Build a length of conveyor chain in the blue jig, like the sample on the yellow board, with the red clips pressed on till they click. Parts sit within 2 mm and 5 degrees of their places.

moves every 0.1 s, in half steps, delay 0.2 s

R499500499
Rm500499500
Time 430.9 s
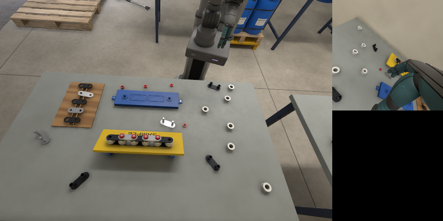C560 R559593394500600500469500405081t513490603i518589604m503590605e573561496

Ri498500500m500484499
Ri496500500m500463488
Ri496500500m501452468
Ri497500500m502463463
Rm502483472
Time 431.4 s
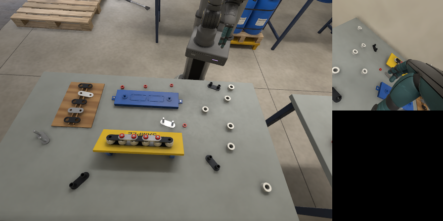C560 R559593394500600500469500405074t513490603i515589604m503563600e573561496

hold
Rm500498494
Rm500500496
hold
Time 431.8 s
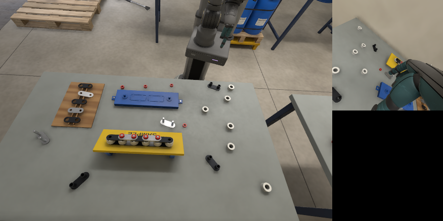C560 R559593394500600500469500405061t513490603i513589604m505537566e573561496

R497502500e500490503
Rm500500499e501480504
Re501470504
Re501464504
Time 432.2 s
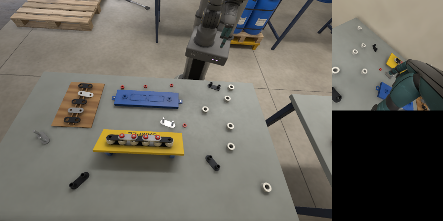C560 R559594394500600500469500405061t513489603i513589604m505537563e573560496

Re501458504
R499500499e501456504
Re500456503
Re500462503
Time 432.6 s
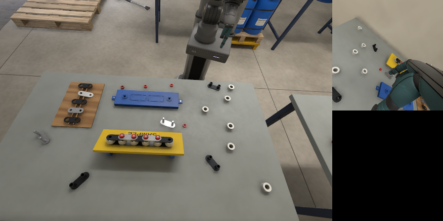C560 R559594394500600500469500405061t513489603i513589604m505537562e573554497

R497498500e500468500
Re500478500
hold
hold
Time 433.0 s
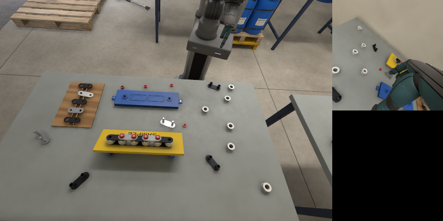C560 R559593394500600500469500405061t513489603i513589604m505537562e573547497

hold
hold
B501497501
B504492502
B508487503
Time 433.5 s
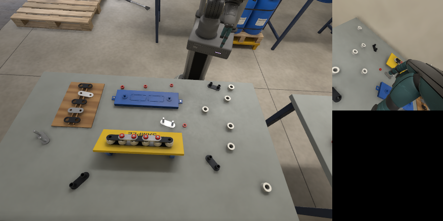C560 R559593394500600500469500405061t513489603i513589604m505537562e573546497

B512481505
B515475507
B518469508
B521464509
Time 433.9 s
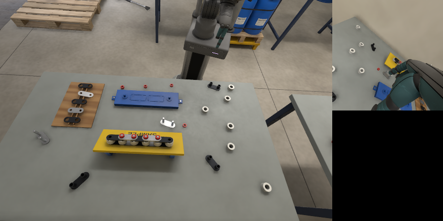C560 R553593392500600500470500405061t513489603i513589604m505537562e567546496

B524460511
B527456512
B529451513
B531447514
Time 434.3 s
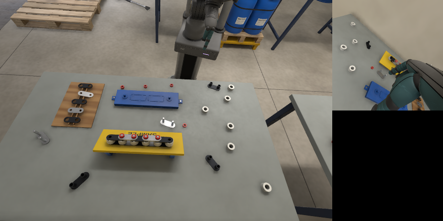C560 R538593387500600500473500404061t513489603i513589604m505537562e550546492

B533444514
B535442515
B536440516
R499500499 B537439516
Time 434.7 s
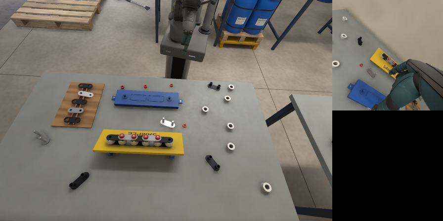C560 R517593380500600500477500403061t513489603i513589604m505537562e526546485

B538438516
B538437517
B537437517
B537438516
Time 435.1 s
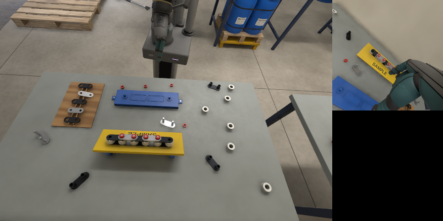C560 R493593369500600500482500402061t513489603i513589604m505537562e497546475

B537439516
B536441516
B534444515
B532447514
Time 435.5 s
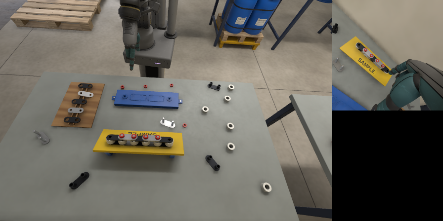C560 R470593358500600500487500401061t513489603i513589604m505537562e468546464

B530450513
B528453512
B525457511
B522462510
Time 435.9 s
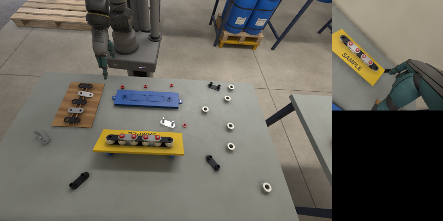C560 R450593348500600500491500400061t513489603i513589604m505537562e444546453

B519467509
B516473507
B513478506
B510484504
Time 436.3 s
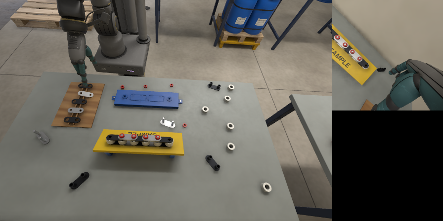C560 R437593340500600500494500400061t513489603i513589604m505537562e427546445

B506490503
hold
hold
hold
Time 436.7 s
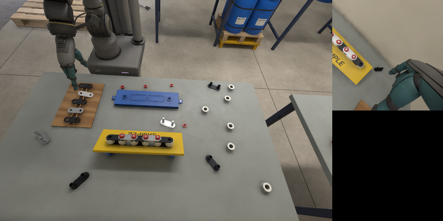C560 R432593337500600500495500400061t513489603i513589604m505537562e419546441

hold
hold
R504482499500498500500t500505501i500496501
R516466496500494500500t500510501i500490501
R544462494500486500500t500508502i500492502
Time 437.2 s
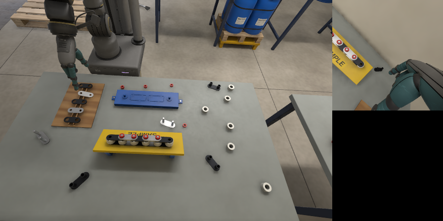C560 R433593337500600500495500400061t513489603i513589604m505537562e419546441

R572472489500478500500t500519502i500482502m500500498
R599482485500470500500t500503500i500498500m499500500
R616490482500464500500t500510500i500489500m500500499
R623496481500460500500t500493499i500506499m500500501
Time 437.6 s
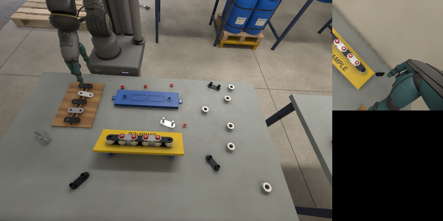C560 R439588337500600500502500400045t513500605i513578606m505537562e419546439

R626500481501456499500t500502500i500498500
R625504483500456497500t500495499i500506499
R621510484500454497500
R612528484499456499500
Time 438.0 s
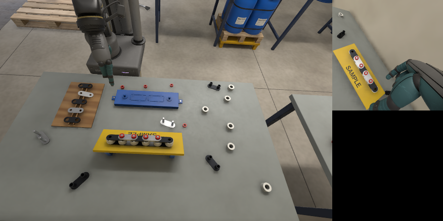C560 R461587333499600500526500403040t513503605i513574606m505537562e422546430

R602548485499454499500
R585574487499456499500
R568592490499456499500
R553606491500456497500
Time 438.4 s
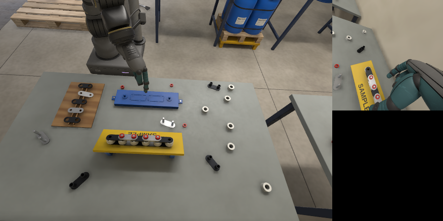C560 R483591330499600500552501415043t513501605i513577605m505537562e426549418

R541614491500454497500
R535620494499456499500
R534620495499456499500
R534618495500460500500
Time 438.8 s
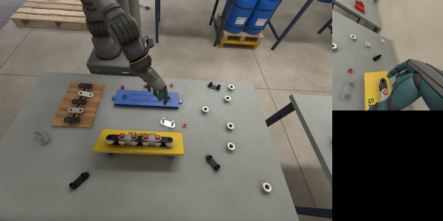C560 R494609329500600500574500433044t513501604i513578605m505537562e429554408

R533610494501464499500
R528598495501470499500
R524582496499474499500
R517566497499482499500
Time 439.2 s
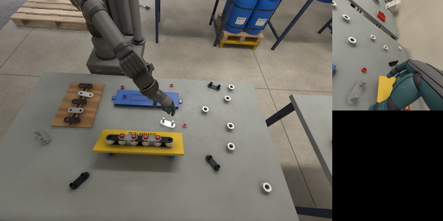C560 R501631327500600500589501454044t513501604i513578605m505537562e430562396

R510552499499490499500
R503532500
R500512500500498500500
hold
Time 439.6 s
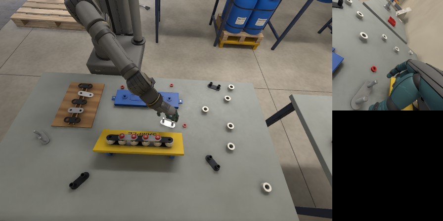C560 R504644327500600500594500465044t513501604i513578605m505537562e431570389

hold
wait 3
R497496500
hold
hold
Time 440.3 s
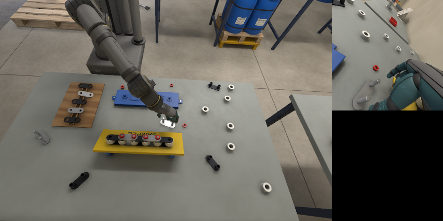C560 R505646327500600500594500466044t513501604i513578605m505537562e431571388

hold
R501510507
R505522511
R505536511
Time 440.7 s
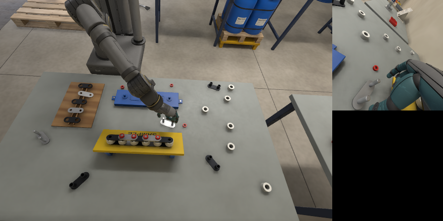C560 R505646327500600500594500466044t513501604i513578605m505537562e431570388

R503544506
R499542501
R497532500
R497518500
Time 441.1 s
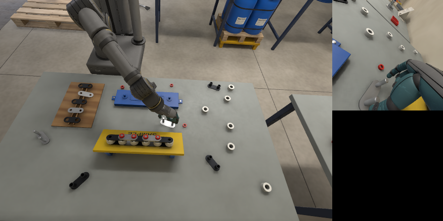C560 R506652328500600500594500466044t513501604i513578605m505537562e431572387

hold
hold
hold
Rt500503500i500497500
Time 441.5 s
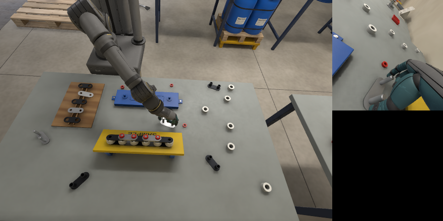C560 R505656328500600500594500466044t513501604i513578605m505537562e432574386

Rt500508500i500491500
Rt500502500i500498500
Rt500506500i500494500m500500499
Rt500503500i499500500m500500501
Rm500500501
Rt500501500i500497500
Rt500506500i501490500m500500498
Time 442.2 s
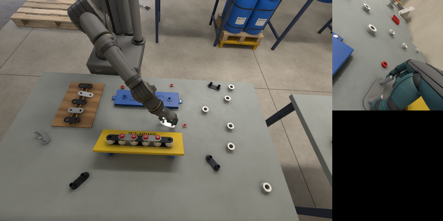C560 R505656328500600500594500466035t513507605i513572605m505537562e432574386

Rt500511499i501485499
Rt500513499i501486499m500500497
Rt501515499i501486499m500500497
Ri501486498
Rm500500497
hold
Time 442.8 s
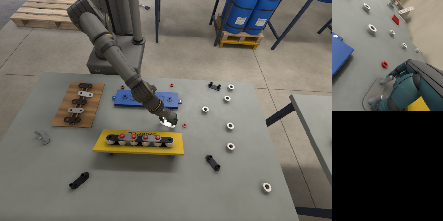C560 R505656328500600500594500466033t512508605i513569605m505537559e432574386

hold
R496480504501498499500m500500497
R494462511501494499500
R485446528504490499500
R474442548507484499500m500500498
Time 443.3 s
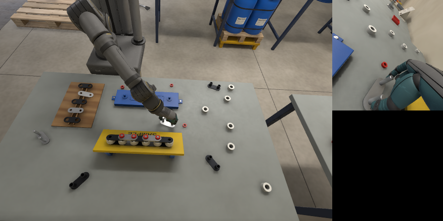C560 R505654329500600500594500467033t513507605i512569605m505537556e431574386

R462450573511478497500
R454464591513474496500
R450480598514472497500
R453494595513474499500
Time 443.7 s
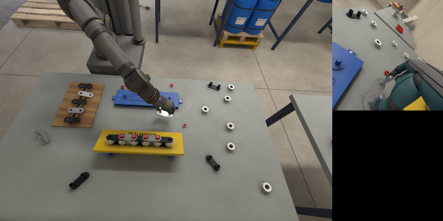C560 R501645339501600505597500477033t513507605i512569605m505537553e426567390

R459504584513478499500
R466512572510482499500
R475522549507486499500
R485528528
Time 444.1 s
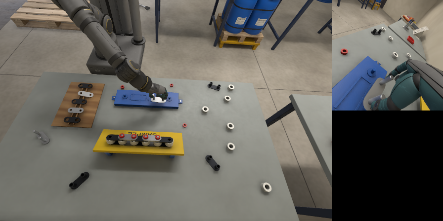C560 R493644355501599512600500492033t513507605i512569605m505537553e417561396

R494522511
hold
R497502500
R497500500501500501500t500515499i502486499m500501499
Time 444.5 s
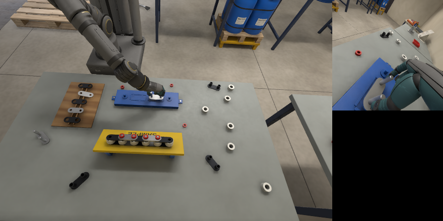C560 R491648360501599514600499496033t513507605i512569605m505537553e414561396

hold
hold
R500504500504498499500
R500508500507498502500
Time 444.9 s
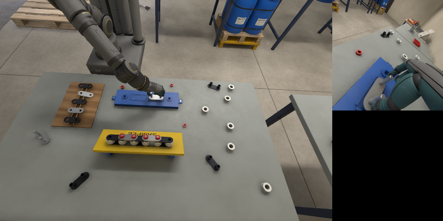C560 R491649360500599515600500496033t512508605i513569605m505538552e414561396

R499510499506498500500
hold
R497502497
R499500496
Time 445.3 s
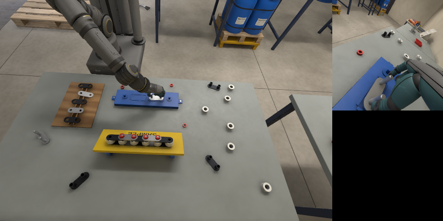C560 R491650360500598518600500497033t512508605i513569606m505538552e415563394

R499500499492500500500
R499500504483500500500
R497502508477500500500
R498504510479500501500
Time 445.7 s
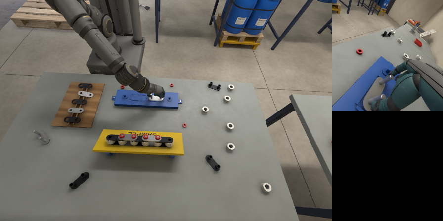C560 R491650360500599515600500497033t512508605i513569606m505538552e415563394

R498502507484500501500
hold
hold
hold
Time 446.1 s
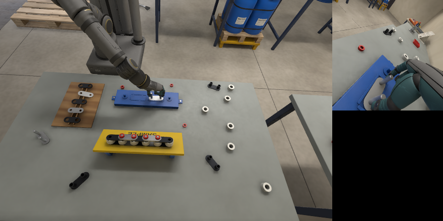C560 R491651361500600503600500497033t512508605i513569606m505538552e414560398

R499502499t501511499i500489499
Rt500504500i500496500
Rt500499500i500501500
Rt500499500i500501500
R499498499t500498500i500502500
R500494500t500498500i500502500
R499476501t500494500i500506500m500500502
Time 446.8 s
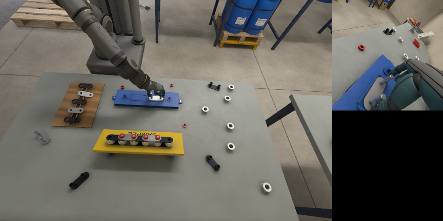C560 R491651361500600503600501497036t512506605i513571605m505538552e414560398

R496456499i500506500m500499505
R476444490500502500500t501497500
R452444479500506500500t501499500m500500505
R421460465500510500500m500500505
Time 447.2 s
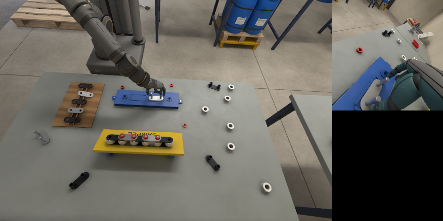C560 R491646361500600503600500497044t512501605i513577606m505537555e414558400

R398476454500514500500m500500505
R384490448500516500500
R379496447500518500500
R378500448500518500500
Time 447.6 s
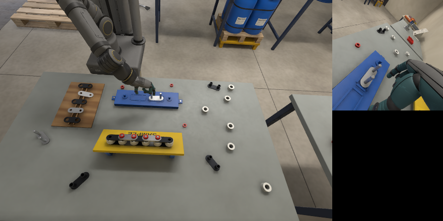C560 R476639355500600502600500490044t513500605i513578605m505537561e409554407

R378500445500520500500
R378500445500520500500
R378500445500520500500
R377500447499520501500
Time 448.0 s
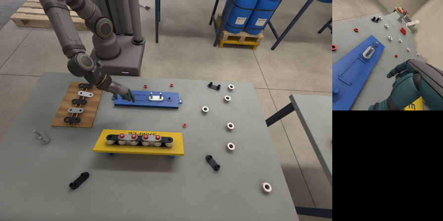C560 R454639345501600502598500479044t513500605i513578605m505537562e402554410

R378500448499520501500
R379500447499520501500
R379500447499522501500
R378500445499522501500
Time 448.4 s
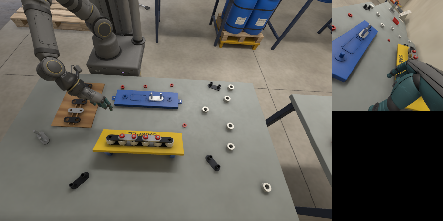C560 R432639336501600502594500467044t513500605i513578605m505537562e396556410

R379500447499522501500
R379500447500520500500
R379502447499520501500
R379502447499518501500
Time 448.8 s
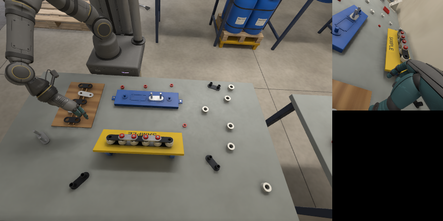C560 R410639326501600501589500454044t513500605i513578605m505537562e389561407

R381502445499518501500
R385504447499518501500
R392510451499516501500
R409520460499514501500
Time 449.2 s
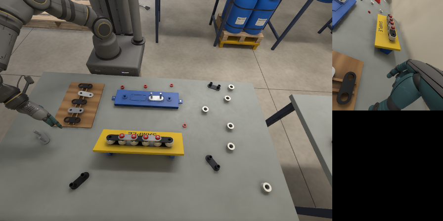C560 R388640317501600501583500445044t513500605i513578605m505537562e383569402

R426530469499512501500
R451536478
R471538487499504501500
R487526493
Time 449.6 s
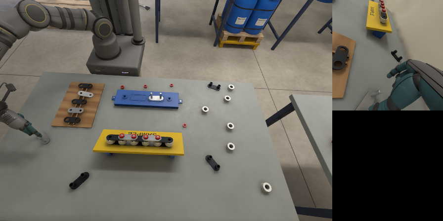C560 R372644310501600500578500438044t513500605i513578605m505537562e379581395

hold
R500502500
R500500500
hold
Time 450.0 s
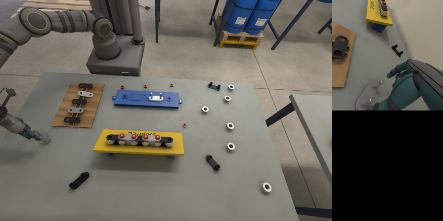C560 R370648309500600500578500437044t513500605i513578605m505537562e378586393

R500502500
R501508501500502500500
R503516503
R501526501
R501532501
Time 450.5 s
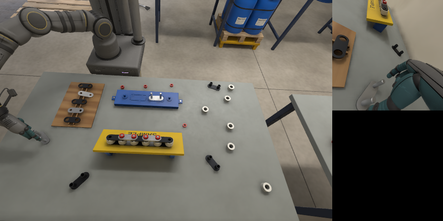C560 R370649309500600500577500436044t513500605i513578605m505537562e378586393

R500532500
R500526500
hold
hold
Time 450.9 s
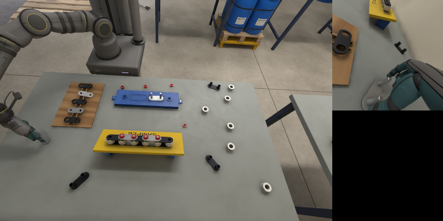C560 R370654309500600500577500436044t513500605i513578605m505537562e377587393

R500500500
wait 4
R501500501
hold
hold
hold
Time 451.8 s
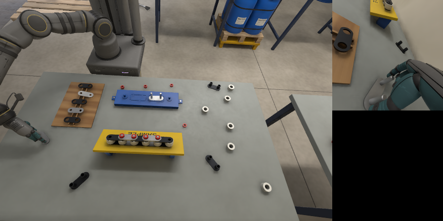C560 R370656309500600500577500436044t513500605i513578605m505537562e377588393

Rt500505500i500495500
Rt500510500i500489500
Rt500511500
Rt500503500i500498500
Rt500506500i500494500m500500498
Rt501511499i501489499m500500497
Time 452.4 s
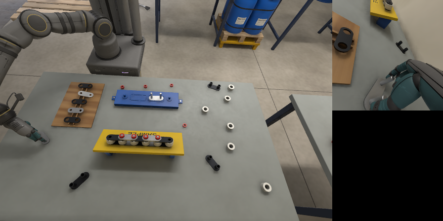C560 R370656309500600500577500436035t513506605i513571606m505537562e377588393

Rt501512499i501488499
Rt501514499i501486499m500500497
Rt500515499i501485499
Rm500500497
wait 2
R504480501501498501500i501486498m500500498
R513460507503496500500
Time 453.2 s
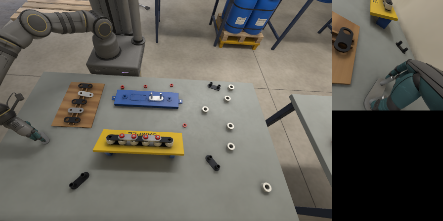C560 R370656309500600500577500436033t513508605i513570606m505537557e377588393

R534442518501492499500
R555440531503490497500m500500498
R580448543503484497500
R599462554503482497500
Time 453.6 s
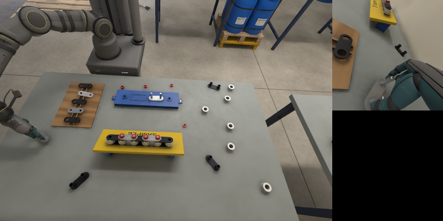C560 R372650310500600501578500438033t512508605i513570605m505537555e378584394

R611480560504480496500
R615490564506478497500
R616496563506476497500
R618498564506476497500
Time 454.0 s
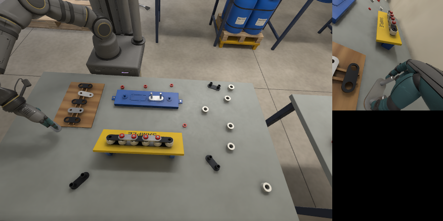C560 R389643319501600502584500446033t512508605i513570605m505537553e382571402

R619500563507476496500
R616500563507476496500
R616498563506476497500
R616498563506476497500
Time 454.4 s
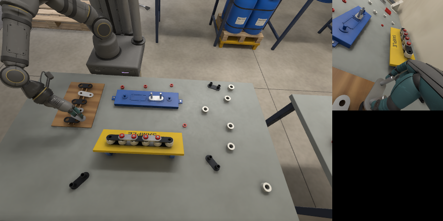C560 R410643331502600506591500459033t512508605i513570605m505537553e388563406

R616498563506476497500
R616498563506476497500
R615498562506476497500
R615500562506478497500
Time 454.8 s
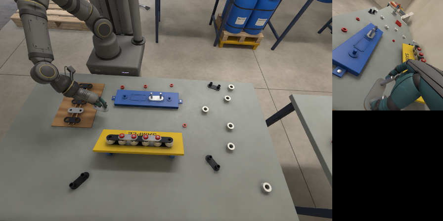C560 R431643342502600509596500473033t512508605i513569605m505537553e394558409

R611502560507480499500t502515498m500501499
R604504556506482500500
R590508550504484499500
R574514542503488497500
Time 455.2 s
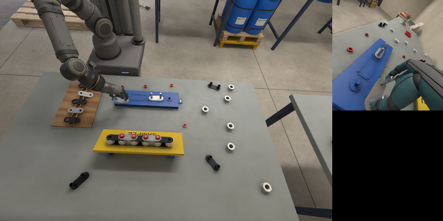C560 R452643353502599513599500487033t513508605i513569605m505537553e400555409

R550524529501492499500
R528530515
R511524506500498500500
R503512500
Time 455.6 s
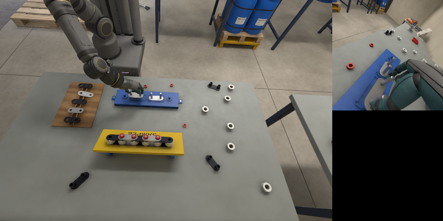C560 R467645361501599515600500495033t513508604i513570605m505538552e404556406

hold
hold
hold
hold
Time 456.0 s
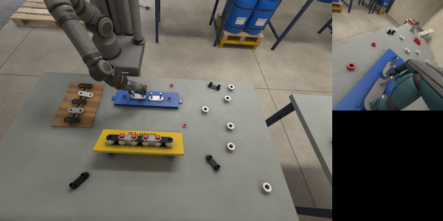C560 R469649362500599515600500496033t513508604i513570605m505538552e404557403

hold
R497498500
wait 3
R497502500501498499500
R497506500
R497508500
R499506499
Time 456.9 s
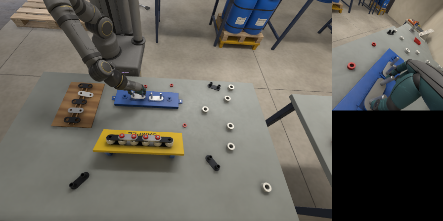C560 R468649362501599516600500497033t513508604i513570605m505538552e404558403

R499504496
R499500496499500499500
R499500499492500500500
R499500504483500500500
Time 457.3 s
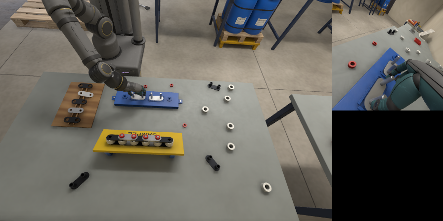C560 R468650361501599516600500497033t514508604i513570605m505538552e403559402

R500502508477500500500t500514499
R498502510477500500500
R498502507
hold
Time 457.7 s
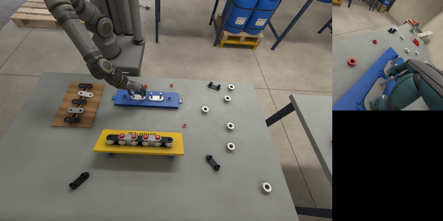C560 R468651362501600506600499497033t514508604i513570605m505538552e403557405

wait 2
R499502499t500507500i500493500
Rt500499500i500499500
Ri500501500
R499500499t500499500i500502500
R499498499t500498500i500502500
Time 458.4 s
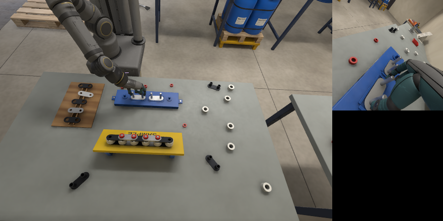C560 R468651362501600501600499497035t513506604i513571605m505538552e402556407

R500492500t500497500i500503500
R499476501t500492500i500508500m500499504
R501458501t500494500i500507500m500498506
R521446505500502500500m500499507
R546446511500504500500m500500505
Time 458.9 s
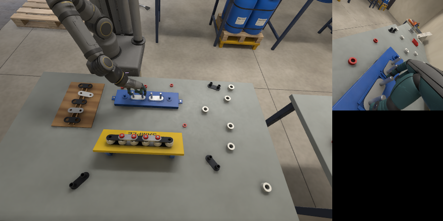C560 R468650362501600501600499497041t513503605i513575605m505538553e403555408

R580458520500506500500m500500504
R606474526500508500500t499500500m500500503
R621488528500510500500
R625496529499512499500
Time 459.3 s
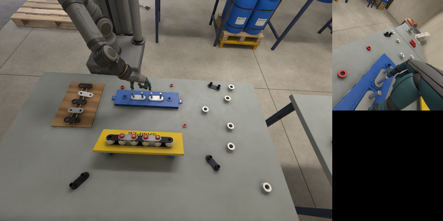C560 R476641364501600501600499495047t513498604i513580605m505536560e408551413

R627500531499514499500
R627500531499514499500
R628498529499514499500
R628498529499514499500
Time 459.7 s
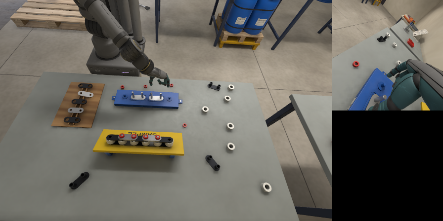C560 R498639369500600501599500488047t513498604i513580605m505536562e418552410

R627498531499514499500
R627500531499514499500
R627500531499514499500
R627500531497514500500
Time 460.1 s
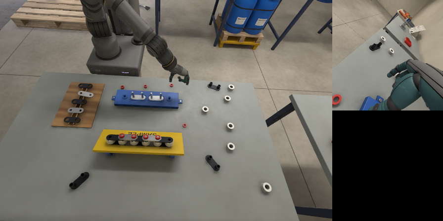C560 R521639375500600501598500480047t512498604i513580605m505536562e434555409

R627500531497514500500
R625504529497514500500
R618514528499512499500
R607528525499512499500
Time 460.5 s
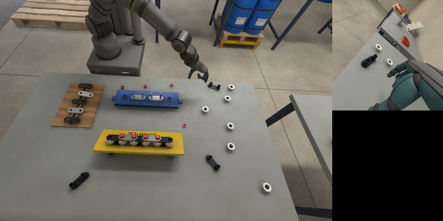C560 R545639380500600501596500471047t512498604i513580605m505536562e452561411

R589542520499510499500
R568550515
R542552509499504499500
R523546503499504499500
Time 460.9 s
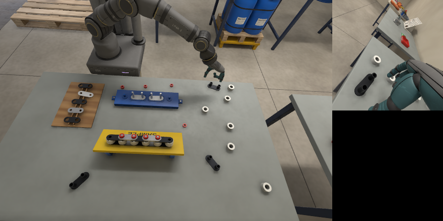C560 R565643385500600501593500464047t512498604i513580605m505536562e468574415

R507530499
R501514499
hold
hold
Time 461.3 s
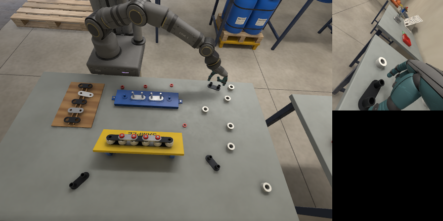C560 R571651386500600500593500462047t512498604i513580605m505536562e473582416

hold
hold
Ri501502500m500500504
Rt500497500i503505500m499504519
Rt500493499i505507499m499524537
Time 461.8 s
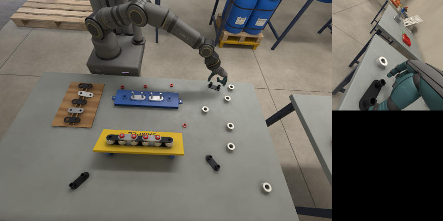C560 R571652386500600500593500462047t512498604i513580605m505536562e473583416

Rt500492499i506507499m500544537
Rm501545524
Rm501534507
Rm501517501
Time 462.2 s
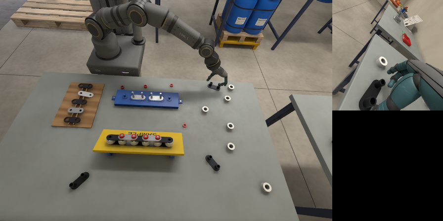C560 R571652386500600500593500462072t512491604i519588605m504565603e473583416

hold
Rm500503500
Rt500506501i500498501m500498500
R497504500t500508501i500495501m500495500
R497512500500498500500t500508501
R497520500i500495500m500496499
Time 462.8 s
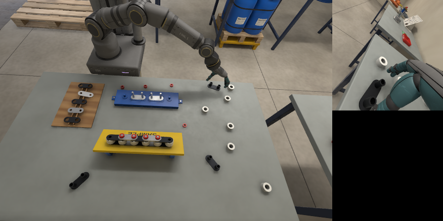C560 R571652386500600500593500462081t512491604i520589604m505589606e473583416

R499524499t500502500i500495500m500496500
R499522499500500500500m500495500
R497518500t500507501m500497501
R497510500t500499500m500498500
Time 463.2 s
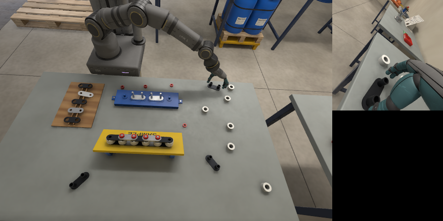C560 R571655386500600500593500463071t512499605i520582605m505583605e474584416

Rt500499500
hold
hold
Rt500504500i500495500m500495500
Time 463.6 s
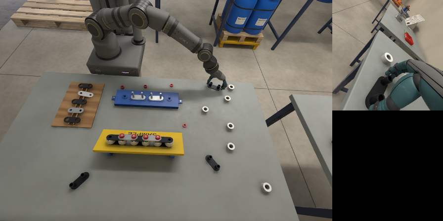C560 R571658387500600500593500463067t512500605i520580605m505580605e474585416

Rt500510500i500489500m500489500
Rt500510500i500489500m500489500
Rt500501500i500501500m500500499
Rt501504500i499500500m500502499
Rt501508500i499498500m500500499
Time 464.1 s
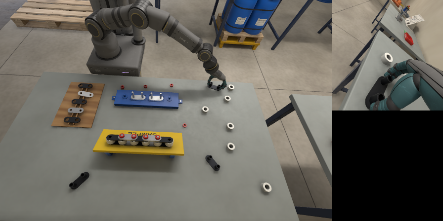C560 R571658387500600500593500463055t512505605i520573605m505572606e474585416

Rt501509500m500497500
Rt500510500i500493500m500494500
Ri500492500m500494500
hold
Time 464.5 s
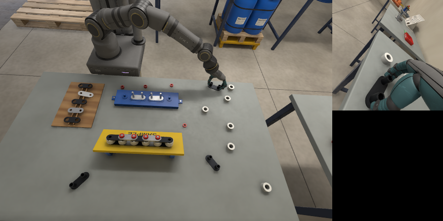C560 R571658387500600500593500463055t513506605i520574605m505573605e474585416

hold
R494480497
R487460496500498500500t500510500
R478438491500494500500
R465424487500492500500
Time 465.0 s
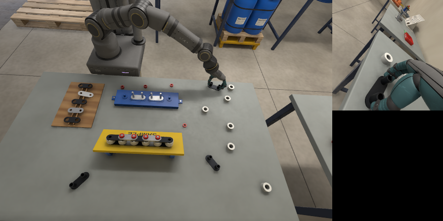C560 R571657386500600500593500463053t513506605i521573606m505571605e474585416

R447416479500490500500
R430414473500486500500
R410428467501484501500
R396446461501482501500
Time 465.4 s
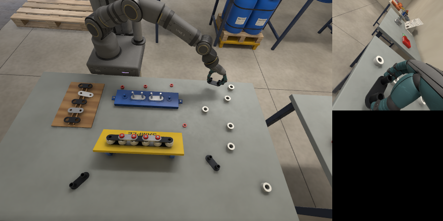C560 R565645384500600500594500467053t512506605i521573606m505571605e468575414

R388468458501482501500
R383484457501482501500
R382494455501482501500
R381498454501482501500t501510499
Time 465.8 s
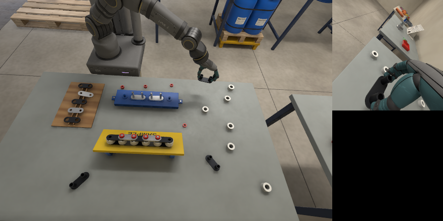C560 R548635378500600500597500477053t512506605i521573606m505571605e453563409

R381500454501482501500
R382500455501484501500
R386502457501484501500
R395504460503486500500
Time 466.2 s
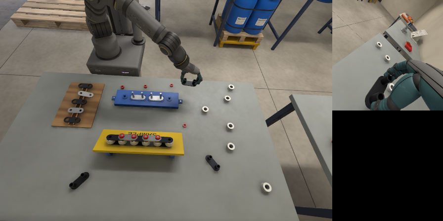C560 R527634370500600500599500488053t512507605i521573606m505571605e437557406

R409510466503488500500
R423518472500492500500
R448526481500494500500
R470530490
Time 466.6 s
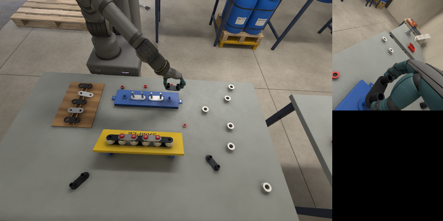C560 R508635363500600500600500496053t512507605i521573606m505571605e425555404

R487522496
Rt502510500i498493500m501497500
R497502500
hold
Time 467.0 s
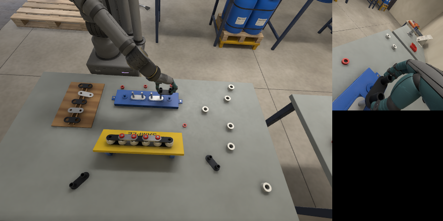C560 R502640361500600500600500499053t512507605i521573606m505571605e422556402

hold
R500502500
R500506500499498499500
R500508500t499510499m501497499
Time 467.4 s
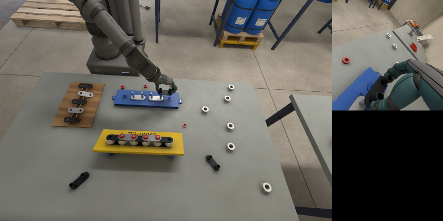C560 R501640361500600500600500499053t514506605i520573606m505571605e422557402

R499510499
R497516500
R497522500
R497526500
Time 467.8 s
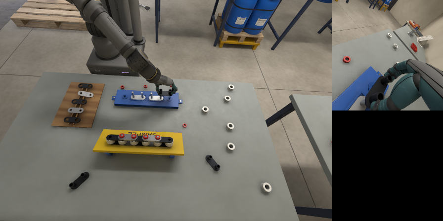C560 R502642361500600500600500500053t513506604i520573606m505571605e422557401

R499524499
R499520499
R499518501
R497520500
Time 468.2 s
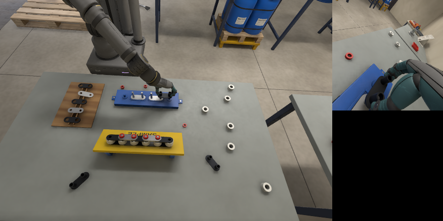C560 R502647361500600500600500500053t512506604i520573606m505571605e422559399

R497524500
R497518500
hold
hold
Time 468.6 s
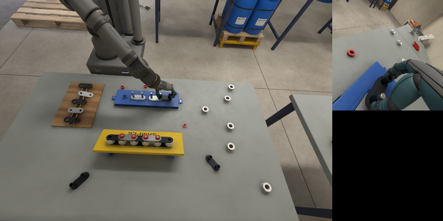C560 R502651361500600500600500500053t512506604i520573606m505571605e422561396

hold
R499500501t501505500i499496500m500498500
R499502501t500499500i500499500m500499500
R497500500i500501500m500501500
R497498500t500499500i500502500m500502500
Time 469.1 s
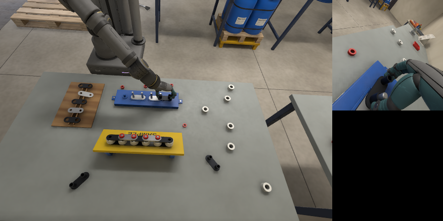C560 R502652361500600500600500500054t512506604i520573606m505571605e422561396

R497496500t500498500i500503500m500503500
R500492500t500497500i500503500m501503500
R500476500t500494500i500506500m501507500
R497454497500502500500i500504500
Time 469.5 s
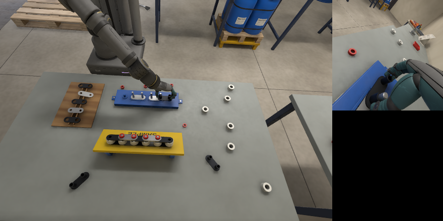C560 R502652361500600500600500500058t512504604i520576606m505574605e422561396

R490432490501510499500i500501500m500504500
R482416481503518500500
R471410467506530500500
R460412453507538499500
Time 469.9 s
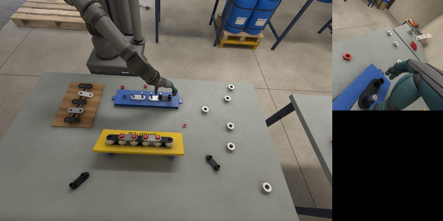C560 R501643360501600500600499496068t512499604i520580606m506580605e421558400

R450426440507542499500
R443442432507544499500i500501500
R438462427507544499500
R436478425507544496500
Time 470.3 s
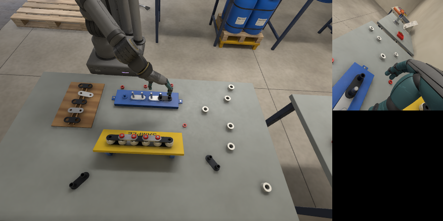C560 R494628352501600504596500473068t512499604i520579606m506580605e420553409

R435490427507544496500
R435496427506546497500
R436500428506546497500
R439500428504544496500
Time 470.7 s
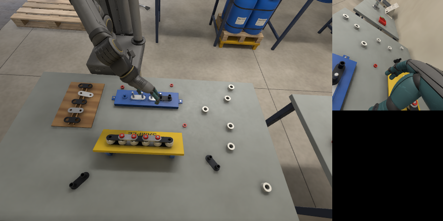C560 R482624339505600508585500448069t512498604i520580606m506580605e418552410

R440500430504544496500
R440500432504544496500
R442500434503544494500
R442498434503544494500
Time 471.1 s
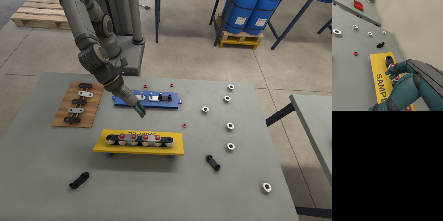C560 R472624326510599509567500426069t512498604i520580606m505580605e417553408

R442500434503544494500
R442500434503546494500
R442500434502546493500
R439498434502544493500
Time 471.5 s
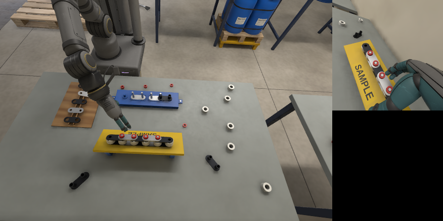C560 R461624314516598508544500410069t512498604i520580606m505580605e417555404

R440498435502544493500
R442500434502544493500
R442500434499544493500
R440500432499544493500
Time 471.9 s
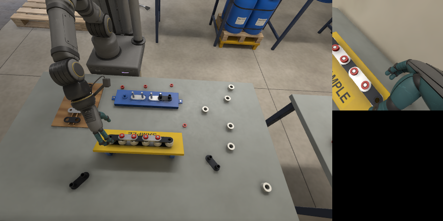C560 R451624302522597504517500402069t512498604i520580606m505580605e418558400

R440500432499546493500
R439504431499546493500
R439512431497544494500
R439522431497544494500
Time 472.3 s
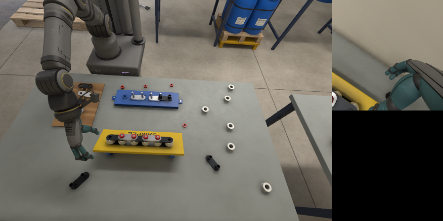C560 R440624289527596497489500401069t512498604i520580606m505580605e420562394

R443538435497544494500
R446554441496544493500
R453570448494544494500
R460582455494544494500
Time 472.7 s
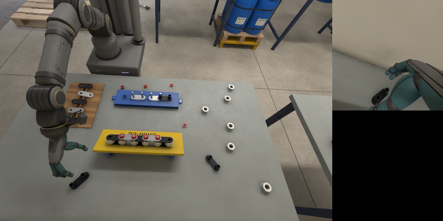C560 R430629277529595489462501407069t512498604i520580606m505580605e422571386

R468584464496540496500
R474578473496534496500
R482566481497524497500
R489552488496516499500
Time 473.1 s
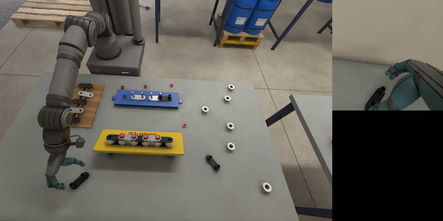C560 R422643269528594479440500420069t512498604i520580606m505580605e425583379

R494532494
hold
R497502500500500500500
hold
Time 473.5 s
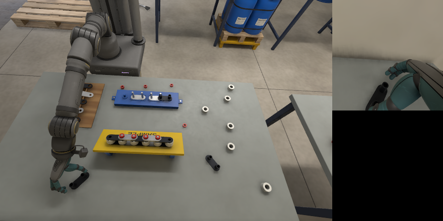C560 R421652267527593475432500426069t512498604i520580606m505580605e427591376

hold
R500506503
R499512504
R499520504
R499524501
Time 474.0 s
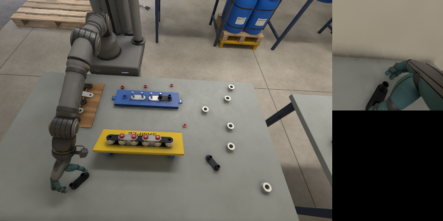C560 R421653267527593475432500426069t512498604i520580606m505580605e427592376

R499524501
R500518500
R499510501
hold
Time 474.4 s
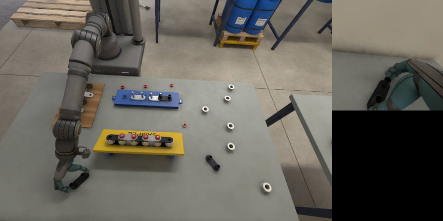C560 R421657267527593475432500426069t512498604i520580606m505580605e427593376

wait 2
Rt500504500i500498500m500497500
Rt500509500i500493500m500491500
Rt500512500i500489500m500488500
Rt500506500i500490500m500495500
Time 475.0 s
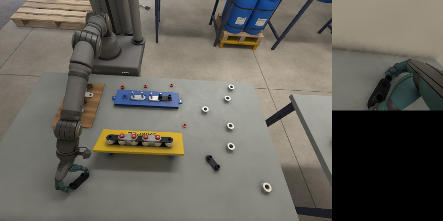C560 R421658267527593475433500426068t512499604i520580606m505579605e427593375

Rt500499500i500496500m500501500
Rt501505500i499502500m500498500
Rt501510500i499501500m500496500
Rt501514500i499498500m500493500
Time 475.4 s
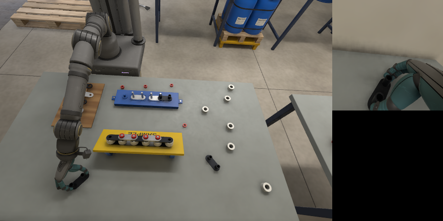C560 R421658267527593475433500426056t512504604i521571606m505573605e427593375

Ri499496500m500493499
Ri499495500m500492499
hold
Rt500511499
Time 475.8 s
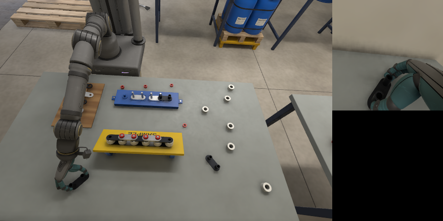C560 R421658267527593475433500426054t513507605i520572606m505574605e427593375

Rt499511499i500496500
hold
hold
hold
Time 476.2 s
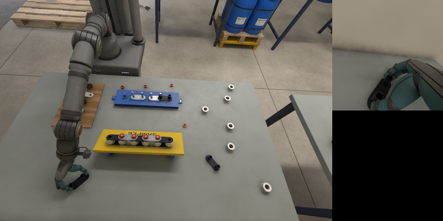C560 R421658267527593475433500426053t513507604i520572606m505573605e427593375

R501480504500494500500
R503458509501488499500
R504434518501476499500
R505422528501466499500
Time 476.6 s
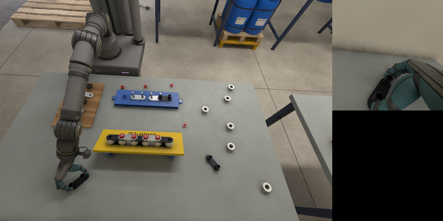C560 R421657267527593475433500426053t512507604i521571606m505573605e427593376

R511416534500458500500
R513416537500456500500
R515422541500454500500
R516430548500454500500
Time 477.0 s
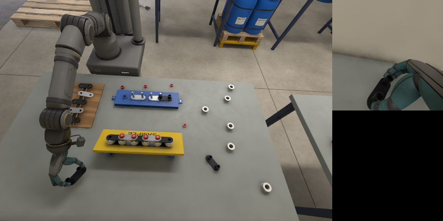C560 R422645272532593481448500415053t512507604i521571606m505573605e422581380

R519442554500454500500
R522452560501454499500
R523464564501454499500
R524472566501452499500
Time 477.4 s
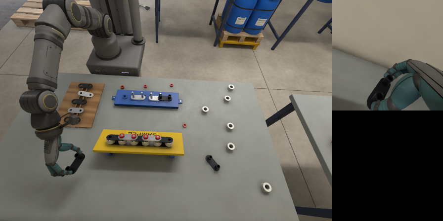C560 R425632280535593490474500404053t512507604i521571606m505573605e413570387

R523484567501452499500
R523490567501454499500
R524496568501454499500
R526498567501454499500
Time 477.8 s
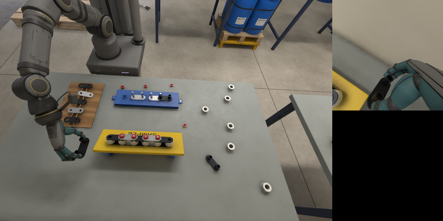C560 R430627292536593501502500400053t512507604i521571606m505573605e406565394

R526498567501454499500
R524498566501454499500
R524500568501454499500
R524500568500454500500
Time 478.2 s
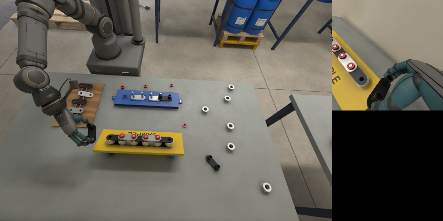C560 R435627304534593511530500405053t512507604i521571606m505573605e401562398

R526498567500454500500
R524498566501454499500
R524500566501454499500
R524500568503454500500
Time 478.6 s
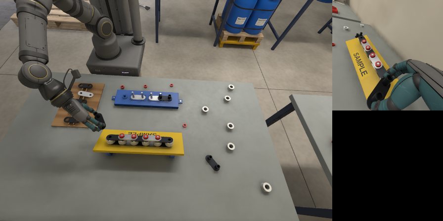C560 R439627317529593520556500417053t512507604i521571606m505573605e399560402

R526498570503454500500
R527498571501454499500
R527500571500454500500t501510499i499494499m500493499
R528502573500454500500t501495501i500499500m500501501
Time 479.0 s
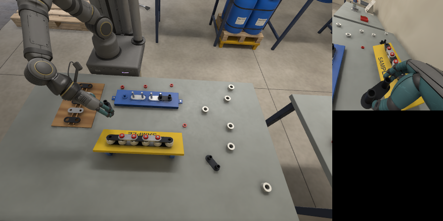C560 R444627330522593528577501437044t512513604i520569606m505569605e398559404

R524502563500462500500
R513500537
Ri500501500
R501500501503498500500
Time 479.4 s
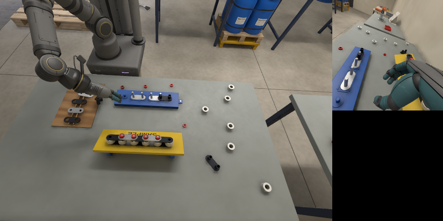C560 R449627342514594533592500460039t513514604i520567606m505566605e399557406

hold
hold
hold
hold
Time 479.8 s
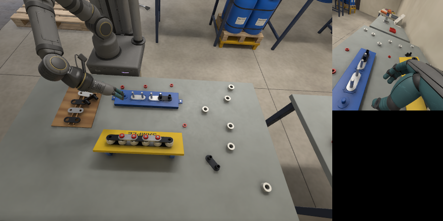C560 R450627344513593534593501464044t513511605i520567606m505567605e399557406

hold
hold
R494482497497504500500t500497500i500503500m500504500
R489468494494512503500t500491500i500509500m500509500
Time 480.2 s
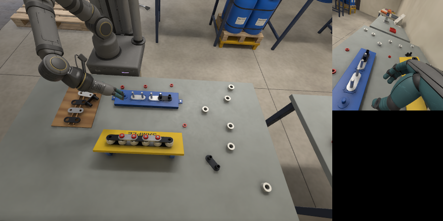C560 R450627344513593534593501464044t513511605i520567606m505567605e399557406

R478466483489522505500t500487500i500513500m500513500
R469476468483532508500
R463486455481536510500
R463490447481540512500
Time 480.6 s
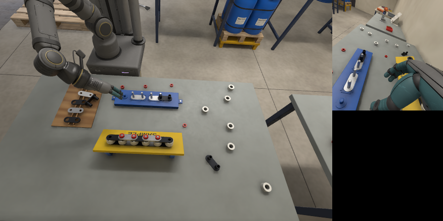C560 R448623343513594530591501458059t513504605i520575606m505575606e400555410

R466494447481540512500
R467496448481540515500
R468500453483538517500
R468500456484538515500
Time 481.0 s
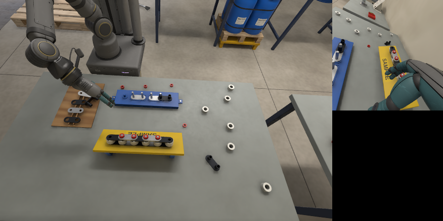C560 R442621334512598516578501437070t513498605i520581606m505581605e403552414

R470504463486540517500
R469506471487540518500
R469510480487540521500
R471514487487540521500
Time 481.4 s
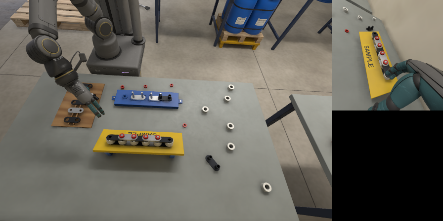C560 R436621325505600504560501420071t513498605i520581606m505581605e407550416

R470518495490540521500
R473522504490538521500
R474524514493538521500
R476528524494540523500
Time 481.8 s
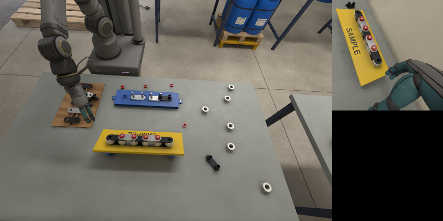C560 R430624323492600498538501407071t513498605i520581606m505581605e413549419

R475530532497540523500
R475532538497540523500
R477532545498540524500
R478534552498540524500
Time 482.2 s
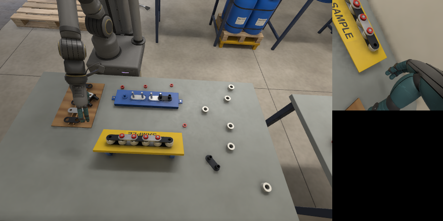C560 R425629326478598498515501401071t513498605i520581606m505581605e418548422

R478536558501540524500
R478538563502540523500
R478542566502540523500
R479542568505540523500
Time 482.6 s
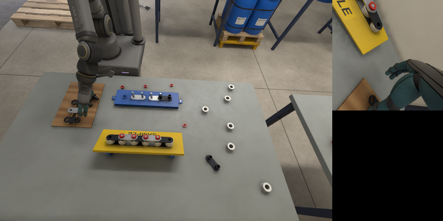C560 R421635336464593504490501401071t513498605i520581606m505581605e420547423

R479544565507540521500
R479546559508538520500
R482546542507530516500
R488542525505520511500
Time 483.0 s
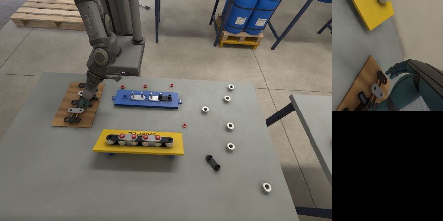C560 R417643348455588517465500406071t513498605i520581606m505581605e422548420

R491528511504512507500
hold
hold
hold
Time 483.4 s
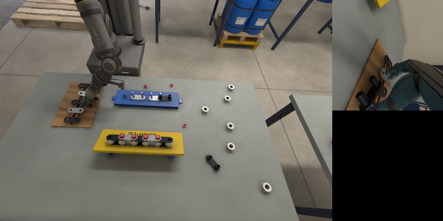C560 R414650355451583527452500412071t513498605i520581606m505581605e423551412

hold
Rt500499500i499502500m500495499
Rt500496500i497504500m499477493
Rt500494499i495506499m499464478
Rt500493498i494506498m500463462
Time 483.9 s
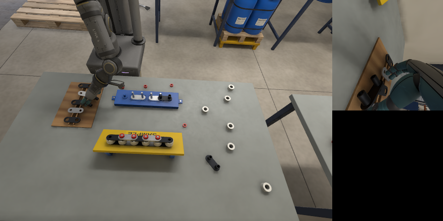C560 R414650355451582528451500413070t513497605i519582606m505578605e423551412

hold
Rt500497499m501492482
Rm501498494
Rm500499495
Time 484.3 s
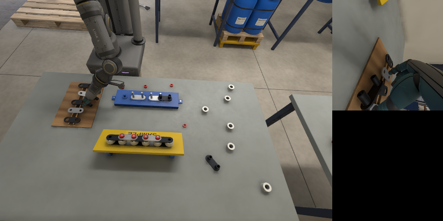C560 R414650355451582528451500413060t513490603i513589604m505538569e423551412

hold
Rm500500497
hold
hold
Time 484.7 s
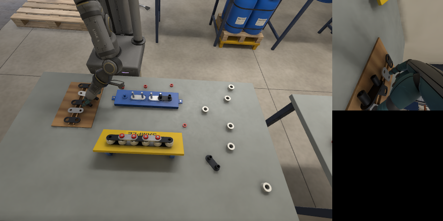C560 R414650355451582528451500413061t513489603i513589604m505536563e423551412

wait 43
R500508500t500504501i500496501
R499518501t500508502i500491502
R497530500t500518503i500482503m500500498
R497536500t500506501i500494501m500500499
R499534499t500513501i500488501m500500498
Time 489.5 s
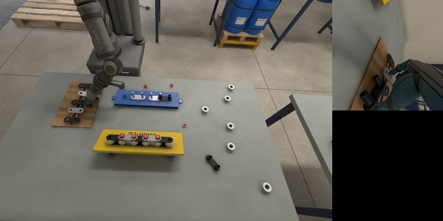C560 R414652355451582528451500413053t513494604i513583605m505537562e423552411

R499526499t500496499i500506499m500500501
R499516499
Rt501493499i500508499
Ri500503499
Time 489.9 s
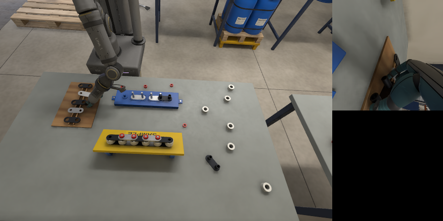C560 R414658355451582528451500413042t512502605i513576606m505537561e424554406

Rt500499500
hold
Rt500503500i500497500
Rt500508500i500491500
Rt500511500i500487501
Rt500511500i500494500
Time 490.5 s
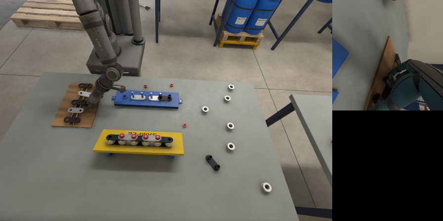C560 R414659355451582528451500413048t513498605i513581605m505537562e424555405

Rt500499500i500499500
Rt500502500i500495500m500500499
Rt500506500i501489500m500500497
Rt500509500
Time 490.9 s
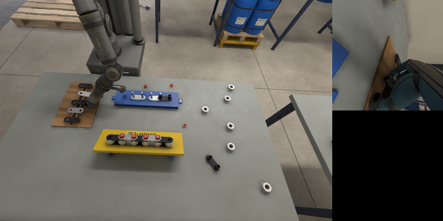C560 R414659355451582528451500413038t513505605i513574605m505537562e424555405

Rt500510500i500490500m500500497
Rt500511500m500500497
hold
Rm500500497
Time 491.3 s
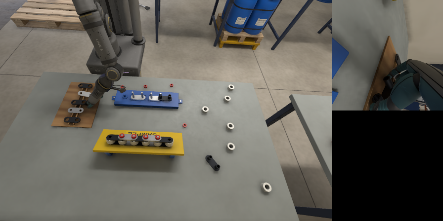C560 R414659355451582528451500413038t513504605i513572605m505537559e424555405

hold
hold
Rt500510500i501490500m500500498e486500497
Re470504490
Re456508484
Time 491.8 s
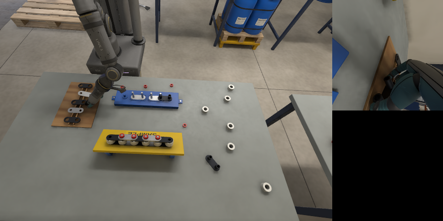C560 R414659355451582528451500413037t513504605i512572605m505537556e424555405

R497500500m500501498e451510481
Re447514479
Re442518478
Re437524478
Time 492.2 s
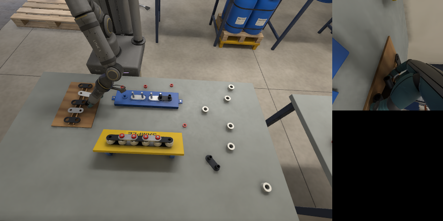C560 R414659355451582528451500413037t513504605i513572606m505537554e418556403

Re433530476
Re428538475
Re426544475
R504494496499498496500e441534485
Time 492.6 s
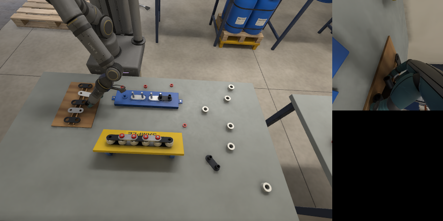C560 R414659355451582528451500413038t513504605i513572606m505538552e407560399

R513488493496496493500e466514499
R516484493490492484500
R516484493486486474500
R510484493485484467500
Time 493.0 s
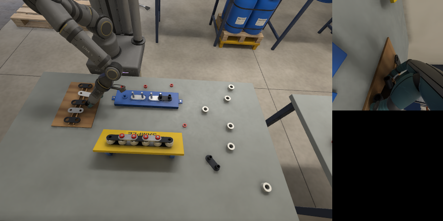C560 R415658354452584526452500412038t513504605i513572606m505538552e396566396

R510484493484482463500
R510486490485482462500e461480566
R512486489485482462500e456490561
R513488488488482462500t500500499i499503500m500499502
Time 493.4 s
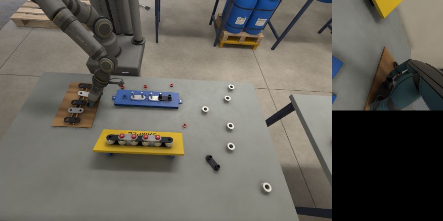C560 R418655353467593515460500408036t513505605i513571606m505538552e392561406

R514490486488482462500t500498500i499505500m500499507
R510492487492486469500
Rm500500505
R501498496m500500505
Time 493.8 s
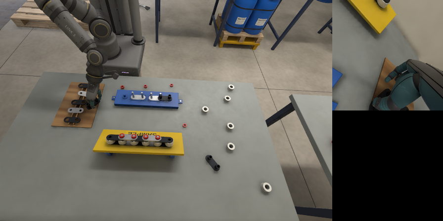C560 R421653350488599504471500404026t513512604i513566606m505537555e384560416

R501500499499500499500
hold
hold
hold
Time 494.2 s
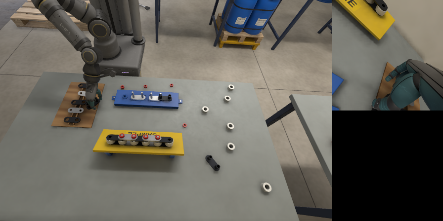C560 R422653349496600501474500403028t513511605i512567605m505536562e381561419

R497486500501502501500t500495500i500505500
R496472501500506503500t500490500i500510500
R487470504501518507500t500489500i500511500
R481478507504528510500
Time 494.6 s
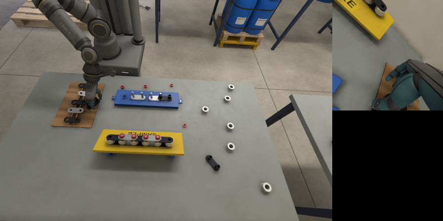C560 R422652349496600501473500404031t513509605i512570606m505537563e381560419

R477488508505532511500
R476494507507534513500
R473498509507534513500t500499500
R472502508507534513500
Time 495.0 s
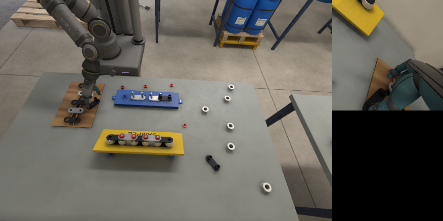C560 R419648351491599505458500409046t513500605i512579606m505537563e385558420

R479510507507526510500
R484518504504518507500
R491516503
R494508500501504501500
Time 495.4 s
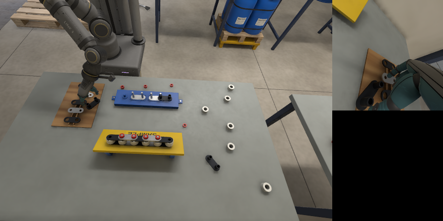C560 R414649352485598511442500419046t513499605i512579606m505537563e390556416

hold
hold
R500500500
hold
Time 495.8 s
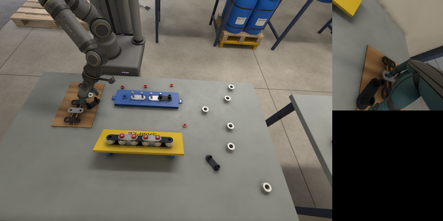C560 R413650353484598512439500421046t513499605i512579606m505537563e390557414

hold
hold
R501500499
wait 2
R500500500
hold
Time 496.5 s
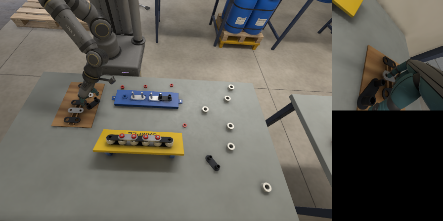C560 R414651353484598512439500421046t513499605i512579606m505537563e390557414

hold
Ri501501500
Rt500498500i502504500m499501509
Rt500494499i505507499m499510527
Rt500492499i506508499m499535540
Rt500493499i506506499m501546533
Rm501543516
Rm501523502
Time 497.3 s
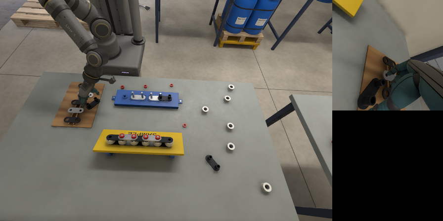C560 R414651353484598512439500421059t513494604i517586605m504545589e390557414

Rt500499500m500512499
hold
Rt500504501i500495501m500495500
Rt500506501m500494500
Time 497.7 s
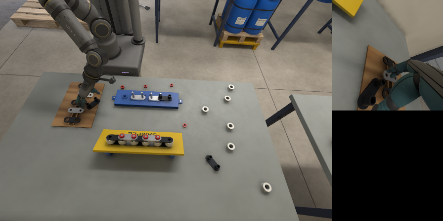C560 R414651353484598512439500421081t513490603i520589604m505587605e390557414

Rt500506501i500495500
Ri500495500m500496500
hold
Rt500502500
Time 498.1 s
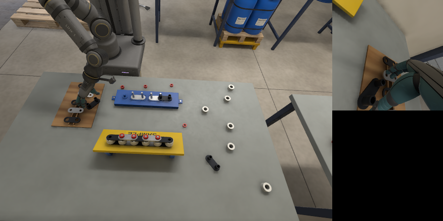C560 R414651353484598512439500421077t512494604i520583605m505583605e390557414

Rt500502500
Rt500502499
Rt500504501i500497500m500496500
Rt500501500i500499500m500499500
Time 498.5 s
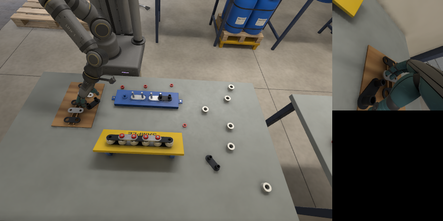C560 R414651353484598512439500421070t513498605i520580605m505580605e390557414

hold
Ri500501500
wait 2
R497506500500504500500
R497512500500506500500
R499520501500506500500
R500526500
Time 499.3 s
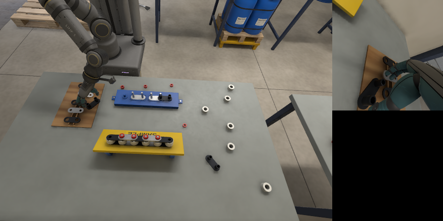C560 R414651353484598512439500421067t513499605i520579605m505579605e390557414

R499524501
R499520499
hold
hold
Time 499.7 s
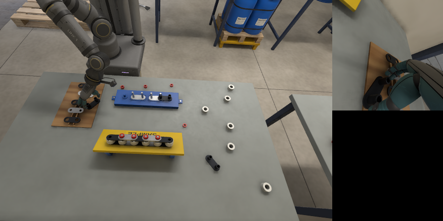C560 R414655353485598513437500423067t513499605i520579605m505579605e391559410

hold
hold
Rt500504500i500495500m500494500
Rt500510500i500489500m500489500
Rt500510500
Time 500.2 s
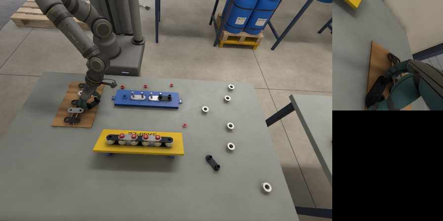C560 R414656353485598513437500423067t513499605i520579605m505579605e390559409

Rt500508500i500496500m500495500
Rt500501500i499500500m501500500
Rt500505500i499498500m500498500
Rt500510500i499495500m500495499
hold
Rt500511500i499494500m500494499
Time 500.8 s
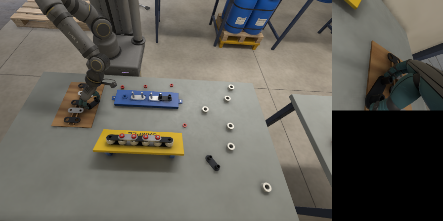C560 R414656353485598513437500423056t513504605i520572605m505572605e390559409

hold
hold
R504482499500494500500e498494513
R510462496500486500500e499486528
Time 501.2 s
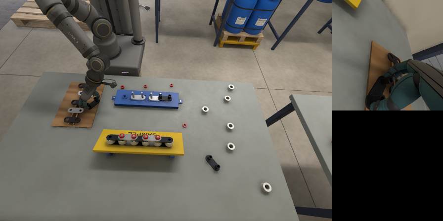C560 R414656353485598513437500423054t513505605i520571606m504571605e390559409

R521448490500474500500
R530444482500464500500
R540446475500458500500
R544450471500456500500
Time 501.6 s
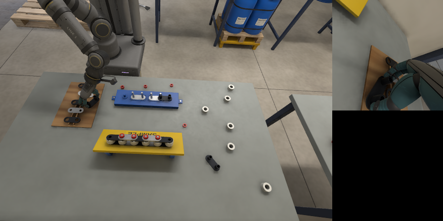C560 R415651352484598511443500418054t512505605i520571606m504571605e390557413

R547456471500456500500
R549462473500456500500e482510501
R551466475500456500500
R553472477500456500500
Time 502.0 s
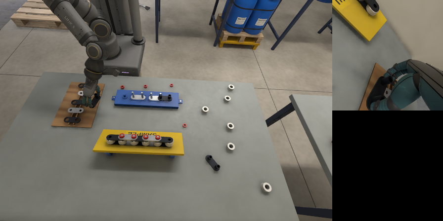C560 R423642347481598507467500406053t512506605i520571606m504571605e390556417

R553476480500454500500
R553482483501454499500
R553486485501456499500
R551490490500456500500
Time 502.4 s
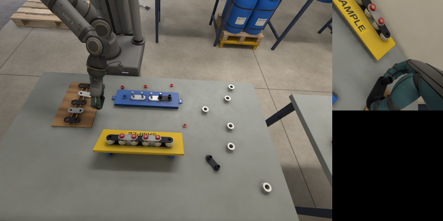C560 R433637343480598501494500400053t512506605i520571606m504571605e387558416

R552494494499456499500
R550496497499456499500
R547498502500456500500
R545498506500456500500e481524480
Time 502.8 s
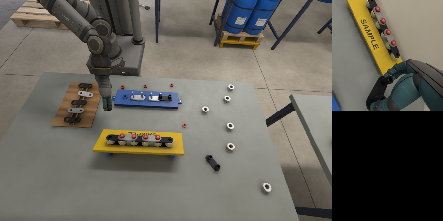C560 R442635341480598496523501403053t512506605i520571606m504571605e385560413

R544498511501456499500
R544500514501456499500
R542500518500456500500
R542500523500454500500
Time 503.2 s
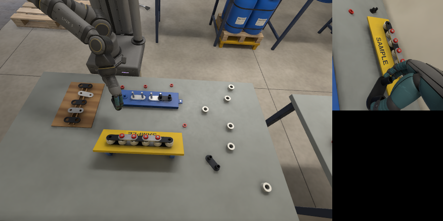C560 R451634341482598491548501413053t512506605i520571606m504571605e382564410

R541498528500454500500
R539498532501456499500
R538498533501456499500
R538500536501456499500
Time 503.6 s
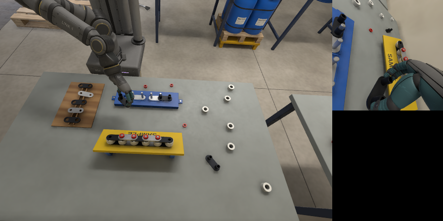C560 R459634345485598486571501430053t512506605i520571606m504571605e380568407

R539500537500456500500e486538474
R539500540500456500500
R540502542500456500500
R540506542500456500500
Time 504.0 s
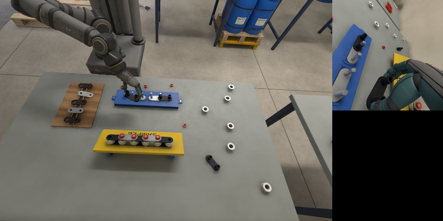C560 R466635351490598483588501452053t512506605i520571606m504571605e377574403

R545510540500456500500
R546516536501458499500
R535524525501466499500
R521530513501478499500
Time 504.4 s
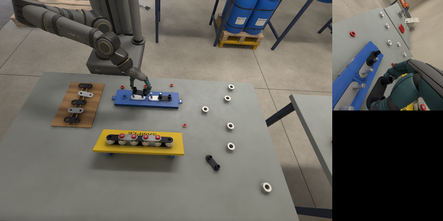C560 R474636359494598480598501478053t512506605i520571606m504571605e377580398

R508524506500490500500
R503512503500496500500
hold
hold
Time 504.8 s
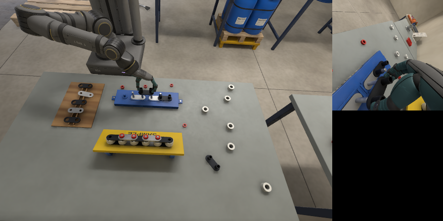C560 R479640362498598480600501494053t512506605i520571606m504571605e379584393

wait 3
R499498499
hold
R497496500
R497498500
hold
hold
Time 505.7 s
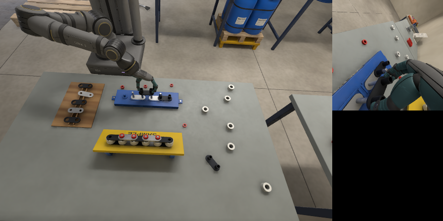C560 R479641362498598480600501495053t512506605i520571606m504571605e379584393

R499498499506504500500
R500496500511506500500
R500496500514508500500
R500498500514508500500
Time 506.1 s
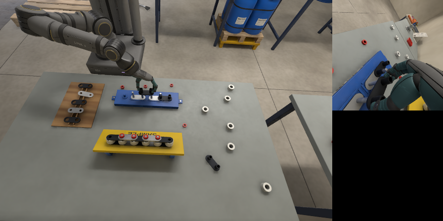C560 R479641362498598482600501494053t512506605i520571606m504571605e379584393

R500500500
R500504500506504500500
R500508500
R499512499
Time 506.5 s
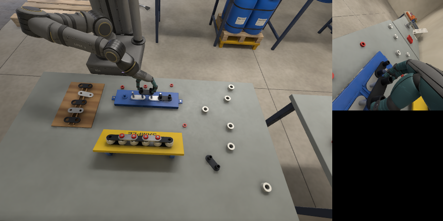C560 R479641363497599489599502490053t512506605i520571606m504571605e380585392

R499520499m502495500e499510496
R499530499e502512493
R500536500e503512492
R499538501
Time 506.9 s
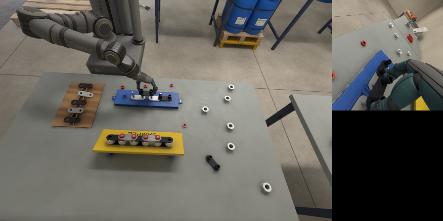C560 R479644363497599490599502489053t512506605i520571606m505571605e380585391

R499532501
R497524500
R499514499
hold
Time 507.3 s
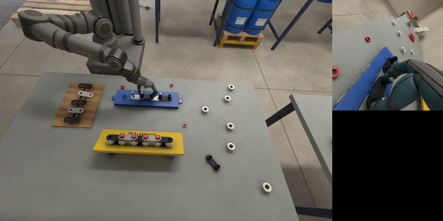C560 R479650363497599490599502489053t512506605i521571606m505571606e381587390

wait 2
Rt500505500i499497500m500497500
R499502499t499500500i500499500m500499500
R499500499t500499500i500501500m500501500
Rt500499500i500502500m500502500
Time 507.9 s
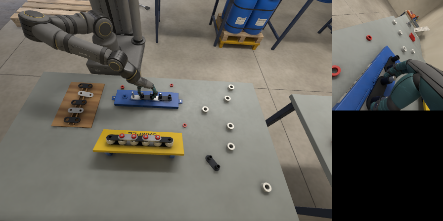C560 R479652363497599490599502489053t512505605i521571606m505571606e381587390

R499496501t500498500i500503500m500503500
R499492501t500497500i500503500m500503500
R499476501t500494500i500507500m500507500
R500456500t500496500i499506500
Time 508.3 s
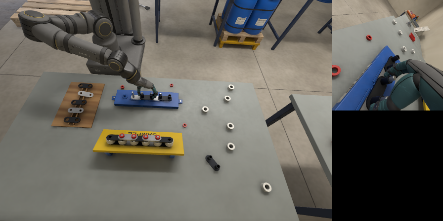C560 R479651363497599490599502489058t512503605i521573606m505574606e381587390

R499438499t500499500
R499432499
R500450500
hold
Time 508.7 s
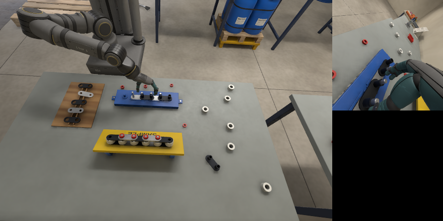C560 R479643363497599490599502489068t512499605i520580606m505580606e381586391

hold
Rt500499500
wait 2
B500504500
B500512500
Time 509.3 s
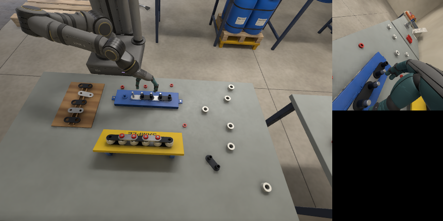C560 R480639363497599490599502489068t512499605i520580606m505580606e380584392

B500520500
R503500500 B499528501
B499536501
B499543501
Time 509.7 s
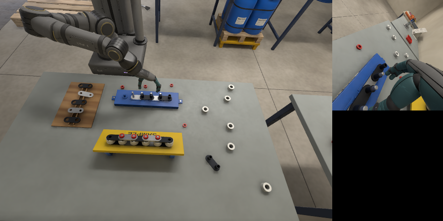C560 R484639362497599490599502489069t512498605i520580606m505580606e385584392

B499550500
R501500499 B499555500
B499560501
B499564502
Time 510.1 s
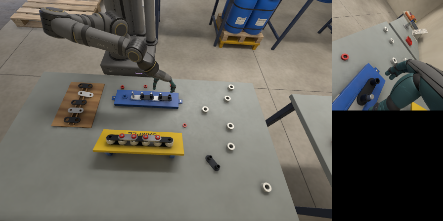C560 R502639362497599490599502489069t512498605i520580606m505580606e403584391

B499568501
B499570501
B499571501
B499571501
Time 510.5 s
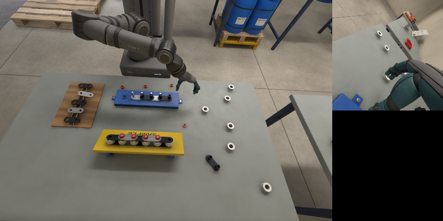C560 R530639361497599490599502489069t512498605i520580606m505580606e431584390

B499571501
B499569501
B499566501
B499562501
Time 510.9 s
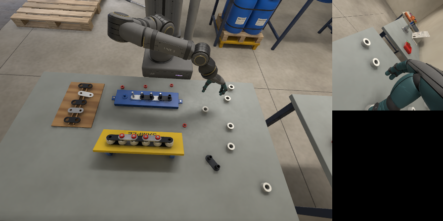C560 R561639361497599490599502490069t512498605i520580606m505580606e461584389

B499557501
B499551501
B499545501
B499538500
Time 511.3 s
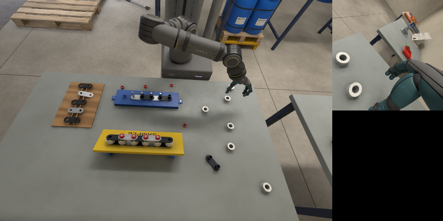C560 R588639360497599490599502490069t512498605i520580606m505580606e489584388

B500531500
B500523500
B500515501
hold
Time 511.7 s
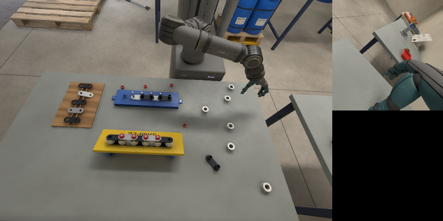C560 R606639360497599490599502490069t512498605i520580606m505580606e506584388

hold
hold
hold
hold
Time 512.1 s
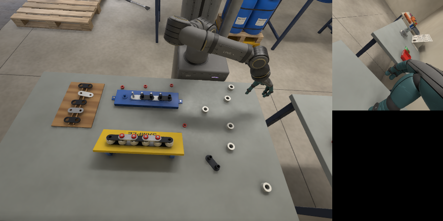C560 R609639360497599490600502490069t512498605i520580606m505580606e510584388

hold
hold
R494482494500502500500
R489466486500504500500
R472462463501510499500
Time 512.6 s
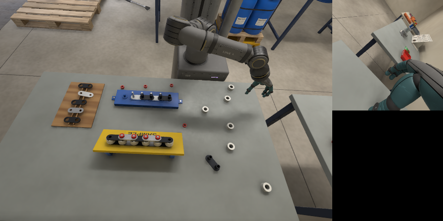C560 R609639360497599490600502490069t512499605i520580606m505580606e510584387

R454470438501516499500
R437482414503522500500
R428490402503526500500e479518510
R423496397504530499500
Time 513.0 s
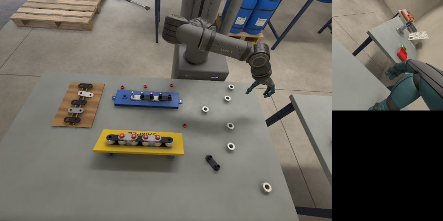C560 R605633354497599490599501485069t512499605i520580606m505580606e507584389

R421498395503532497500
R420500394503534497500
R420500394503534497500
R420500394504536499500e503510492
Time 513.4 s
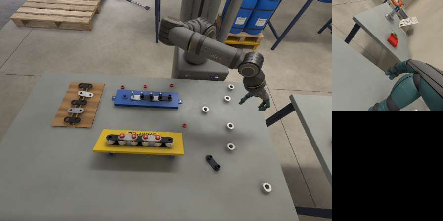C560 R591632336497600494595501468069t512499605i520580606m505580606e504587391

R421498392501536499500e507514485
R421500392501536499500
R420502394501534499500
R421510395501534499500
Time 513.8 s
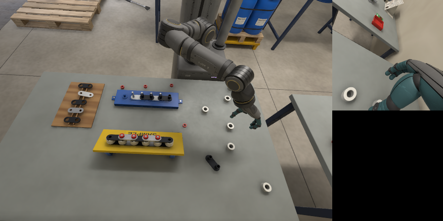C560 R577632317497600497585501448069t512499605i520580606m505580606e504589390

R424522398500534497500
R434542408500532497500
R443560421500528497500e523542472
R456568440500522500500e520544475
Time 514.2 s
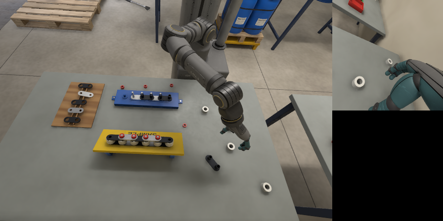C560 R563634298498600499572501431069t512499605i520580606m505580606e508592385

R468570456500518500500
R481560471499514499500
R489550483
R494530494
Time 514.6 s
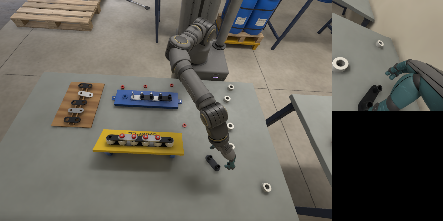C560 R554645286500600501561501421069t512499605i520580606m505580606e512599380

hold
hold
R500498500
hold
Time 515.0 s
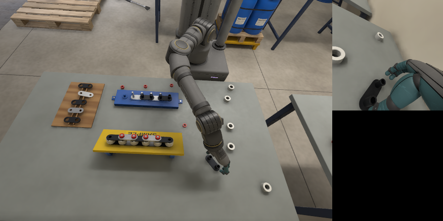C560 R552652284500600500558500419069t512499605i520580606m505580606e513602379

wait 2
R501506499
R501512499501502501500
R501520499
R500524500
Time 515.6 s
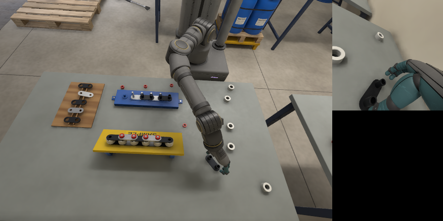C560 R552653284500600500558500419069t512499605i520580606m505580606e513602379

R499524501
R499518501
R500510500
hold
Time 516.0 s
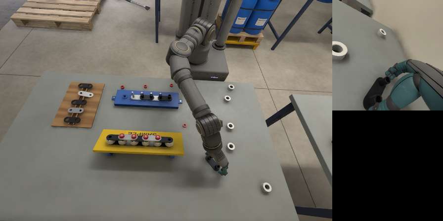C560 R552657284500600501558501418069t512499605i520580606m505580606e513604379

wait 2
Rt501501500i500499500m500498500
Rt501507500i500493500m500492500
Rt500510500i500489500m500489500
Rt500510500i500490500m500490500
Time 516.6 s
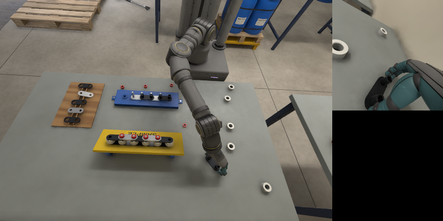C560 R552658284500600500558501418067t513499605i520579606m505579606e513604378

Rt500496500i500502500m500495500
Rt500501500i500501500m500500499
Rt501507500i499498500m500499499
Rt501512500i500495500m500497499
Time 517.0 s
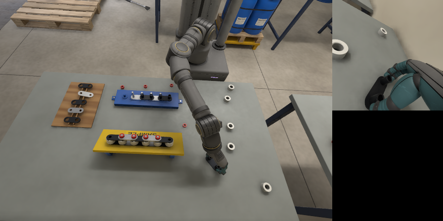C560 R552658284500600500558501418057t513503605i520574606m505570606e513604378

hold
Rt500510500i500493500m500495500
hold
hold
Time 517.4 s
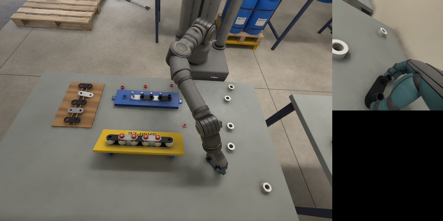C560 R552658284500600500558501418053t513506605i521574606m505569605e513604378

R496480504500504500500i499492499
R491458508500508500500
R481432515500520500500t501510499e478458521
R473418521500530500500
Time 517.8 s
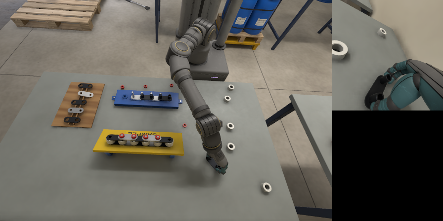C560 R552656284500600500556501417052t512506605i521573605m505567605e513604379

R464410529500538500500
R457412536500542500500
R450422543500544500500
R443434547500544500500
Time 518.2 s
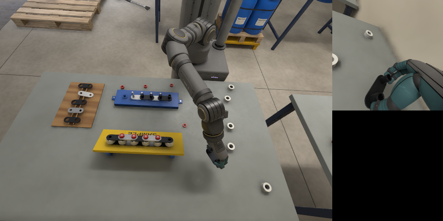C560 R547642288500600500540500408051t513506604i521573605m505567605e509594384

R437452553500544500500e478438566
R431468555501544499500
R430482557501544499500
R428492558503546500500
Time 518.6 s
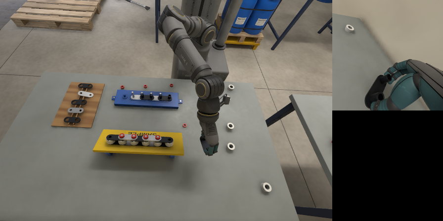C560 R537631297500600500513500401051t513506604i521573605m505566605e505580395

R430498557501546501500
R431498555501544501500t501510500i498491500m501499499e503458558
R431498555500544500500e505464554
R431498555500544500500
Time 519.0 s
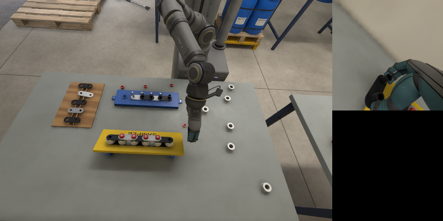C560 R524629308500600500484500401051t513506604i521574605m505566605e503571407

R433500554501546499500
R433500554503544500500
R433500554501544501500
R434498555501544501500e521474536
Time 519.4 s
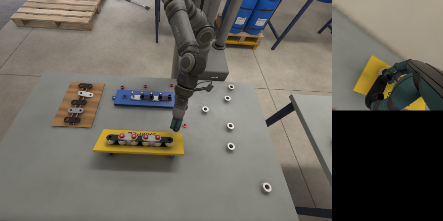C560 R512629318501600500458500409051t513506605i521574605m505566604e505564417

R434498555500546500500e518478533
R433498554500546500500
R433498554500544500500
R433500554503544500500
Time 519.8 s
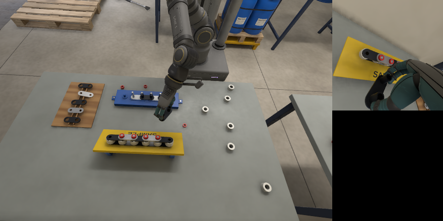C560 R500629328500600500434500425051t513506605i521574605m505566604e509559424

R431500555503544500500
R430500557500546500500e514490517
R427498559500546500500e511492517
R427498559500544500500e508494514
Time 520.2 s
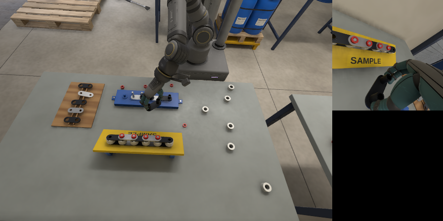C560 R487629338501600500416501446051t513506605i521574605m505566604e512556428

R425500561501544501500e505496511
R424502562501544501500
R421510562500544500500
R422518561500544500500
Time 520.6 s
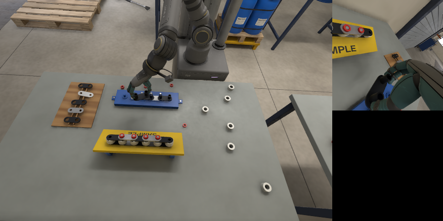C560 R474629349501600500404501472051t513506605i521574605m505566604e514554431

R431532555500540500500
R445542544501532501500
R466546528501522501500e472520494
R481542515501514501500
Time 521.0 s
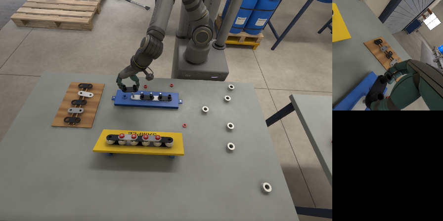C560 R461633360501600499400501498051t513506605i521574605m505566604e513555432

R491528505
R497512500500502500500
hold
R501500499
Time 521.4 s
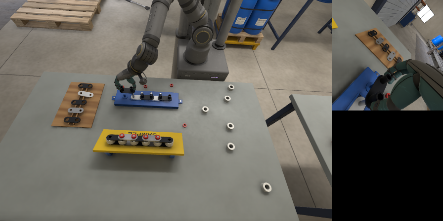C560 R457640363501600500400501506051t513506605i521574605m505566604e508558430

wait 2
R501502501497502500500
R501506501496504499500
R501510501496504499500
R500512500
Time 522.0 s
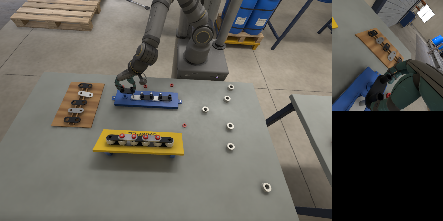C560 R457640363501600499400501507051t513506605i521574605m505566604e508559430

R500518500t502510500i497491500
R500522500
R501526499
R501524499
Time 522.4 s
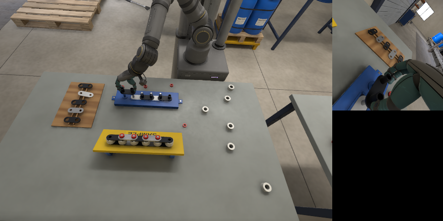C560 R457643364501600497400502508051t513507605i521574605m505566604e507559430

R501522499
R500520500
R499522499
R500524500
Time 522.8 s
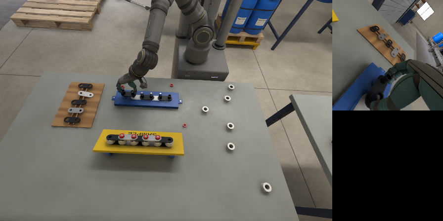C560 R457647364502600497400502508051t514507605i520574605m505566604e506560429

R501518499
hold
hold
Rt500509499i499491500
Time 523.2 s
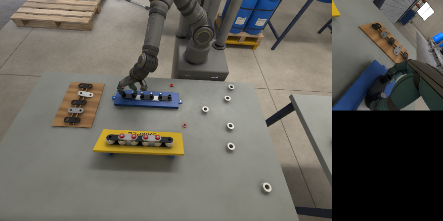C560 R457651364501600497400502508051t514507605i520574605m505566604e504562428

hold
hold
hold
hold
hold
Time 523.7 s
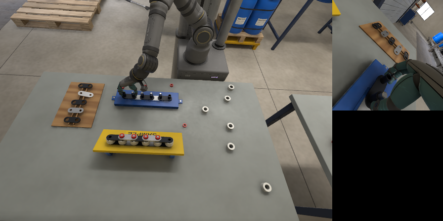C560 R457652364501600497400502508051t513507604i520574605m505566604e504562428

hold
R501500499t500505500i499495500
R501502499t500501500i500500501m500499500
Rt500499500i500501500m500501500e494504503
R500498500t500498500i500501500m500502500
Rt500497500i500502500m500503500
R499494499t500497500i500502500m500504500
R500480497t500494500i500507500m500511501
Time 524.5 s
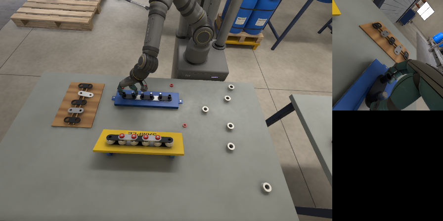C560 R457652364501600497400502508054t513505604i521576605m505567604e503562428

R500466497i500504500m500511501
R501456499i499501500
R500456500
R500468500
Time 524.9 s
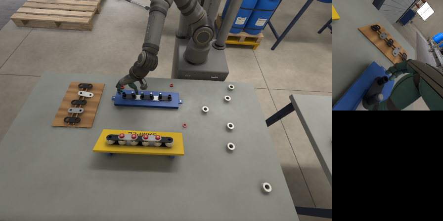C560 R457648363501600497400502508068t513500604i521582605m505578605e505561429

Ri500499500
hold
hold
R514490492500494500500t500503500i500498500m500497500
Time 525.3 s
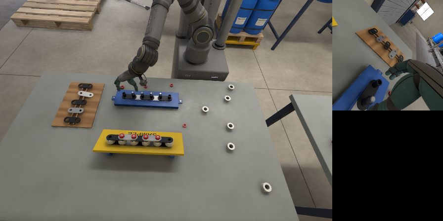C560 R457643364501600497400502508069t513499604i520580605m505579605e508559430

R533482482500488500500t500509500i500492500m500492500e513490504
R556480471500478500500t500513500i500489500m500488500e520486503
R571484462500472500500t500511500i500489500m500490500e523486500
R589490454500466500500t500509500i500497500m500496499e526484495
R599494447500462500500t500501500i500499500m500498500e524486491
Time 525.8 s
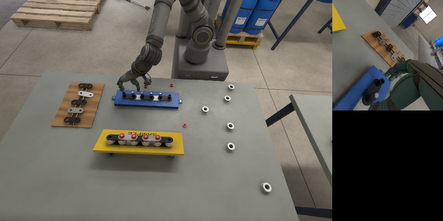C560 R462640361501600497400502502055t513506604i520573606m505573605e510557431

R603498445501458501500t500503500i500497500m500497500e520490489
R600500445503456500500t501515498i499490499m500491499
R599500447501456499500t500503500i500498500m500499500
R596500449501456499500t500497500
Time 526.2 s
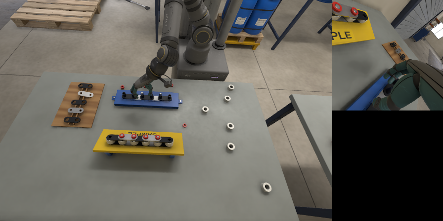C560 R479639352501600498402501479043t513512604i520568606m505567605e514554429

R593500449500456500500e502500484
R590500452500456500500e495504483
R590500452499456499500e492506480
R589500454499456499500e492508477
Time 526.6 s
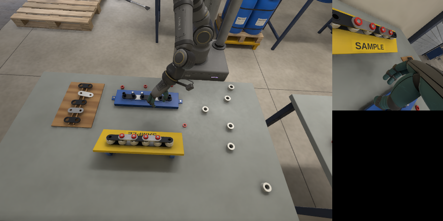C560 R497639343501600500412501453038t513515604i520566606m505565605e516554426

R589500454500456500500e491512473
R587500452500458500500e489514469
R587500452500458500500e491516464
R587500452500456500500e491518462
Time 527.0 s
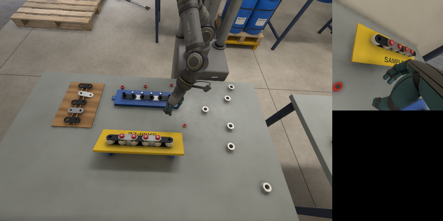C560 R513639334501600500428501430041t513513604i520566606m505566605e515555422

R589500454500456500500e491520459
R589500454500456500500e492522455
R590500452500456500500e494526450
R591500451499456499500e497528448
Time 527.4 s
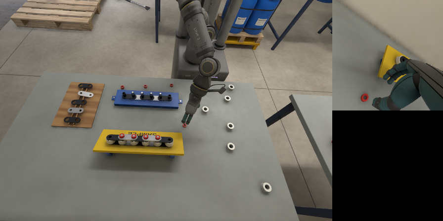C560 R529639325501600501450501414041t513513604i520566606m505566605e513559415

R594500451499456499500e500532445
R594500451499458499500e504534441
R597504448499458501500e510540435
R597510448499456501500
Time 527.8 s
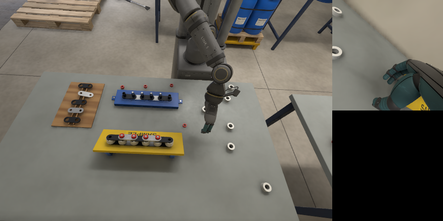C560 R546639317500600501475501403041t513513604i520566606m505566605e512563405

R594524451500458500500
R587538455499462499500
R570550463499468499500
R553554471497472500500
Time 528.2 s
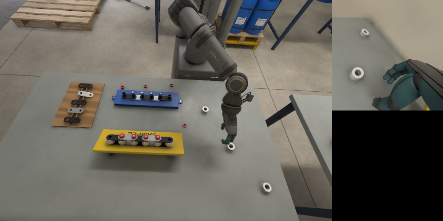C560 R563641307500600501502501400041t513513604i520566606m505566605e515571393

R533550482499480499500e508542468
R517544489499488499500e502532479
R507528496e500520489
hold
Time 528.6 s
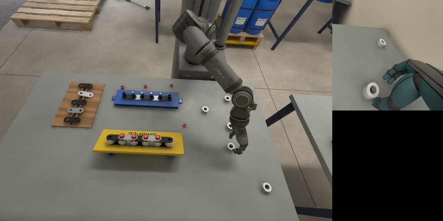C560 R574651301499600501520501402041t513513604i520566606m505566605e518580384

hold
hold
hold
hold
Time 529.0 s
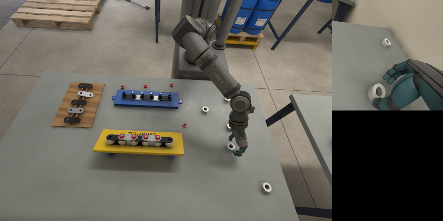C560 R575654301500600500522500402041t513513604i520566606m505566605e519582383

hold
R497498500
hold
hold
R499500501
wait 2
R499510501
R499520501
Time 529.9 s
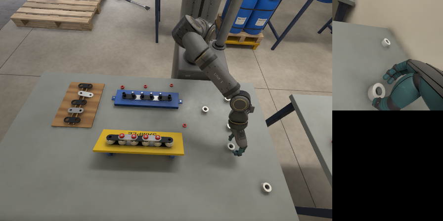C560 R575654301500600500522500402041t513513604i520566606m505566605e518582383

R499528501
R499528501
R500520500
hold
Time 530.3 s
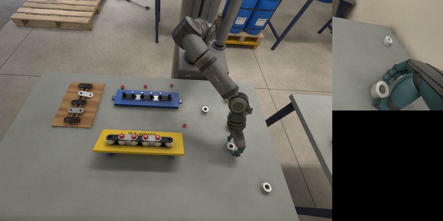C560 R575658301500600500522500402041t513513604i520566606m505566605e518583382

hold
R497500500
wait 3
Rt500506500i500494500m500495500
Rt500512500i500489500m500489500
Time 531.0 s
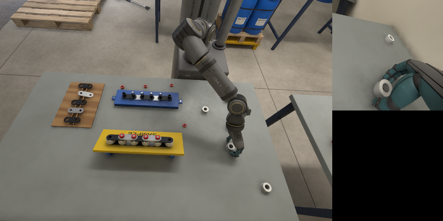C560 R575660301500600500522500402041t513513604i520566606m505566605e519584382

Rt500507500i500493500m500493500
Rt500505499i500498499m500498499
Rt500508498i500498499m500498499
Rt501510498i499496499m500497499
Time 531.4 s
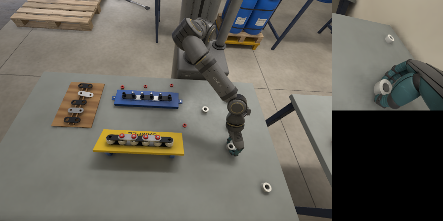C560 R575660301500600500522500402028t513519605i520559606m505559606e519584382

Rm500496499
Rt501509498i499494499m500494498
hold
Ri500494499
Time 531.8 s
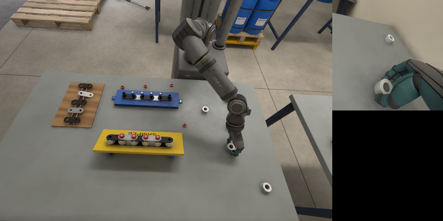C560 R575660301500600500522500402026t513521604i520559605m505560605e519584382

Rt501510498
hold
R499488501500498500500
R494472503
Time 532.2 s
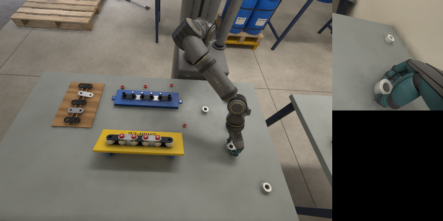C560 R575660301500600500522500402026t513521604i520559605m505559605e519584382

R486450508
R477432517500498500500e477470531
R461422526e464464546
R446416536500496500500e455462560
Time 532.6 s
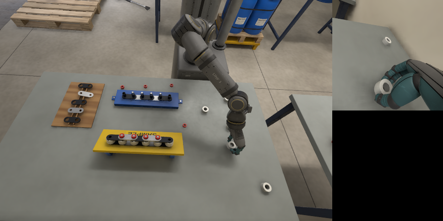C560 R573654302500600500523500403026t513521604i520559605m505559605e518582383

R428424547500496500500e446464574
R414440558501494501500e439472584
R403460563503494500500e435484591
R397480566503494500500e436496595
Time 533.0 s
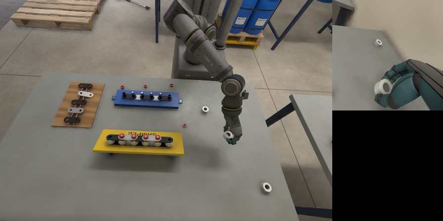C560 R563640309500600499525499403026t513521604i520559605m505559605e510575394

R394492569e437508596
R395498570503494500500
R394500569
R394502569501494499500
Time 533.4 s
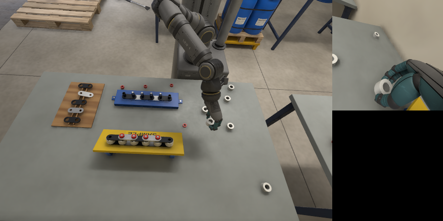C560 R545636321500600500528500404026t513521604i520559605m505559605e499573411

R394500569501494499500e459544601
R394500569501494499500e466552600
R394500569503494500500e474554594
R394500569501494501500e484552590
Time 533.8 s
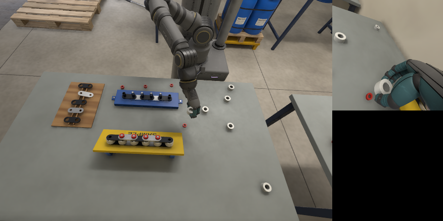C560 R526636334500600500532500405026t513521604i520559605m505559605e490578429

R395500567e490552585
R395500567503496500500
R398502567503496500500
R403504563501496499500
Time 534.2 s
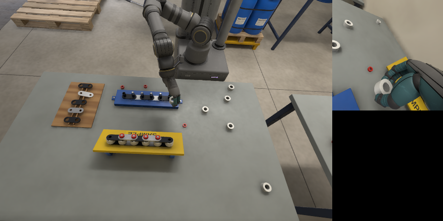C560 R507636347500600500534500406026t513521604i520559605m505559605e487588446

R414510555500496500500
R426516547503496500500
R444522534
R467530521
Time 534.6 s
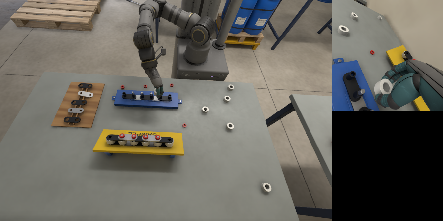C560 R491637358500600500537500407026t513521604i520559605m505559605e488596458

R484530510e500520508
hold
hold
hold
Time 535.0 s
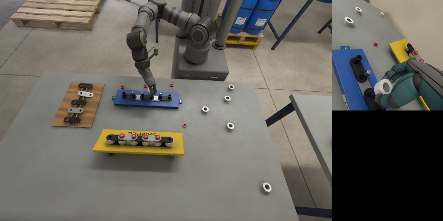C560 R485642362500600502538501407026t513521604i520559605m505559605e488599461

hold
hold
hold
R501500496
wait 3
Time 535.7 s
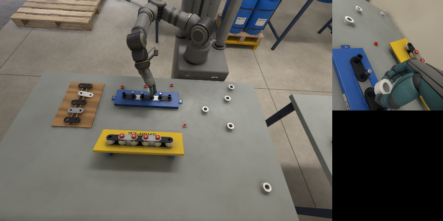C560 R485642362500600502538502407026t513521604i520559605m505559605e488600461

R501508499
R503514497
R501522499
R501522499
R501520499
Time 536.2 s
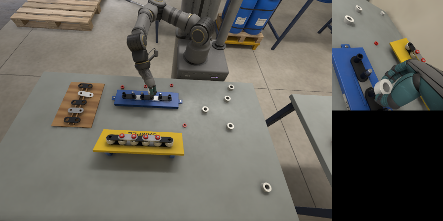C560 R485644362500600502538502407026t513521604i520559605m505559605e488600460

R501518499
R500522497
R500526497
R500528497
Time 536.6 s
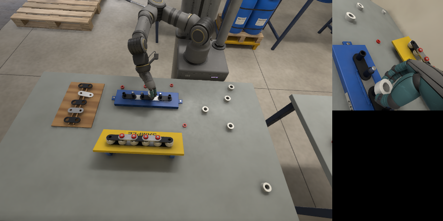C560 R485647362500600502538502407026t513521604i520559605m505559605e488602461

R501524499
hold
R500506500
hold
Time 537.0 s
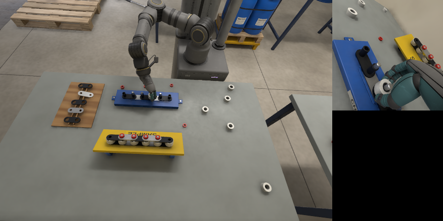C560 R485652362500600502538502407026t513520604i520558605m505559605e488603461

hold
Rt502511498m500496500
R500500497t501508498i499496499m500497499
R500502497t500503500i500499500m500499500
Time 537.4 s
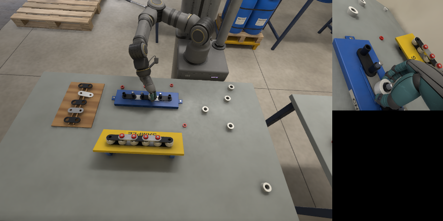C560 R485653362500600502538502407026t513520604i520558605m505559605e488603461

Rt500499500i500501500m500500499
Rt500499500i500501500m500501500
R500500500t500498500i500502500m500502500
R500498500t500498500i500503500m500503500
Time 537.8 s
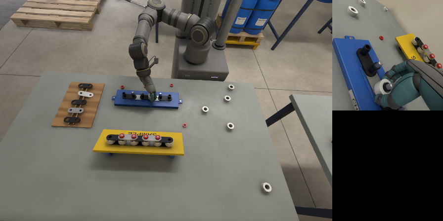C560 R485653362500600502538502407028t513519605i520560605m505560605e488603461

R501492499t500494500i500506500m500506500
R500476497
R503458497m500503500e501490501
R514442495500498500500e501484499
R534436486499496499500e500478492
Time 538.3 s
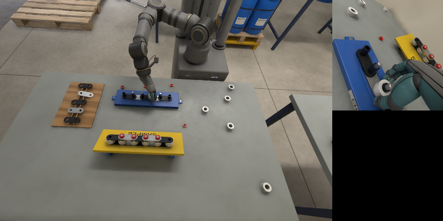C560 R485651362500600502538502407038t513514605i520565606m505565605e488603461

R566448473500494500500e498470480
R597468462500492500500e495468469
R615486455500488500500e491472459
R621496456499486499500e491472450
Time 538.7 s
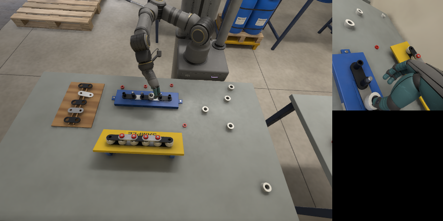C560 R490641360500600501539501408041t513513605i520566605m505566605e488599459

R622498454499486499500e491472439
R622500454499488499500e494470431
R622500454500486500500e496468424
R622500454499486499500e502466415
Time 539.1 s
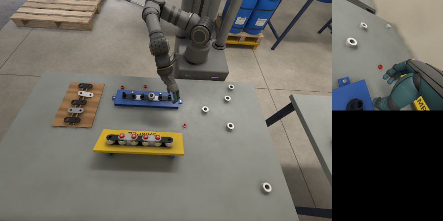C560 R512639352500600501546501411041t513513605i520566605m505566605e486593450

R622500454497486500500e509466408
R622500454497486500500
R622500454499486499500
R622500454499486499500
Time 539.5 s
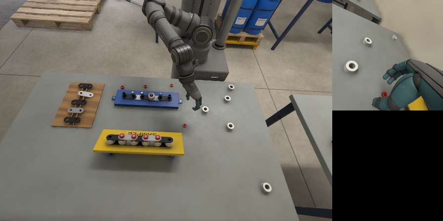C560 R534639343500600501554501416041t513513605i520566605m505566605e486586435

R622504454499486499500e542476396
R620508454497486500500e547484396
R611522457497488500500e550494402
R598536461499490499500
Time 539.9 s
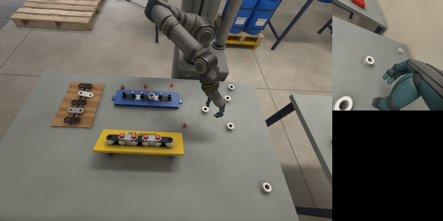C560 R556640335500600501561501421041t513513605i520566605m505566605e492580416

R578550469499492499500
R558556477499492499500
R536554485
R519546490
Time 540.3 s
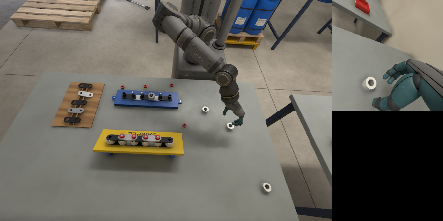C560 R575645328500600500566500425041t513513605i520566605m505566605e501580399

R507530496
hold
hold
hold
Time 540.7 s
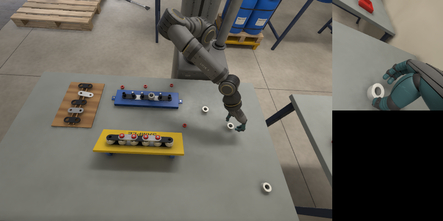C560 R580654326500600500568500427041t513513605i520566605m505566605e505582393

hold
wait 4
R497508500
R497520500500498500500
R499528499
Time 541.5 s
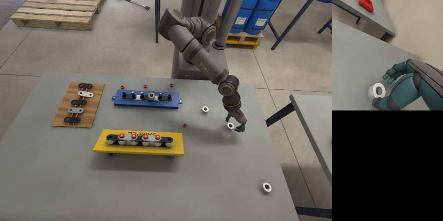C560 R580654326500600500568500427041t513513605i520566605m505566605e505582393

R499528499
R499518499
hold
hold
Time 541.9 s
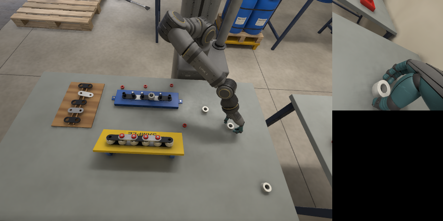C560 R580659326500600500569500427041t513513605i520566605m505566605e505583392

hold
Rt500504500i500497500m500498500
Rt500510500i500491500m500492500
Rt500512500i500488500m500489500
Rt500503500i500498500m500499500
Rt500505499i499498499m500499500
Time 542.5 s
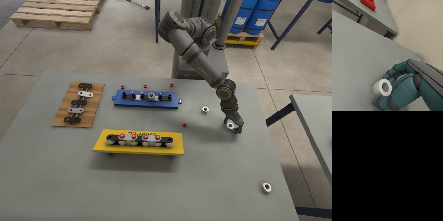C560 R580660326500600500569500427035t513516605i520563606m505564605e505584392

Rt501510497i499496498m500499498
Rm500496499
Rt501510498i499493499m500495499
hold
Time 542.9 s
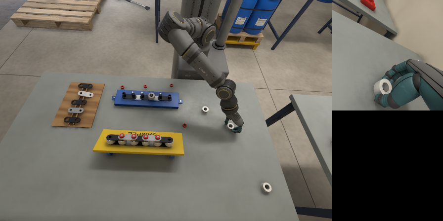C560 R580660326500600500569500427027t513521604i520560605m505560605e505584392

hold
hold
hold
R496480501e494498508
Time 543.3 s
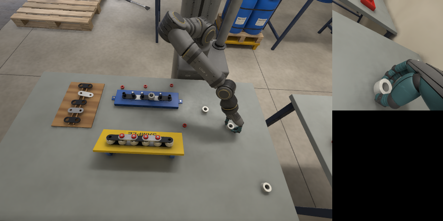C560 R580660326500600500569500427026t513521604i520559606m505559605e505584392

R490458504500502500500e487492518
R479434510e480484534
R464422515500504500500e472480546
R443416524e461482566
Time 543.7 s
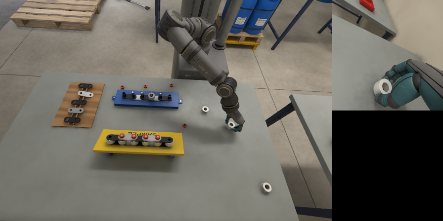C560 R579655326500600500568500427026t513521604i520559606m505559605e504583393

R423418533500504500500e452490580
R405434539501506501500e447500592
R392454543501506501500e446514599
R385476547501506501500e449528602
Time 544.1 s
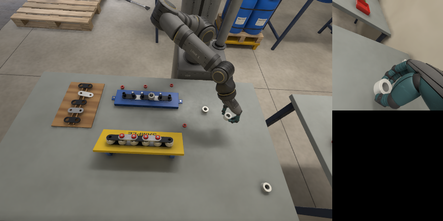C560 R568640331500600499566499425026t513521604i520559606m505559605e498580404

R380490549500506500500
R379498550501506499500
R379500550503506500500
R379500550501506501500
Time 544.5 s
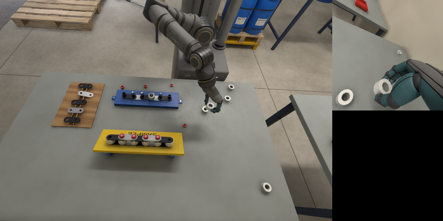C560 R547636340500600499563499423026t513521604i520559606m505559605e489584423

R379500550501506501500e490546593
R379500550500506500500
R377502549501506499500
R383504546503506500500
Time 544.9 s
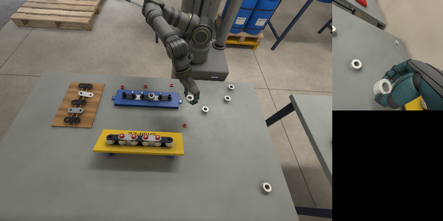C560 R526636349500600499560499420026t513521604i520559606m505559605e485591441

R390506545
R405512539501504501500e508530543
R420518532e505532531
R447528520
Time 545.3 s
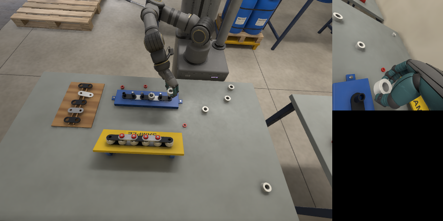C560 R505636358500600499558499418026t513521604i520559606m505559605e486598454

R470532509501502501500
R489526503
hold
hold
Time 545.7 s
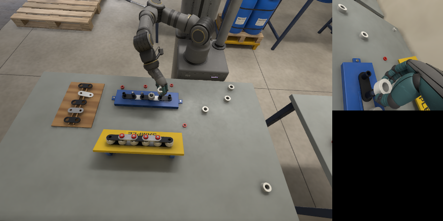C560 R496641362500600499557500418026t513521604i520559606m505559605e487603459

hold
hold
hold
R501500499
hold
hold
R501500499
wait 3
R500506497
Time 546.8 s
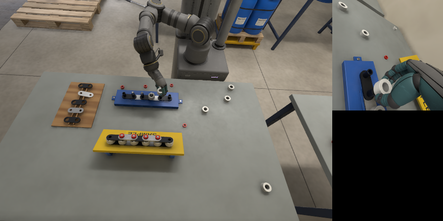C560 R496642362499600500556500417026t513521604i520559606m505559605e487603459

R503514497
R503520497
R501522499
R499520499
R499518499
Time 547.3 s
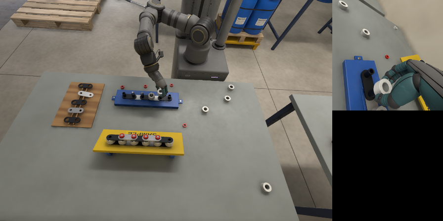C560 R496644362499600500557500418026t513521604i520559606m505559605e487604459

R500522497
R501526499
R501528499
R500524500
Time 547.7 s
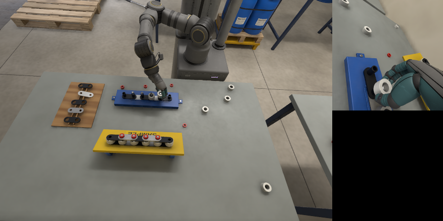C560 R496648362499600500556500417026t513521604i520559606m505559605e487605459

hold
R500506497
hold
hold
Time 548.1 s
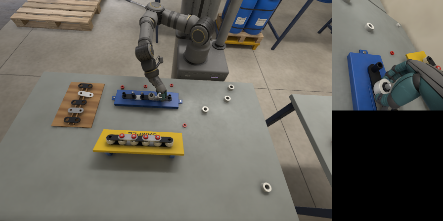C560 R496652362499600500556500417026t513521604i520559606m505558605e487606459

hold
Rt500508498i500495499m500498499
R500502500t500503500i500498500m500499500
Rt500499500i500501500m500501500
R501500499t500499500i500502500m500501500
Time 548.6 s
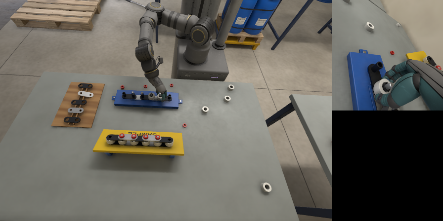C560 R496653361499600500556500417026t513521604i520559606m505558605e487606459

R500498497t500498500i500502500m500502500
R500494497t500498500i500503500m500503500
R500478500t500494500i500505500m500506500
R503458497t500494500e500492500
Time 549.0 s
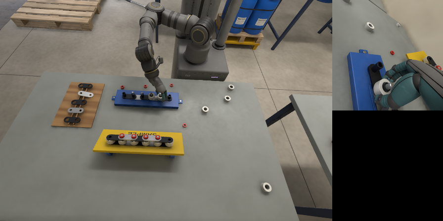C560 R496653361499600500556500417030t513519605i520561606m505560605e487606459

R510442490500502497500
R523436475501506496500
R548448451503510492500
R572468431504516490500
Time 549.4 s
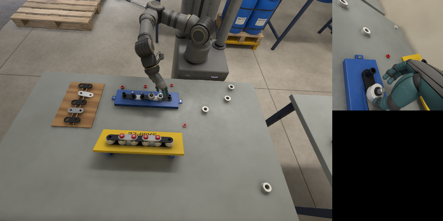C560 R497645361500600499556499417040t513513605i520566606m505566605e487605459

R586486417506520486500
R591496413505522485500e492464416
R592500411503524483500e496470412
R592500411503524483500e503468411
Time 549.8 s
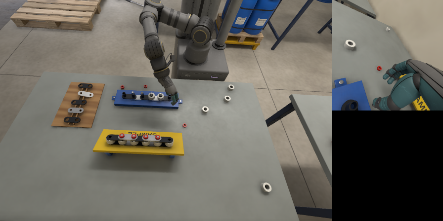C560 R510639348507600503547499412041t513513605i520566606m505566605e485597449

R592500411502526484500e510466407
R592500411500526483500e519464407
R591500413499528482500e526464409
R591502413499528482500e534464409
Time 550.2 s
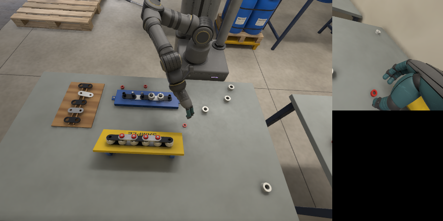C560 R526639332517598503533497406041t513512605i520566606m505566605e485591432

R591502413499528482500
R591502413498528480500
R591500413498528480500
R592500414496528482500e565474415
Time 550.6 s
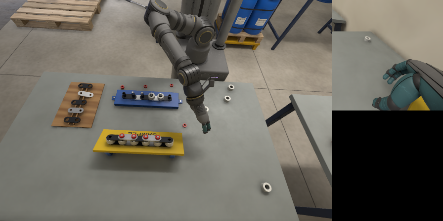C560 R543639316529596500516495401041t513512605i520566606m505566605e490585415

R592500414496528482500
R591500413493528481500
R591500413493528481500
R589500414492528483500
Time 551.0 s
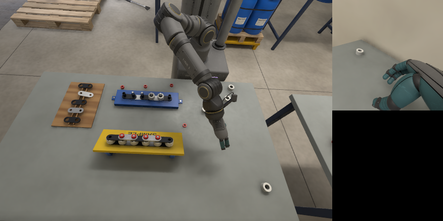C560 R560639301539592493498493400041t513512605i520566606m505566605e501580399

R591500415492528483500e589512431
R589500414490526484500
R591506413492526486500
R589512414492526486500
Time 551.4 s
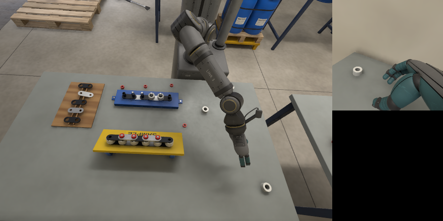C560 R577639285547586482481490402041t513512605i520566606m505566605e517579385

R583526422490524487500
R572538431492522489500
R558550444492518491500
R542558457493514493500
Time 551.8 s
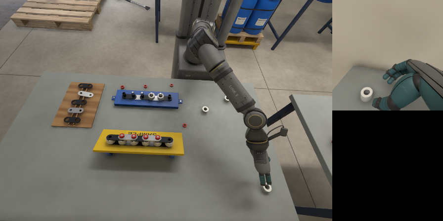C560 R593642270551581471466489407041t513512605i520566606m505566605e534588374

R526556472494510494500
R512548483
R504530493497504500500
hold
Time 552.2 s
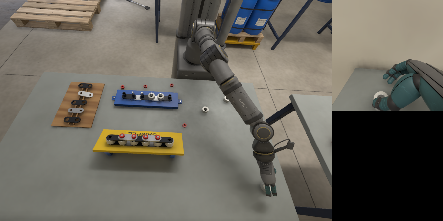C560 R601651262553577465458488410041t513512605i520566606m505566605e547600370

hold
R497500500
hold
hold
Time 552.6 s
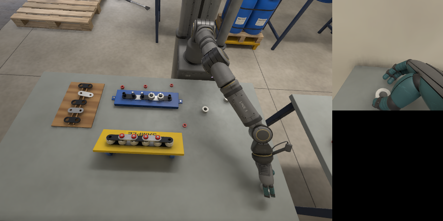C560 R601654261552577463457487411041t513512605i520566606m505566605e549602369

hold
hold
R497498503
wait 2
R497498500
hold
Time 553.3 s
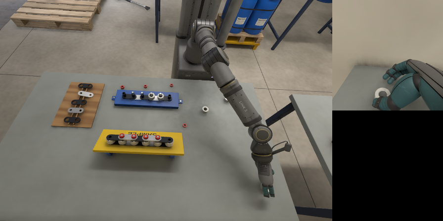C560 R601654262552577463457487411041t513512605i520566606m505566605e549602369

hold
R499510499
R499522499
R500530500501500499500
R499528501
R499518501
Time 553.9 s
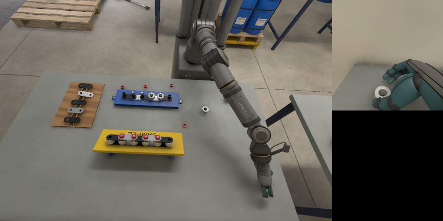C560 R601656261552577463457487411041t513512605i520566606m505566605e549603369

hold
hold
hold
R500502500t499504500i500496500m500497500
R500504500t499510500i500491500m500492500
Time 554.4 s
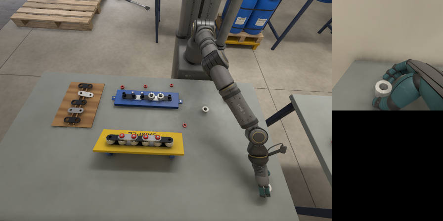C560 R601659262552577464457487411041t513513605i520566606m505566605e550605369

Rt499512500i500488500m500488500
Rt499505499i499498499m500499500
Rt499508498i499497499m500498499
Rt499512497i499497498m500497498
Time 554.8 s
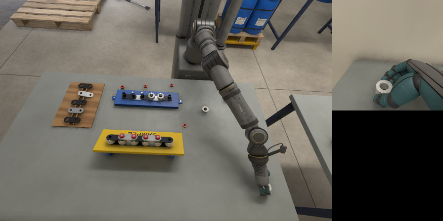C560 R601660262552577464457488411027t514519605i521558606m505559606e550605369

Rt499510498i499495499
Rt499510498i499494499m500495499
hold
R497498500
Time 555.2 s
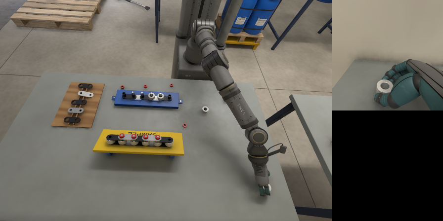C560 R601660262552577464457487411026t514521604i520559605m505560605e550606369

R494482503
R490462507500498500500
R481438518500496500500t500507499i500497500m500497499e457452505
R470426529500492500500
R451420547500488500500i500497499m500496499
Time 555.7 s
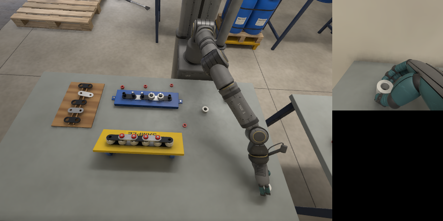C560 R600657262552577464457487411026t513521604i520558605m505560605e549603369

R437426564500486500500t501509498i500496499
R424444579500484500500t501510498m500495499
R415466588500484500500t501510497i499496499
R411484592503484500500
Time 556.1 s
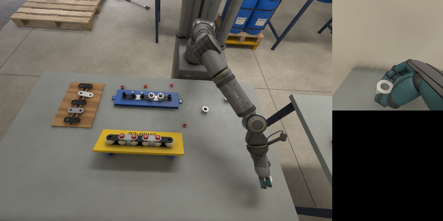C560 R593644269554577467462487408026t513520605i520558605m505560605e536589373

R411494595503482500500m499495498
R411500595503482500500
R411502595501482499500
R409502593501482499500
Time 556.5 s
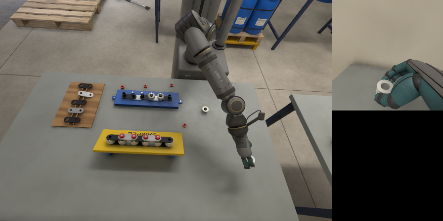C560 R578639285557577472471487405026t514521604i520558605m505560605e519578385

R409502593501480499500
R411502592503480500500
R411502592503480500500
R411500592503480500500
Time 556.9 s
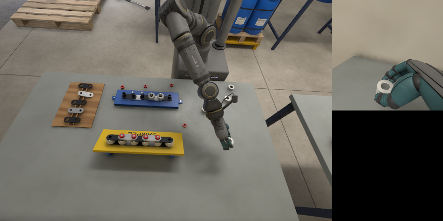C560 R562639303560577478482487403025t514521604i520558605m504559605e505573401

R409500593501480499500e494468583
R411500595501482499500e497474578
R409502593501482499500e500478572
R411500592503482500500e507478562
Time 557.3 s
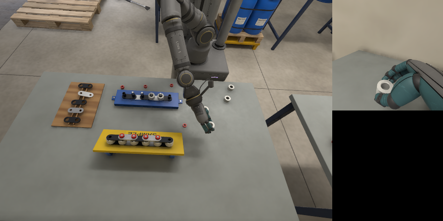C560 R546639319562577486493487401025t514521604i520558605m504559605e503566417

R409500590503482500500
R411500592503482500500
R412502590500482500500
R415502588500484500500
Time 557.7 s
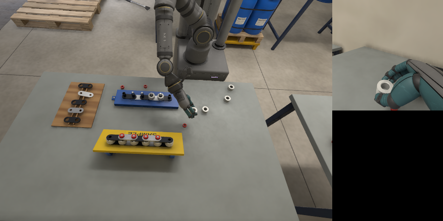C560 R530639337563577493503488401025t514521604i520558605m504559605e503563429

R419504581501486499500
R429510571501488499500e500500511
R441518557501490499500e499502499
R460528539
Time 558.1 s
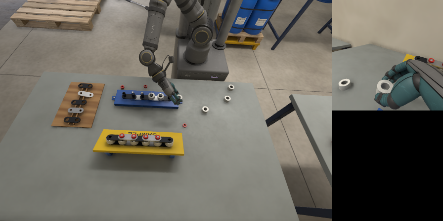C560 R515640353563578498513488402025t514521604i520558605m504559605e504561436

R477532522501496501500
R491524508t499506499i500497499m501497499
hold
hold
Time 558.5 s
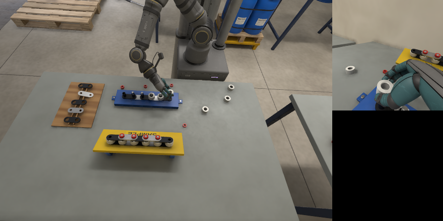C560 R507644361564577501517488402025t514521604i520558605m504559605e503563436

Ri500498500
hold
hold
hold
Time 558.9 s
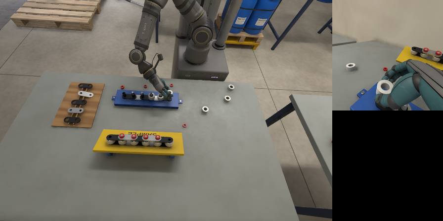C560 R507646362563578502517488402026t513520604i520558605m505560605e502563436

R500500497
hold
hold
R501500499t501507499m499496499
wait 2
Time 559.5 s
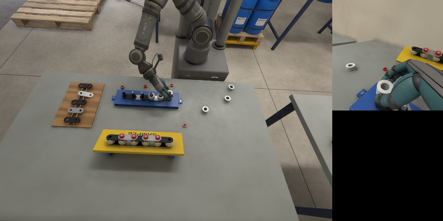C560 R507646361563578502517488402026t513520604i520558605m505560605e502564436

hold
R504500499501500504500
R506500497504500507500
R504502499
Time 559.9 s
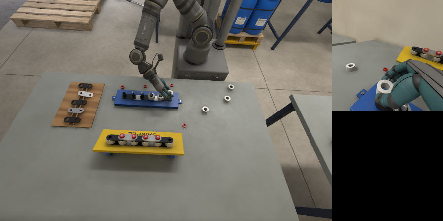C560 R507646361563578502517488402026t514521604i520559605m504560605e502563436

R503504500
R501510499
R501512499
R500520497
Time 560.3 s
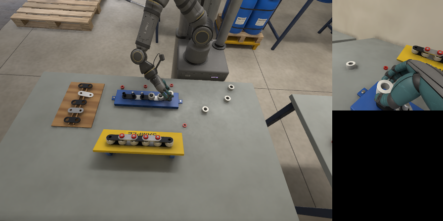C560 R508646362561579503518491402026t514521604i520559605m504560605e503562435

R500526500
R501528499e489510488
R501524499e493506487
R501516499
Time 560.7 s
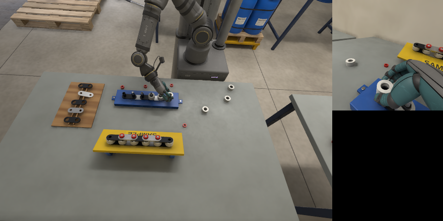C560 R508650361561579503518490402026t514521605i520559605m504559605e502564434

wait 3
Rt500503500i500499500m500498500
R499502499t500499500i500499500m500499500
Ri500501500m500501500
R500500500t500498500i500502500m500502500
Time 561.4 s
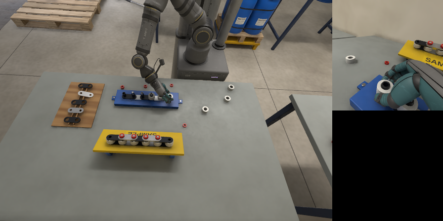C560 R508653361561579503518490402026t514520605i520559605m504560605e500565433

R500498500t500498500i500503500m500503500
R501494499t500497500i500503500m500503500
R500482497t499494500i500506500m500505500
R500470497m501503500
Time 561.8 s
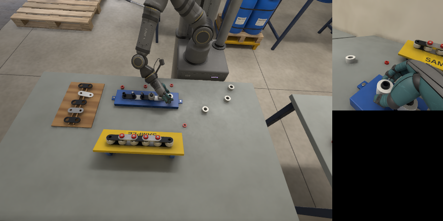C560 R508653362561579503518491402031t514518605i520561605m504562605e500565433

R500456500
R501446499
R501444499
R501450499m500501500
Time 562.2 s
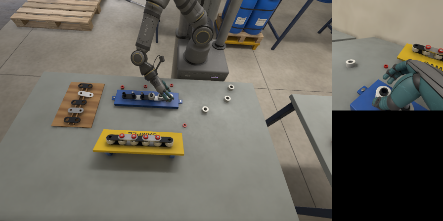C560 R508647361560580503518491402040t513513605i520566605m505566605e504562433

R500466500
hold
hold
hold
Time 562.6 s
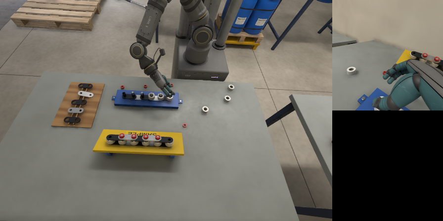C560 R508639362560580503518491402041t513512605i520566605m505566605e510557433

hold
B498495500
B495486500
B492475500
B489465500
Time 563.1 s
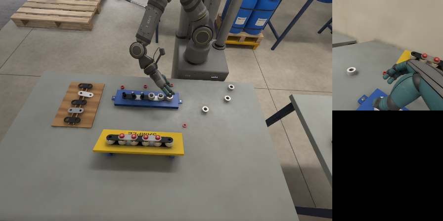C560 R508639362560580503518491402041t513512605i520566605m505566605e509557433

B487456500
B484449500
B482443500
B481439501
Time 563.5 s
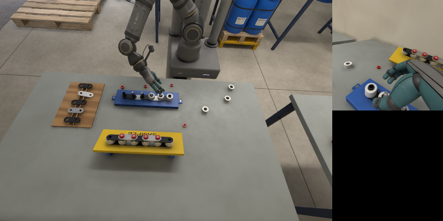C560 R493639367561580503518491402041t513512605i520566605m505566605e495557438

B480437501
B480436500
B480436500
B481439500
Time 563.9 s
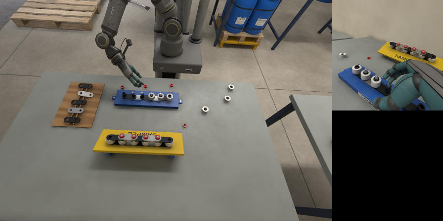C560 R468639376561579503518491402041t513512605i520566605m505566605e470557447

B482444500
B484450500
B487457501
B490465501
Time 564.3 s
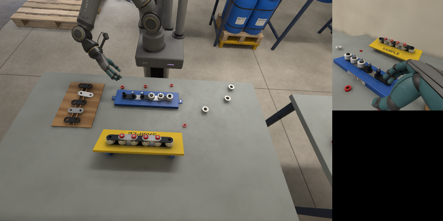C560 R442639385561579503518490402041t513512605i520566605m505566605e444557456

B492475500
B495486500
hold
hold
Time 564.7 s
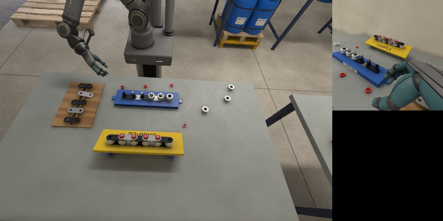C560 R426639390561579503518490402041t513512605i520566605m505566605e429557462

hold
hold
R506482497
R516466493500500503500
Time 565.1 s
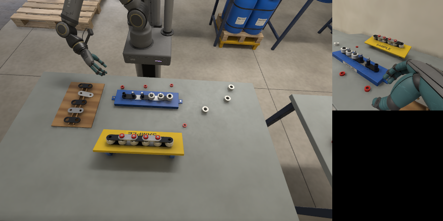C560 R426639391561579504518491402041t513512605i520566605m505566605e427557462

R541462482500498506500
R566472470500496508500
R590482458498494510500
R604490450498494513500e558476483
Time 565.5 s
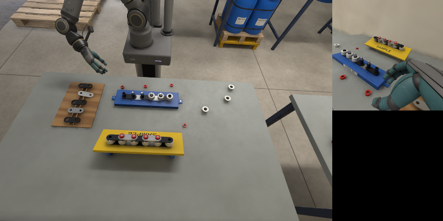C560 R428634390559580504518491402041t513512605i520566605m505566605e432554462

R611494445500494514500e555480483
R616498444498494516500
R616498444498494516500
R616498444498494516500
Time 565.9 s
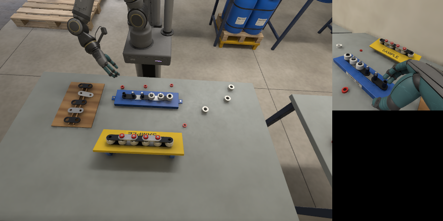C560 R446632381553585506523492403041t513512605i520566605m505566605e443549458

R616498444497494517500
R617498446495492515500
R618498450494492517500
R620498451494492517500
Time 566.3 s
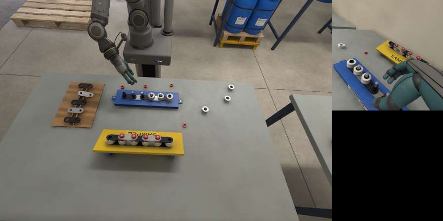C560 R467632371543590507528494404041t513512605i520566605m505566605e451548454

R620498454495494518500
R622498457495494518500
R622496460495492518500
R622496465494492517500
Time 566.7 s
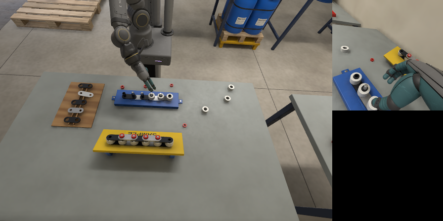C560 R488632362533594507533496406041t513512605i520566605m505566605e453548448

R612498470494494514500
R599500476496496513500
R591500479496496513500
R591500482496494513500
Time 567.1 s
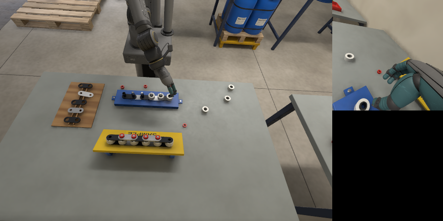C560 R509632356522597506538497408041t513512605i520566605m505566605e461550440

R597500482494494514500
R604512484494494514500
R611526482494494514500e616540491
R605548485494494514500e618552492
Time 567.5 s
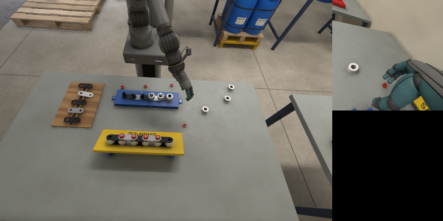C560 R526633352514599505541499409041t513512605i520566605m505566605e475552436

R595562489493494513500e610560496
R574572493494494511500e592562497
R551572495496494510500e575560497
R533564496496496507500e557550498
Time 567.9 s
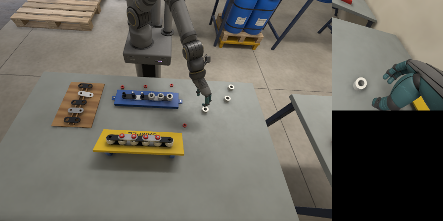C560 R545640349505600502544500410041t513512605i520566605m505566605e495561434

R520554498e540538498
R510538499499500501500
hold
hold
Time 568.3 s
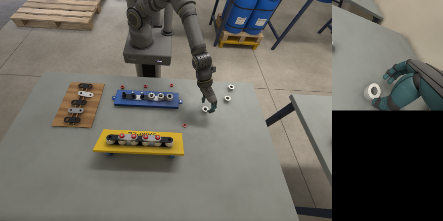C560 R552652348500600500547500412041t513512605i520566605m505566605e507570433

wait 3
R497498500
R494498500
hold
hold
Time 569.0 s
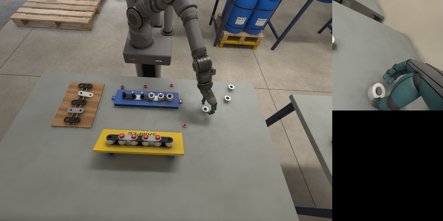C560 R553654348500600500547500412041t513512605i520566605m505566605e508572433

hold
R500510500
R499520501
R497528500
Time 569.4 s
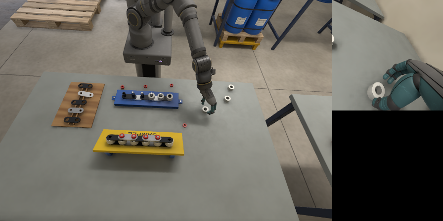C560 R552654348500600500547500412041t513512605i520566605m505566605e508572433

R497528500e510516496
R499520499e510514499
hold
hold
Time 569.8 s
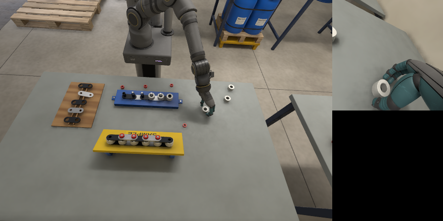C560 R552659348500600500547500412041t513512605i520566605m505566605e509573432

R497500500
hold
Rt499503500i500497500m500498500
Rt499509500i500491500m500492500
Rt500512500i500488500m500488500
Rt500503500i500497500m500497500
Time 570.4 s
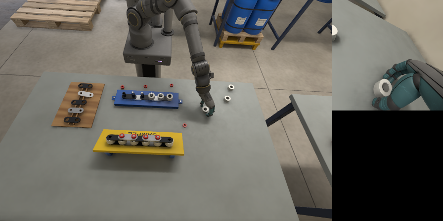C560 R552660348500600500547500412041t513513605i520566605m505566605e509574432

Rt501505498i499498499m500499499
Rt501509498i499497499m500499499
Rt501511497i499495499m500496499
hold
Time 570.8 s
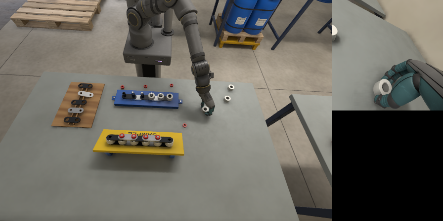C560 R552660348500600500547500412028t513519605i520559606m505560605e509574432

Rt500510498i499493499m500495499
hold
hold
Rt501510498
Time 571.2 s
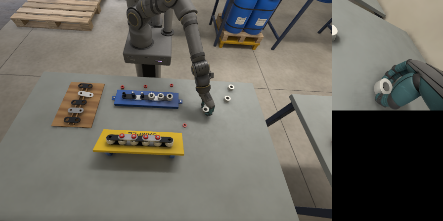C560 R552660348500600500547500412026t513521604i520559606m505560605e509574432

R497496500
R493478501
R487458501500498500500e497482520
R476434504e492470530
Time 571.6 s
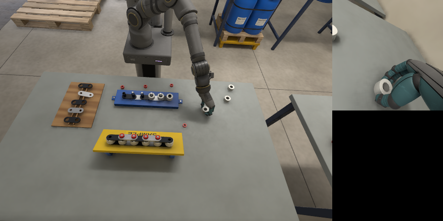C560 R552660348500600500547500412026t512521604i520558606m505559605e509574432

R459420506500498500500e481458532
R436414512500496500500e458442532
R413418514
R395434518500496500500
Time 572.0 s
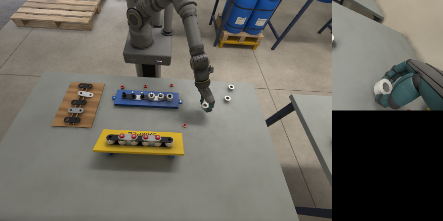C560 R549650349500600500548500412026t512521604i520558606m505559605e508569436

R382454519501496499500
R372476520501494499500
R368490522
R367498523500494500500
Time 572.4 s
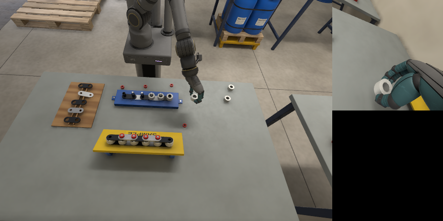C560 R532637352501600499550499413026t512521604i520558606m505559605e495557442

R368500522
R368500522500494500500
R368502522
R375502520501496499500
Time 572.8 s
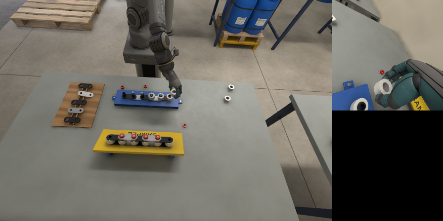C560 R508636356502600499553498415026t512521604i520558606m505559605e481550444

R382504519501496499500
R396510516
R413518514501496501500
R442528509
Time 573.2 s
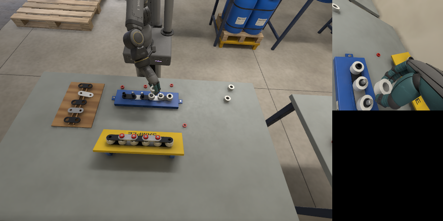C560 R486636360502600499555498416026t512521604i520558606m505559605e472548447

R466534505
R484526501
R494512500
hold
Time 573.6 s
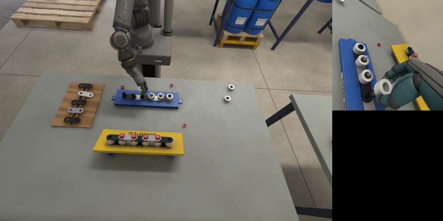C560 R474641362502600500556498417026t512521604i520558606m505559605e470549444

hold
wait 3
R501500499
hold
hold
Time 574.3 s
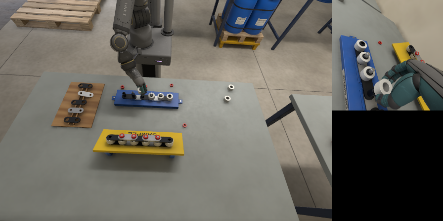C560 R473642363502600500556499417026t512521604i520558606m505559605e471549443

hold
R499506499
R500512497500500497500
R501518499t503510498
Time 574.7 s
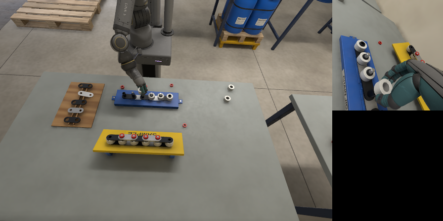C560 R473643362502600500556499417026t512521604i520558606m505559605e471549443

R500522500
R500520500
R499518499
R499522499
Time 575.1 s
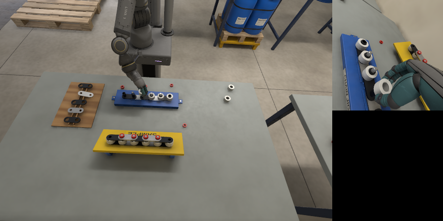C560 R474646362503600500556498417026t513520604i520558606m505559605e472550441

R497526500t500510498
R499528501
R500524500
R499514499
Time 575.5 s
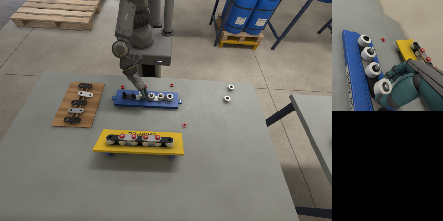C560 R474650362503600500556498417026t513520604i520558606m505559605e473551438

R499506499
hold
hold
Rt500508499i500496499m500497499
R500502500t500503500i500499500m500499500
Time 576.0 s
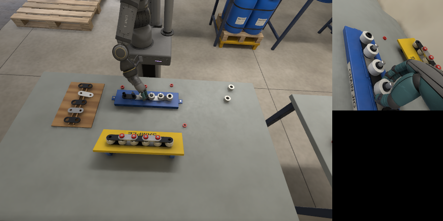C560 R474653362503600500556498417026t513520604i520558606m505559605e473552436

R500500500t500499500i500501500m500501500
Rt500499500i500502500
R499498499t500498500i500502500m500502500
R499494499t500498500i500503500m500503500
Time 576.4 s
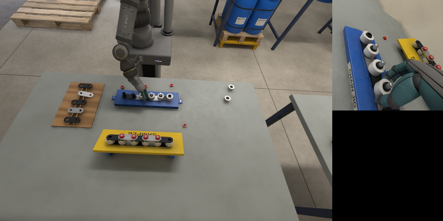C560 R474653362503600500556498417028t512519605i520559606m505560605e473552436

R499476499t501494500i500506500m500506500
R500458500t500494500
R513440502t500496500m500503500
R524432502
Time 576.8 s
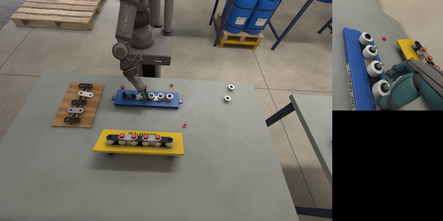C560 R474650362503600500556498417036t513515605i520564606m505564605e473552437

R523428500
R510426499
R501426499
R499426499
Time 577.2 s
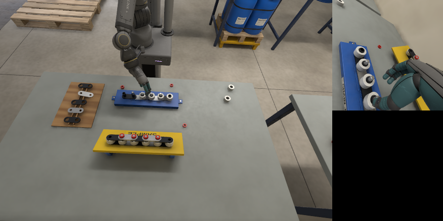C560 R477638362503600500556498417041t513513605i520566606m505566605e470548445

R499426499
R499430499
R499452499
hold
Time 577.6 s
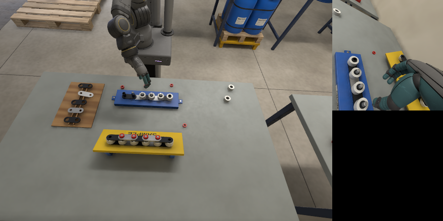C560 R477625362503600500556498417041t513513605i520566606m505566605e466546453

hold
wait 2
R504496493497500500500
R516488476492500500500
R536474454480498500500
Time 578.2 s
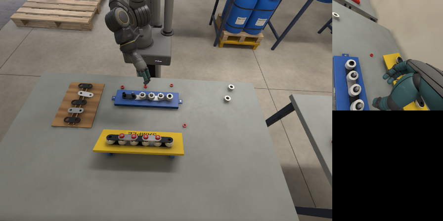C560 R477621362503600500556498417041t513513605i520566606m505566605e464546455

R556460429469498497500
R579444410458498496500
R601430397451500495500
R622420393446502493500
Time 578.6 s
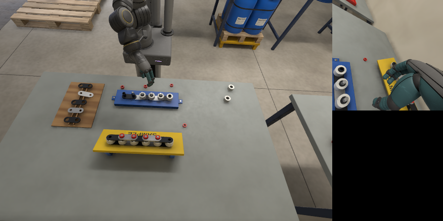C560 R483617355503599489557489418041t513513605i520566606m505566605e466546453

R639416397446506493500
R652420409449510491500
R661434428456516489500e566526462
R662454452469522488500e570530463
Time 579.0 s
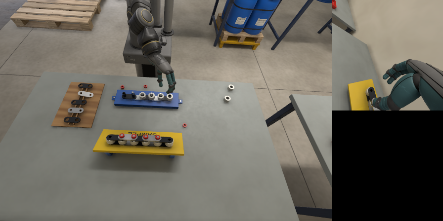C560 R503603335506591460556464425041t513513605i520566606m505566605e474548447

R664482480486524488500e574536467
R661508506503522492500e571540470
R656542535520518495500e571544473
R652572565535514499500e570546480
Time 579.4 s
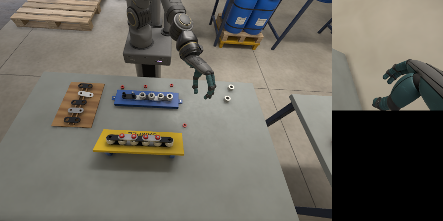C560 R532595324505581441544446429041t513513605i520566606m505566605e485553440

R643590590545506501500e564546486
R632596611554498504500e557546490
R617594621557492504500e548542492
R598582622554488504500e540536495
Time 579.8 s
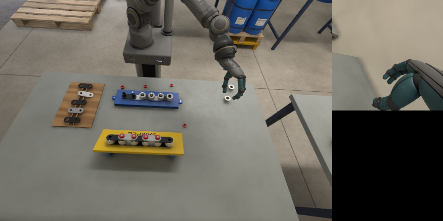C560 R560606334502590457536459416041t513513605i520566606m505566605e498562435

R580566612547486505500e530532499
R558548592537486504500e523524498
R537530564527488502500e514516497
R516514534
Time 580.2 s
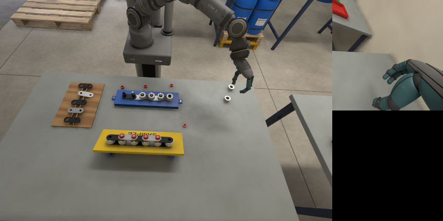C560 R580622357500599488542489410041t513513605i520566606m505566605e505568434

hold
hold
hold
hold
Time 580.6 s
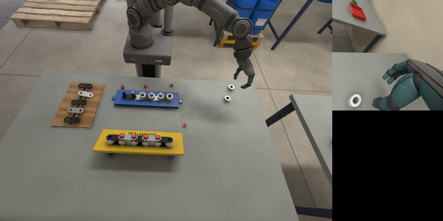C560 R585626366500600500547500412041t513513605i520566606m505566605e507570434

hold
hold
R496498499
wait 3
R499516499
R499534499
R497556500
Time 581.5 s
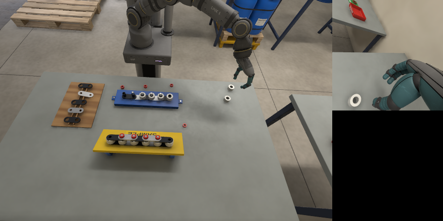C560 R585626365500600500547500412041t513513605i520566606m505566605e507570434

R497566500
R497576500
R499580499
R500576500
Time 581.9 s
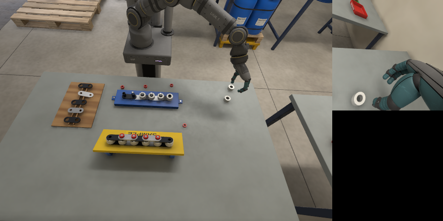C560 R584634365500600500547500412041t513513605i520566606m505566605e508572434

R499568501
R499554501
R497542500
R497524497
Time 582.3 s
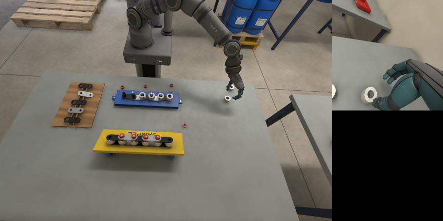C560 R585648365500600500547500412041t513513605i520566606m505566605e511576433

hold
hold
R497498500
hold
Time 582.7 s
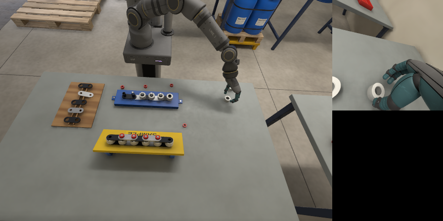C560 R585654365500600500547500412041t513513605i520566606m505566605e513578433

R499500501
R499510501
R499520501501500499500
R500528500
R499528499
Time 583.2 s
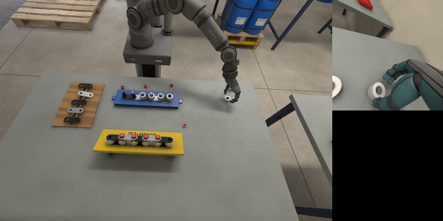C560 R585655366500600500547500412041t513513605i520566606m505566605e513578433

R497520500
hold
hold
hold
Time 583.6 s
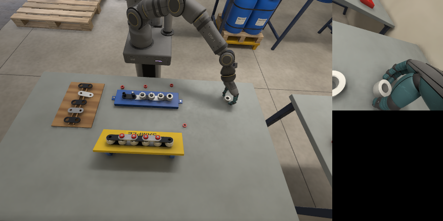C560 R585660366500600500547500412041t513513605i520566606m505566605e514580432

Rt500504500i500496500m500497500
Rt500510500i500490500m500492500
Rt500507500i500492500m500493500
Rt500506499i499497499m500497499
Rt501510498i499496499m500497499
Rt501512497i499495499m500496499
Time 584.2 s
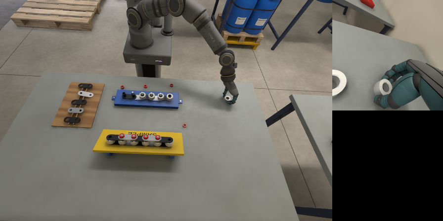C560 R585660366500600500547500412028t513519605i521559606m505560605e514580432

Ri499494499
Ri499493499m500494499
Rt500506499i499494499m500496499
hold
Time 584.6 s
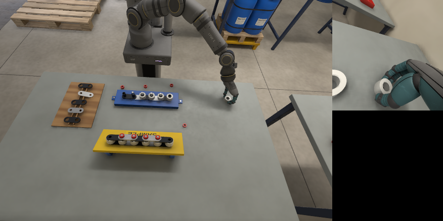C560 R585660366500600500547500412026t513522604i520560606m505560605e514580432

Ri500495499
hold
R499496499
R496480499
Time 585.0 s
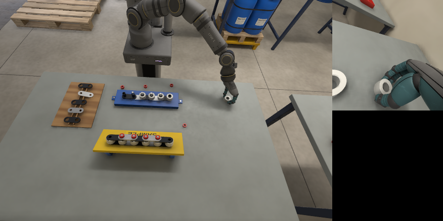C560 R585660366500600500547500412026t512520605i520559606m506559605e514580432

R489460500500498500500
R476438498
R459424498
R438416496500498500500
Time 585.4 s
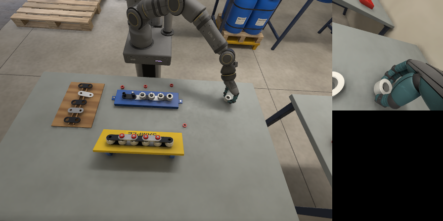C560 R584657366500600500547500412026t512520605i521559606m506559605e513578433

R419416497t501509498
R401432495501498501500t501510498
R388450497501498501500t501511498i499495499m500496499
R378472495501496501500i499494498
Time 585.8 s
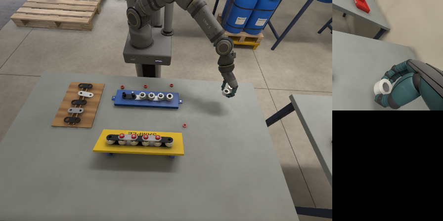C560 R575643365501600500548499412026t512520605i521559606m506559605e504567435

R373486495m500495498
R370496495501496501500t501511497
R371500496
R371500496500496500500
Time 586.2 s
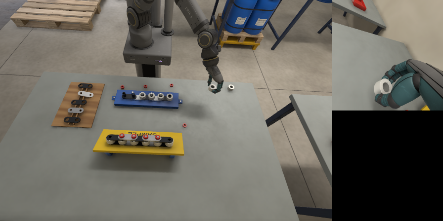C560 R554636365501600500550500413026t513521605i520559605m506559605e490556438

R370500495
R370500495t501509498i499495499m499497499
R370500495501498501500t501508498i499496499
R371500496501496501500
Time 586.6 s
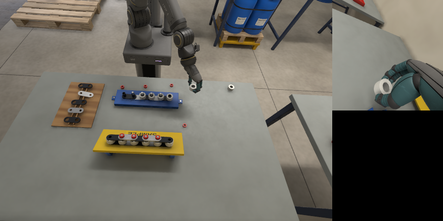C560 R531636364501600500552499414025t513521604i520559605m506559605e477550442

R371498493
R371500493501496501500
R370500495501496501500
R370500495500496500500
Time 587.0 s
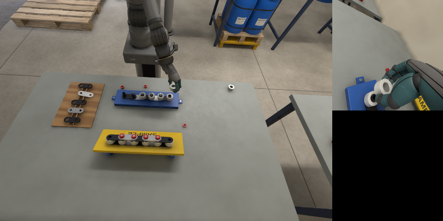C560 R508636364500600500553500415026t513521604i520559605m505559605e467548446

R373500495500496500500t501510498i500495499m500496499
R378502495t501511498i500494499
R387506495500498500500
R402512497500498500500i499494499
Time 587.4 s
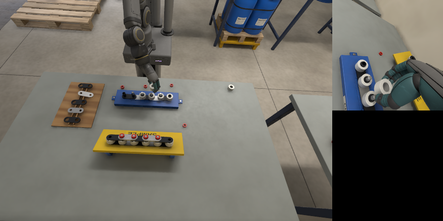C560 R485636363501600500555500416026t513521604i520559605m505559605e463547449

R418518498
R445526498501498501500
R469532499t500509498i499495499
R487524498t500507498m500497499
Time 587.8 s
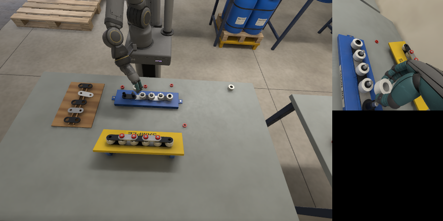C560 R466638363501600500556499417026t513521604i520559605m505559605e459548447

hold
hold
Ri500496499
hold
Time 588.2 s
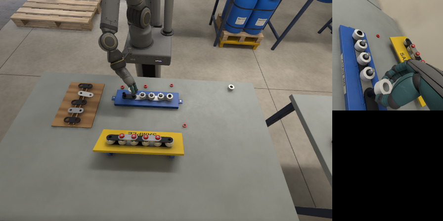C560 R462642363500600500556500417026t512521604i520559605m505559605e456549444

hold
hold
R500500500
hold
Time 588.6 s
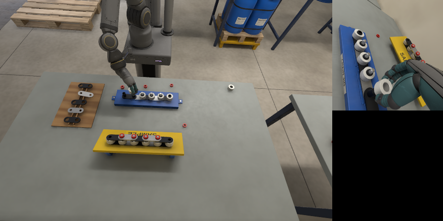C560 R462642363500600500556500417026t512521604i520559605m505559605e456549444

hold
R500508500499500501500
R501514501497500503500
R501520501
R500522500
R499520499
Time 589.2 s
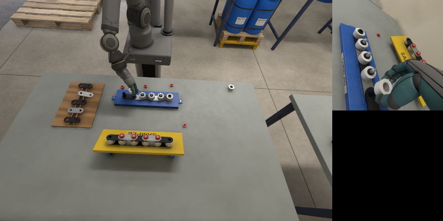C560 R463644363499600499556500417026t512521604i521559605m505559605e456549444

R499518499
R499520499
R500526500
R500526500
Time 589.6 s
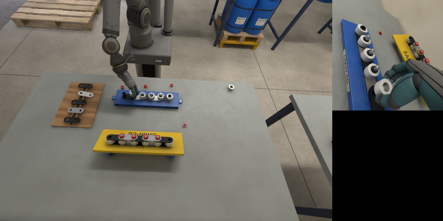C560 R463648363499600499556500417026t512521604i521559605m505559605e455550442

R500524500
R500514500
hold
hold
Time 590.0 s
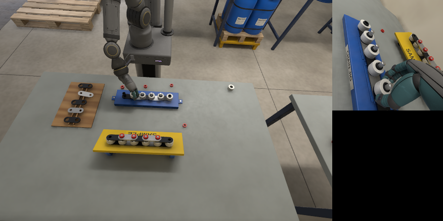C560 R463652363499600499556500417026t512521604i520559605m505559605e453551439

hold
R499502499t500504500i500498500m500498500
Rt501500500i500500501m500499500
Rt500499500i500501500m500501500
R499500499t500499500i500502500m500502500
R500498500t500498500i500502500m500503500
R500494500t500497500i500503500m500503500
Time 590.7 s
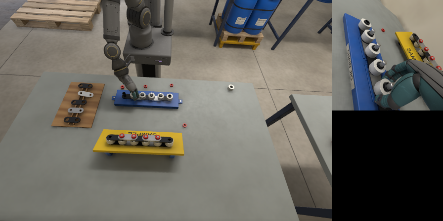C560 R463653363499600499556500417028t512519604i521560606m505560605e452551439

R500476500t500494500i500504500m500505500
R500458500i500504500
R513442502i499503500
R531436503
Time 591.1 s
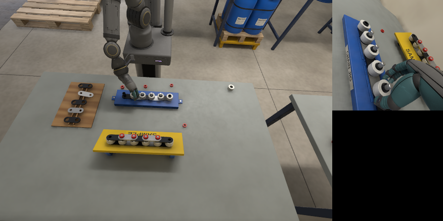C560 R463651363499600499556500417036t512515604i521564605m505564605e453551440

R565448510500502500500t501499500
R596468513
R619486516
R624494516501502499500
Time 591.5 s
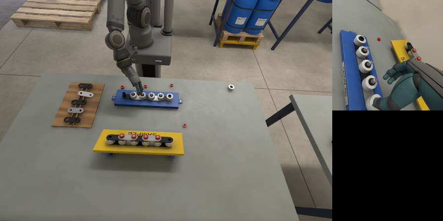C560 R470641364499600499556500417041t512513604i520566605m505566605e459548446

R626498518
R624498516500504500500
R627498517
R627498517499504499500
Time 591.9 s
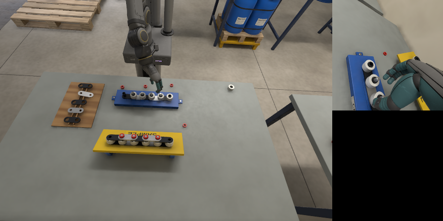C560 R493640367499600500555500416041t513513604i520566605m505566605e464547450

R627498517500504497500
R626498518
R627498519501504499500
R626498521
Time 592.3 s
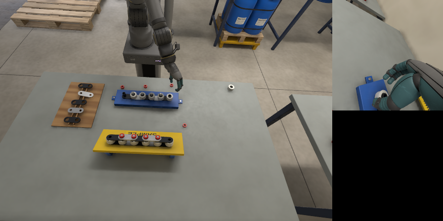C560 R516639370499600500553500415041t513513604i520566605m505566605e469547448

R625498524499504499500
R624500525499504499500
R624498525
R624498525500504497500
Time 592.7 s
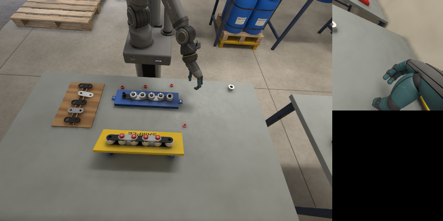C560 R539639373499600500551501414041t513513604i520566605m505566605e479550445

R624498525500504497500
R624500528
R623504529499502499500
R618508528499502499500
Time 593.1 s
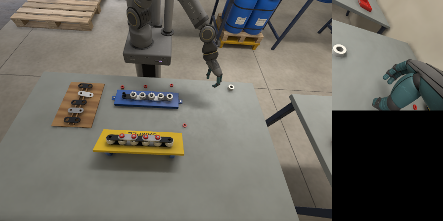C560 R562639378499600500549501413041t513513604i520566605m505566605e491554443

R610522525500502497500
R599536522500502497500
R577550517
R559554512499502499500
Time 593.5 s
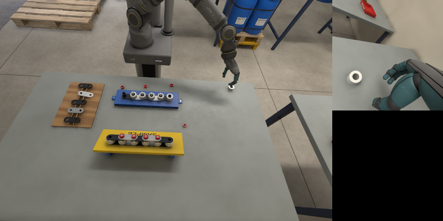C560 R583642383499600500548500412041t513513604i520566605m505566605e504563442

R537552506
R520544503
R507528502
hold
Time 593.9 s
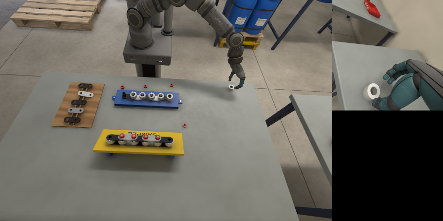C560 R594652385499600500547500412041t513513604i520566605m505566605e514574441

hold
hold
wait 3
R496498499
hold
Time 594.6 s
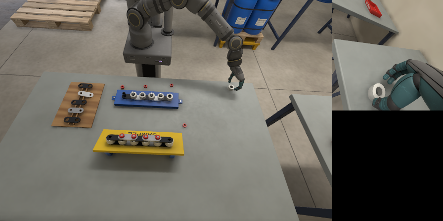C560 R594654385500600500547500412041t513513604i520566605m505566605e516576441

hold
hold
R499510499
R499520499
R497528500
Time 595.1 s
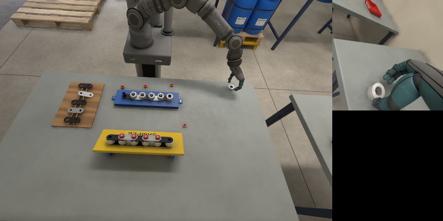C560 R594654385500600500547500412041t513513604i520566605m505566605e515576441

R497528500
R496520499
R499508499501500499500
R499500499
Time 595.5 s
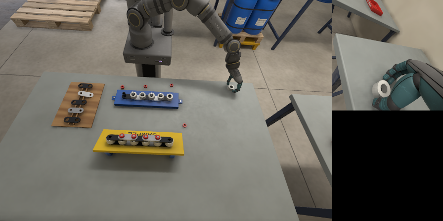C560 R594659385500600500547500412041t513513604i520566605m505566605e517578441

hold
hold
Rt500506500i500494500m500495500
Rt500512500i500489500m500489500
Rt500512500i500489500m500489500
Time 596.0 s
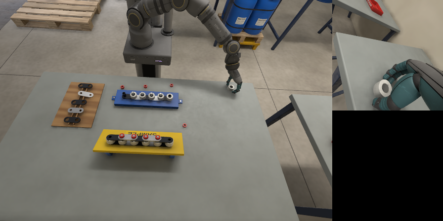C560 R594660385500600500547500412041t513513604i520566605m505566605e517578440

Rt500504499i500498499m500499499
Rt500507498i500498499m500499499
Rt501511497i499496498m500498498
Rt501510498m500496499
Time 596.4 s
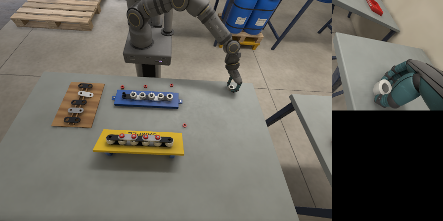C560 R594659385500600500547500412027t513519605i520558606m505558606e517578440

Ri499494499m500495499
hold
Rt501509498
hold
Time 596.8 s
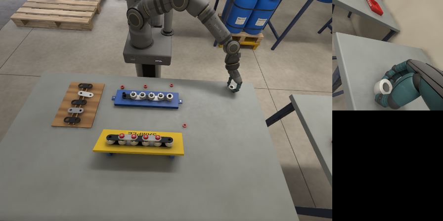C560 R594660385500600500547500412026t513521604i520559605m505559605e517578440

hold
R493478498
R486458497
R470434492
R452424488
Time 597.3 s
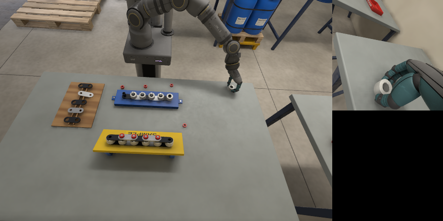C560 R594659385500600500547500412025t513521604i520559605m505559605e516578440

R425422483501498501500
R404428478
R386448474501496501500
R376468472
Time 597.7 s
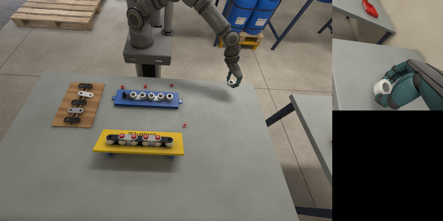C560 R586646383501600500547500412025t513521604i520559605m505559605e509568441

R369486471
R369496471500498500500
R366500471
R368500472501496501500
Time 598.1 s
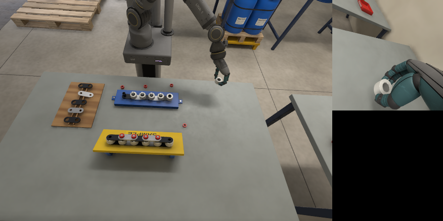C560 R565639378501600500549500413025t513521604i520559605m505559605e494556443

R369500474
R368500475501496501500
R366500476
R367498478
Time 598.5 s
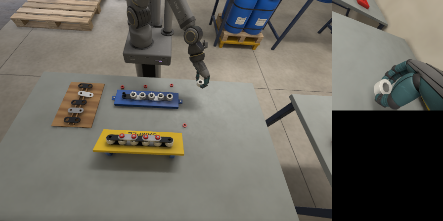C560 R541639374501600501551500414025t513521604i520559605m505559605e481550444

R366498479501496501500
R365500481
R363500482500496500500
R363500482
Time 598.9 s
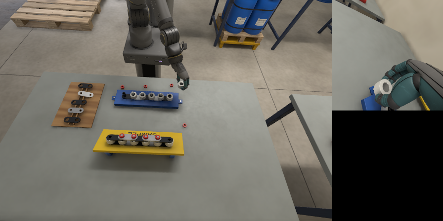C560 R518639370500600501552500415025t513521604i520559605m505559605e470548447

R365500483500496500500
R366500485
R364500486
R366500488500498500500
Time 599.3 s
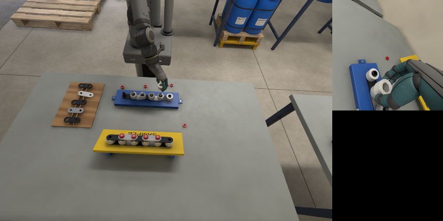C560 R494639367501600501554500416025t513521604i520559605m505559605e464547450

R370502486
R379504486501498501500
R393510487501498501500
R410518490
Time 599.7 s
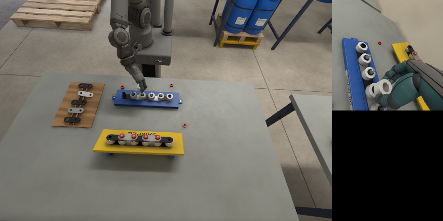C560 R470639365501600501555500416025t513521604i520559605m505559605e459547448

R438528493
R466534497
R486526497
hold
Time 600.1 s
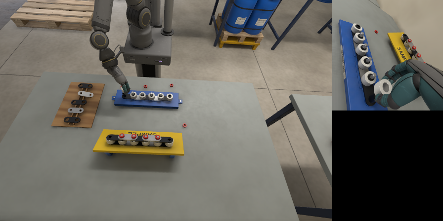C560 R453642363501600501556501417025t513521604i520559605m505559605e453550444

hold
hold
hold
hold
R500500500
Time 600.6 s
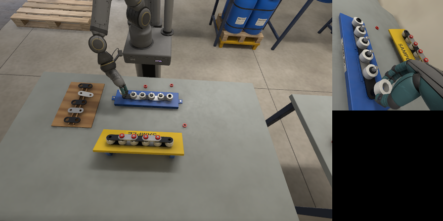C560 R451646363500600501556501417025t513521604i520559605m505559605e451551442

R503500500
hold
R501500499500498500500
R499500499
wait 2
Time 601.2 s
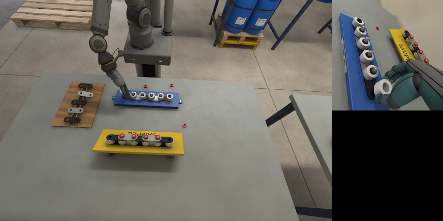C560 R451646363500600501556501417025t513521604i520559605m505559605e451551442

R497500500497500500500
R497502500
R499506499
R500512500
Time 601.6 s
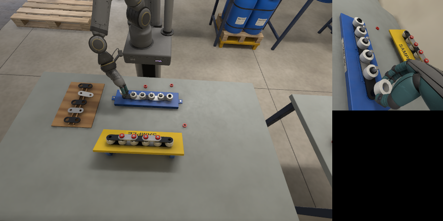C560 R451646363500600500556500417025t513521604i520559605m505559605e451551442

R500520500
R500526500
R500528500
R499524499
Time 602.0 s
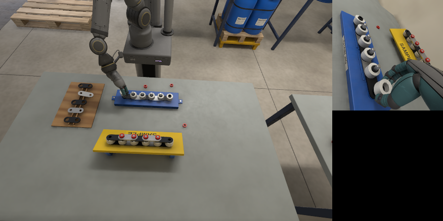C560 R451649363500600500556500417025t513521604i520559605m505559605e450551441

hold
R499506499
hold
hold
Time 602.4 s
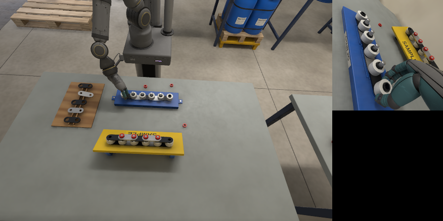C560 R451652363500600500557500418025t513521604i520559605m505559605e448553439

hold
R500500500t501505499i500497499m500498499
R500502500t499500500i500499500m500499500
Rt500499500i500501500m500501500
R500498500t500499500i500502500m500502500
Rt500498500i500503500m500503500
R499494499t500497500i500503500m500503500
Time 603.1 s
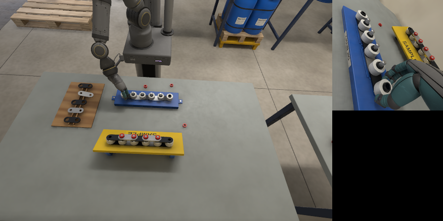C560 R451653363500600500556500417027t513519604i520559605m505559605e447553439

R499476499t500492500i500508500m500508500
R497458500500502500500t500487500i500513500m500513500
R493444498500508500500t500483500i500517500m500517500
R483442497500518500500t500481500i500518500m500518500
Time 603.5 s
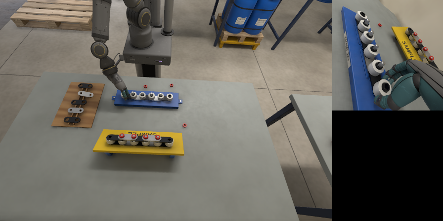C560 R451651363500600500556500417035t513516604i520563605m505563605e448552439

R469454494500530500500t500485500i500511500m500513500
R458472491500538500500i500506499
R452486491500544500500
R452492491500544500500
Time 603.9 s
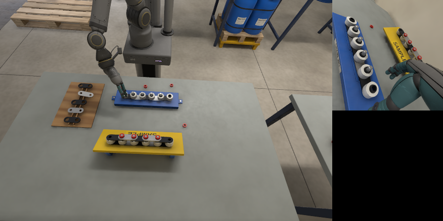C560 R448642363500600500548500412076t513495605i520585606m505584605e453549445

R453496492500546500500
R456496492500546500500
R458498491500546500500
R458498491499544501500
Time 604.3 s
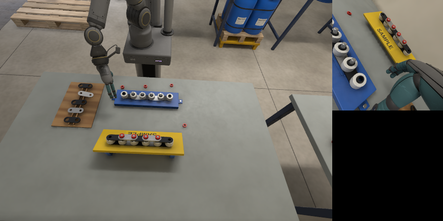C560 R440640361500600500522500402081t513492604i520586605m505586605e454549446

R459500492499544501500
R459500492500544500500
R459500492501546501500
R459500492501546501500
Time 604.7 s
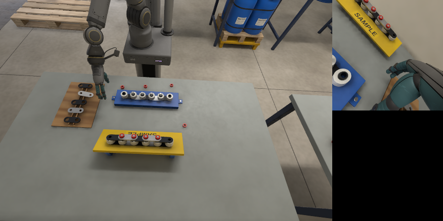C560 R432639360500600500494500400081t513492604i520586605m505586605e455548446

R459498492499546501500
R461500494500546500500
R461500494500546500500
R461500491500546500500
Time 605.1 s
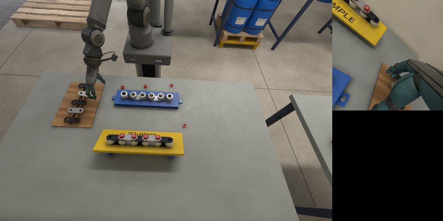C560 R425639359500600500466500406081t513492604i520586605m505586605e458549444

R459500492500546500500
R459502492500546500500
R459504492500546503500
R459504492500546503500
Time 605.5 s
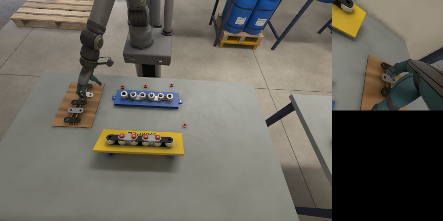C560 R418639358501600500441500419081t513492604i520586605m505586605e463550438

R459508492499544501500
R459510492500544500500
R459516492500546500500
R461518491500546500500
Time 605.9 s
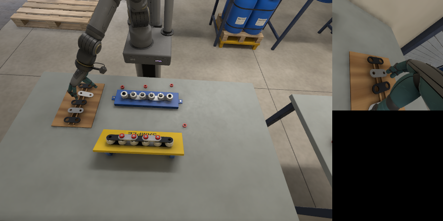C560 R411640356500600500421500439081t513492604i520586605m505586605e468554431

R462524492500546500500
R462528492500544500500
R465534492501544501500
R468538495501544501500
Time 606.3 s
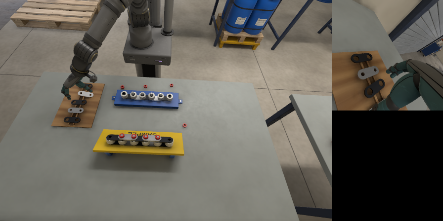C560 R403644355501600500407500464081t513492604i520586605m505586605e471561421

R476542495500536500500
R483540497499526501500
R490528498499514501500
hold
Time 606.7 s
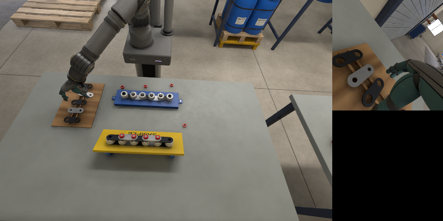C560 R398650354500600501400500490081t513492604i520586605m505586605e471571412

hold
hold
R500508500
R500514500500498500500
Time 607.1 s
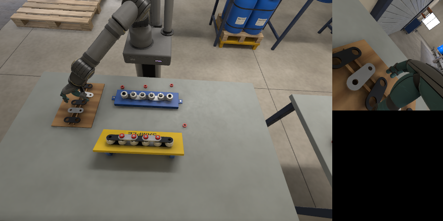C560 R396654354500600500400500497081t513492604i520586605m505586605e471574410

R500520500
R500520500
R500516500
hold
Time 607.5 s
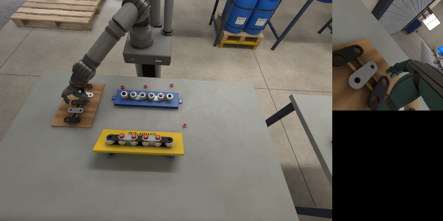C560 R397656354500600500400500496081t513492604i520586605m505586605e471575409

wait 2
Rt500505500i500496500m500497500
Rt500507500i500494500m500492500
Ri500494500m500490500
Rt500506500i500494500m500495500
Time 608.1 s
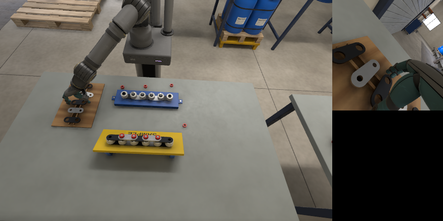C560 R397658354500600500400500496079t513493604i520585605m505586605e471576408

Rt500503500i500498500m501500500
Rt500507501i500498501m500499500
Rt500509501i499497501m500497500
Rt500509501i499495501m500495500
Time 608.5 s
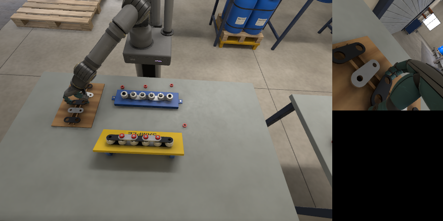C560 R397658354500600500400500496068t513498604i520579605m505579605e471576408

hold
hold
R504480501
R511458503
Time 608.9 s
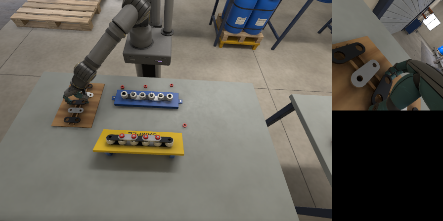C560 R397658354500600500400500496067t513500604i520579606m505580605e471576408

R528436503
R547426505500502500500
R571424507501504499500
R593430510500504497500e557464551
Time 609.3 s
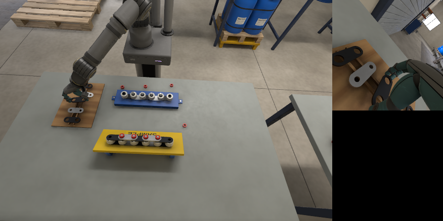C560 R399652354500600500400500496066t513500604i520578606m505579605e473572411

R612450512e564472552
R624470514500504500500e564480552
R630488514e561486549
R631496512500506500500
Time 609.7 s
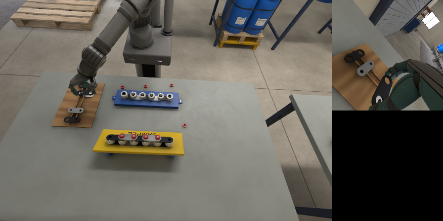C560 R414639356501600499400501498066t513500604i520578606m505579605e483566420

R630498514
R630500514501504499500
R630500514501504499500
R631500512500504497500
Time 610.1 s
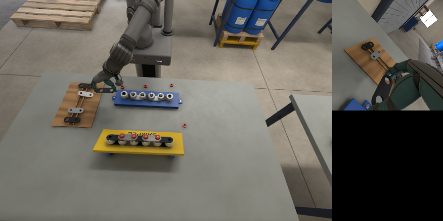C560 R438638358500600498400500500066t513500604i520578606m505579605e493563429

R627502511500504497500
R617506512
R602512510500502500500
R585518510500502500500
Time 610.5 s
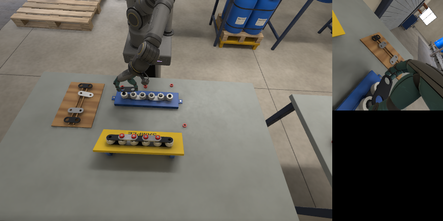C560 R461638360501600498400501503066t513500604i520578606m505579605e501564435

R558526505
R531532503501502499500
R511524500
hold
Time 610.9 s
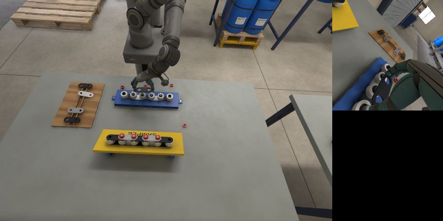C560 R478641362500600498400501504066t513500604i520578606m505579605e506567438

R499502499
hold
hold
hold
R497498500
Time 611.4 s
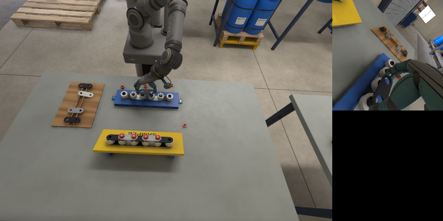C560 R480644362501600499400501505066t513500604i520578606m505579605e507568437

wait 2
R496498499497504500500
R494500497496508499500
R494506497497508500500
R496512499
R497518500
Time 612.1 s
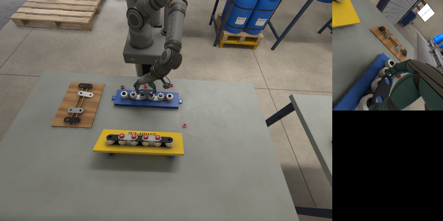C560 R479644361501600497400502508066t513500604i520578606m505579605e507568437

R499520501
R499516501
R499512499
R499508499
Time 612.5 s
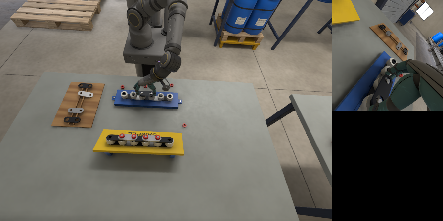C560 R479647361501600497400501509066t513500604i520578606m505579605e508570436

R499506499
R497504500
hold
hold
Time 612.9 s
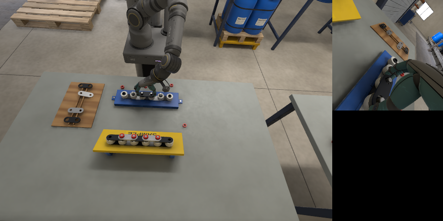C560 R479649361501600497400501509066t513500604i520578606m505579605e508571435

hold
R497498500
R497492500
R497486500
R499480499
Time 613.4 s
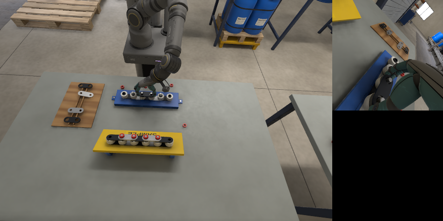C560 R479649361501600497400501509066t513500604i520578606m505579605e508571435

R499476499
R500476500
R499484501t501508501i500497500m499496500
hold
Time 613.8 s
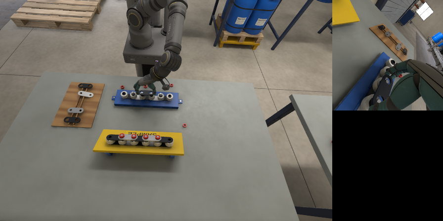C560 R479645361501600497400501509066t513500604i520578606m505579605e507569436

hold
R499498499
hold
R499500499
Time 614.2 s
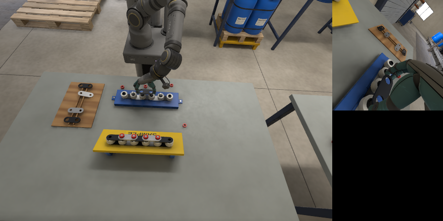C560 R479644362501600497400501509065t513501605i520578605m504579605e507569437

R497508497504500499500
R497516497506498497500
R497522497
R499522499
R497516500
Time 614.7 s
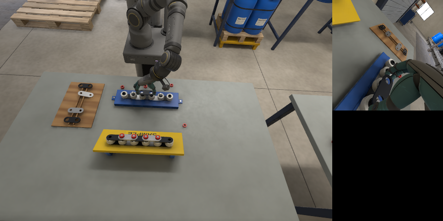C560 R479646361502600499400502508065t513501605i520578605m504579605e507569435

R497512500
R497508500t499508500m501496500
R500508500
hold
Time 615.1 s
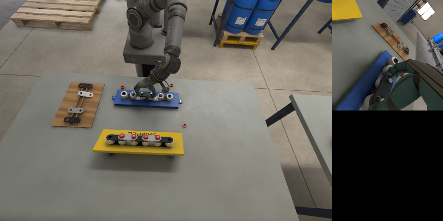C560 R479649361502600499400502508065t513501605i520578605m504579605e507571434

hold
hold
R499502501
R500500500
hold
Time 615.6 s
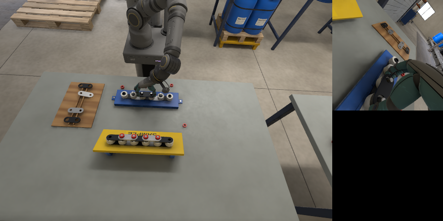C560 R479649361502600499400502508065t513501604i520578605m505579605e508571434

R500500500
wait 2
Rt500503500i500498500m500498500
Rt500499500i500499500m499500500
Ri500501500m500501500
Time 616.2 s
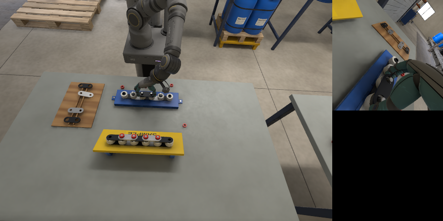C560 R479649361502600499400502508065t513501604i520578605m505579605e508571434

Rt500498500i500502500m500502500
Rt500498500i500503500m500502500
Rt500497500i500503500m500503500
Rt500494500i500505500m501505500
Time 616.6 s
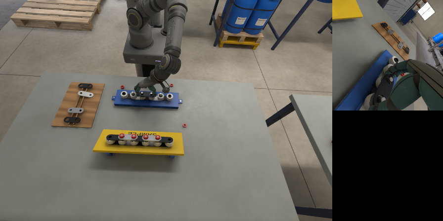C560 R479649361502600499400502508068t513499604i521580605m504581605e508571434

hold
Rt500497500i499502500m501502500
hold
R497498500
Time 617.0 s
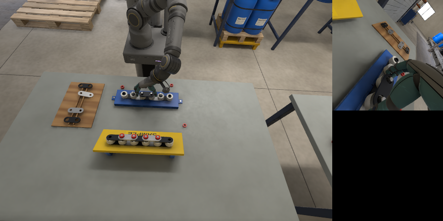C560 R479649361502600499400502508079t513494604i521585605m505585605e508571434

R497496500
hold
R497494500
hold
hold
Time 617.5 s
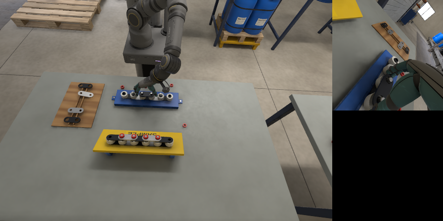C560 R479649361502600499400502508080t513493604i520585605m505586605e508571434

R500498500
hold
hold
hold
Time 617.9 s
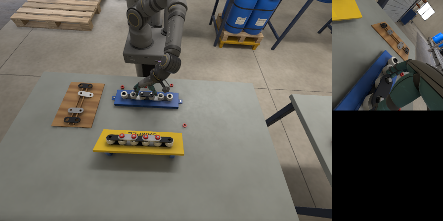C560 R479648361502600499400502508080t513493604i520585605m505586605e507570435

Rt500503500i500499500
R499498501t500510502i500495501m500495500
R500498503t500503500i500497500m500498500
Rt500506501i500496501m500497500
R501500501t500516501i500492501m500493500
Rt500498500i500501500m500499500
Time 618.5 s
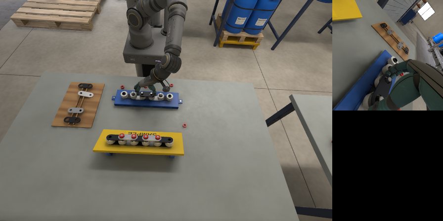C560 R480648362502600499400502508071t513499605i520582606m505583605e507570435

R501500499t500494499i500502499
R501500499t500491498i500503499m500503500
Rt500495498
Rt500499499
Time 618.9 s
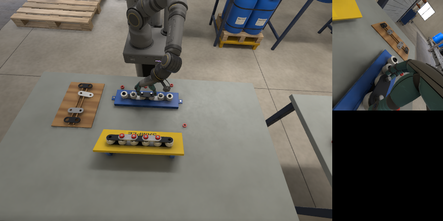C560 R480648362502600499400502508070t513499605i520581606m505581605e508570435

Ri500499500
Ri500499500
hold
R497496500t500498500i500502500m500501500
R497480500t500496500i500504500m500504500
R490460501i500504500
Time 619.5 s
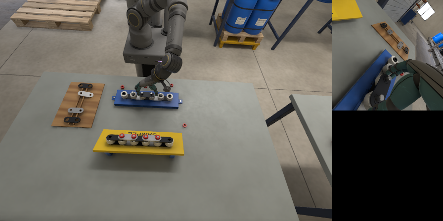C560 R480648362502600499400502508073t513497604i520582605m505582605e508570435

R465454506
R430462514
R399476519501500501500
R381486523501498501500
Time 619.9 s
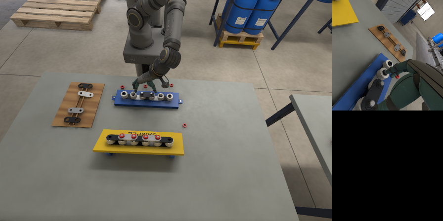C560 R477642362502600499400502508081t513493604i520586605m505586605e506567437

R372494526e469476502
R368498527
R368500527501498501500
R368500527
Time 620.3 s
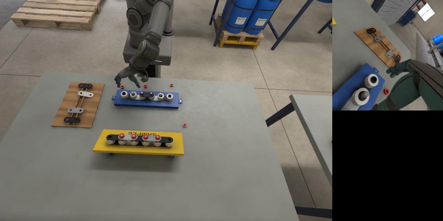C560 R456639367502600500400502507081t513493604i520586605m505586605e500562438

R369500526500498503500
R369500526499496501500
R369502526
R369506526499498501500
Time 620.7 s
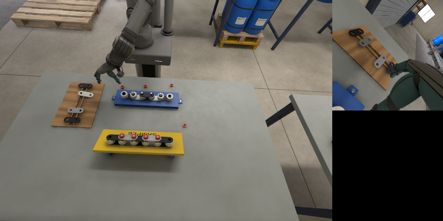C560 R432640372501600500400501506081t513493604i520586605m505586605e493559436

R378518526500498503500
R389530523
R411544517
R432554513
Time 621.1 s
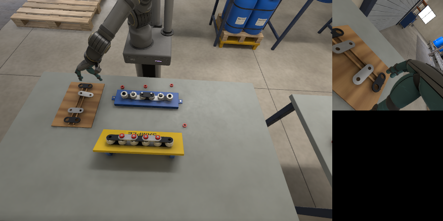C560 R409642377501600500400501504081t513493604i520586605m505586605e484558430

R457554508
R474546505
R489530503
hold
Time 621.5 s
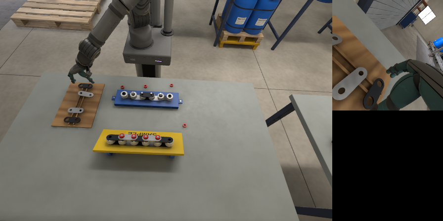C560 R398651379500600500400500504081t513493604i520586605m505586605e477561422

hold
R500500500500498500500
hold
hold
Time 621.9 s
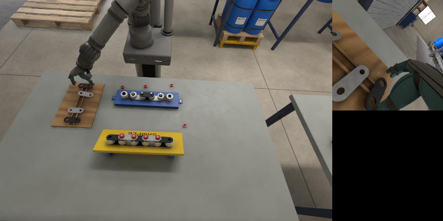C560 R397654380500600500400500504081t513493604i520586605m505586605e476563420

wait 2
R500508500
R501516499
R501522499
R500522500
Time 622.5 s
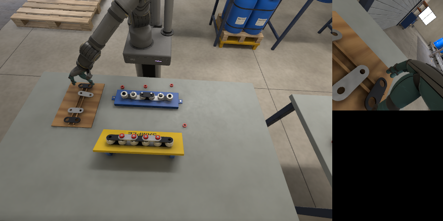C560 R397654380500600500400500503081t513493604i520586605m505586605e476563420

R500514500
hold
hold
hold
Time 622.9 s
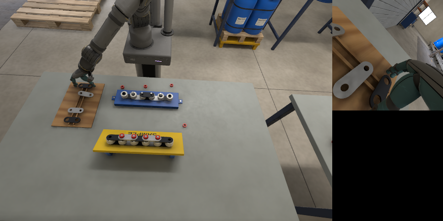C560 R397658380500600500400500503081t513493604i520586605m505586605e476565418

hold
Rt500505500i500497500m500497500
Rt500507500i500491500m500492500
Ri500495500m500490500
Rt500506500i500495500m500495500
Rt500503501i500499500m500501500
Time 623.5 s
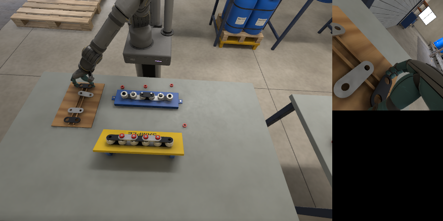C560 R397658380500600500400500503070t513498604i520580605m505581605e476565418

Rt500508501i500497500m500499500
Rt500509501m500497500
Rm500496500
Ri499496501m500495500
hold
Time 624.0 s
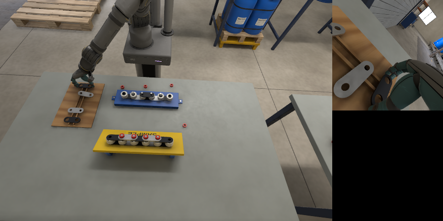C560 R397658380500600500400500503067t513500605i520579605m505580605e476565418

hold
R501482499
R509464497
R521444493
R536432491499502499500
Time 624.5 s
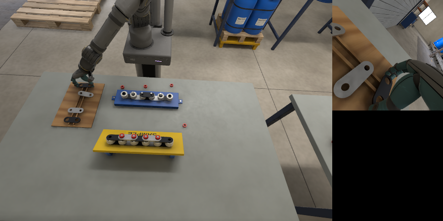C560 R397657380500600500400500503066t513501605i520578606m505580605e476565419

R555428483499504499500
R575430477
R594444471500506500500
R604462469500506500500
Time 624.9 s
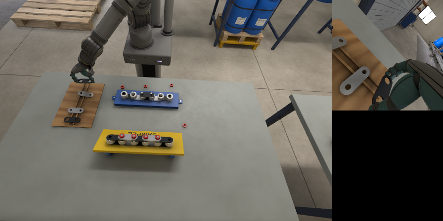C560 R403646378501600499400501504066t513501605i520578606m505580605e480560426

R611480465500506500500
R614492465500506497500
R617498465
R614500465500504497500
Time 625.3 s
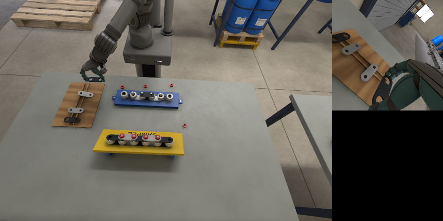C560 R421638372500600499400500507066t513501605i520578606m505580605e488558433

R608502468500504500500
R600506471500504500500
R584512475500504497500
R568518479500504497500
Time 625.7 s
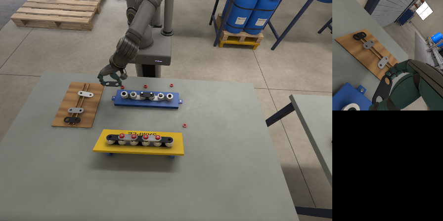C560 R442638366501600498401501510066t513501605i520578606m505580605e496561434

R544526485
R524532493
R509524497
hold
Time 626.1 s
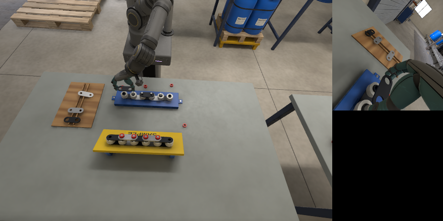C560 R456641362501600498401502512066t513501605i520578606m505580605e500565433

hold
hold
R497506500500498500500
R499514501500498503500
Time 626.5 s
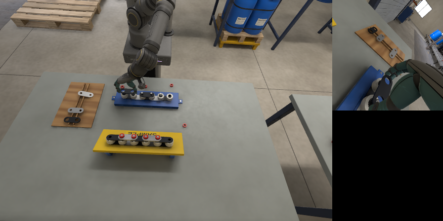C560 R457644362502600498401502512066t513501605i520578606m505580605e501566432

R500520500
R500518500
R497512500
hold
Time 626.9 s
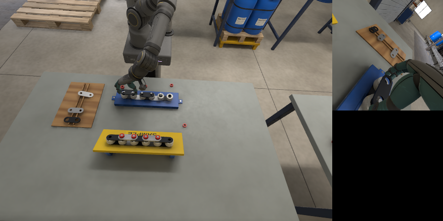C560 R457646362500600498401501511066t513501605i520578606m505580605e502567432

Rt499507500i500497500
hold
hold
R500502500
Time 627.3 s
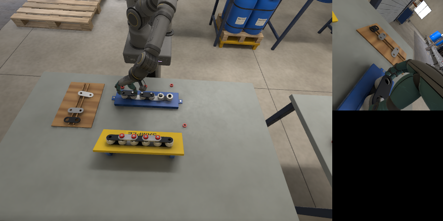C560 R457648362500600498401501512066t513501604i520578606m505580605e502568431

R500504500
R500506500
R497506500
R497506500
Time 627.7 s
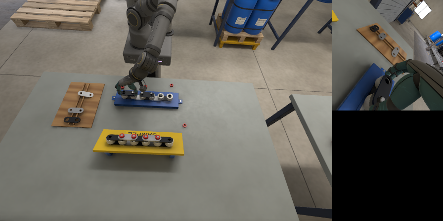C560 R457648362500600498401501512066t512501604i520578605m505580605e502568431

R497506500
hold
R500502500
hold
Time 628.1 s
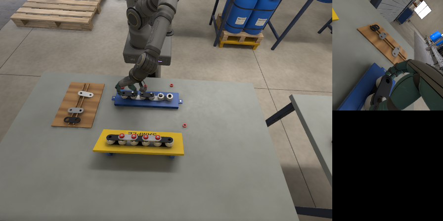C560 R457649362500600498401500512066t512501604i520578605m505580605e503569431

hold
R499504499t500504500i500498500m500498500
Rt500499500i500499500m500499500
Ri500501500m500501500
R500500500t500498500i500502500m500502500
Rt500498500i500503500m500503500
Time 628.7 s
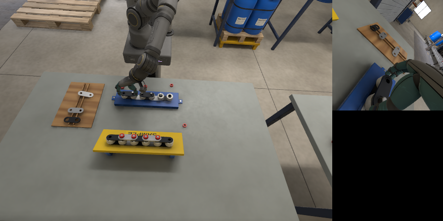C560 R457649362500600498401500512067t512500604i520578605m505580605e503569430

R500496500t500497500i500503500m500503500
R497478500t500493500i499504500m500507500
R494458497t501495500i500505500m500505500
R473450487500498500500m500502500
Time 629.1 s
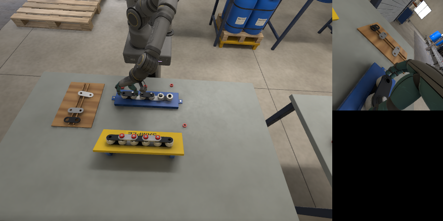C560 R457649362500600498401501512073t512497604i520582605m505583605e503569431

R448454472
R419468456500496500500
R398480446
R388492441500496500500
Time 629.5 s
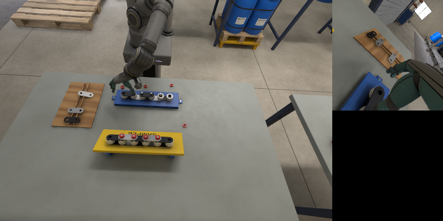C560 R452641359500600498401501511081t513492604i520587605m505587605e500566431

R384498440500496500500
R384500437500496500500
R382500438500496500500
R382502438500494500500
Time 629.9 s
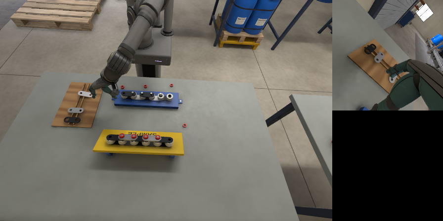C560 R432639348501600499400501508081t513492604i520587605m505587605e491570420

R384508440
R392522443499494501500
R403536449
R423548458499496501500
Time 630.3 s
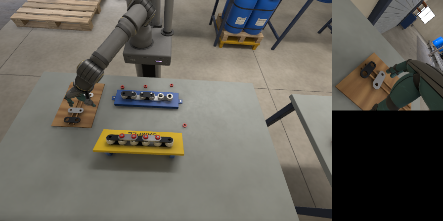C560 R411640338501600500400501506081t513492604i520587605m505587605e476578408

R441554468
R464554480
R478548488499498499500
R492530494
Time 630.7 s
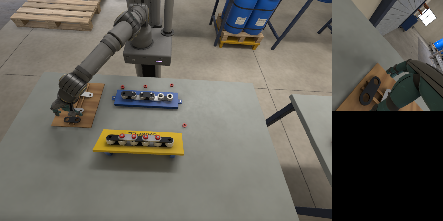C560 R397648331500600500400500504081t513492604i520587605m505587605e462590401

hold
hold
R500500500
hold
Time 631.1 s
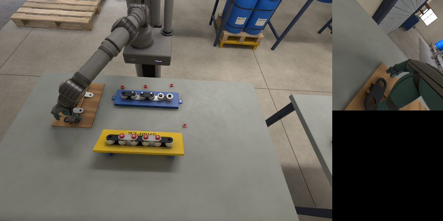C560 R395653330501600500400501503081t513492604i520587605m505587605e458595400

R500502500
R501508501
R503516503
R501522501501500501500
R500524500
R500516500
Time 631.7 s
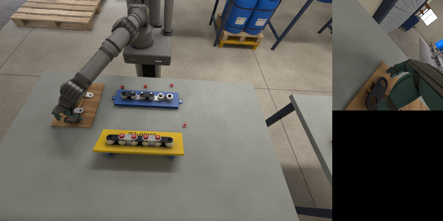C560 R396655330500600500400501503081t513492604i520587605m505587605e459595400

hold
hold
hold
Rt500505500i500498500m500497500
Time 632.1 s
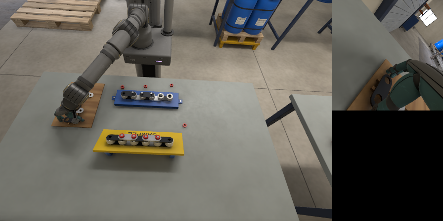C560 R396658330500600500400500503081t513492604i520587605m505587605e459597400

Rt500507500i500493500m500491500
Rt500506500i500490500m500490500
Rt500506500i500496500m500495500
Rt500502500i500496500m500501500
Rt500507501i499500500m500499500
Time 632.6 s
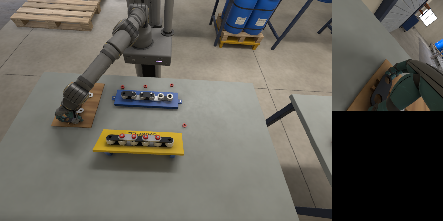C560 R396658330500600500400500503069t513498604i520579605m505579605e459597400

Rt500509501i499497500m500496500
hold
Ri500496501m500495500
hold
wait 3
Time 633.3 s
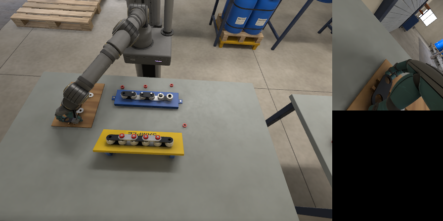C560 R396658330500600500400500503067t513500604i520579606m505579605e459597400

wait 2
R506480503
R513458504
R528434509
R546422514
R573422524
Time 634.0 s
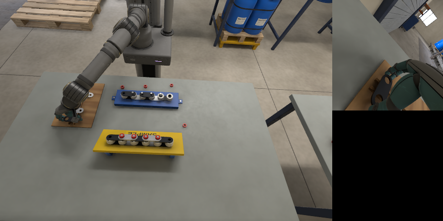C560 R397655330500600500400500503067t513500604i520579606m505579605e460595400

R596430530500500500500
R612450536
R622472538
R627488539501502499500
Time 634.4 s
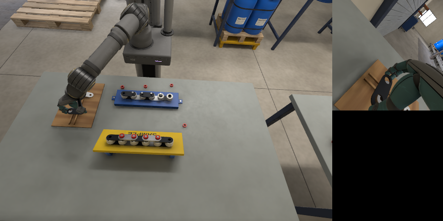C560 R409641333500600500400500503067t513500604i520579606m505579605e471583405

R628496541e580470551
R628500541
R629500539
R629500539
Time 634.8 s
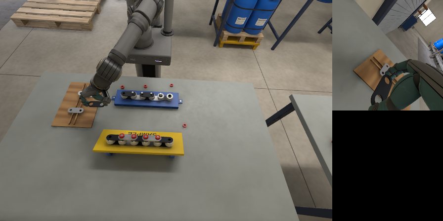C560 R431638340500600499400500503067t513500604i520579606m505579605e486574414

R629500539
R629500539
R628500541500502497500
R628500541
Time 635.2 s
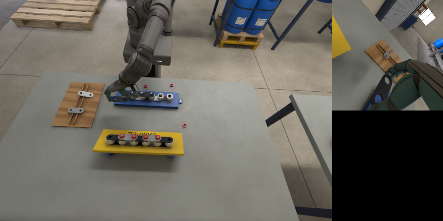C560 R455638347500600499400500503067t513500604i520579606m505579605e497570423

R628500541
R625502538
R617506535
R600510532
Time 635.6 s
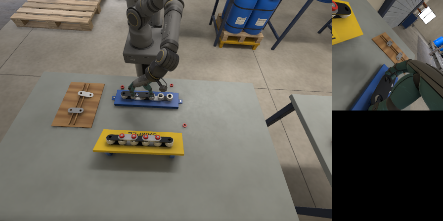C560 R478638354501600499400501504067t513500604i520579606m505579605e504569432

R583516526
R556526518
R532534511
R511526503
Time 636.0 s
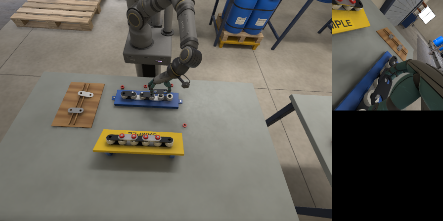C560 R498640360501600499400501504067t513500604i520579606m505579605e509572436

hold
hold
hold
R497498500
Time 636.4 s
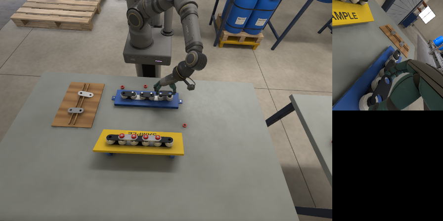C560 R502644361501600499400501504067t513500604i520579606m505579605e511574436

hold
R497502500
R497508500496502499500
R497514500
R497516500
R496514501
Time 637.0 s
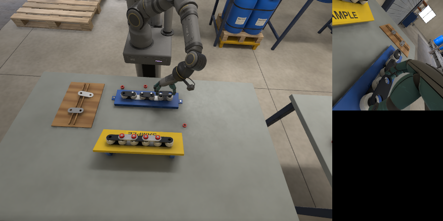C560 R502645361502600498400502505067t513500604i520579606m505579605e511574436

R497508500
hold
hold
hold
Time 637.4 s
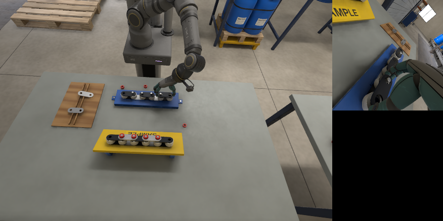C560 R502648361502600497400502505067t513500604i520579606m505579605e512575436

hold
hold
R496498499
hold
hold
R497500500
R497500500
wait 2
R497502500
R499504501
R499506501
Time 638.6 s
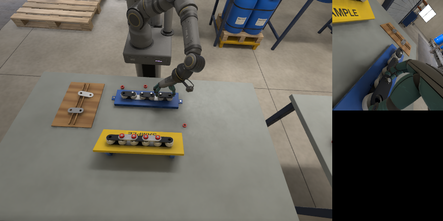C560 R502648361502600497400502505067t513500604i520579606m505579605e512575436

R500504500
R499506499
hold
R497504500
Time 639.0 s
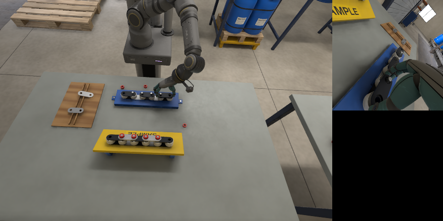C560 R502649361502600497400502505067t513500604i520579606m505579605e512575436

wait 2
R497502500500500500500
hold
Rt500506500i499497500m500497500
Rt500502500i500499500m500499500
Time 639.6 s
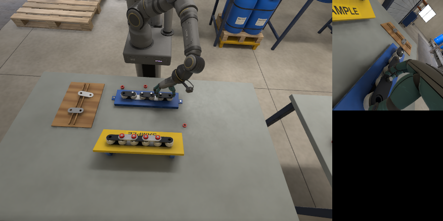C560 R502649361501600497400502505067t513500604i520579606m505579605e512575436

R499504499t500499500i500501500m500501500
R499502499t500499500i500502500m500502500
Rt500498500i500502500m500502500
R499498501t500498500i500503500m500503500
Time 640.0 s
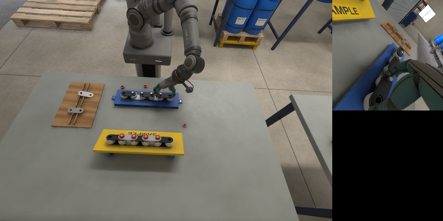C560 R502649361501600497400502505069t513498604i520580606m505580605e512575436

R499494501t500494500i500503500m500505500
R497478500t500494500i500504500
R493460498t500496500
R472452499e490480513
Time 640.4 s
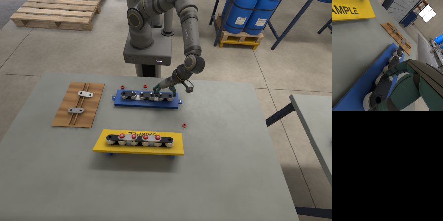C560 R502649361502600497400502505078t513494604i520584606m505584605e512575436

R446454502t500501500
R415466504500500503500
R392478504501500504500
R377490505501502504500
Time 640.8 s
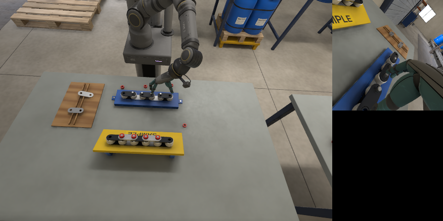C560 R496641361502600497400502505081t513492604i521586605m505586605e510572438

R373496506501502504500
R373500506500502506500
R374500505501500507500
R373500503
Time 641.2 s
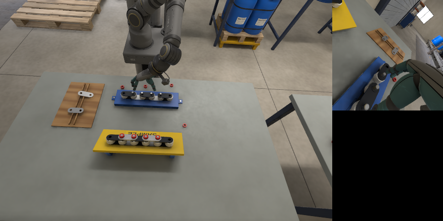C560 R475639363499600498400499506081t513492604i520586605m505586605e505566439

R371498505503500506500
R373500506
R373500506500502506500
R374500505500502506500
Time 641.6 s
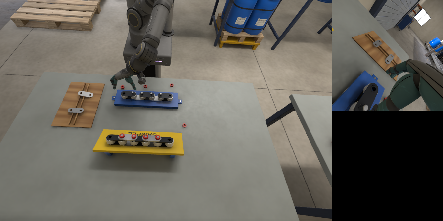C560 R452639364496600499400496506081t513492604i520586605m505586605e500563436

R374500505501500507500
R374502505
R375506503500500506500
R384518504
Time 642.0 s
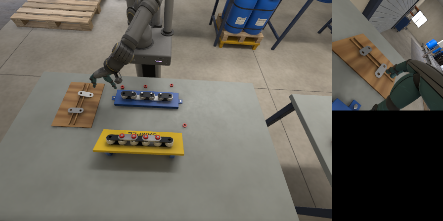C560 R429639365493600500400493506081t513492604i520586605m505586605e494563430

R395530504500502506500
R415544504
R436550503500500503500
R460550502
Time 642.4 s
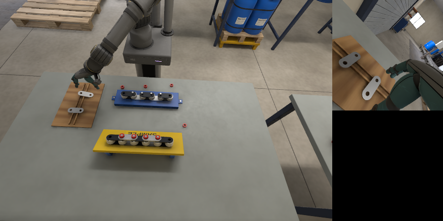C560 R408643366490600501401490507081t513492604i520586605m505586605e486565422

R477542500
R489528500
hold
hold
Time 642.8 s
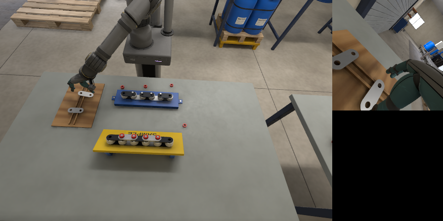C560 R401652366489599501401489507081t513492604i520586605m505586605e482570415

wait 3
R500500500
R503500500
hold
R500498500
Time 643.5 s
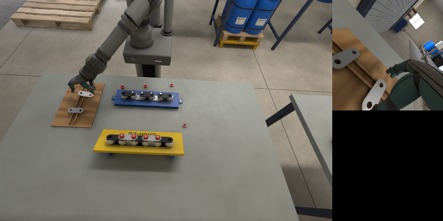C560 R401653366489599500401489507081t513492604i520586605m505586605e482571414

hold
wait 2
R500508500
R499514501
R499522501
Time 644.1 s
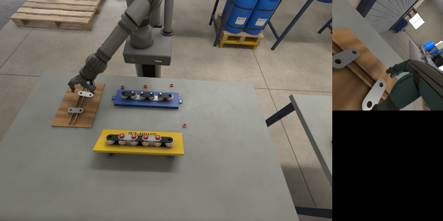C560 R401652366489599500401489507081t513492604i520586605m505586605e482571415

R499524501
R499524501
R497520500
R489512500
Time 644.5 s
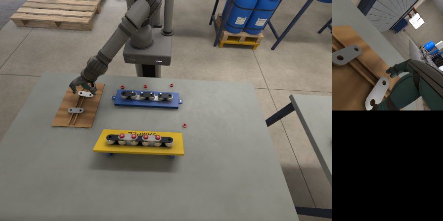C560 R401656366489599501401489507081t513492604i520586605m505586605e482573413

R479504501
R472502502501500501500
R470502501
R479502501t500503501
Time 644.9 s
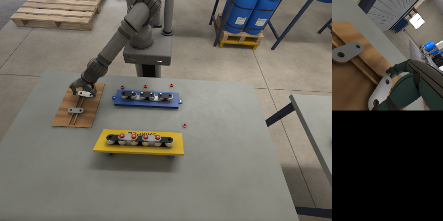C560 R399658367489599500401489507081t513490603i520586605m505586605e481574412

R489502500500500500500
R497500500499500493500t500505502
R503498500499500487500
R504498499499500484500t500505501
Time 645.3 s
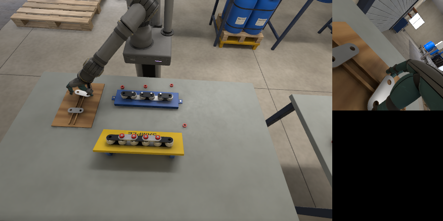C560 R396658367489599501401489507081t512489603i520586605m505586605e479575411

R504496499500500486500t500504501
R501496499499500490500
Rt500501500
R500500500t500499500
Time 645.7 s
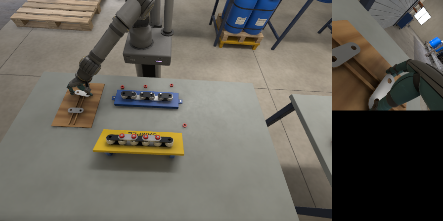C560 R397658367498600500400498507080t513494604i520586605m505586605e475571412

Rt500498499
Rt500497499
Rt500502500i500499500m500497500
R501498499t500506500i500493500m500495500
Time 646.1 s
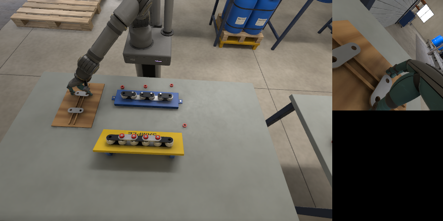C560 R397658367500600500400500507079t513494605i520586605m505586605e473571413

Ri500490500m500495500
R501498499t500505500i500497499m500495500
Rt500501500i500502499m500495500
Rt500502500i499500500m500499500
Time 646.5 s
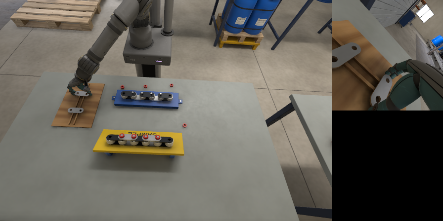C560 R397658367500600500400500507070t513498604i520579606m505582605e474571413

R500500500t500507501i499496501m500498500
Rt500509501m500498500
Rt500509501i500495500m500497500
Rm500496500
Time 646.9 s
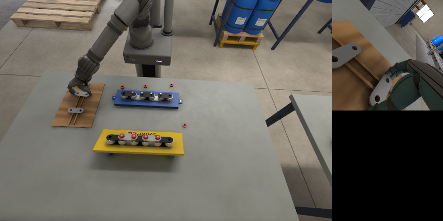C560 R397658367500600500400500507068t513499604i520579605m505580605e474571413

R500496500
R504480499
R511460500
R527438499
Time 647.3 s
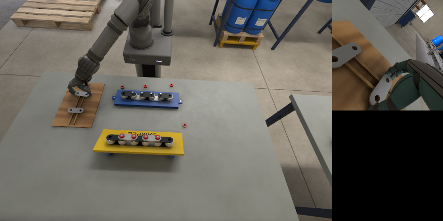C560 R397657367500600500400500507066t513500605i520579605m505579605e474570413

R545426498500498500500
R571424496500496500500
R593432496500496500500
R612450495500496500500
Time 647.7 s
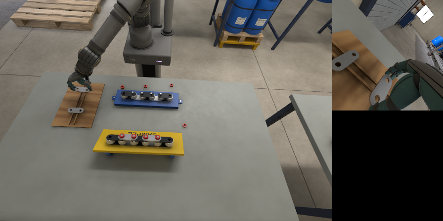C560 R403646366500600499400500506066t513500605i520579605m505579605e477565418

R622470494501496501500
R629488492503494500500
R632496493503494500500
R632500493500494500500
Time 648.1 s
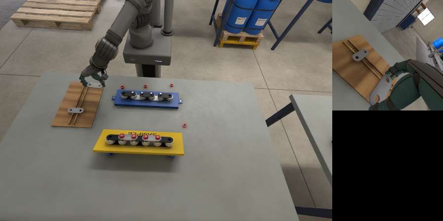C560 R423638365499600499400499503066t513500605i520579605m505579605e485560428

R630500494
R625502494500496500500
R616506494
R602512493501496499500
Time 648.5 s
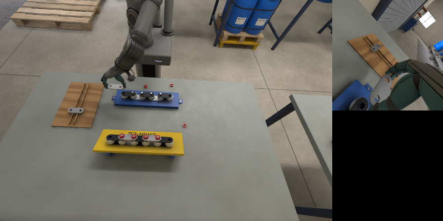C560 R447638364498600499400498500066t513500605i520579605m505579605e493559435

R585518496
R555526497
R531532498
R510524499
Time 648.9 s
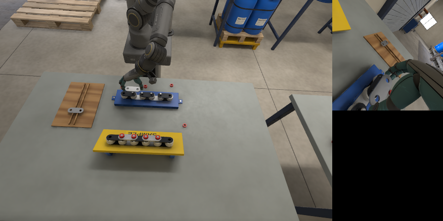C560 R465640363499600499400499498066t513500605i520579605m505579605e499562438

hold
hold
R497500500
hold
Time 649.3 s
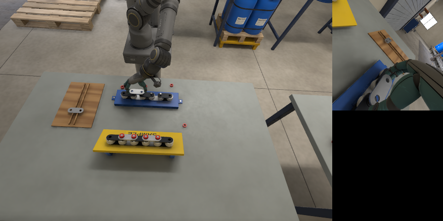C560 R468644362499600500400499498066t513500605i520579605m505579605e502564437

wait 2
R500500500500498500500
R500504500
R500506500
R500510500
R499510499
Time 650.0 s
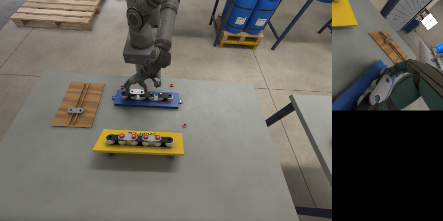C560 R468645362499600499400499497066t513500605i520579605m505579605e502564437

R497512500
R497512500
R499512499t501507501i499496501m501497500
R499508499
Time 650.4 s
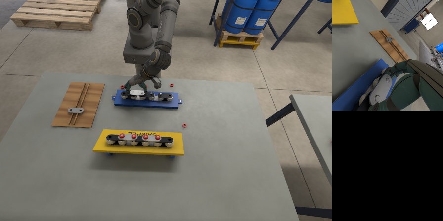C560 R468647362499600500400499497066t512500605i520579605m505579605e502565436

hold
hold
Rt501506500i499497500m500498500
R500506500t500502500i500499500m500499500
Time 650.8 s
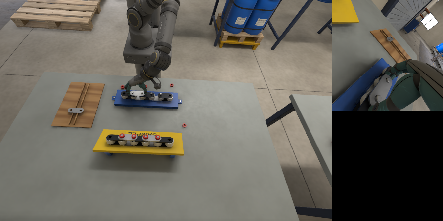C560 R468648362499600499400499497066t513500605i520579605m505579605e503565436

Rt500499500i500501500m500501500
R500504500t500499500i500501500m500502500
R500502500t500498500i500502500m500503500
R499498499t500497500i500503500m500503500
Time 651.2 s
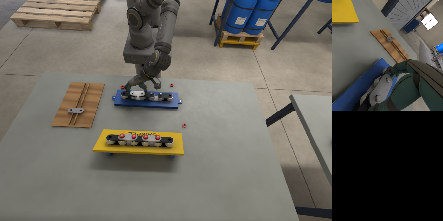C560 R468648362499600499400499497068t512499604i520580605m505579605e503565436

R499482499t500494499i500504500m500507500
R494464497t500493499i500505500m500507500
R473456492t500496500m500504501
R444462485t500499500
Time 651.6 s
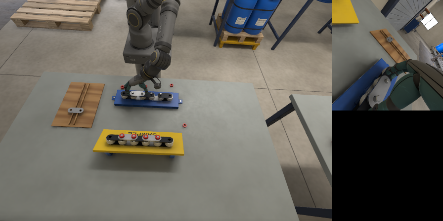C560 R468646362499600499400499497077t512495604i520584605m505584605e502565436

R413474476500502500500m500499500
R396484470
R385492467500504500500
R383496465
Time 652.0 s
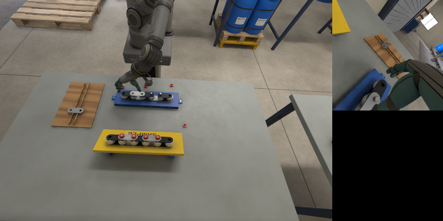C560 R458640359499600500400499498081t512492604i520586605m505586605e498563435

R382500467
R382500467500502500500
R380500465499504499500
R380500465
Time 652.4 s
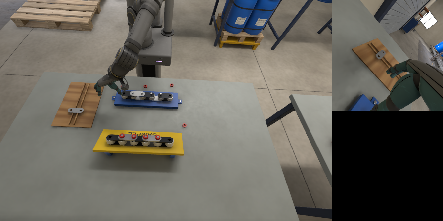C560 R437639354499600500400499499081t512493604i520586605m505586605e491564426

R383504465
R385510467500502500500
R396524470
R407536473500502500500
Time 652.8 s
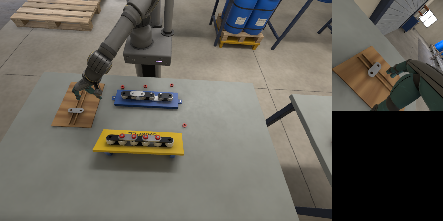C560 R416640347500600500400500501081t512493604i520586605m505586605e481569416

R427548479
R445552483497502500500
R466550488
R482542493
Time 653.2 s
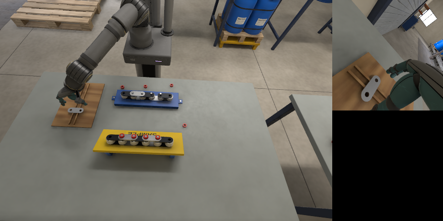C560 R399646343500600501400500502081t512493604i520586605m505586605e470577408

R492526497
R497512500
hold
hold
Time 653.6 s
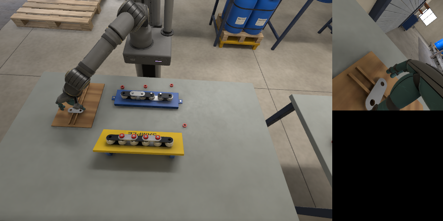C560 R396653342500600500400500503081t512493604i520586605m505586605e466582405

hold
R501508501
R503516503
R503522503
R501522501
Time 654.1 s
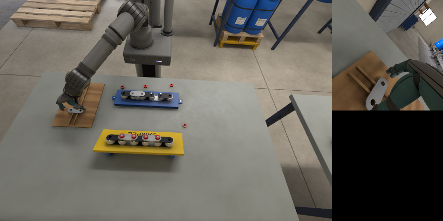C560 R396654342500600500400500503081t512493604i520586605m505586605e466582404

R500516500
hold
hold
hold
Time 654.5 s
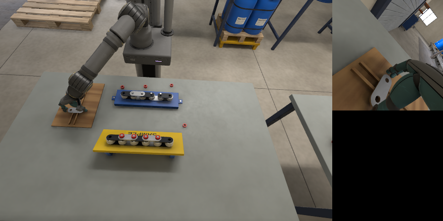C560 R397658342500600500400500503081t512493604i520586605m505586605e467584404

Rt500505500i500498500m500497500
Rt500507500i500492500m500494500
Ri500490500
Rt500506500i500496499m500494500
Rt500502500i500501500m500495500
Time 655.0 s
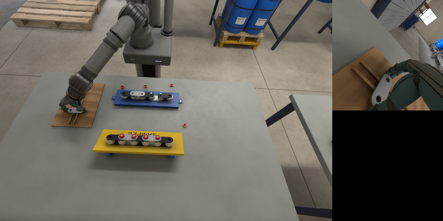C560 R397658342500600500400500503071t513498604i520581606m505582605e467584404

Rt500506501i500499500m500498500
Rt500509501i500495501m500497500
Ri500496501
Rt500509501i500496501m500496501
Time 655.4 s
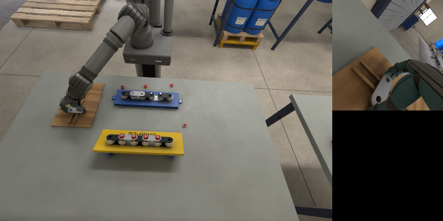C560 R397658342500600500400500503068t513499604i520580605m505580605e467584404

Rm500496500
hold
Ri499496500
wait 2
R504480501
R511458503
R528434506
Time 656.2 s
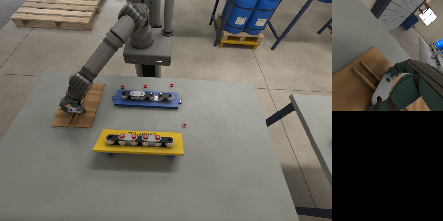C560 R396658342500600500400500503067t513500605i520579605m505580605e467584404

R546424511
R570422515
R594430520
R613450525
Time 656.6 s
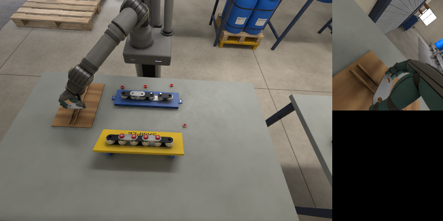C560 R401648343500600499400500503066t513501605i520579605m505580605e470578407

R623472526
R627488528
R630496528
R630498528
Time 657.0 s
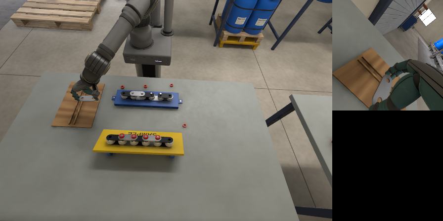C560 R420638347500600499400500503066t513501605i520579605m505580605e481569416

R631500526
R630500528
R630500528500500500500
R630500528e546502542
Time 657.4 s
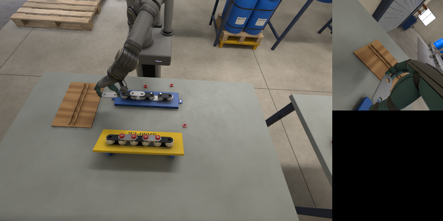C560 R443638352500600499400500503066t513501605i520579605m505580605e492565425

R630500528
R625502526
R616506525
R601512522
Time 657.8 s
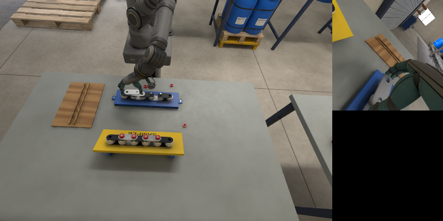C560 R467638357500600499400500503066t513501605i520579605m505580605e500565433

R583516517
R556526512
R531532506
R511526503
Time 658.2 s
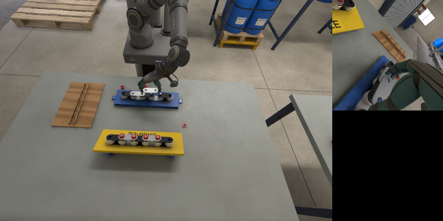C560 R487640361499600499400499503066t513501605i520579605m505580605e505567437

hold
hold
hold
hold
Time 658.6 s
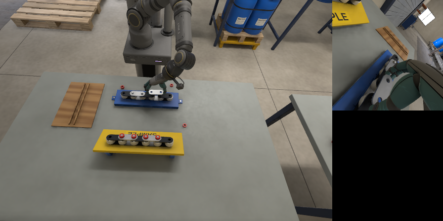C560 R491644361500600499400500503066t513501605i520579605m505580605e508569437

hold
R496498499
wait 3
R499500499500506500500
R499502499500512500500
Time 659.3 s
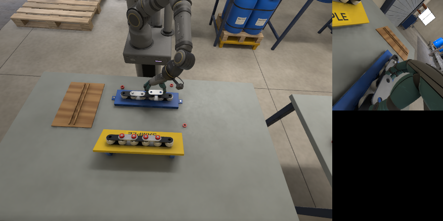C560 R491644361500600499400500503066t513501605i520579605m505580605e507569436

hold
R497502497
R499504499
R499508499
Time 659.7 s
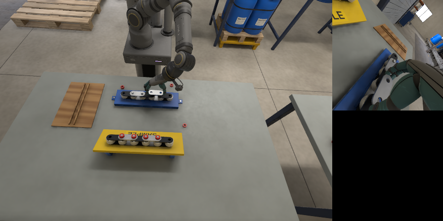C560 R491645361500600499400500508066t513501605i520579605m505580605e508571435

R499510499
R497512500
R497512500
R497512500
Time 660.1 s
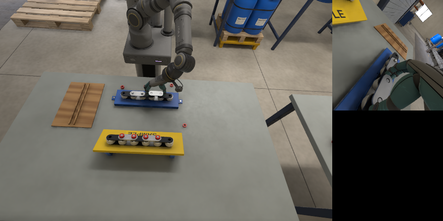C560 R491646361500600499400500508066t512501605i520579605m505580605e508571435

hold
hold
R497504500t500506500m501497500
R497506500t500502500i500499500m500499500
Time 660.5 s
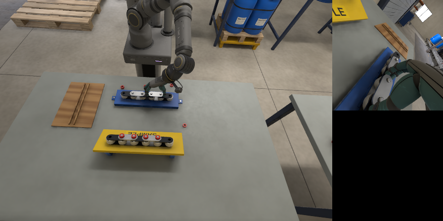C560 R491648361499600499400499508066t512501605i520579605m505580605e508572434

Rt500499500i500501500m500501500
R500504500t500499500i500502500m500502500
R500502500t500498500i500503500m500503500
R500498500t500498500i500503500m500504500
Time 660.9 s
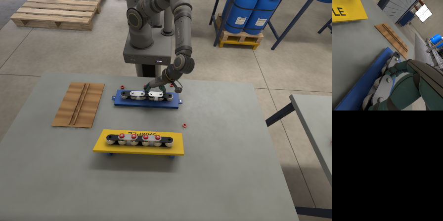C560 R491648361499600499400499508068t512499604i520579605m505580604e508572434

R499482499t500494500i500505500m500507501
R497466500
R497468500m500503501
Rm500499500
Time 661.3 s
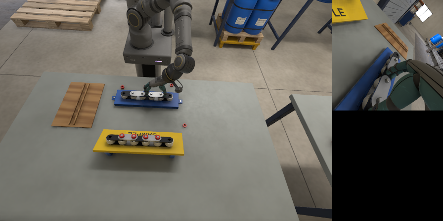C560 R491646361500600499400500508077t512495604i520584605m505585605e508572435

hold
hold
hold
R510488487500492500500t500506500i500494500m500494500
R525480474500482500500t500512500i500488500m500489500
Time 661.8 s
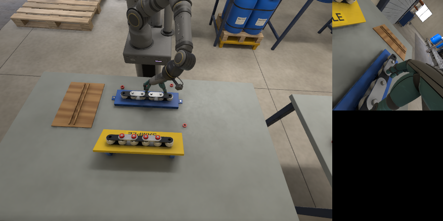C560 R491643361500600499400500508080t512493604i520586605m505586605e507570435

R540478458500468500500t500512500i500488500m500488500
R550484449500460500500t500510500i500489500m500488500
R555490444500456500500t500511500i500488500m500488500
R552496444500456500500t500513500i500488500m500488500
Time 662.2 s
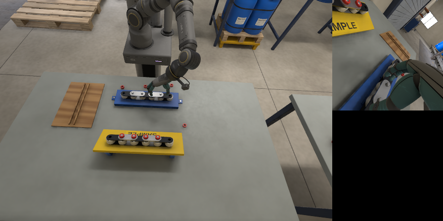C560 R496640356500600499400500495057t513504605i520574605m505575605e508571435

R552498447500456497500t500511500i500493500m500490500
R550500449500454497500t500503500i500495500m500495500
R549502450499454499500t500503500i500497500m500497500
R548506449500454500500t500503499i500497499
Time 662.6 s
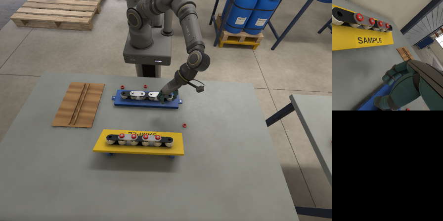C560 R506639346500600500405500468032t513517605i520562605m505561605e508574431

R546512450500456500500t501513497i499493498m500494498
R548522451500456500500t500503500i500498500m500499500
R546532453499454499500t501508499i500496500m500496499
R543542456499454499500t500495501i500503501m500502501
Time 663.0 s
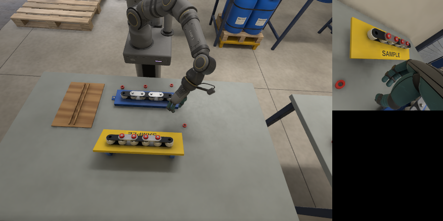C560 R515641337500600500418500442021t513523603i520556604m505557604e508578427

R539552460499456499500
R532558467499462499500
R523556475499470499500
R513548485500480500500
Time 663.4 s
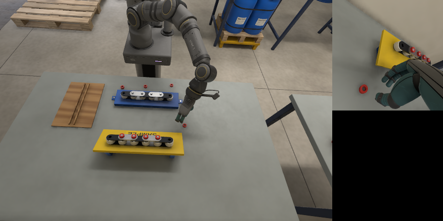C560 R523649329499600500437500422024t513521604i520558605m505558605e508584423

R504530493
hold
hold
hold
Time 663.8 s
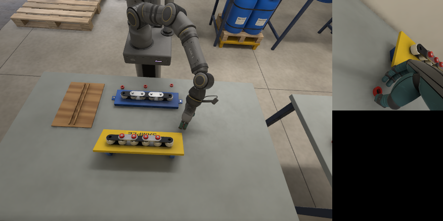C560 R526657326499600500447500415026t513520604i520559605m505559605e508589420

hold
R497506500500500497500
R499514501
R499518501
R499518501
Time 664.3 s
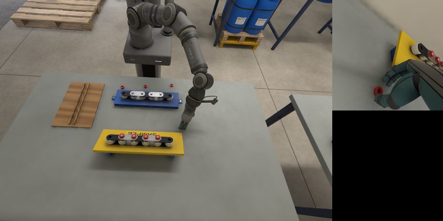C560 R526658326500600500447500415026t513520604i520559605m505559605e508589420

R499512501
R497506500
hold
Ri501501500m501501500
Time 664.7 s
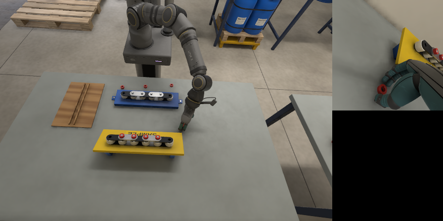C560 R526660326501600500447500415026t513520604i520559605m505559605e509590420

Rt499500500
Rt500502500i501498500m500498500
Rt500504500i500496500m500496500
R499506499
Rt500505500i500495500m500496500
R497506500i500496500m500496500
Rt500505500i500496500m500496500
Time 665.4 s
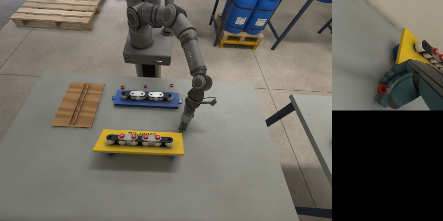C560 R526660326501600500447500415022t512521604i520556605m506555605e509590420

Rt500505500
Rt500506500
Rt500505499i500499500m500499500
Rt501509498i499497499m500497499
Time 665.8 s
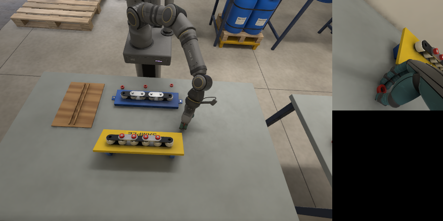C560 R526660327501600500447500415016t512522605i520551605m506551605e509590420

R496504499i499496499
R493486501m500497499
R489464505
R481436518501500501500
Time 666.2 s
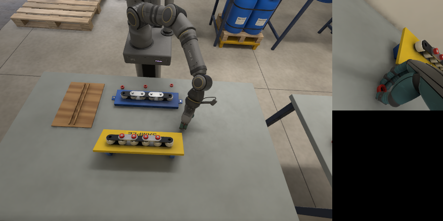C560 R526660327501600500447501415013t513525605i520550605m506550605e508590420

R471416531
R457410547t500506498
R444412563504500501500
R428430578
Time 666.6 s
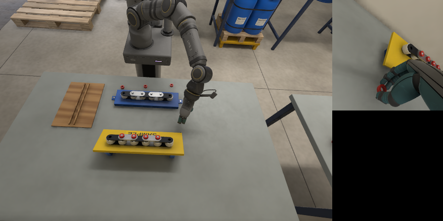C560 R522649330500600500447501415013t513525605i520550605m506550605e507582423

R421452588507500502500
R418478593
R421496590e455438568
R428510581504500501500e461452557
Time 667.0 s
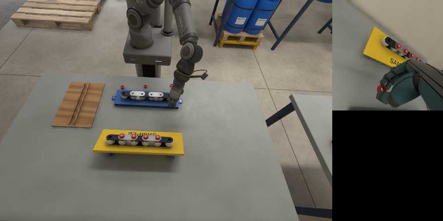C560 R510637344500600503447502415013t513525604i520550605m506550605e501564436

R439518567
R458528546504500501500
R475532526
R488526511
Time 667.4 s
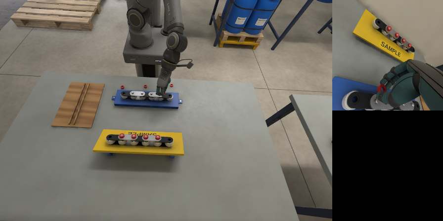C560 R498639359500600504447503415013t513525604i520550605m506550605e494554447

hold
hold
hold
hold
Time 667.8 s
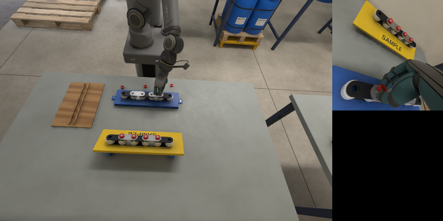C560 R496643361499600505447504415013t513525604i520550605m506550605e494554448

R499498501499500496500
R500498503495500491500
R500500503
R499504501
R497508500
R499510499
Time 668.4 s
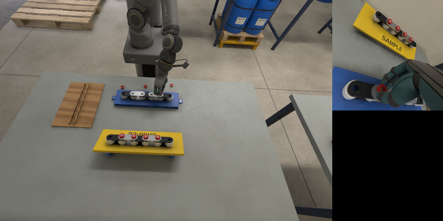C560 R496643361503600503447504415013t513525604i520550605m506550605e492553449

R499510499
R499510499
R497508500
Rt500505499m499496499
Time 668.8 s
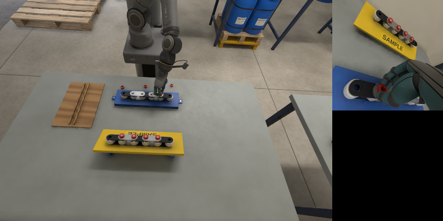C560 R496645361503600503447504415012t513525604i520550605m506550605e493554448

hold
hold
Rt500504499i500497499m500498499
R500502500t500501500i500499500m500499500
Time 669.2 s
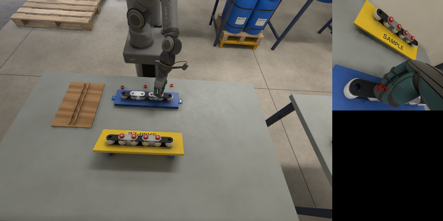C560 R496646361503600503447504415012t512525604i520550605m505550605e494554448

Rt500499500i500501500m500501500
R499500499t500499500i500502500m500502500
R499496499t500498500i500502500m500502500
R497492500t500497500i500503500m500503500
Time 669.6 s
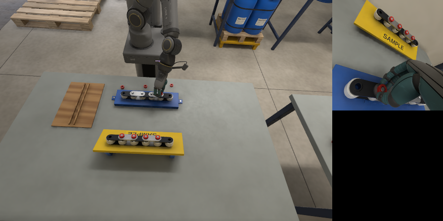C560 R496646362503600503447504415014t512524604i520551605m505550605e494554448

R500480503t500495500i500506500m500507500
R503466509t500497500i500506500
R515466530
R530474554499500501500
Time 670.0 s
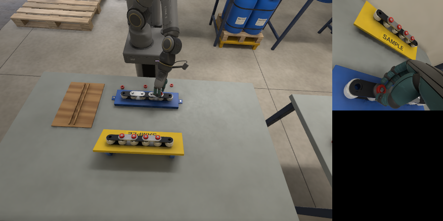C560 R497644362503600503447504415020t512521604i520554605m505554605e493554449

R544494577
R548510587497500503500
R547534583
R538552571
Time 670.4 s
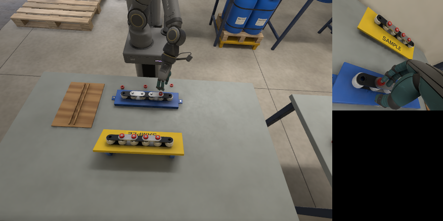C560 R501640370502600502447503415026t512520604i520559605m505559605e488550455

R529564553500502503500
R521562539
R512554524
R505544514500500500500
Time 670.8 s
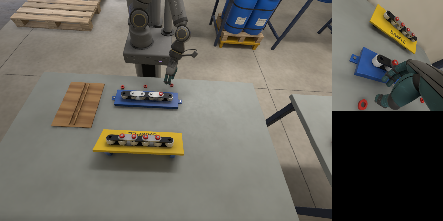C560 R509648383501600501447501415026t512520604i520559605m505559605e492551461

R501528507
hold
R499502499
hold
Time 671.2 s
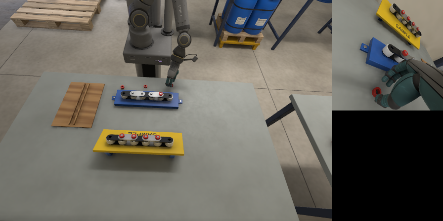C560 R511656387500600500447500415026t512520604i520559605m505559605e499555462

hold
hold
hold
R500506500
R500514500
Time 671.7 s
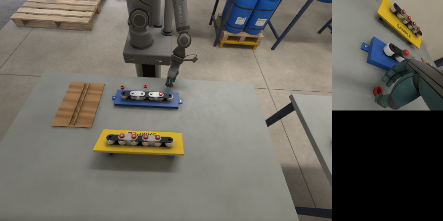C560 R511657387500600500447500415026t512520604i520559605m505559605e499555462

R500520500
R497520500
R497514500
hold
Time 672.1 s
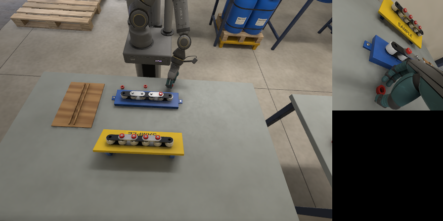C560 R512659387500600500447500415026t512520604i520559605m505559605e501556462

Rm501501500
Rt501500500
Ri500501500
Rt501503500i500498500m500498500
R497504497t501505500i500496500m500495500
R497506497
Rt500505500i500495500m500495500
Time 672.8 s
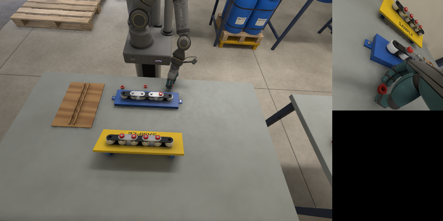C560 R511660387500600500447500415026t512520604i520559605m506558605e502557461

Rt500505500i500495500m500495500
Rt500505500i500495500
Rt500506500
Rt501505499i500499500
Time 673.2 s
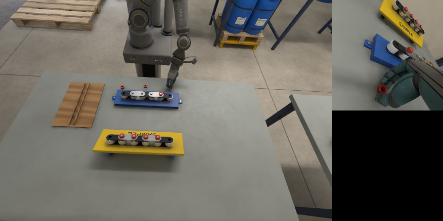C560 R512660387501600500447501415018t512522605i520553605m506552605e502557461

Rt501510498i499497499m500497499
Ri499497499
R496504496m500497499
R493488496
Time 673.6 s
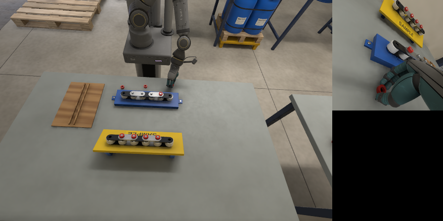C560 R512660387501600501447501415014t512523605i520550605m506550605e502557461

R489470491499502501500
R483446486499506501500m499497499
R476430478499510501500i500497499
R467420465500514503500
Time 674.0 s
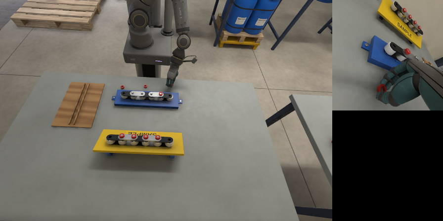C560 R511657386500600500446500416013t512525605i520550605m506550605e500556461

R453416454500518503500
R439428439503520503500
R428446431503520503500
R424472426501518504500
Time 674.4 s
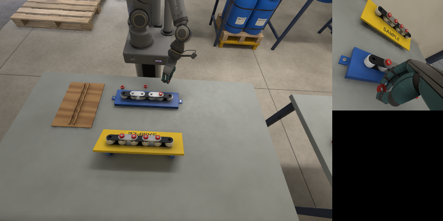C560 R504643380499600500439499421012t512525605i520550605m505550605e491551460

R426490429500516503500
R436506437500514503500
R446514447499512501500
R462524464
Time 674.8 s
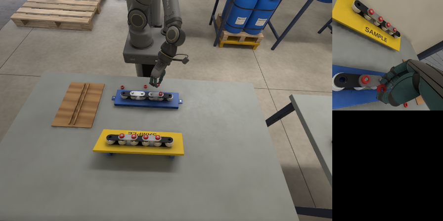C560 R491638368497600502430499428012t512525605i520550605m505549605e491551454

R478530480500504500500
R492522491
hold
Rt499506498
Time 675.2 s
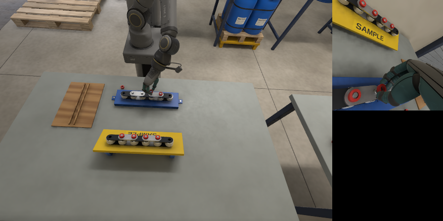C560 R485642362497600502427499432012t513526605i520550605m505550605e495555448

R497500500
hold
hold
R500500503497500500500
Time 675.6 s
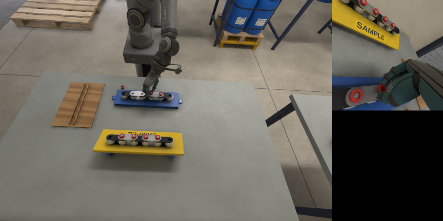C560 R485643361497600502427499432012t512525604i520550605m505550605e496556447

R500500506496500499500
R500502506
R500504503
R500508500
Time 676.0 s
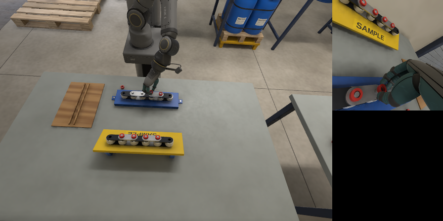C560 R485643362497600500427498432012t511525604i520550605m505550605e496555448

R499510499
R497510500
R497510500
Rt501506499i499496499
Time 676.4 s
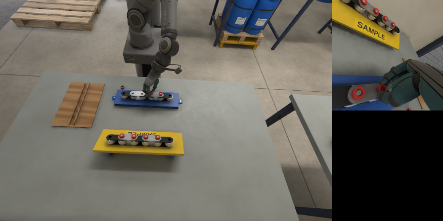C560 R485644362497600500427498432012t511525604i520550605m505550605e496556448

R500506500
hold
hold
hold
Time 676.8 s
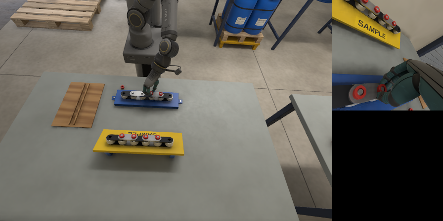C560 R485646362497600500427498432012t512526605i520550605m505550605e497556447

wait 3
R500500500
hold
hold
Rt500502499i499498499m500498499
Rt500499500i500499500m500499500
Ri500501500m500501500
Rt500498500i500502500m500502500
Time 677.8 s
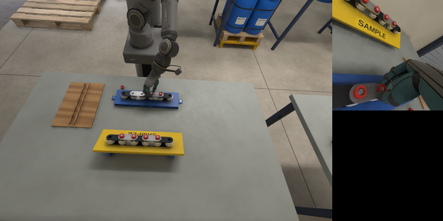C560 R485646362497600500427498432012t512526605i520551605m505550605e497556447

R500498500t500498500i500502500m500502500
R497494500t500497500i500503500m500503500
R494478500500502500500t500495500i500507500m500508500
R487464504500504500500t501496500i500506500
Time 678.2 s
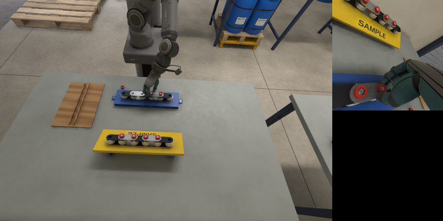C560 R485646362497600500427498432016t512524605i520553605m505552605e497556447

R464462515500514500500m500505500
R439470526499526499500
R420480535499536499500
R413490539501542499500
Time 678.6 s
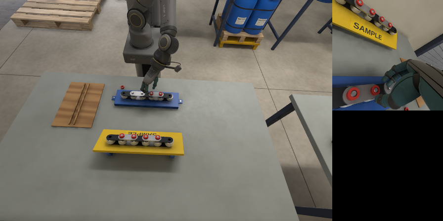C560 R483641363497600500425498434027t512519605i520559605m505559605e494554450

R413498539501544499500
R414504538501544499500e496498501
R417514535500544500500e506504494
R420524535500544500500e513510485
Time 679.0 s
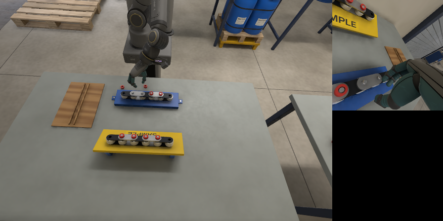C560 R469638370499600500411499454028t513519605i520559605m505560605e489551452

R423540533500544500500
R430552531499542499500
R443560524499538499500
R456562520500532500500
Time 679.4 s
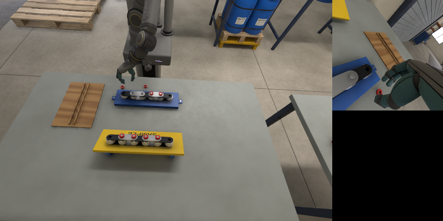C560 R454642377499600500402500480028t513519605i520559605m505560605e490552449

R470556512500522500500
R480546508500514500500
R490528504
R496514501
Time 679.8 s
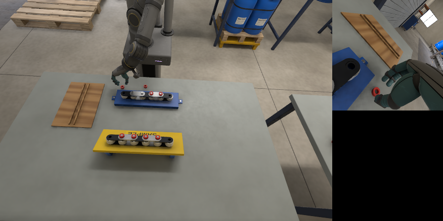C560 R446653381500600500400500501028t513519605i520559605m505560605e495558440

hold
R499500499
hold
hold
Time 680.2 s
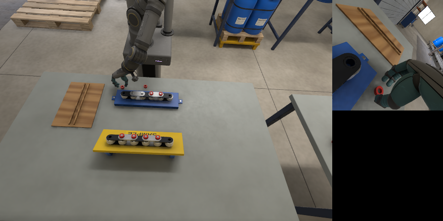C560 R445657381500600500400500504028t513519605i520559605m505560605e497560438

R500506500
R500512500
R500518500
R499518499
R499512499
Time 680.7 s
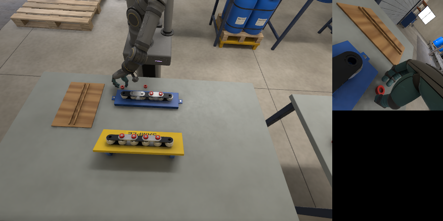C560 R445659381500600500400500504028t513519605i520559605m505560605e497560437

hold
Rt500501500m501500500
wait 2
R499504501t500505500i500495500m500495500
R499506501
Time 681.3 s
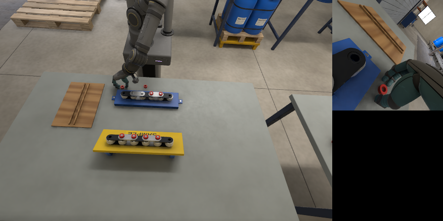C560 R445660381500600500400500503028t512519605i520560605m506559605e498561436

Rt500506500i500494500m500495500
Rt500506500i500494500m500495500
Rt500506500m500496500
Rt500507500
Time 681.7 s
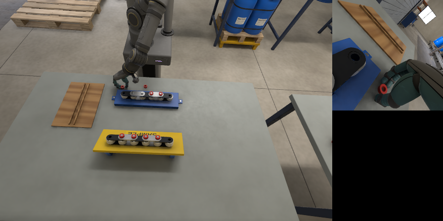C560 R445660381500600499400500503021t513521605i520554605m506554605e498561436

Rt500507498i499498499m500498499
Rt500511497i499497499m500496499
Rt500508499i499500500m500499500
R497504500t500505499
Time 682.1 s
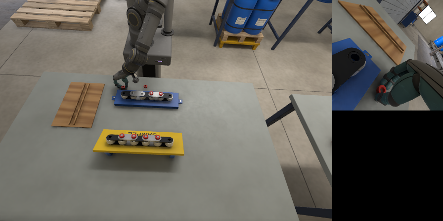C560 R445660381501600499400501503016t513522605i520550605m506551605e497561436

R499488499t500508498i500498499m500498499
R501470496503498500500i500497499
R512448489501494499500i500496499m500496498
R521432485501490499500
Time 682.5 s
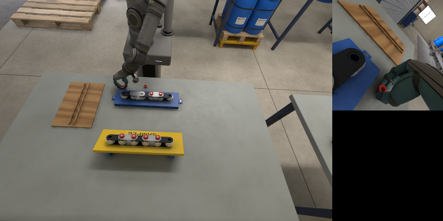C560 R445659381500600500400500504013t513525605i520551605m506551605e497561436

R534422475501486499500t501506499
R547418466503482497500
R562430454504480496500
R573446446504478496500
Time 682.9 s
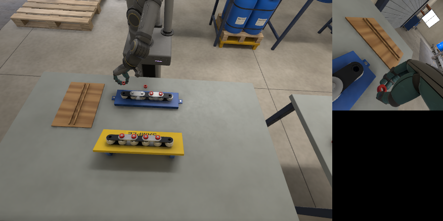C560 R450647378501600501400501497013t512525605i520550605m506551605e494556443

R579470443503480497500
R577488445503482497500
R567504452503486497500
R555514459501488496500
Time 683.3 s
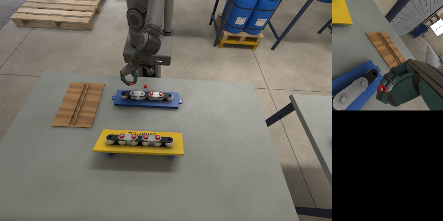C560 R463638369503600503401503484013t512525605i520550605m506551605e492555445

R536524474
R519528485
R506522494500498500500
R500510497
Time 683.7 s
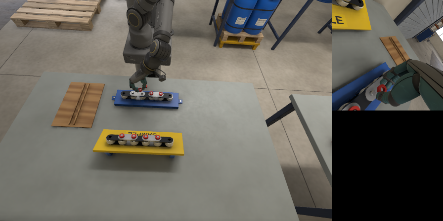C560 R472641362504600505403505478013t512525605i520550605m506551605e497559440

hold
hold
R503500503490500504500
R506500506483500508500
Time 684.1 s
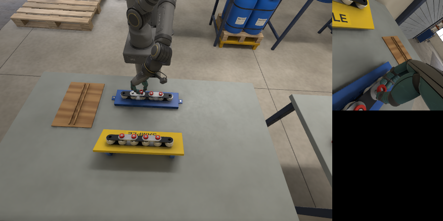C560 R473643362504600505403505477013t512525605i520550605m506551605e498560439

R506502506486500508500
R500504503
R497508500t502506499m499496499
R497510500
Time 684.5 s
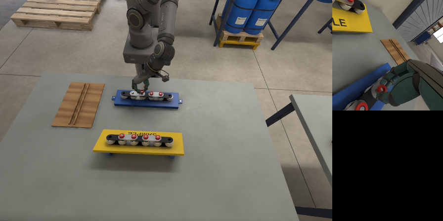C560 R474643362500600497403499477013t512525605i520550605m506551605e500560442

R499512499
R499512499m500498499
Rt500505498i499498499
Rt500504499m500499500
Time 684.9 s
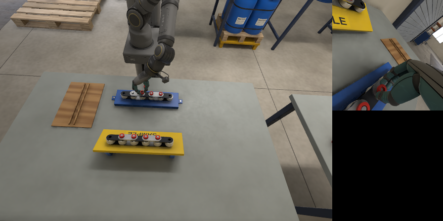C560 R474645362500600497403499477012t514525605i520550605m505550605e501561442

Rt500503499i499499500
Rt500505499i499497499m500497499
Rt500507499i499496499
Rt500505499i500496499
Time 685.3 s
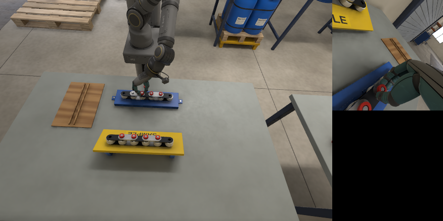C560 R474646362500600497403499477013t513525605i520551605m505551606e501561441

R497502500t500502500i500499500m500499500
Rt500499500i500501500m500501500
Rt500498500i500502500m500502500
R500498500t500498500i500503500m500503500
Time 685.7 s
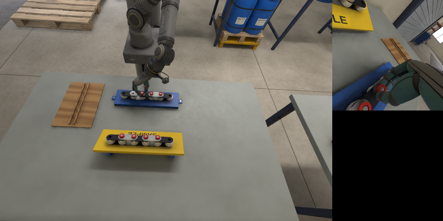C560 R474646362500600497403499477013t513525605i520550605m505550606e501561441

Rt501497499i500503500m500503500
R500492500t500495499i500507500m500507500
R497480503t500496500
R498466513t500498500
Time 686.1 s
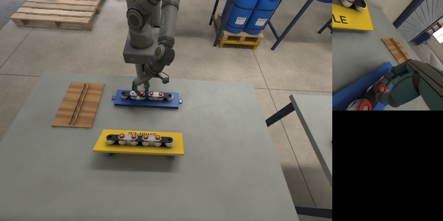C560 R474646362500600497403499477019t513522605i520554605m505554605e501561441

R499468540
R503482569
R504516585503502500500
R504546585506502500500
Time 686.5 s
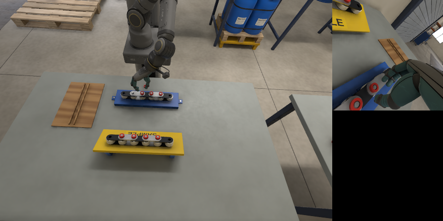C560 R474641366500600497403499477027t513519605i520559605m505559605e499558445

R503564567
R502566548504500499500
R499560528
R498550516
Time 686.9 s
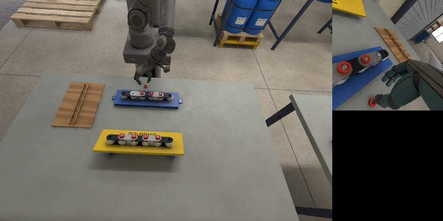C560 R475649381500600499403499477027t513519604i520559605m505559605e497555453

R498530507
R499514501
hold
hold
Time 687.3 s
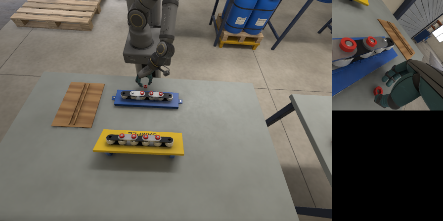C560 R475657384500600499403500477027t513519604i520559605m505559605e501558452

hold
R500506500
R500514500
R500520500
R499518499
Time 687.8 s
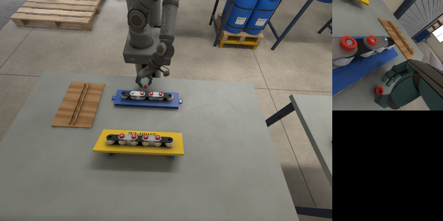C560 R475658384500600499403500477027t513519604i520559605m505559605e501558451

R497512500503500500500
hold
hold
Rt499501500
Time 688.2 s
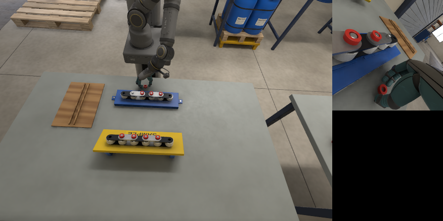C560 R475660384500600500403500477027t513519604i520559605m505559605e503560450

hold
Rt499503500i500497500m500497500
R499504499t499505500i500495500m500495500
R499506499
R500506500500500500500t500505500i500494500m500495500
Rt500505500i500494500m500496500
Rt500505500
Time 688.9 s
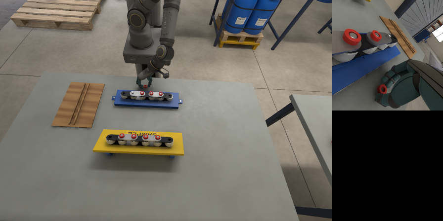C560 R475660384500600500403500477022t512521605i520557606m505555605e503560449

Rt500504499i499497499
Rt501509498i499495499m500496499
hold
R496506499
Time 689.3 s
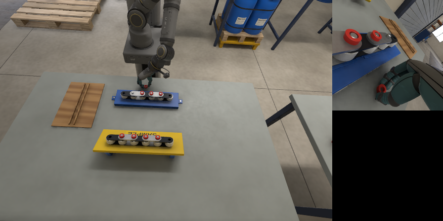C560 R476660384500600500403500477015t513523605i520552606m505551605e503560450

R496502499
R494488497t500509498
R493468493
R489444486
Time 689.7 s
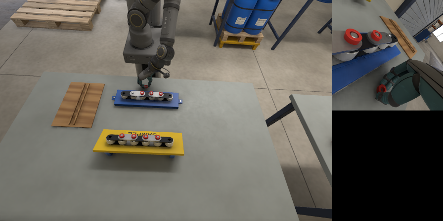C560 R476660384501600500403501477013t513524605i520550605m505549605e503560450

R483426477501500499500
R477416464t501506499
R468416450503500497500t501505499
R459434434
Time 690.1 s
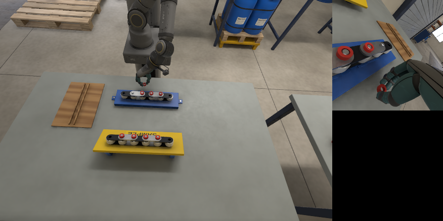C560 R474652382500600500403501477012t512526605i520551606m505550605e498556452

R453458426503500497500t501504499i500498499m500498499
R453484428t500503499
R459504437i500499499m500499499
R473520457t500504499i499498499m500498499
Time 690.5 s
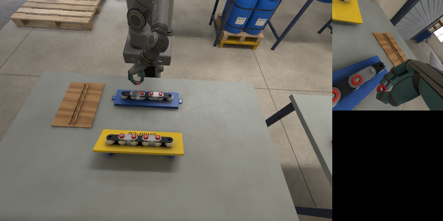C560 R468639371502600502403503477013t513525605i520551606m505550605e493554448

R484528474500500500500t501507498i499497499m500497499
R493522490
Rt501507498
hold
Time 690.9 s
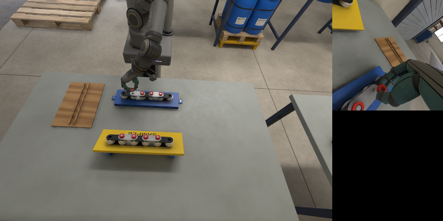C560 R462642363502600503403503478013t513525605i520551605m505550605e495558439

hold
R501498501499500504500
R504498501497500508500
R504502501497500508500
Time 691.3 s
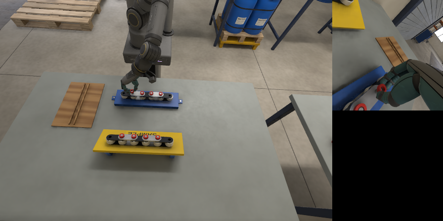C560 R462643362502600503403503478012t513526604i520551605m506550605e496559438

R501506501
R497508500
R497510500
R497512500
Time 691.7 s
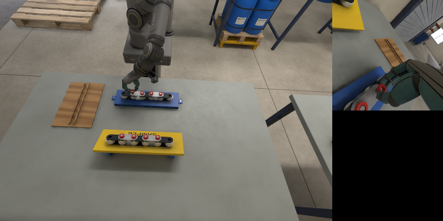C560 R463643362498600501403498478012t513526604i520551605m506550605e498560439

R499512499
hold
hold
hold
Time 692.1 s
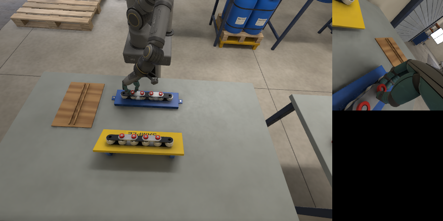C560 R462645363498600502403498478012t513526604i520551605m506550605e498561438

R499502499t500505499
Rt500502500i500499500m500499500
Rt500499500i500501500m500501500
R499498501t500499500i500502500m500502500
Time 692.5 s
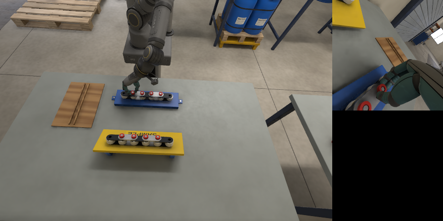C560 R463646362498600501403498478012t513525604i520551605m506550605e498561438

Rt500498500i500502500m500502500
R499496499t501498500i500503500m500503500
R499490499t501496500i500505500m500506500
R499484499t500497500
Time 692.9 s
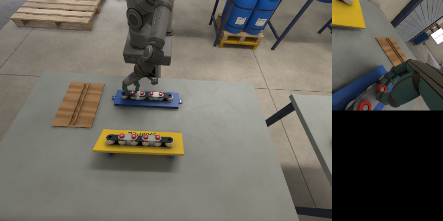C560 R463646363498600501403498477016t512524605i520553605m506552606e498561438

R497482500
R497482500
Ri500501500
hold
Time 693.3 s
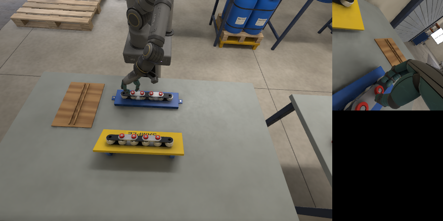C560 R463643362498600501403498477024t513521605i520557605m506558605e498560439

R499498499
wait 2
Rt500506500i500495500m500494500
hold
Ri500495500m500494500
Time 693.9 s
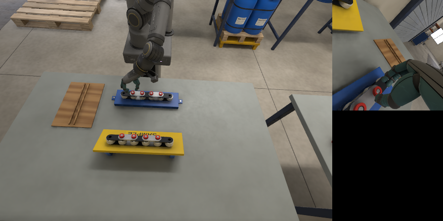C560 R463642362498600501403498478025t513520605i520558605m506558606e497559439

Rt500505500i500495500m500494500
Rt500505500i500495500m500494500
Rt500505500i500495500
Rt500504499i500498499m500497499
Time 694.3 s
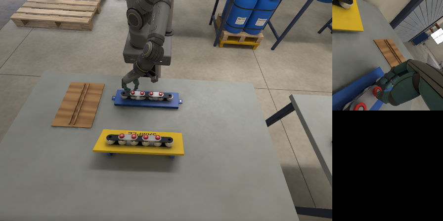C560 R463642362498600501403498478011t513527605i520552605m506550606e497559439

Rt501513496i499493498m499493497
R499502501499500499500t500503499i500498500m500499499
R500506500497500497500t501508497i499496499m500497498
R500508500497500494500t499496502i500501501m500503501
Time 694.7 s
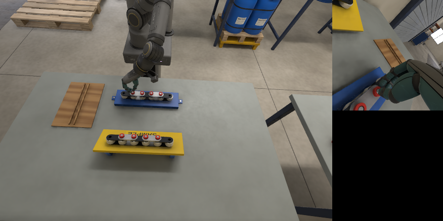C560 R463642362498600501403498478000t513536603i520546604m505544604e497559439

R500510500
R497514500
R497518500500500500500
R497520500t500499500
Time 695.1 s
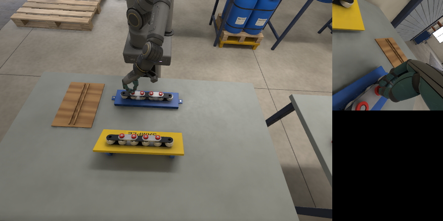C560 R463644362501600500403501478000t512533604i520546605m505546605e497559440

R500524500i501501500
R500526500t501499500i501502500
Rm501502502
R500516500i501503501m501503502
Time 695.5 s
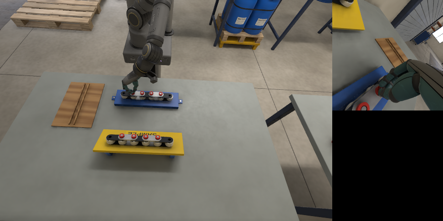C560 R462645362500600499403500478001t512532605i520545605m505545604e497560439

R500500500t501500500
R513488499i501504502
R533482499m500504502
R551484498i500501501m500502501
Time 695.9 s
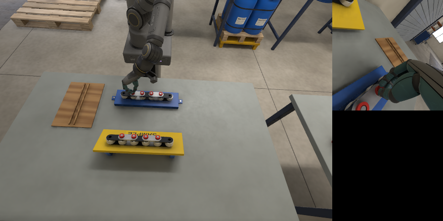C560 R463644363500600500403500478002t513531605i520546605m506546605e497560439

R559496501i499499500m500499500
R550506500m500498499
R528512501
R509514497
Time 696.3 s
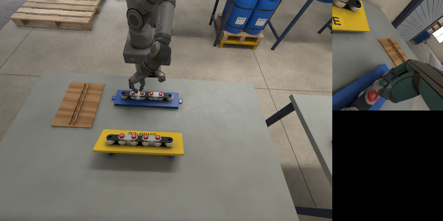C560 R472643362500600500403500477004t513532604i520548606m506548606e499560441

R499518499
R499520499
R500524500
R500524500t499500500m500502501
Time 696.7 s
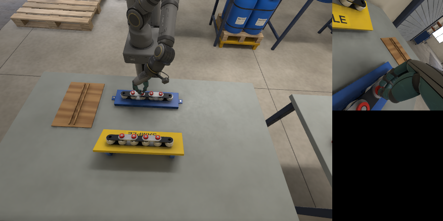C560 R474644362500600500403500478002t513531604i520547605m505545604e501561440

R500524500
R500514500i501501500m500503502
R500498500t500501500m500503503
R511486500
R533482499m500503503
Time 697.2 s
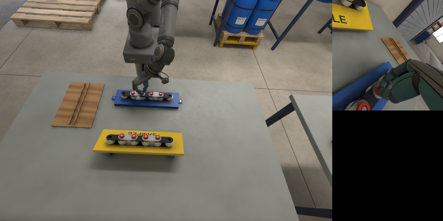C560 R474645362500600499403500478002t513531604i520546605m505545604e501561440

R550484500m500501501
R561496500m500499499
R550506500
R527512499
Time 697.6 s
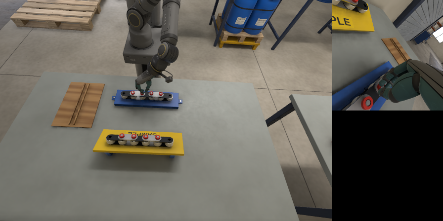C560 R479642362500600500403500478003t513532604i521547605m505549607e501561441

R508516500
R500518500
R497520500
R499524499i499500500
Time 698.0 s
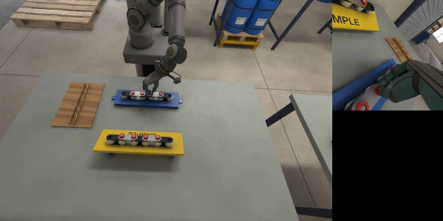C560 R485644362500600500403500478002t513532604i521547605m505547605e504563441

R499524499
R500524500
R500514500
R500498500m500502502
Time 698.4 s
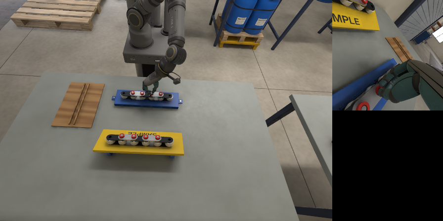C560 R485645362500600499403500478002t513532604i520547605m505546604e504564441

R511486500
R533482499m500502502
R550484500i500499500
R558496500m500499500
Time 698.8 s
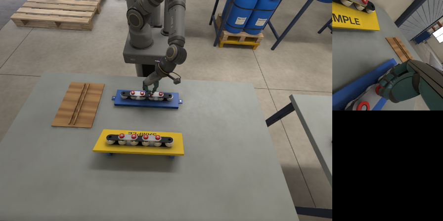C560 R486644362500600500403500477003t513532604i520548605m505547605e504563441

R548506498
R527512499m500499499
R507516499
R500518500
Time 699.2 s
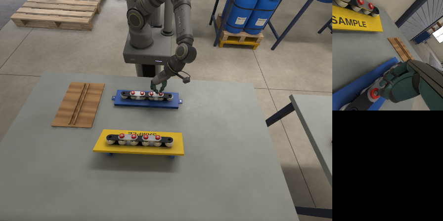C560 R495643362500600500403500477002t513532604i520547605m505547606e506565442

R497520500
R500524500
R500526500t500499500
hold
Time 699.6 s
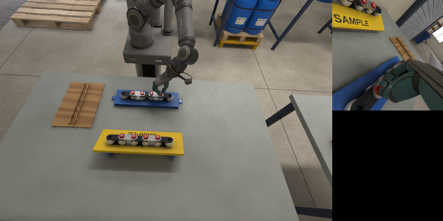C560 R496644362500600500403500478002t513532604i520546605m505546605e507566441

R500516500i501502500
R501500501i501502501m501502502
R501492501i501503501
R500490500m500502501
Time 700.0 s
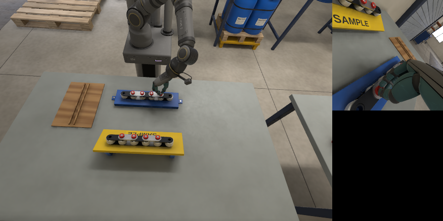C560 R496645362500600499403500478002t513531604i520545605m505546604e507566441

Ri500501500
Ri500499500m500500499
hold
Rm500499500
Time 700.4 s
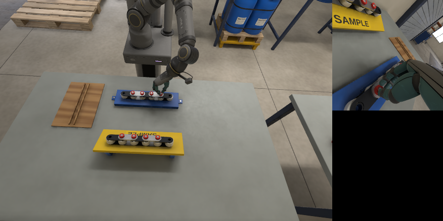C560 R497643362500600500403500478004t513531604i520548606m505548606e507566441

R497490500t500494500i500506500m500506500
R497472500t500489500i500512500m500511500
R496450501t500484500i500516500m500516500
R491434505t500482500i500518500m500518500
R487426510t500481500i500518500m500519500
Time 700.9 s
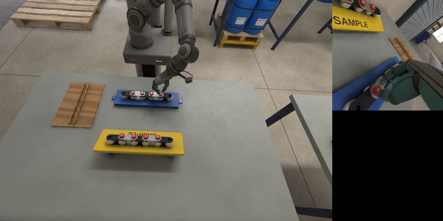C560 R497641362500600500403500478012t513527604i520552606m506552605e506565442

R484428515
R478440518
R477460522
R478476518
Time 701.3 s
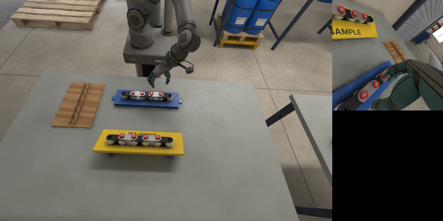C560 R495629364500600500403500477054t513506605i521573606m506573605e501560445

R486490511
hold
hold
R499500499
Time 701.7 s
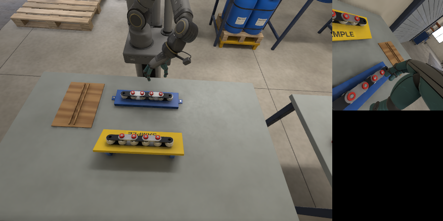C560 R492623367501600500403501477060t513503604i520575606m506576605e497556449

hold
hold
hold
hold
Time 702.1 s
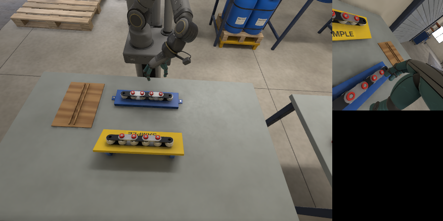C560 R492623367500600500403500478060t513503604i520575606m506576605e497556449

hold
hold
hold
hold
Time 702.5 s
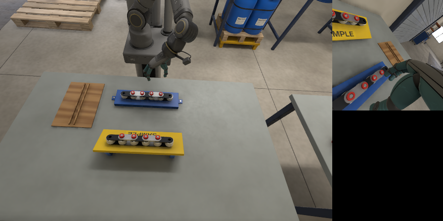C560 R492623367500600500403500478060t513503604i520575606m506576605e497556449

done
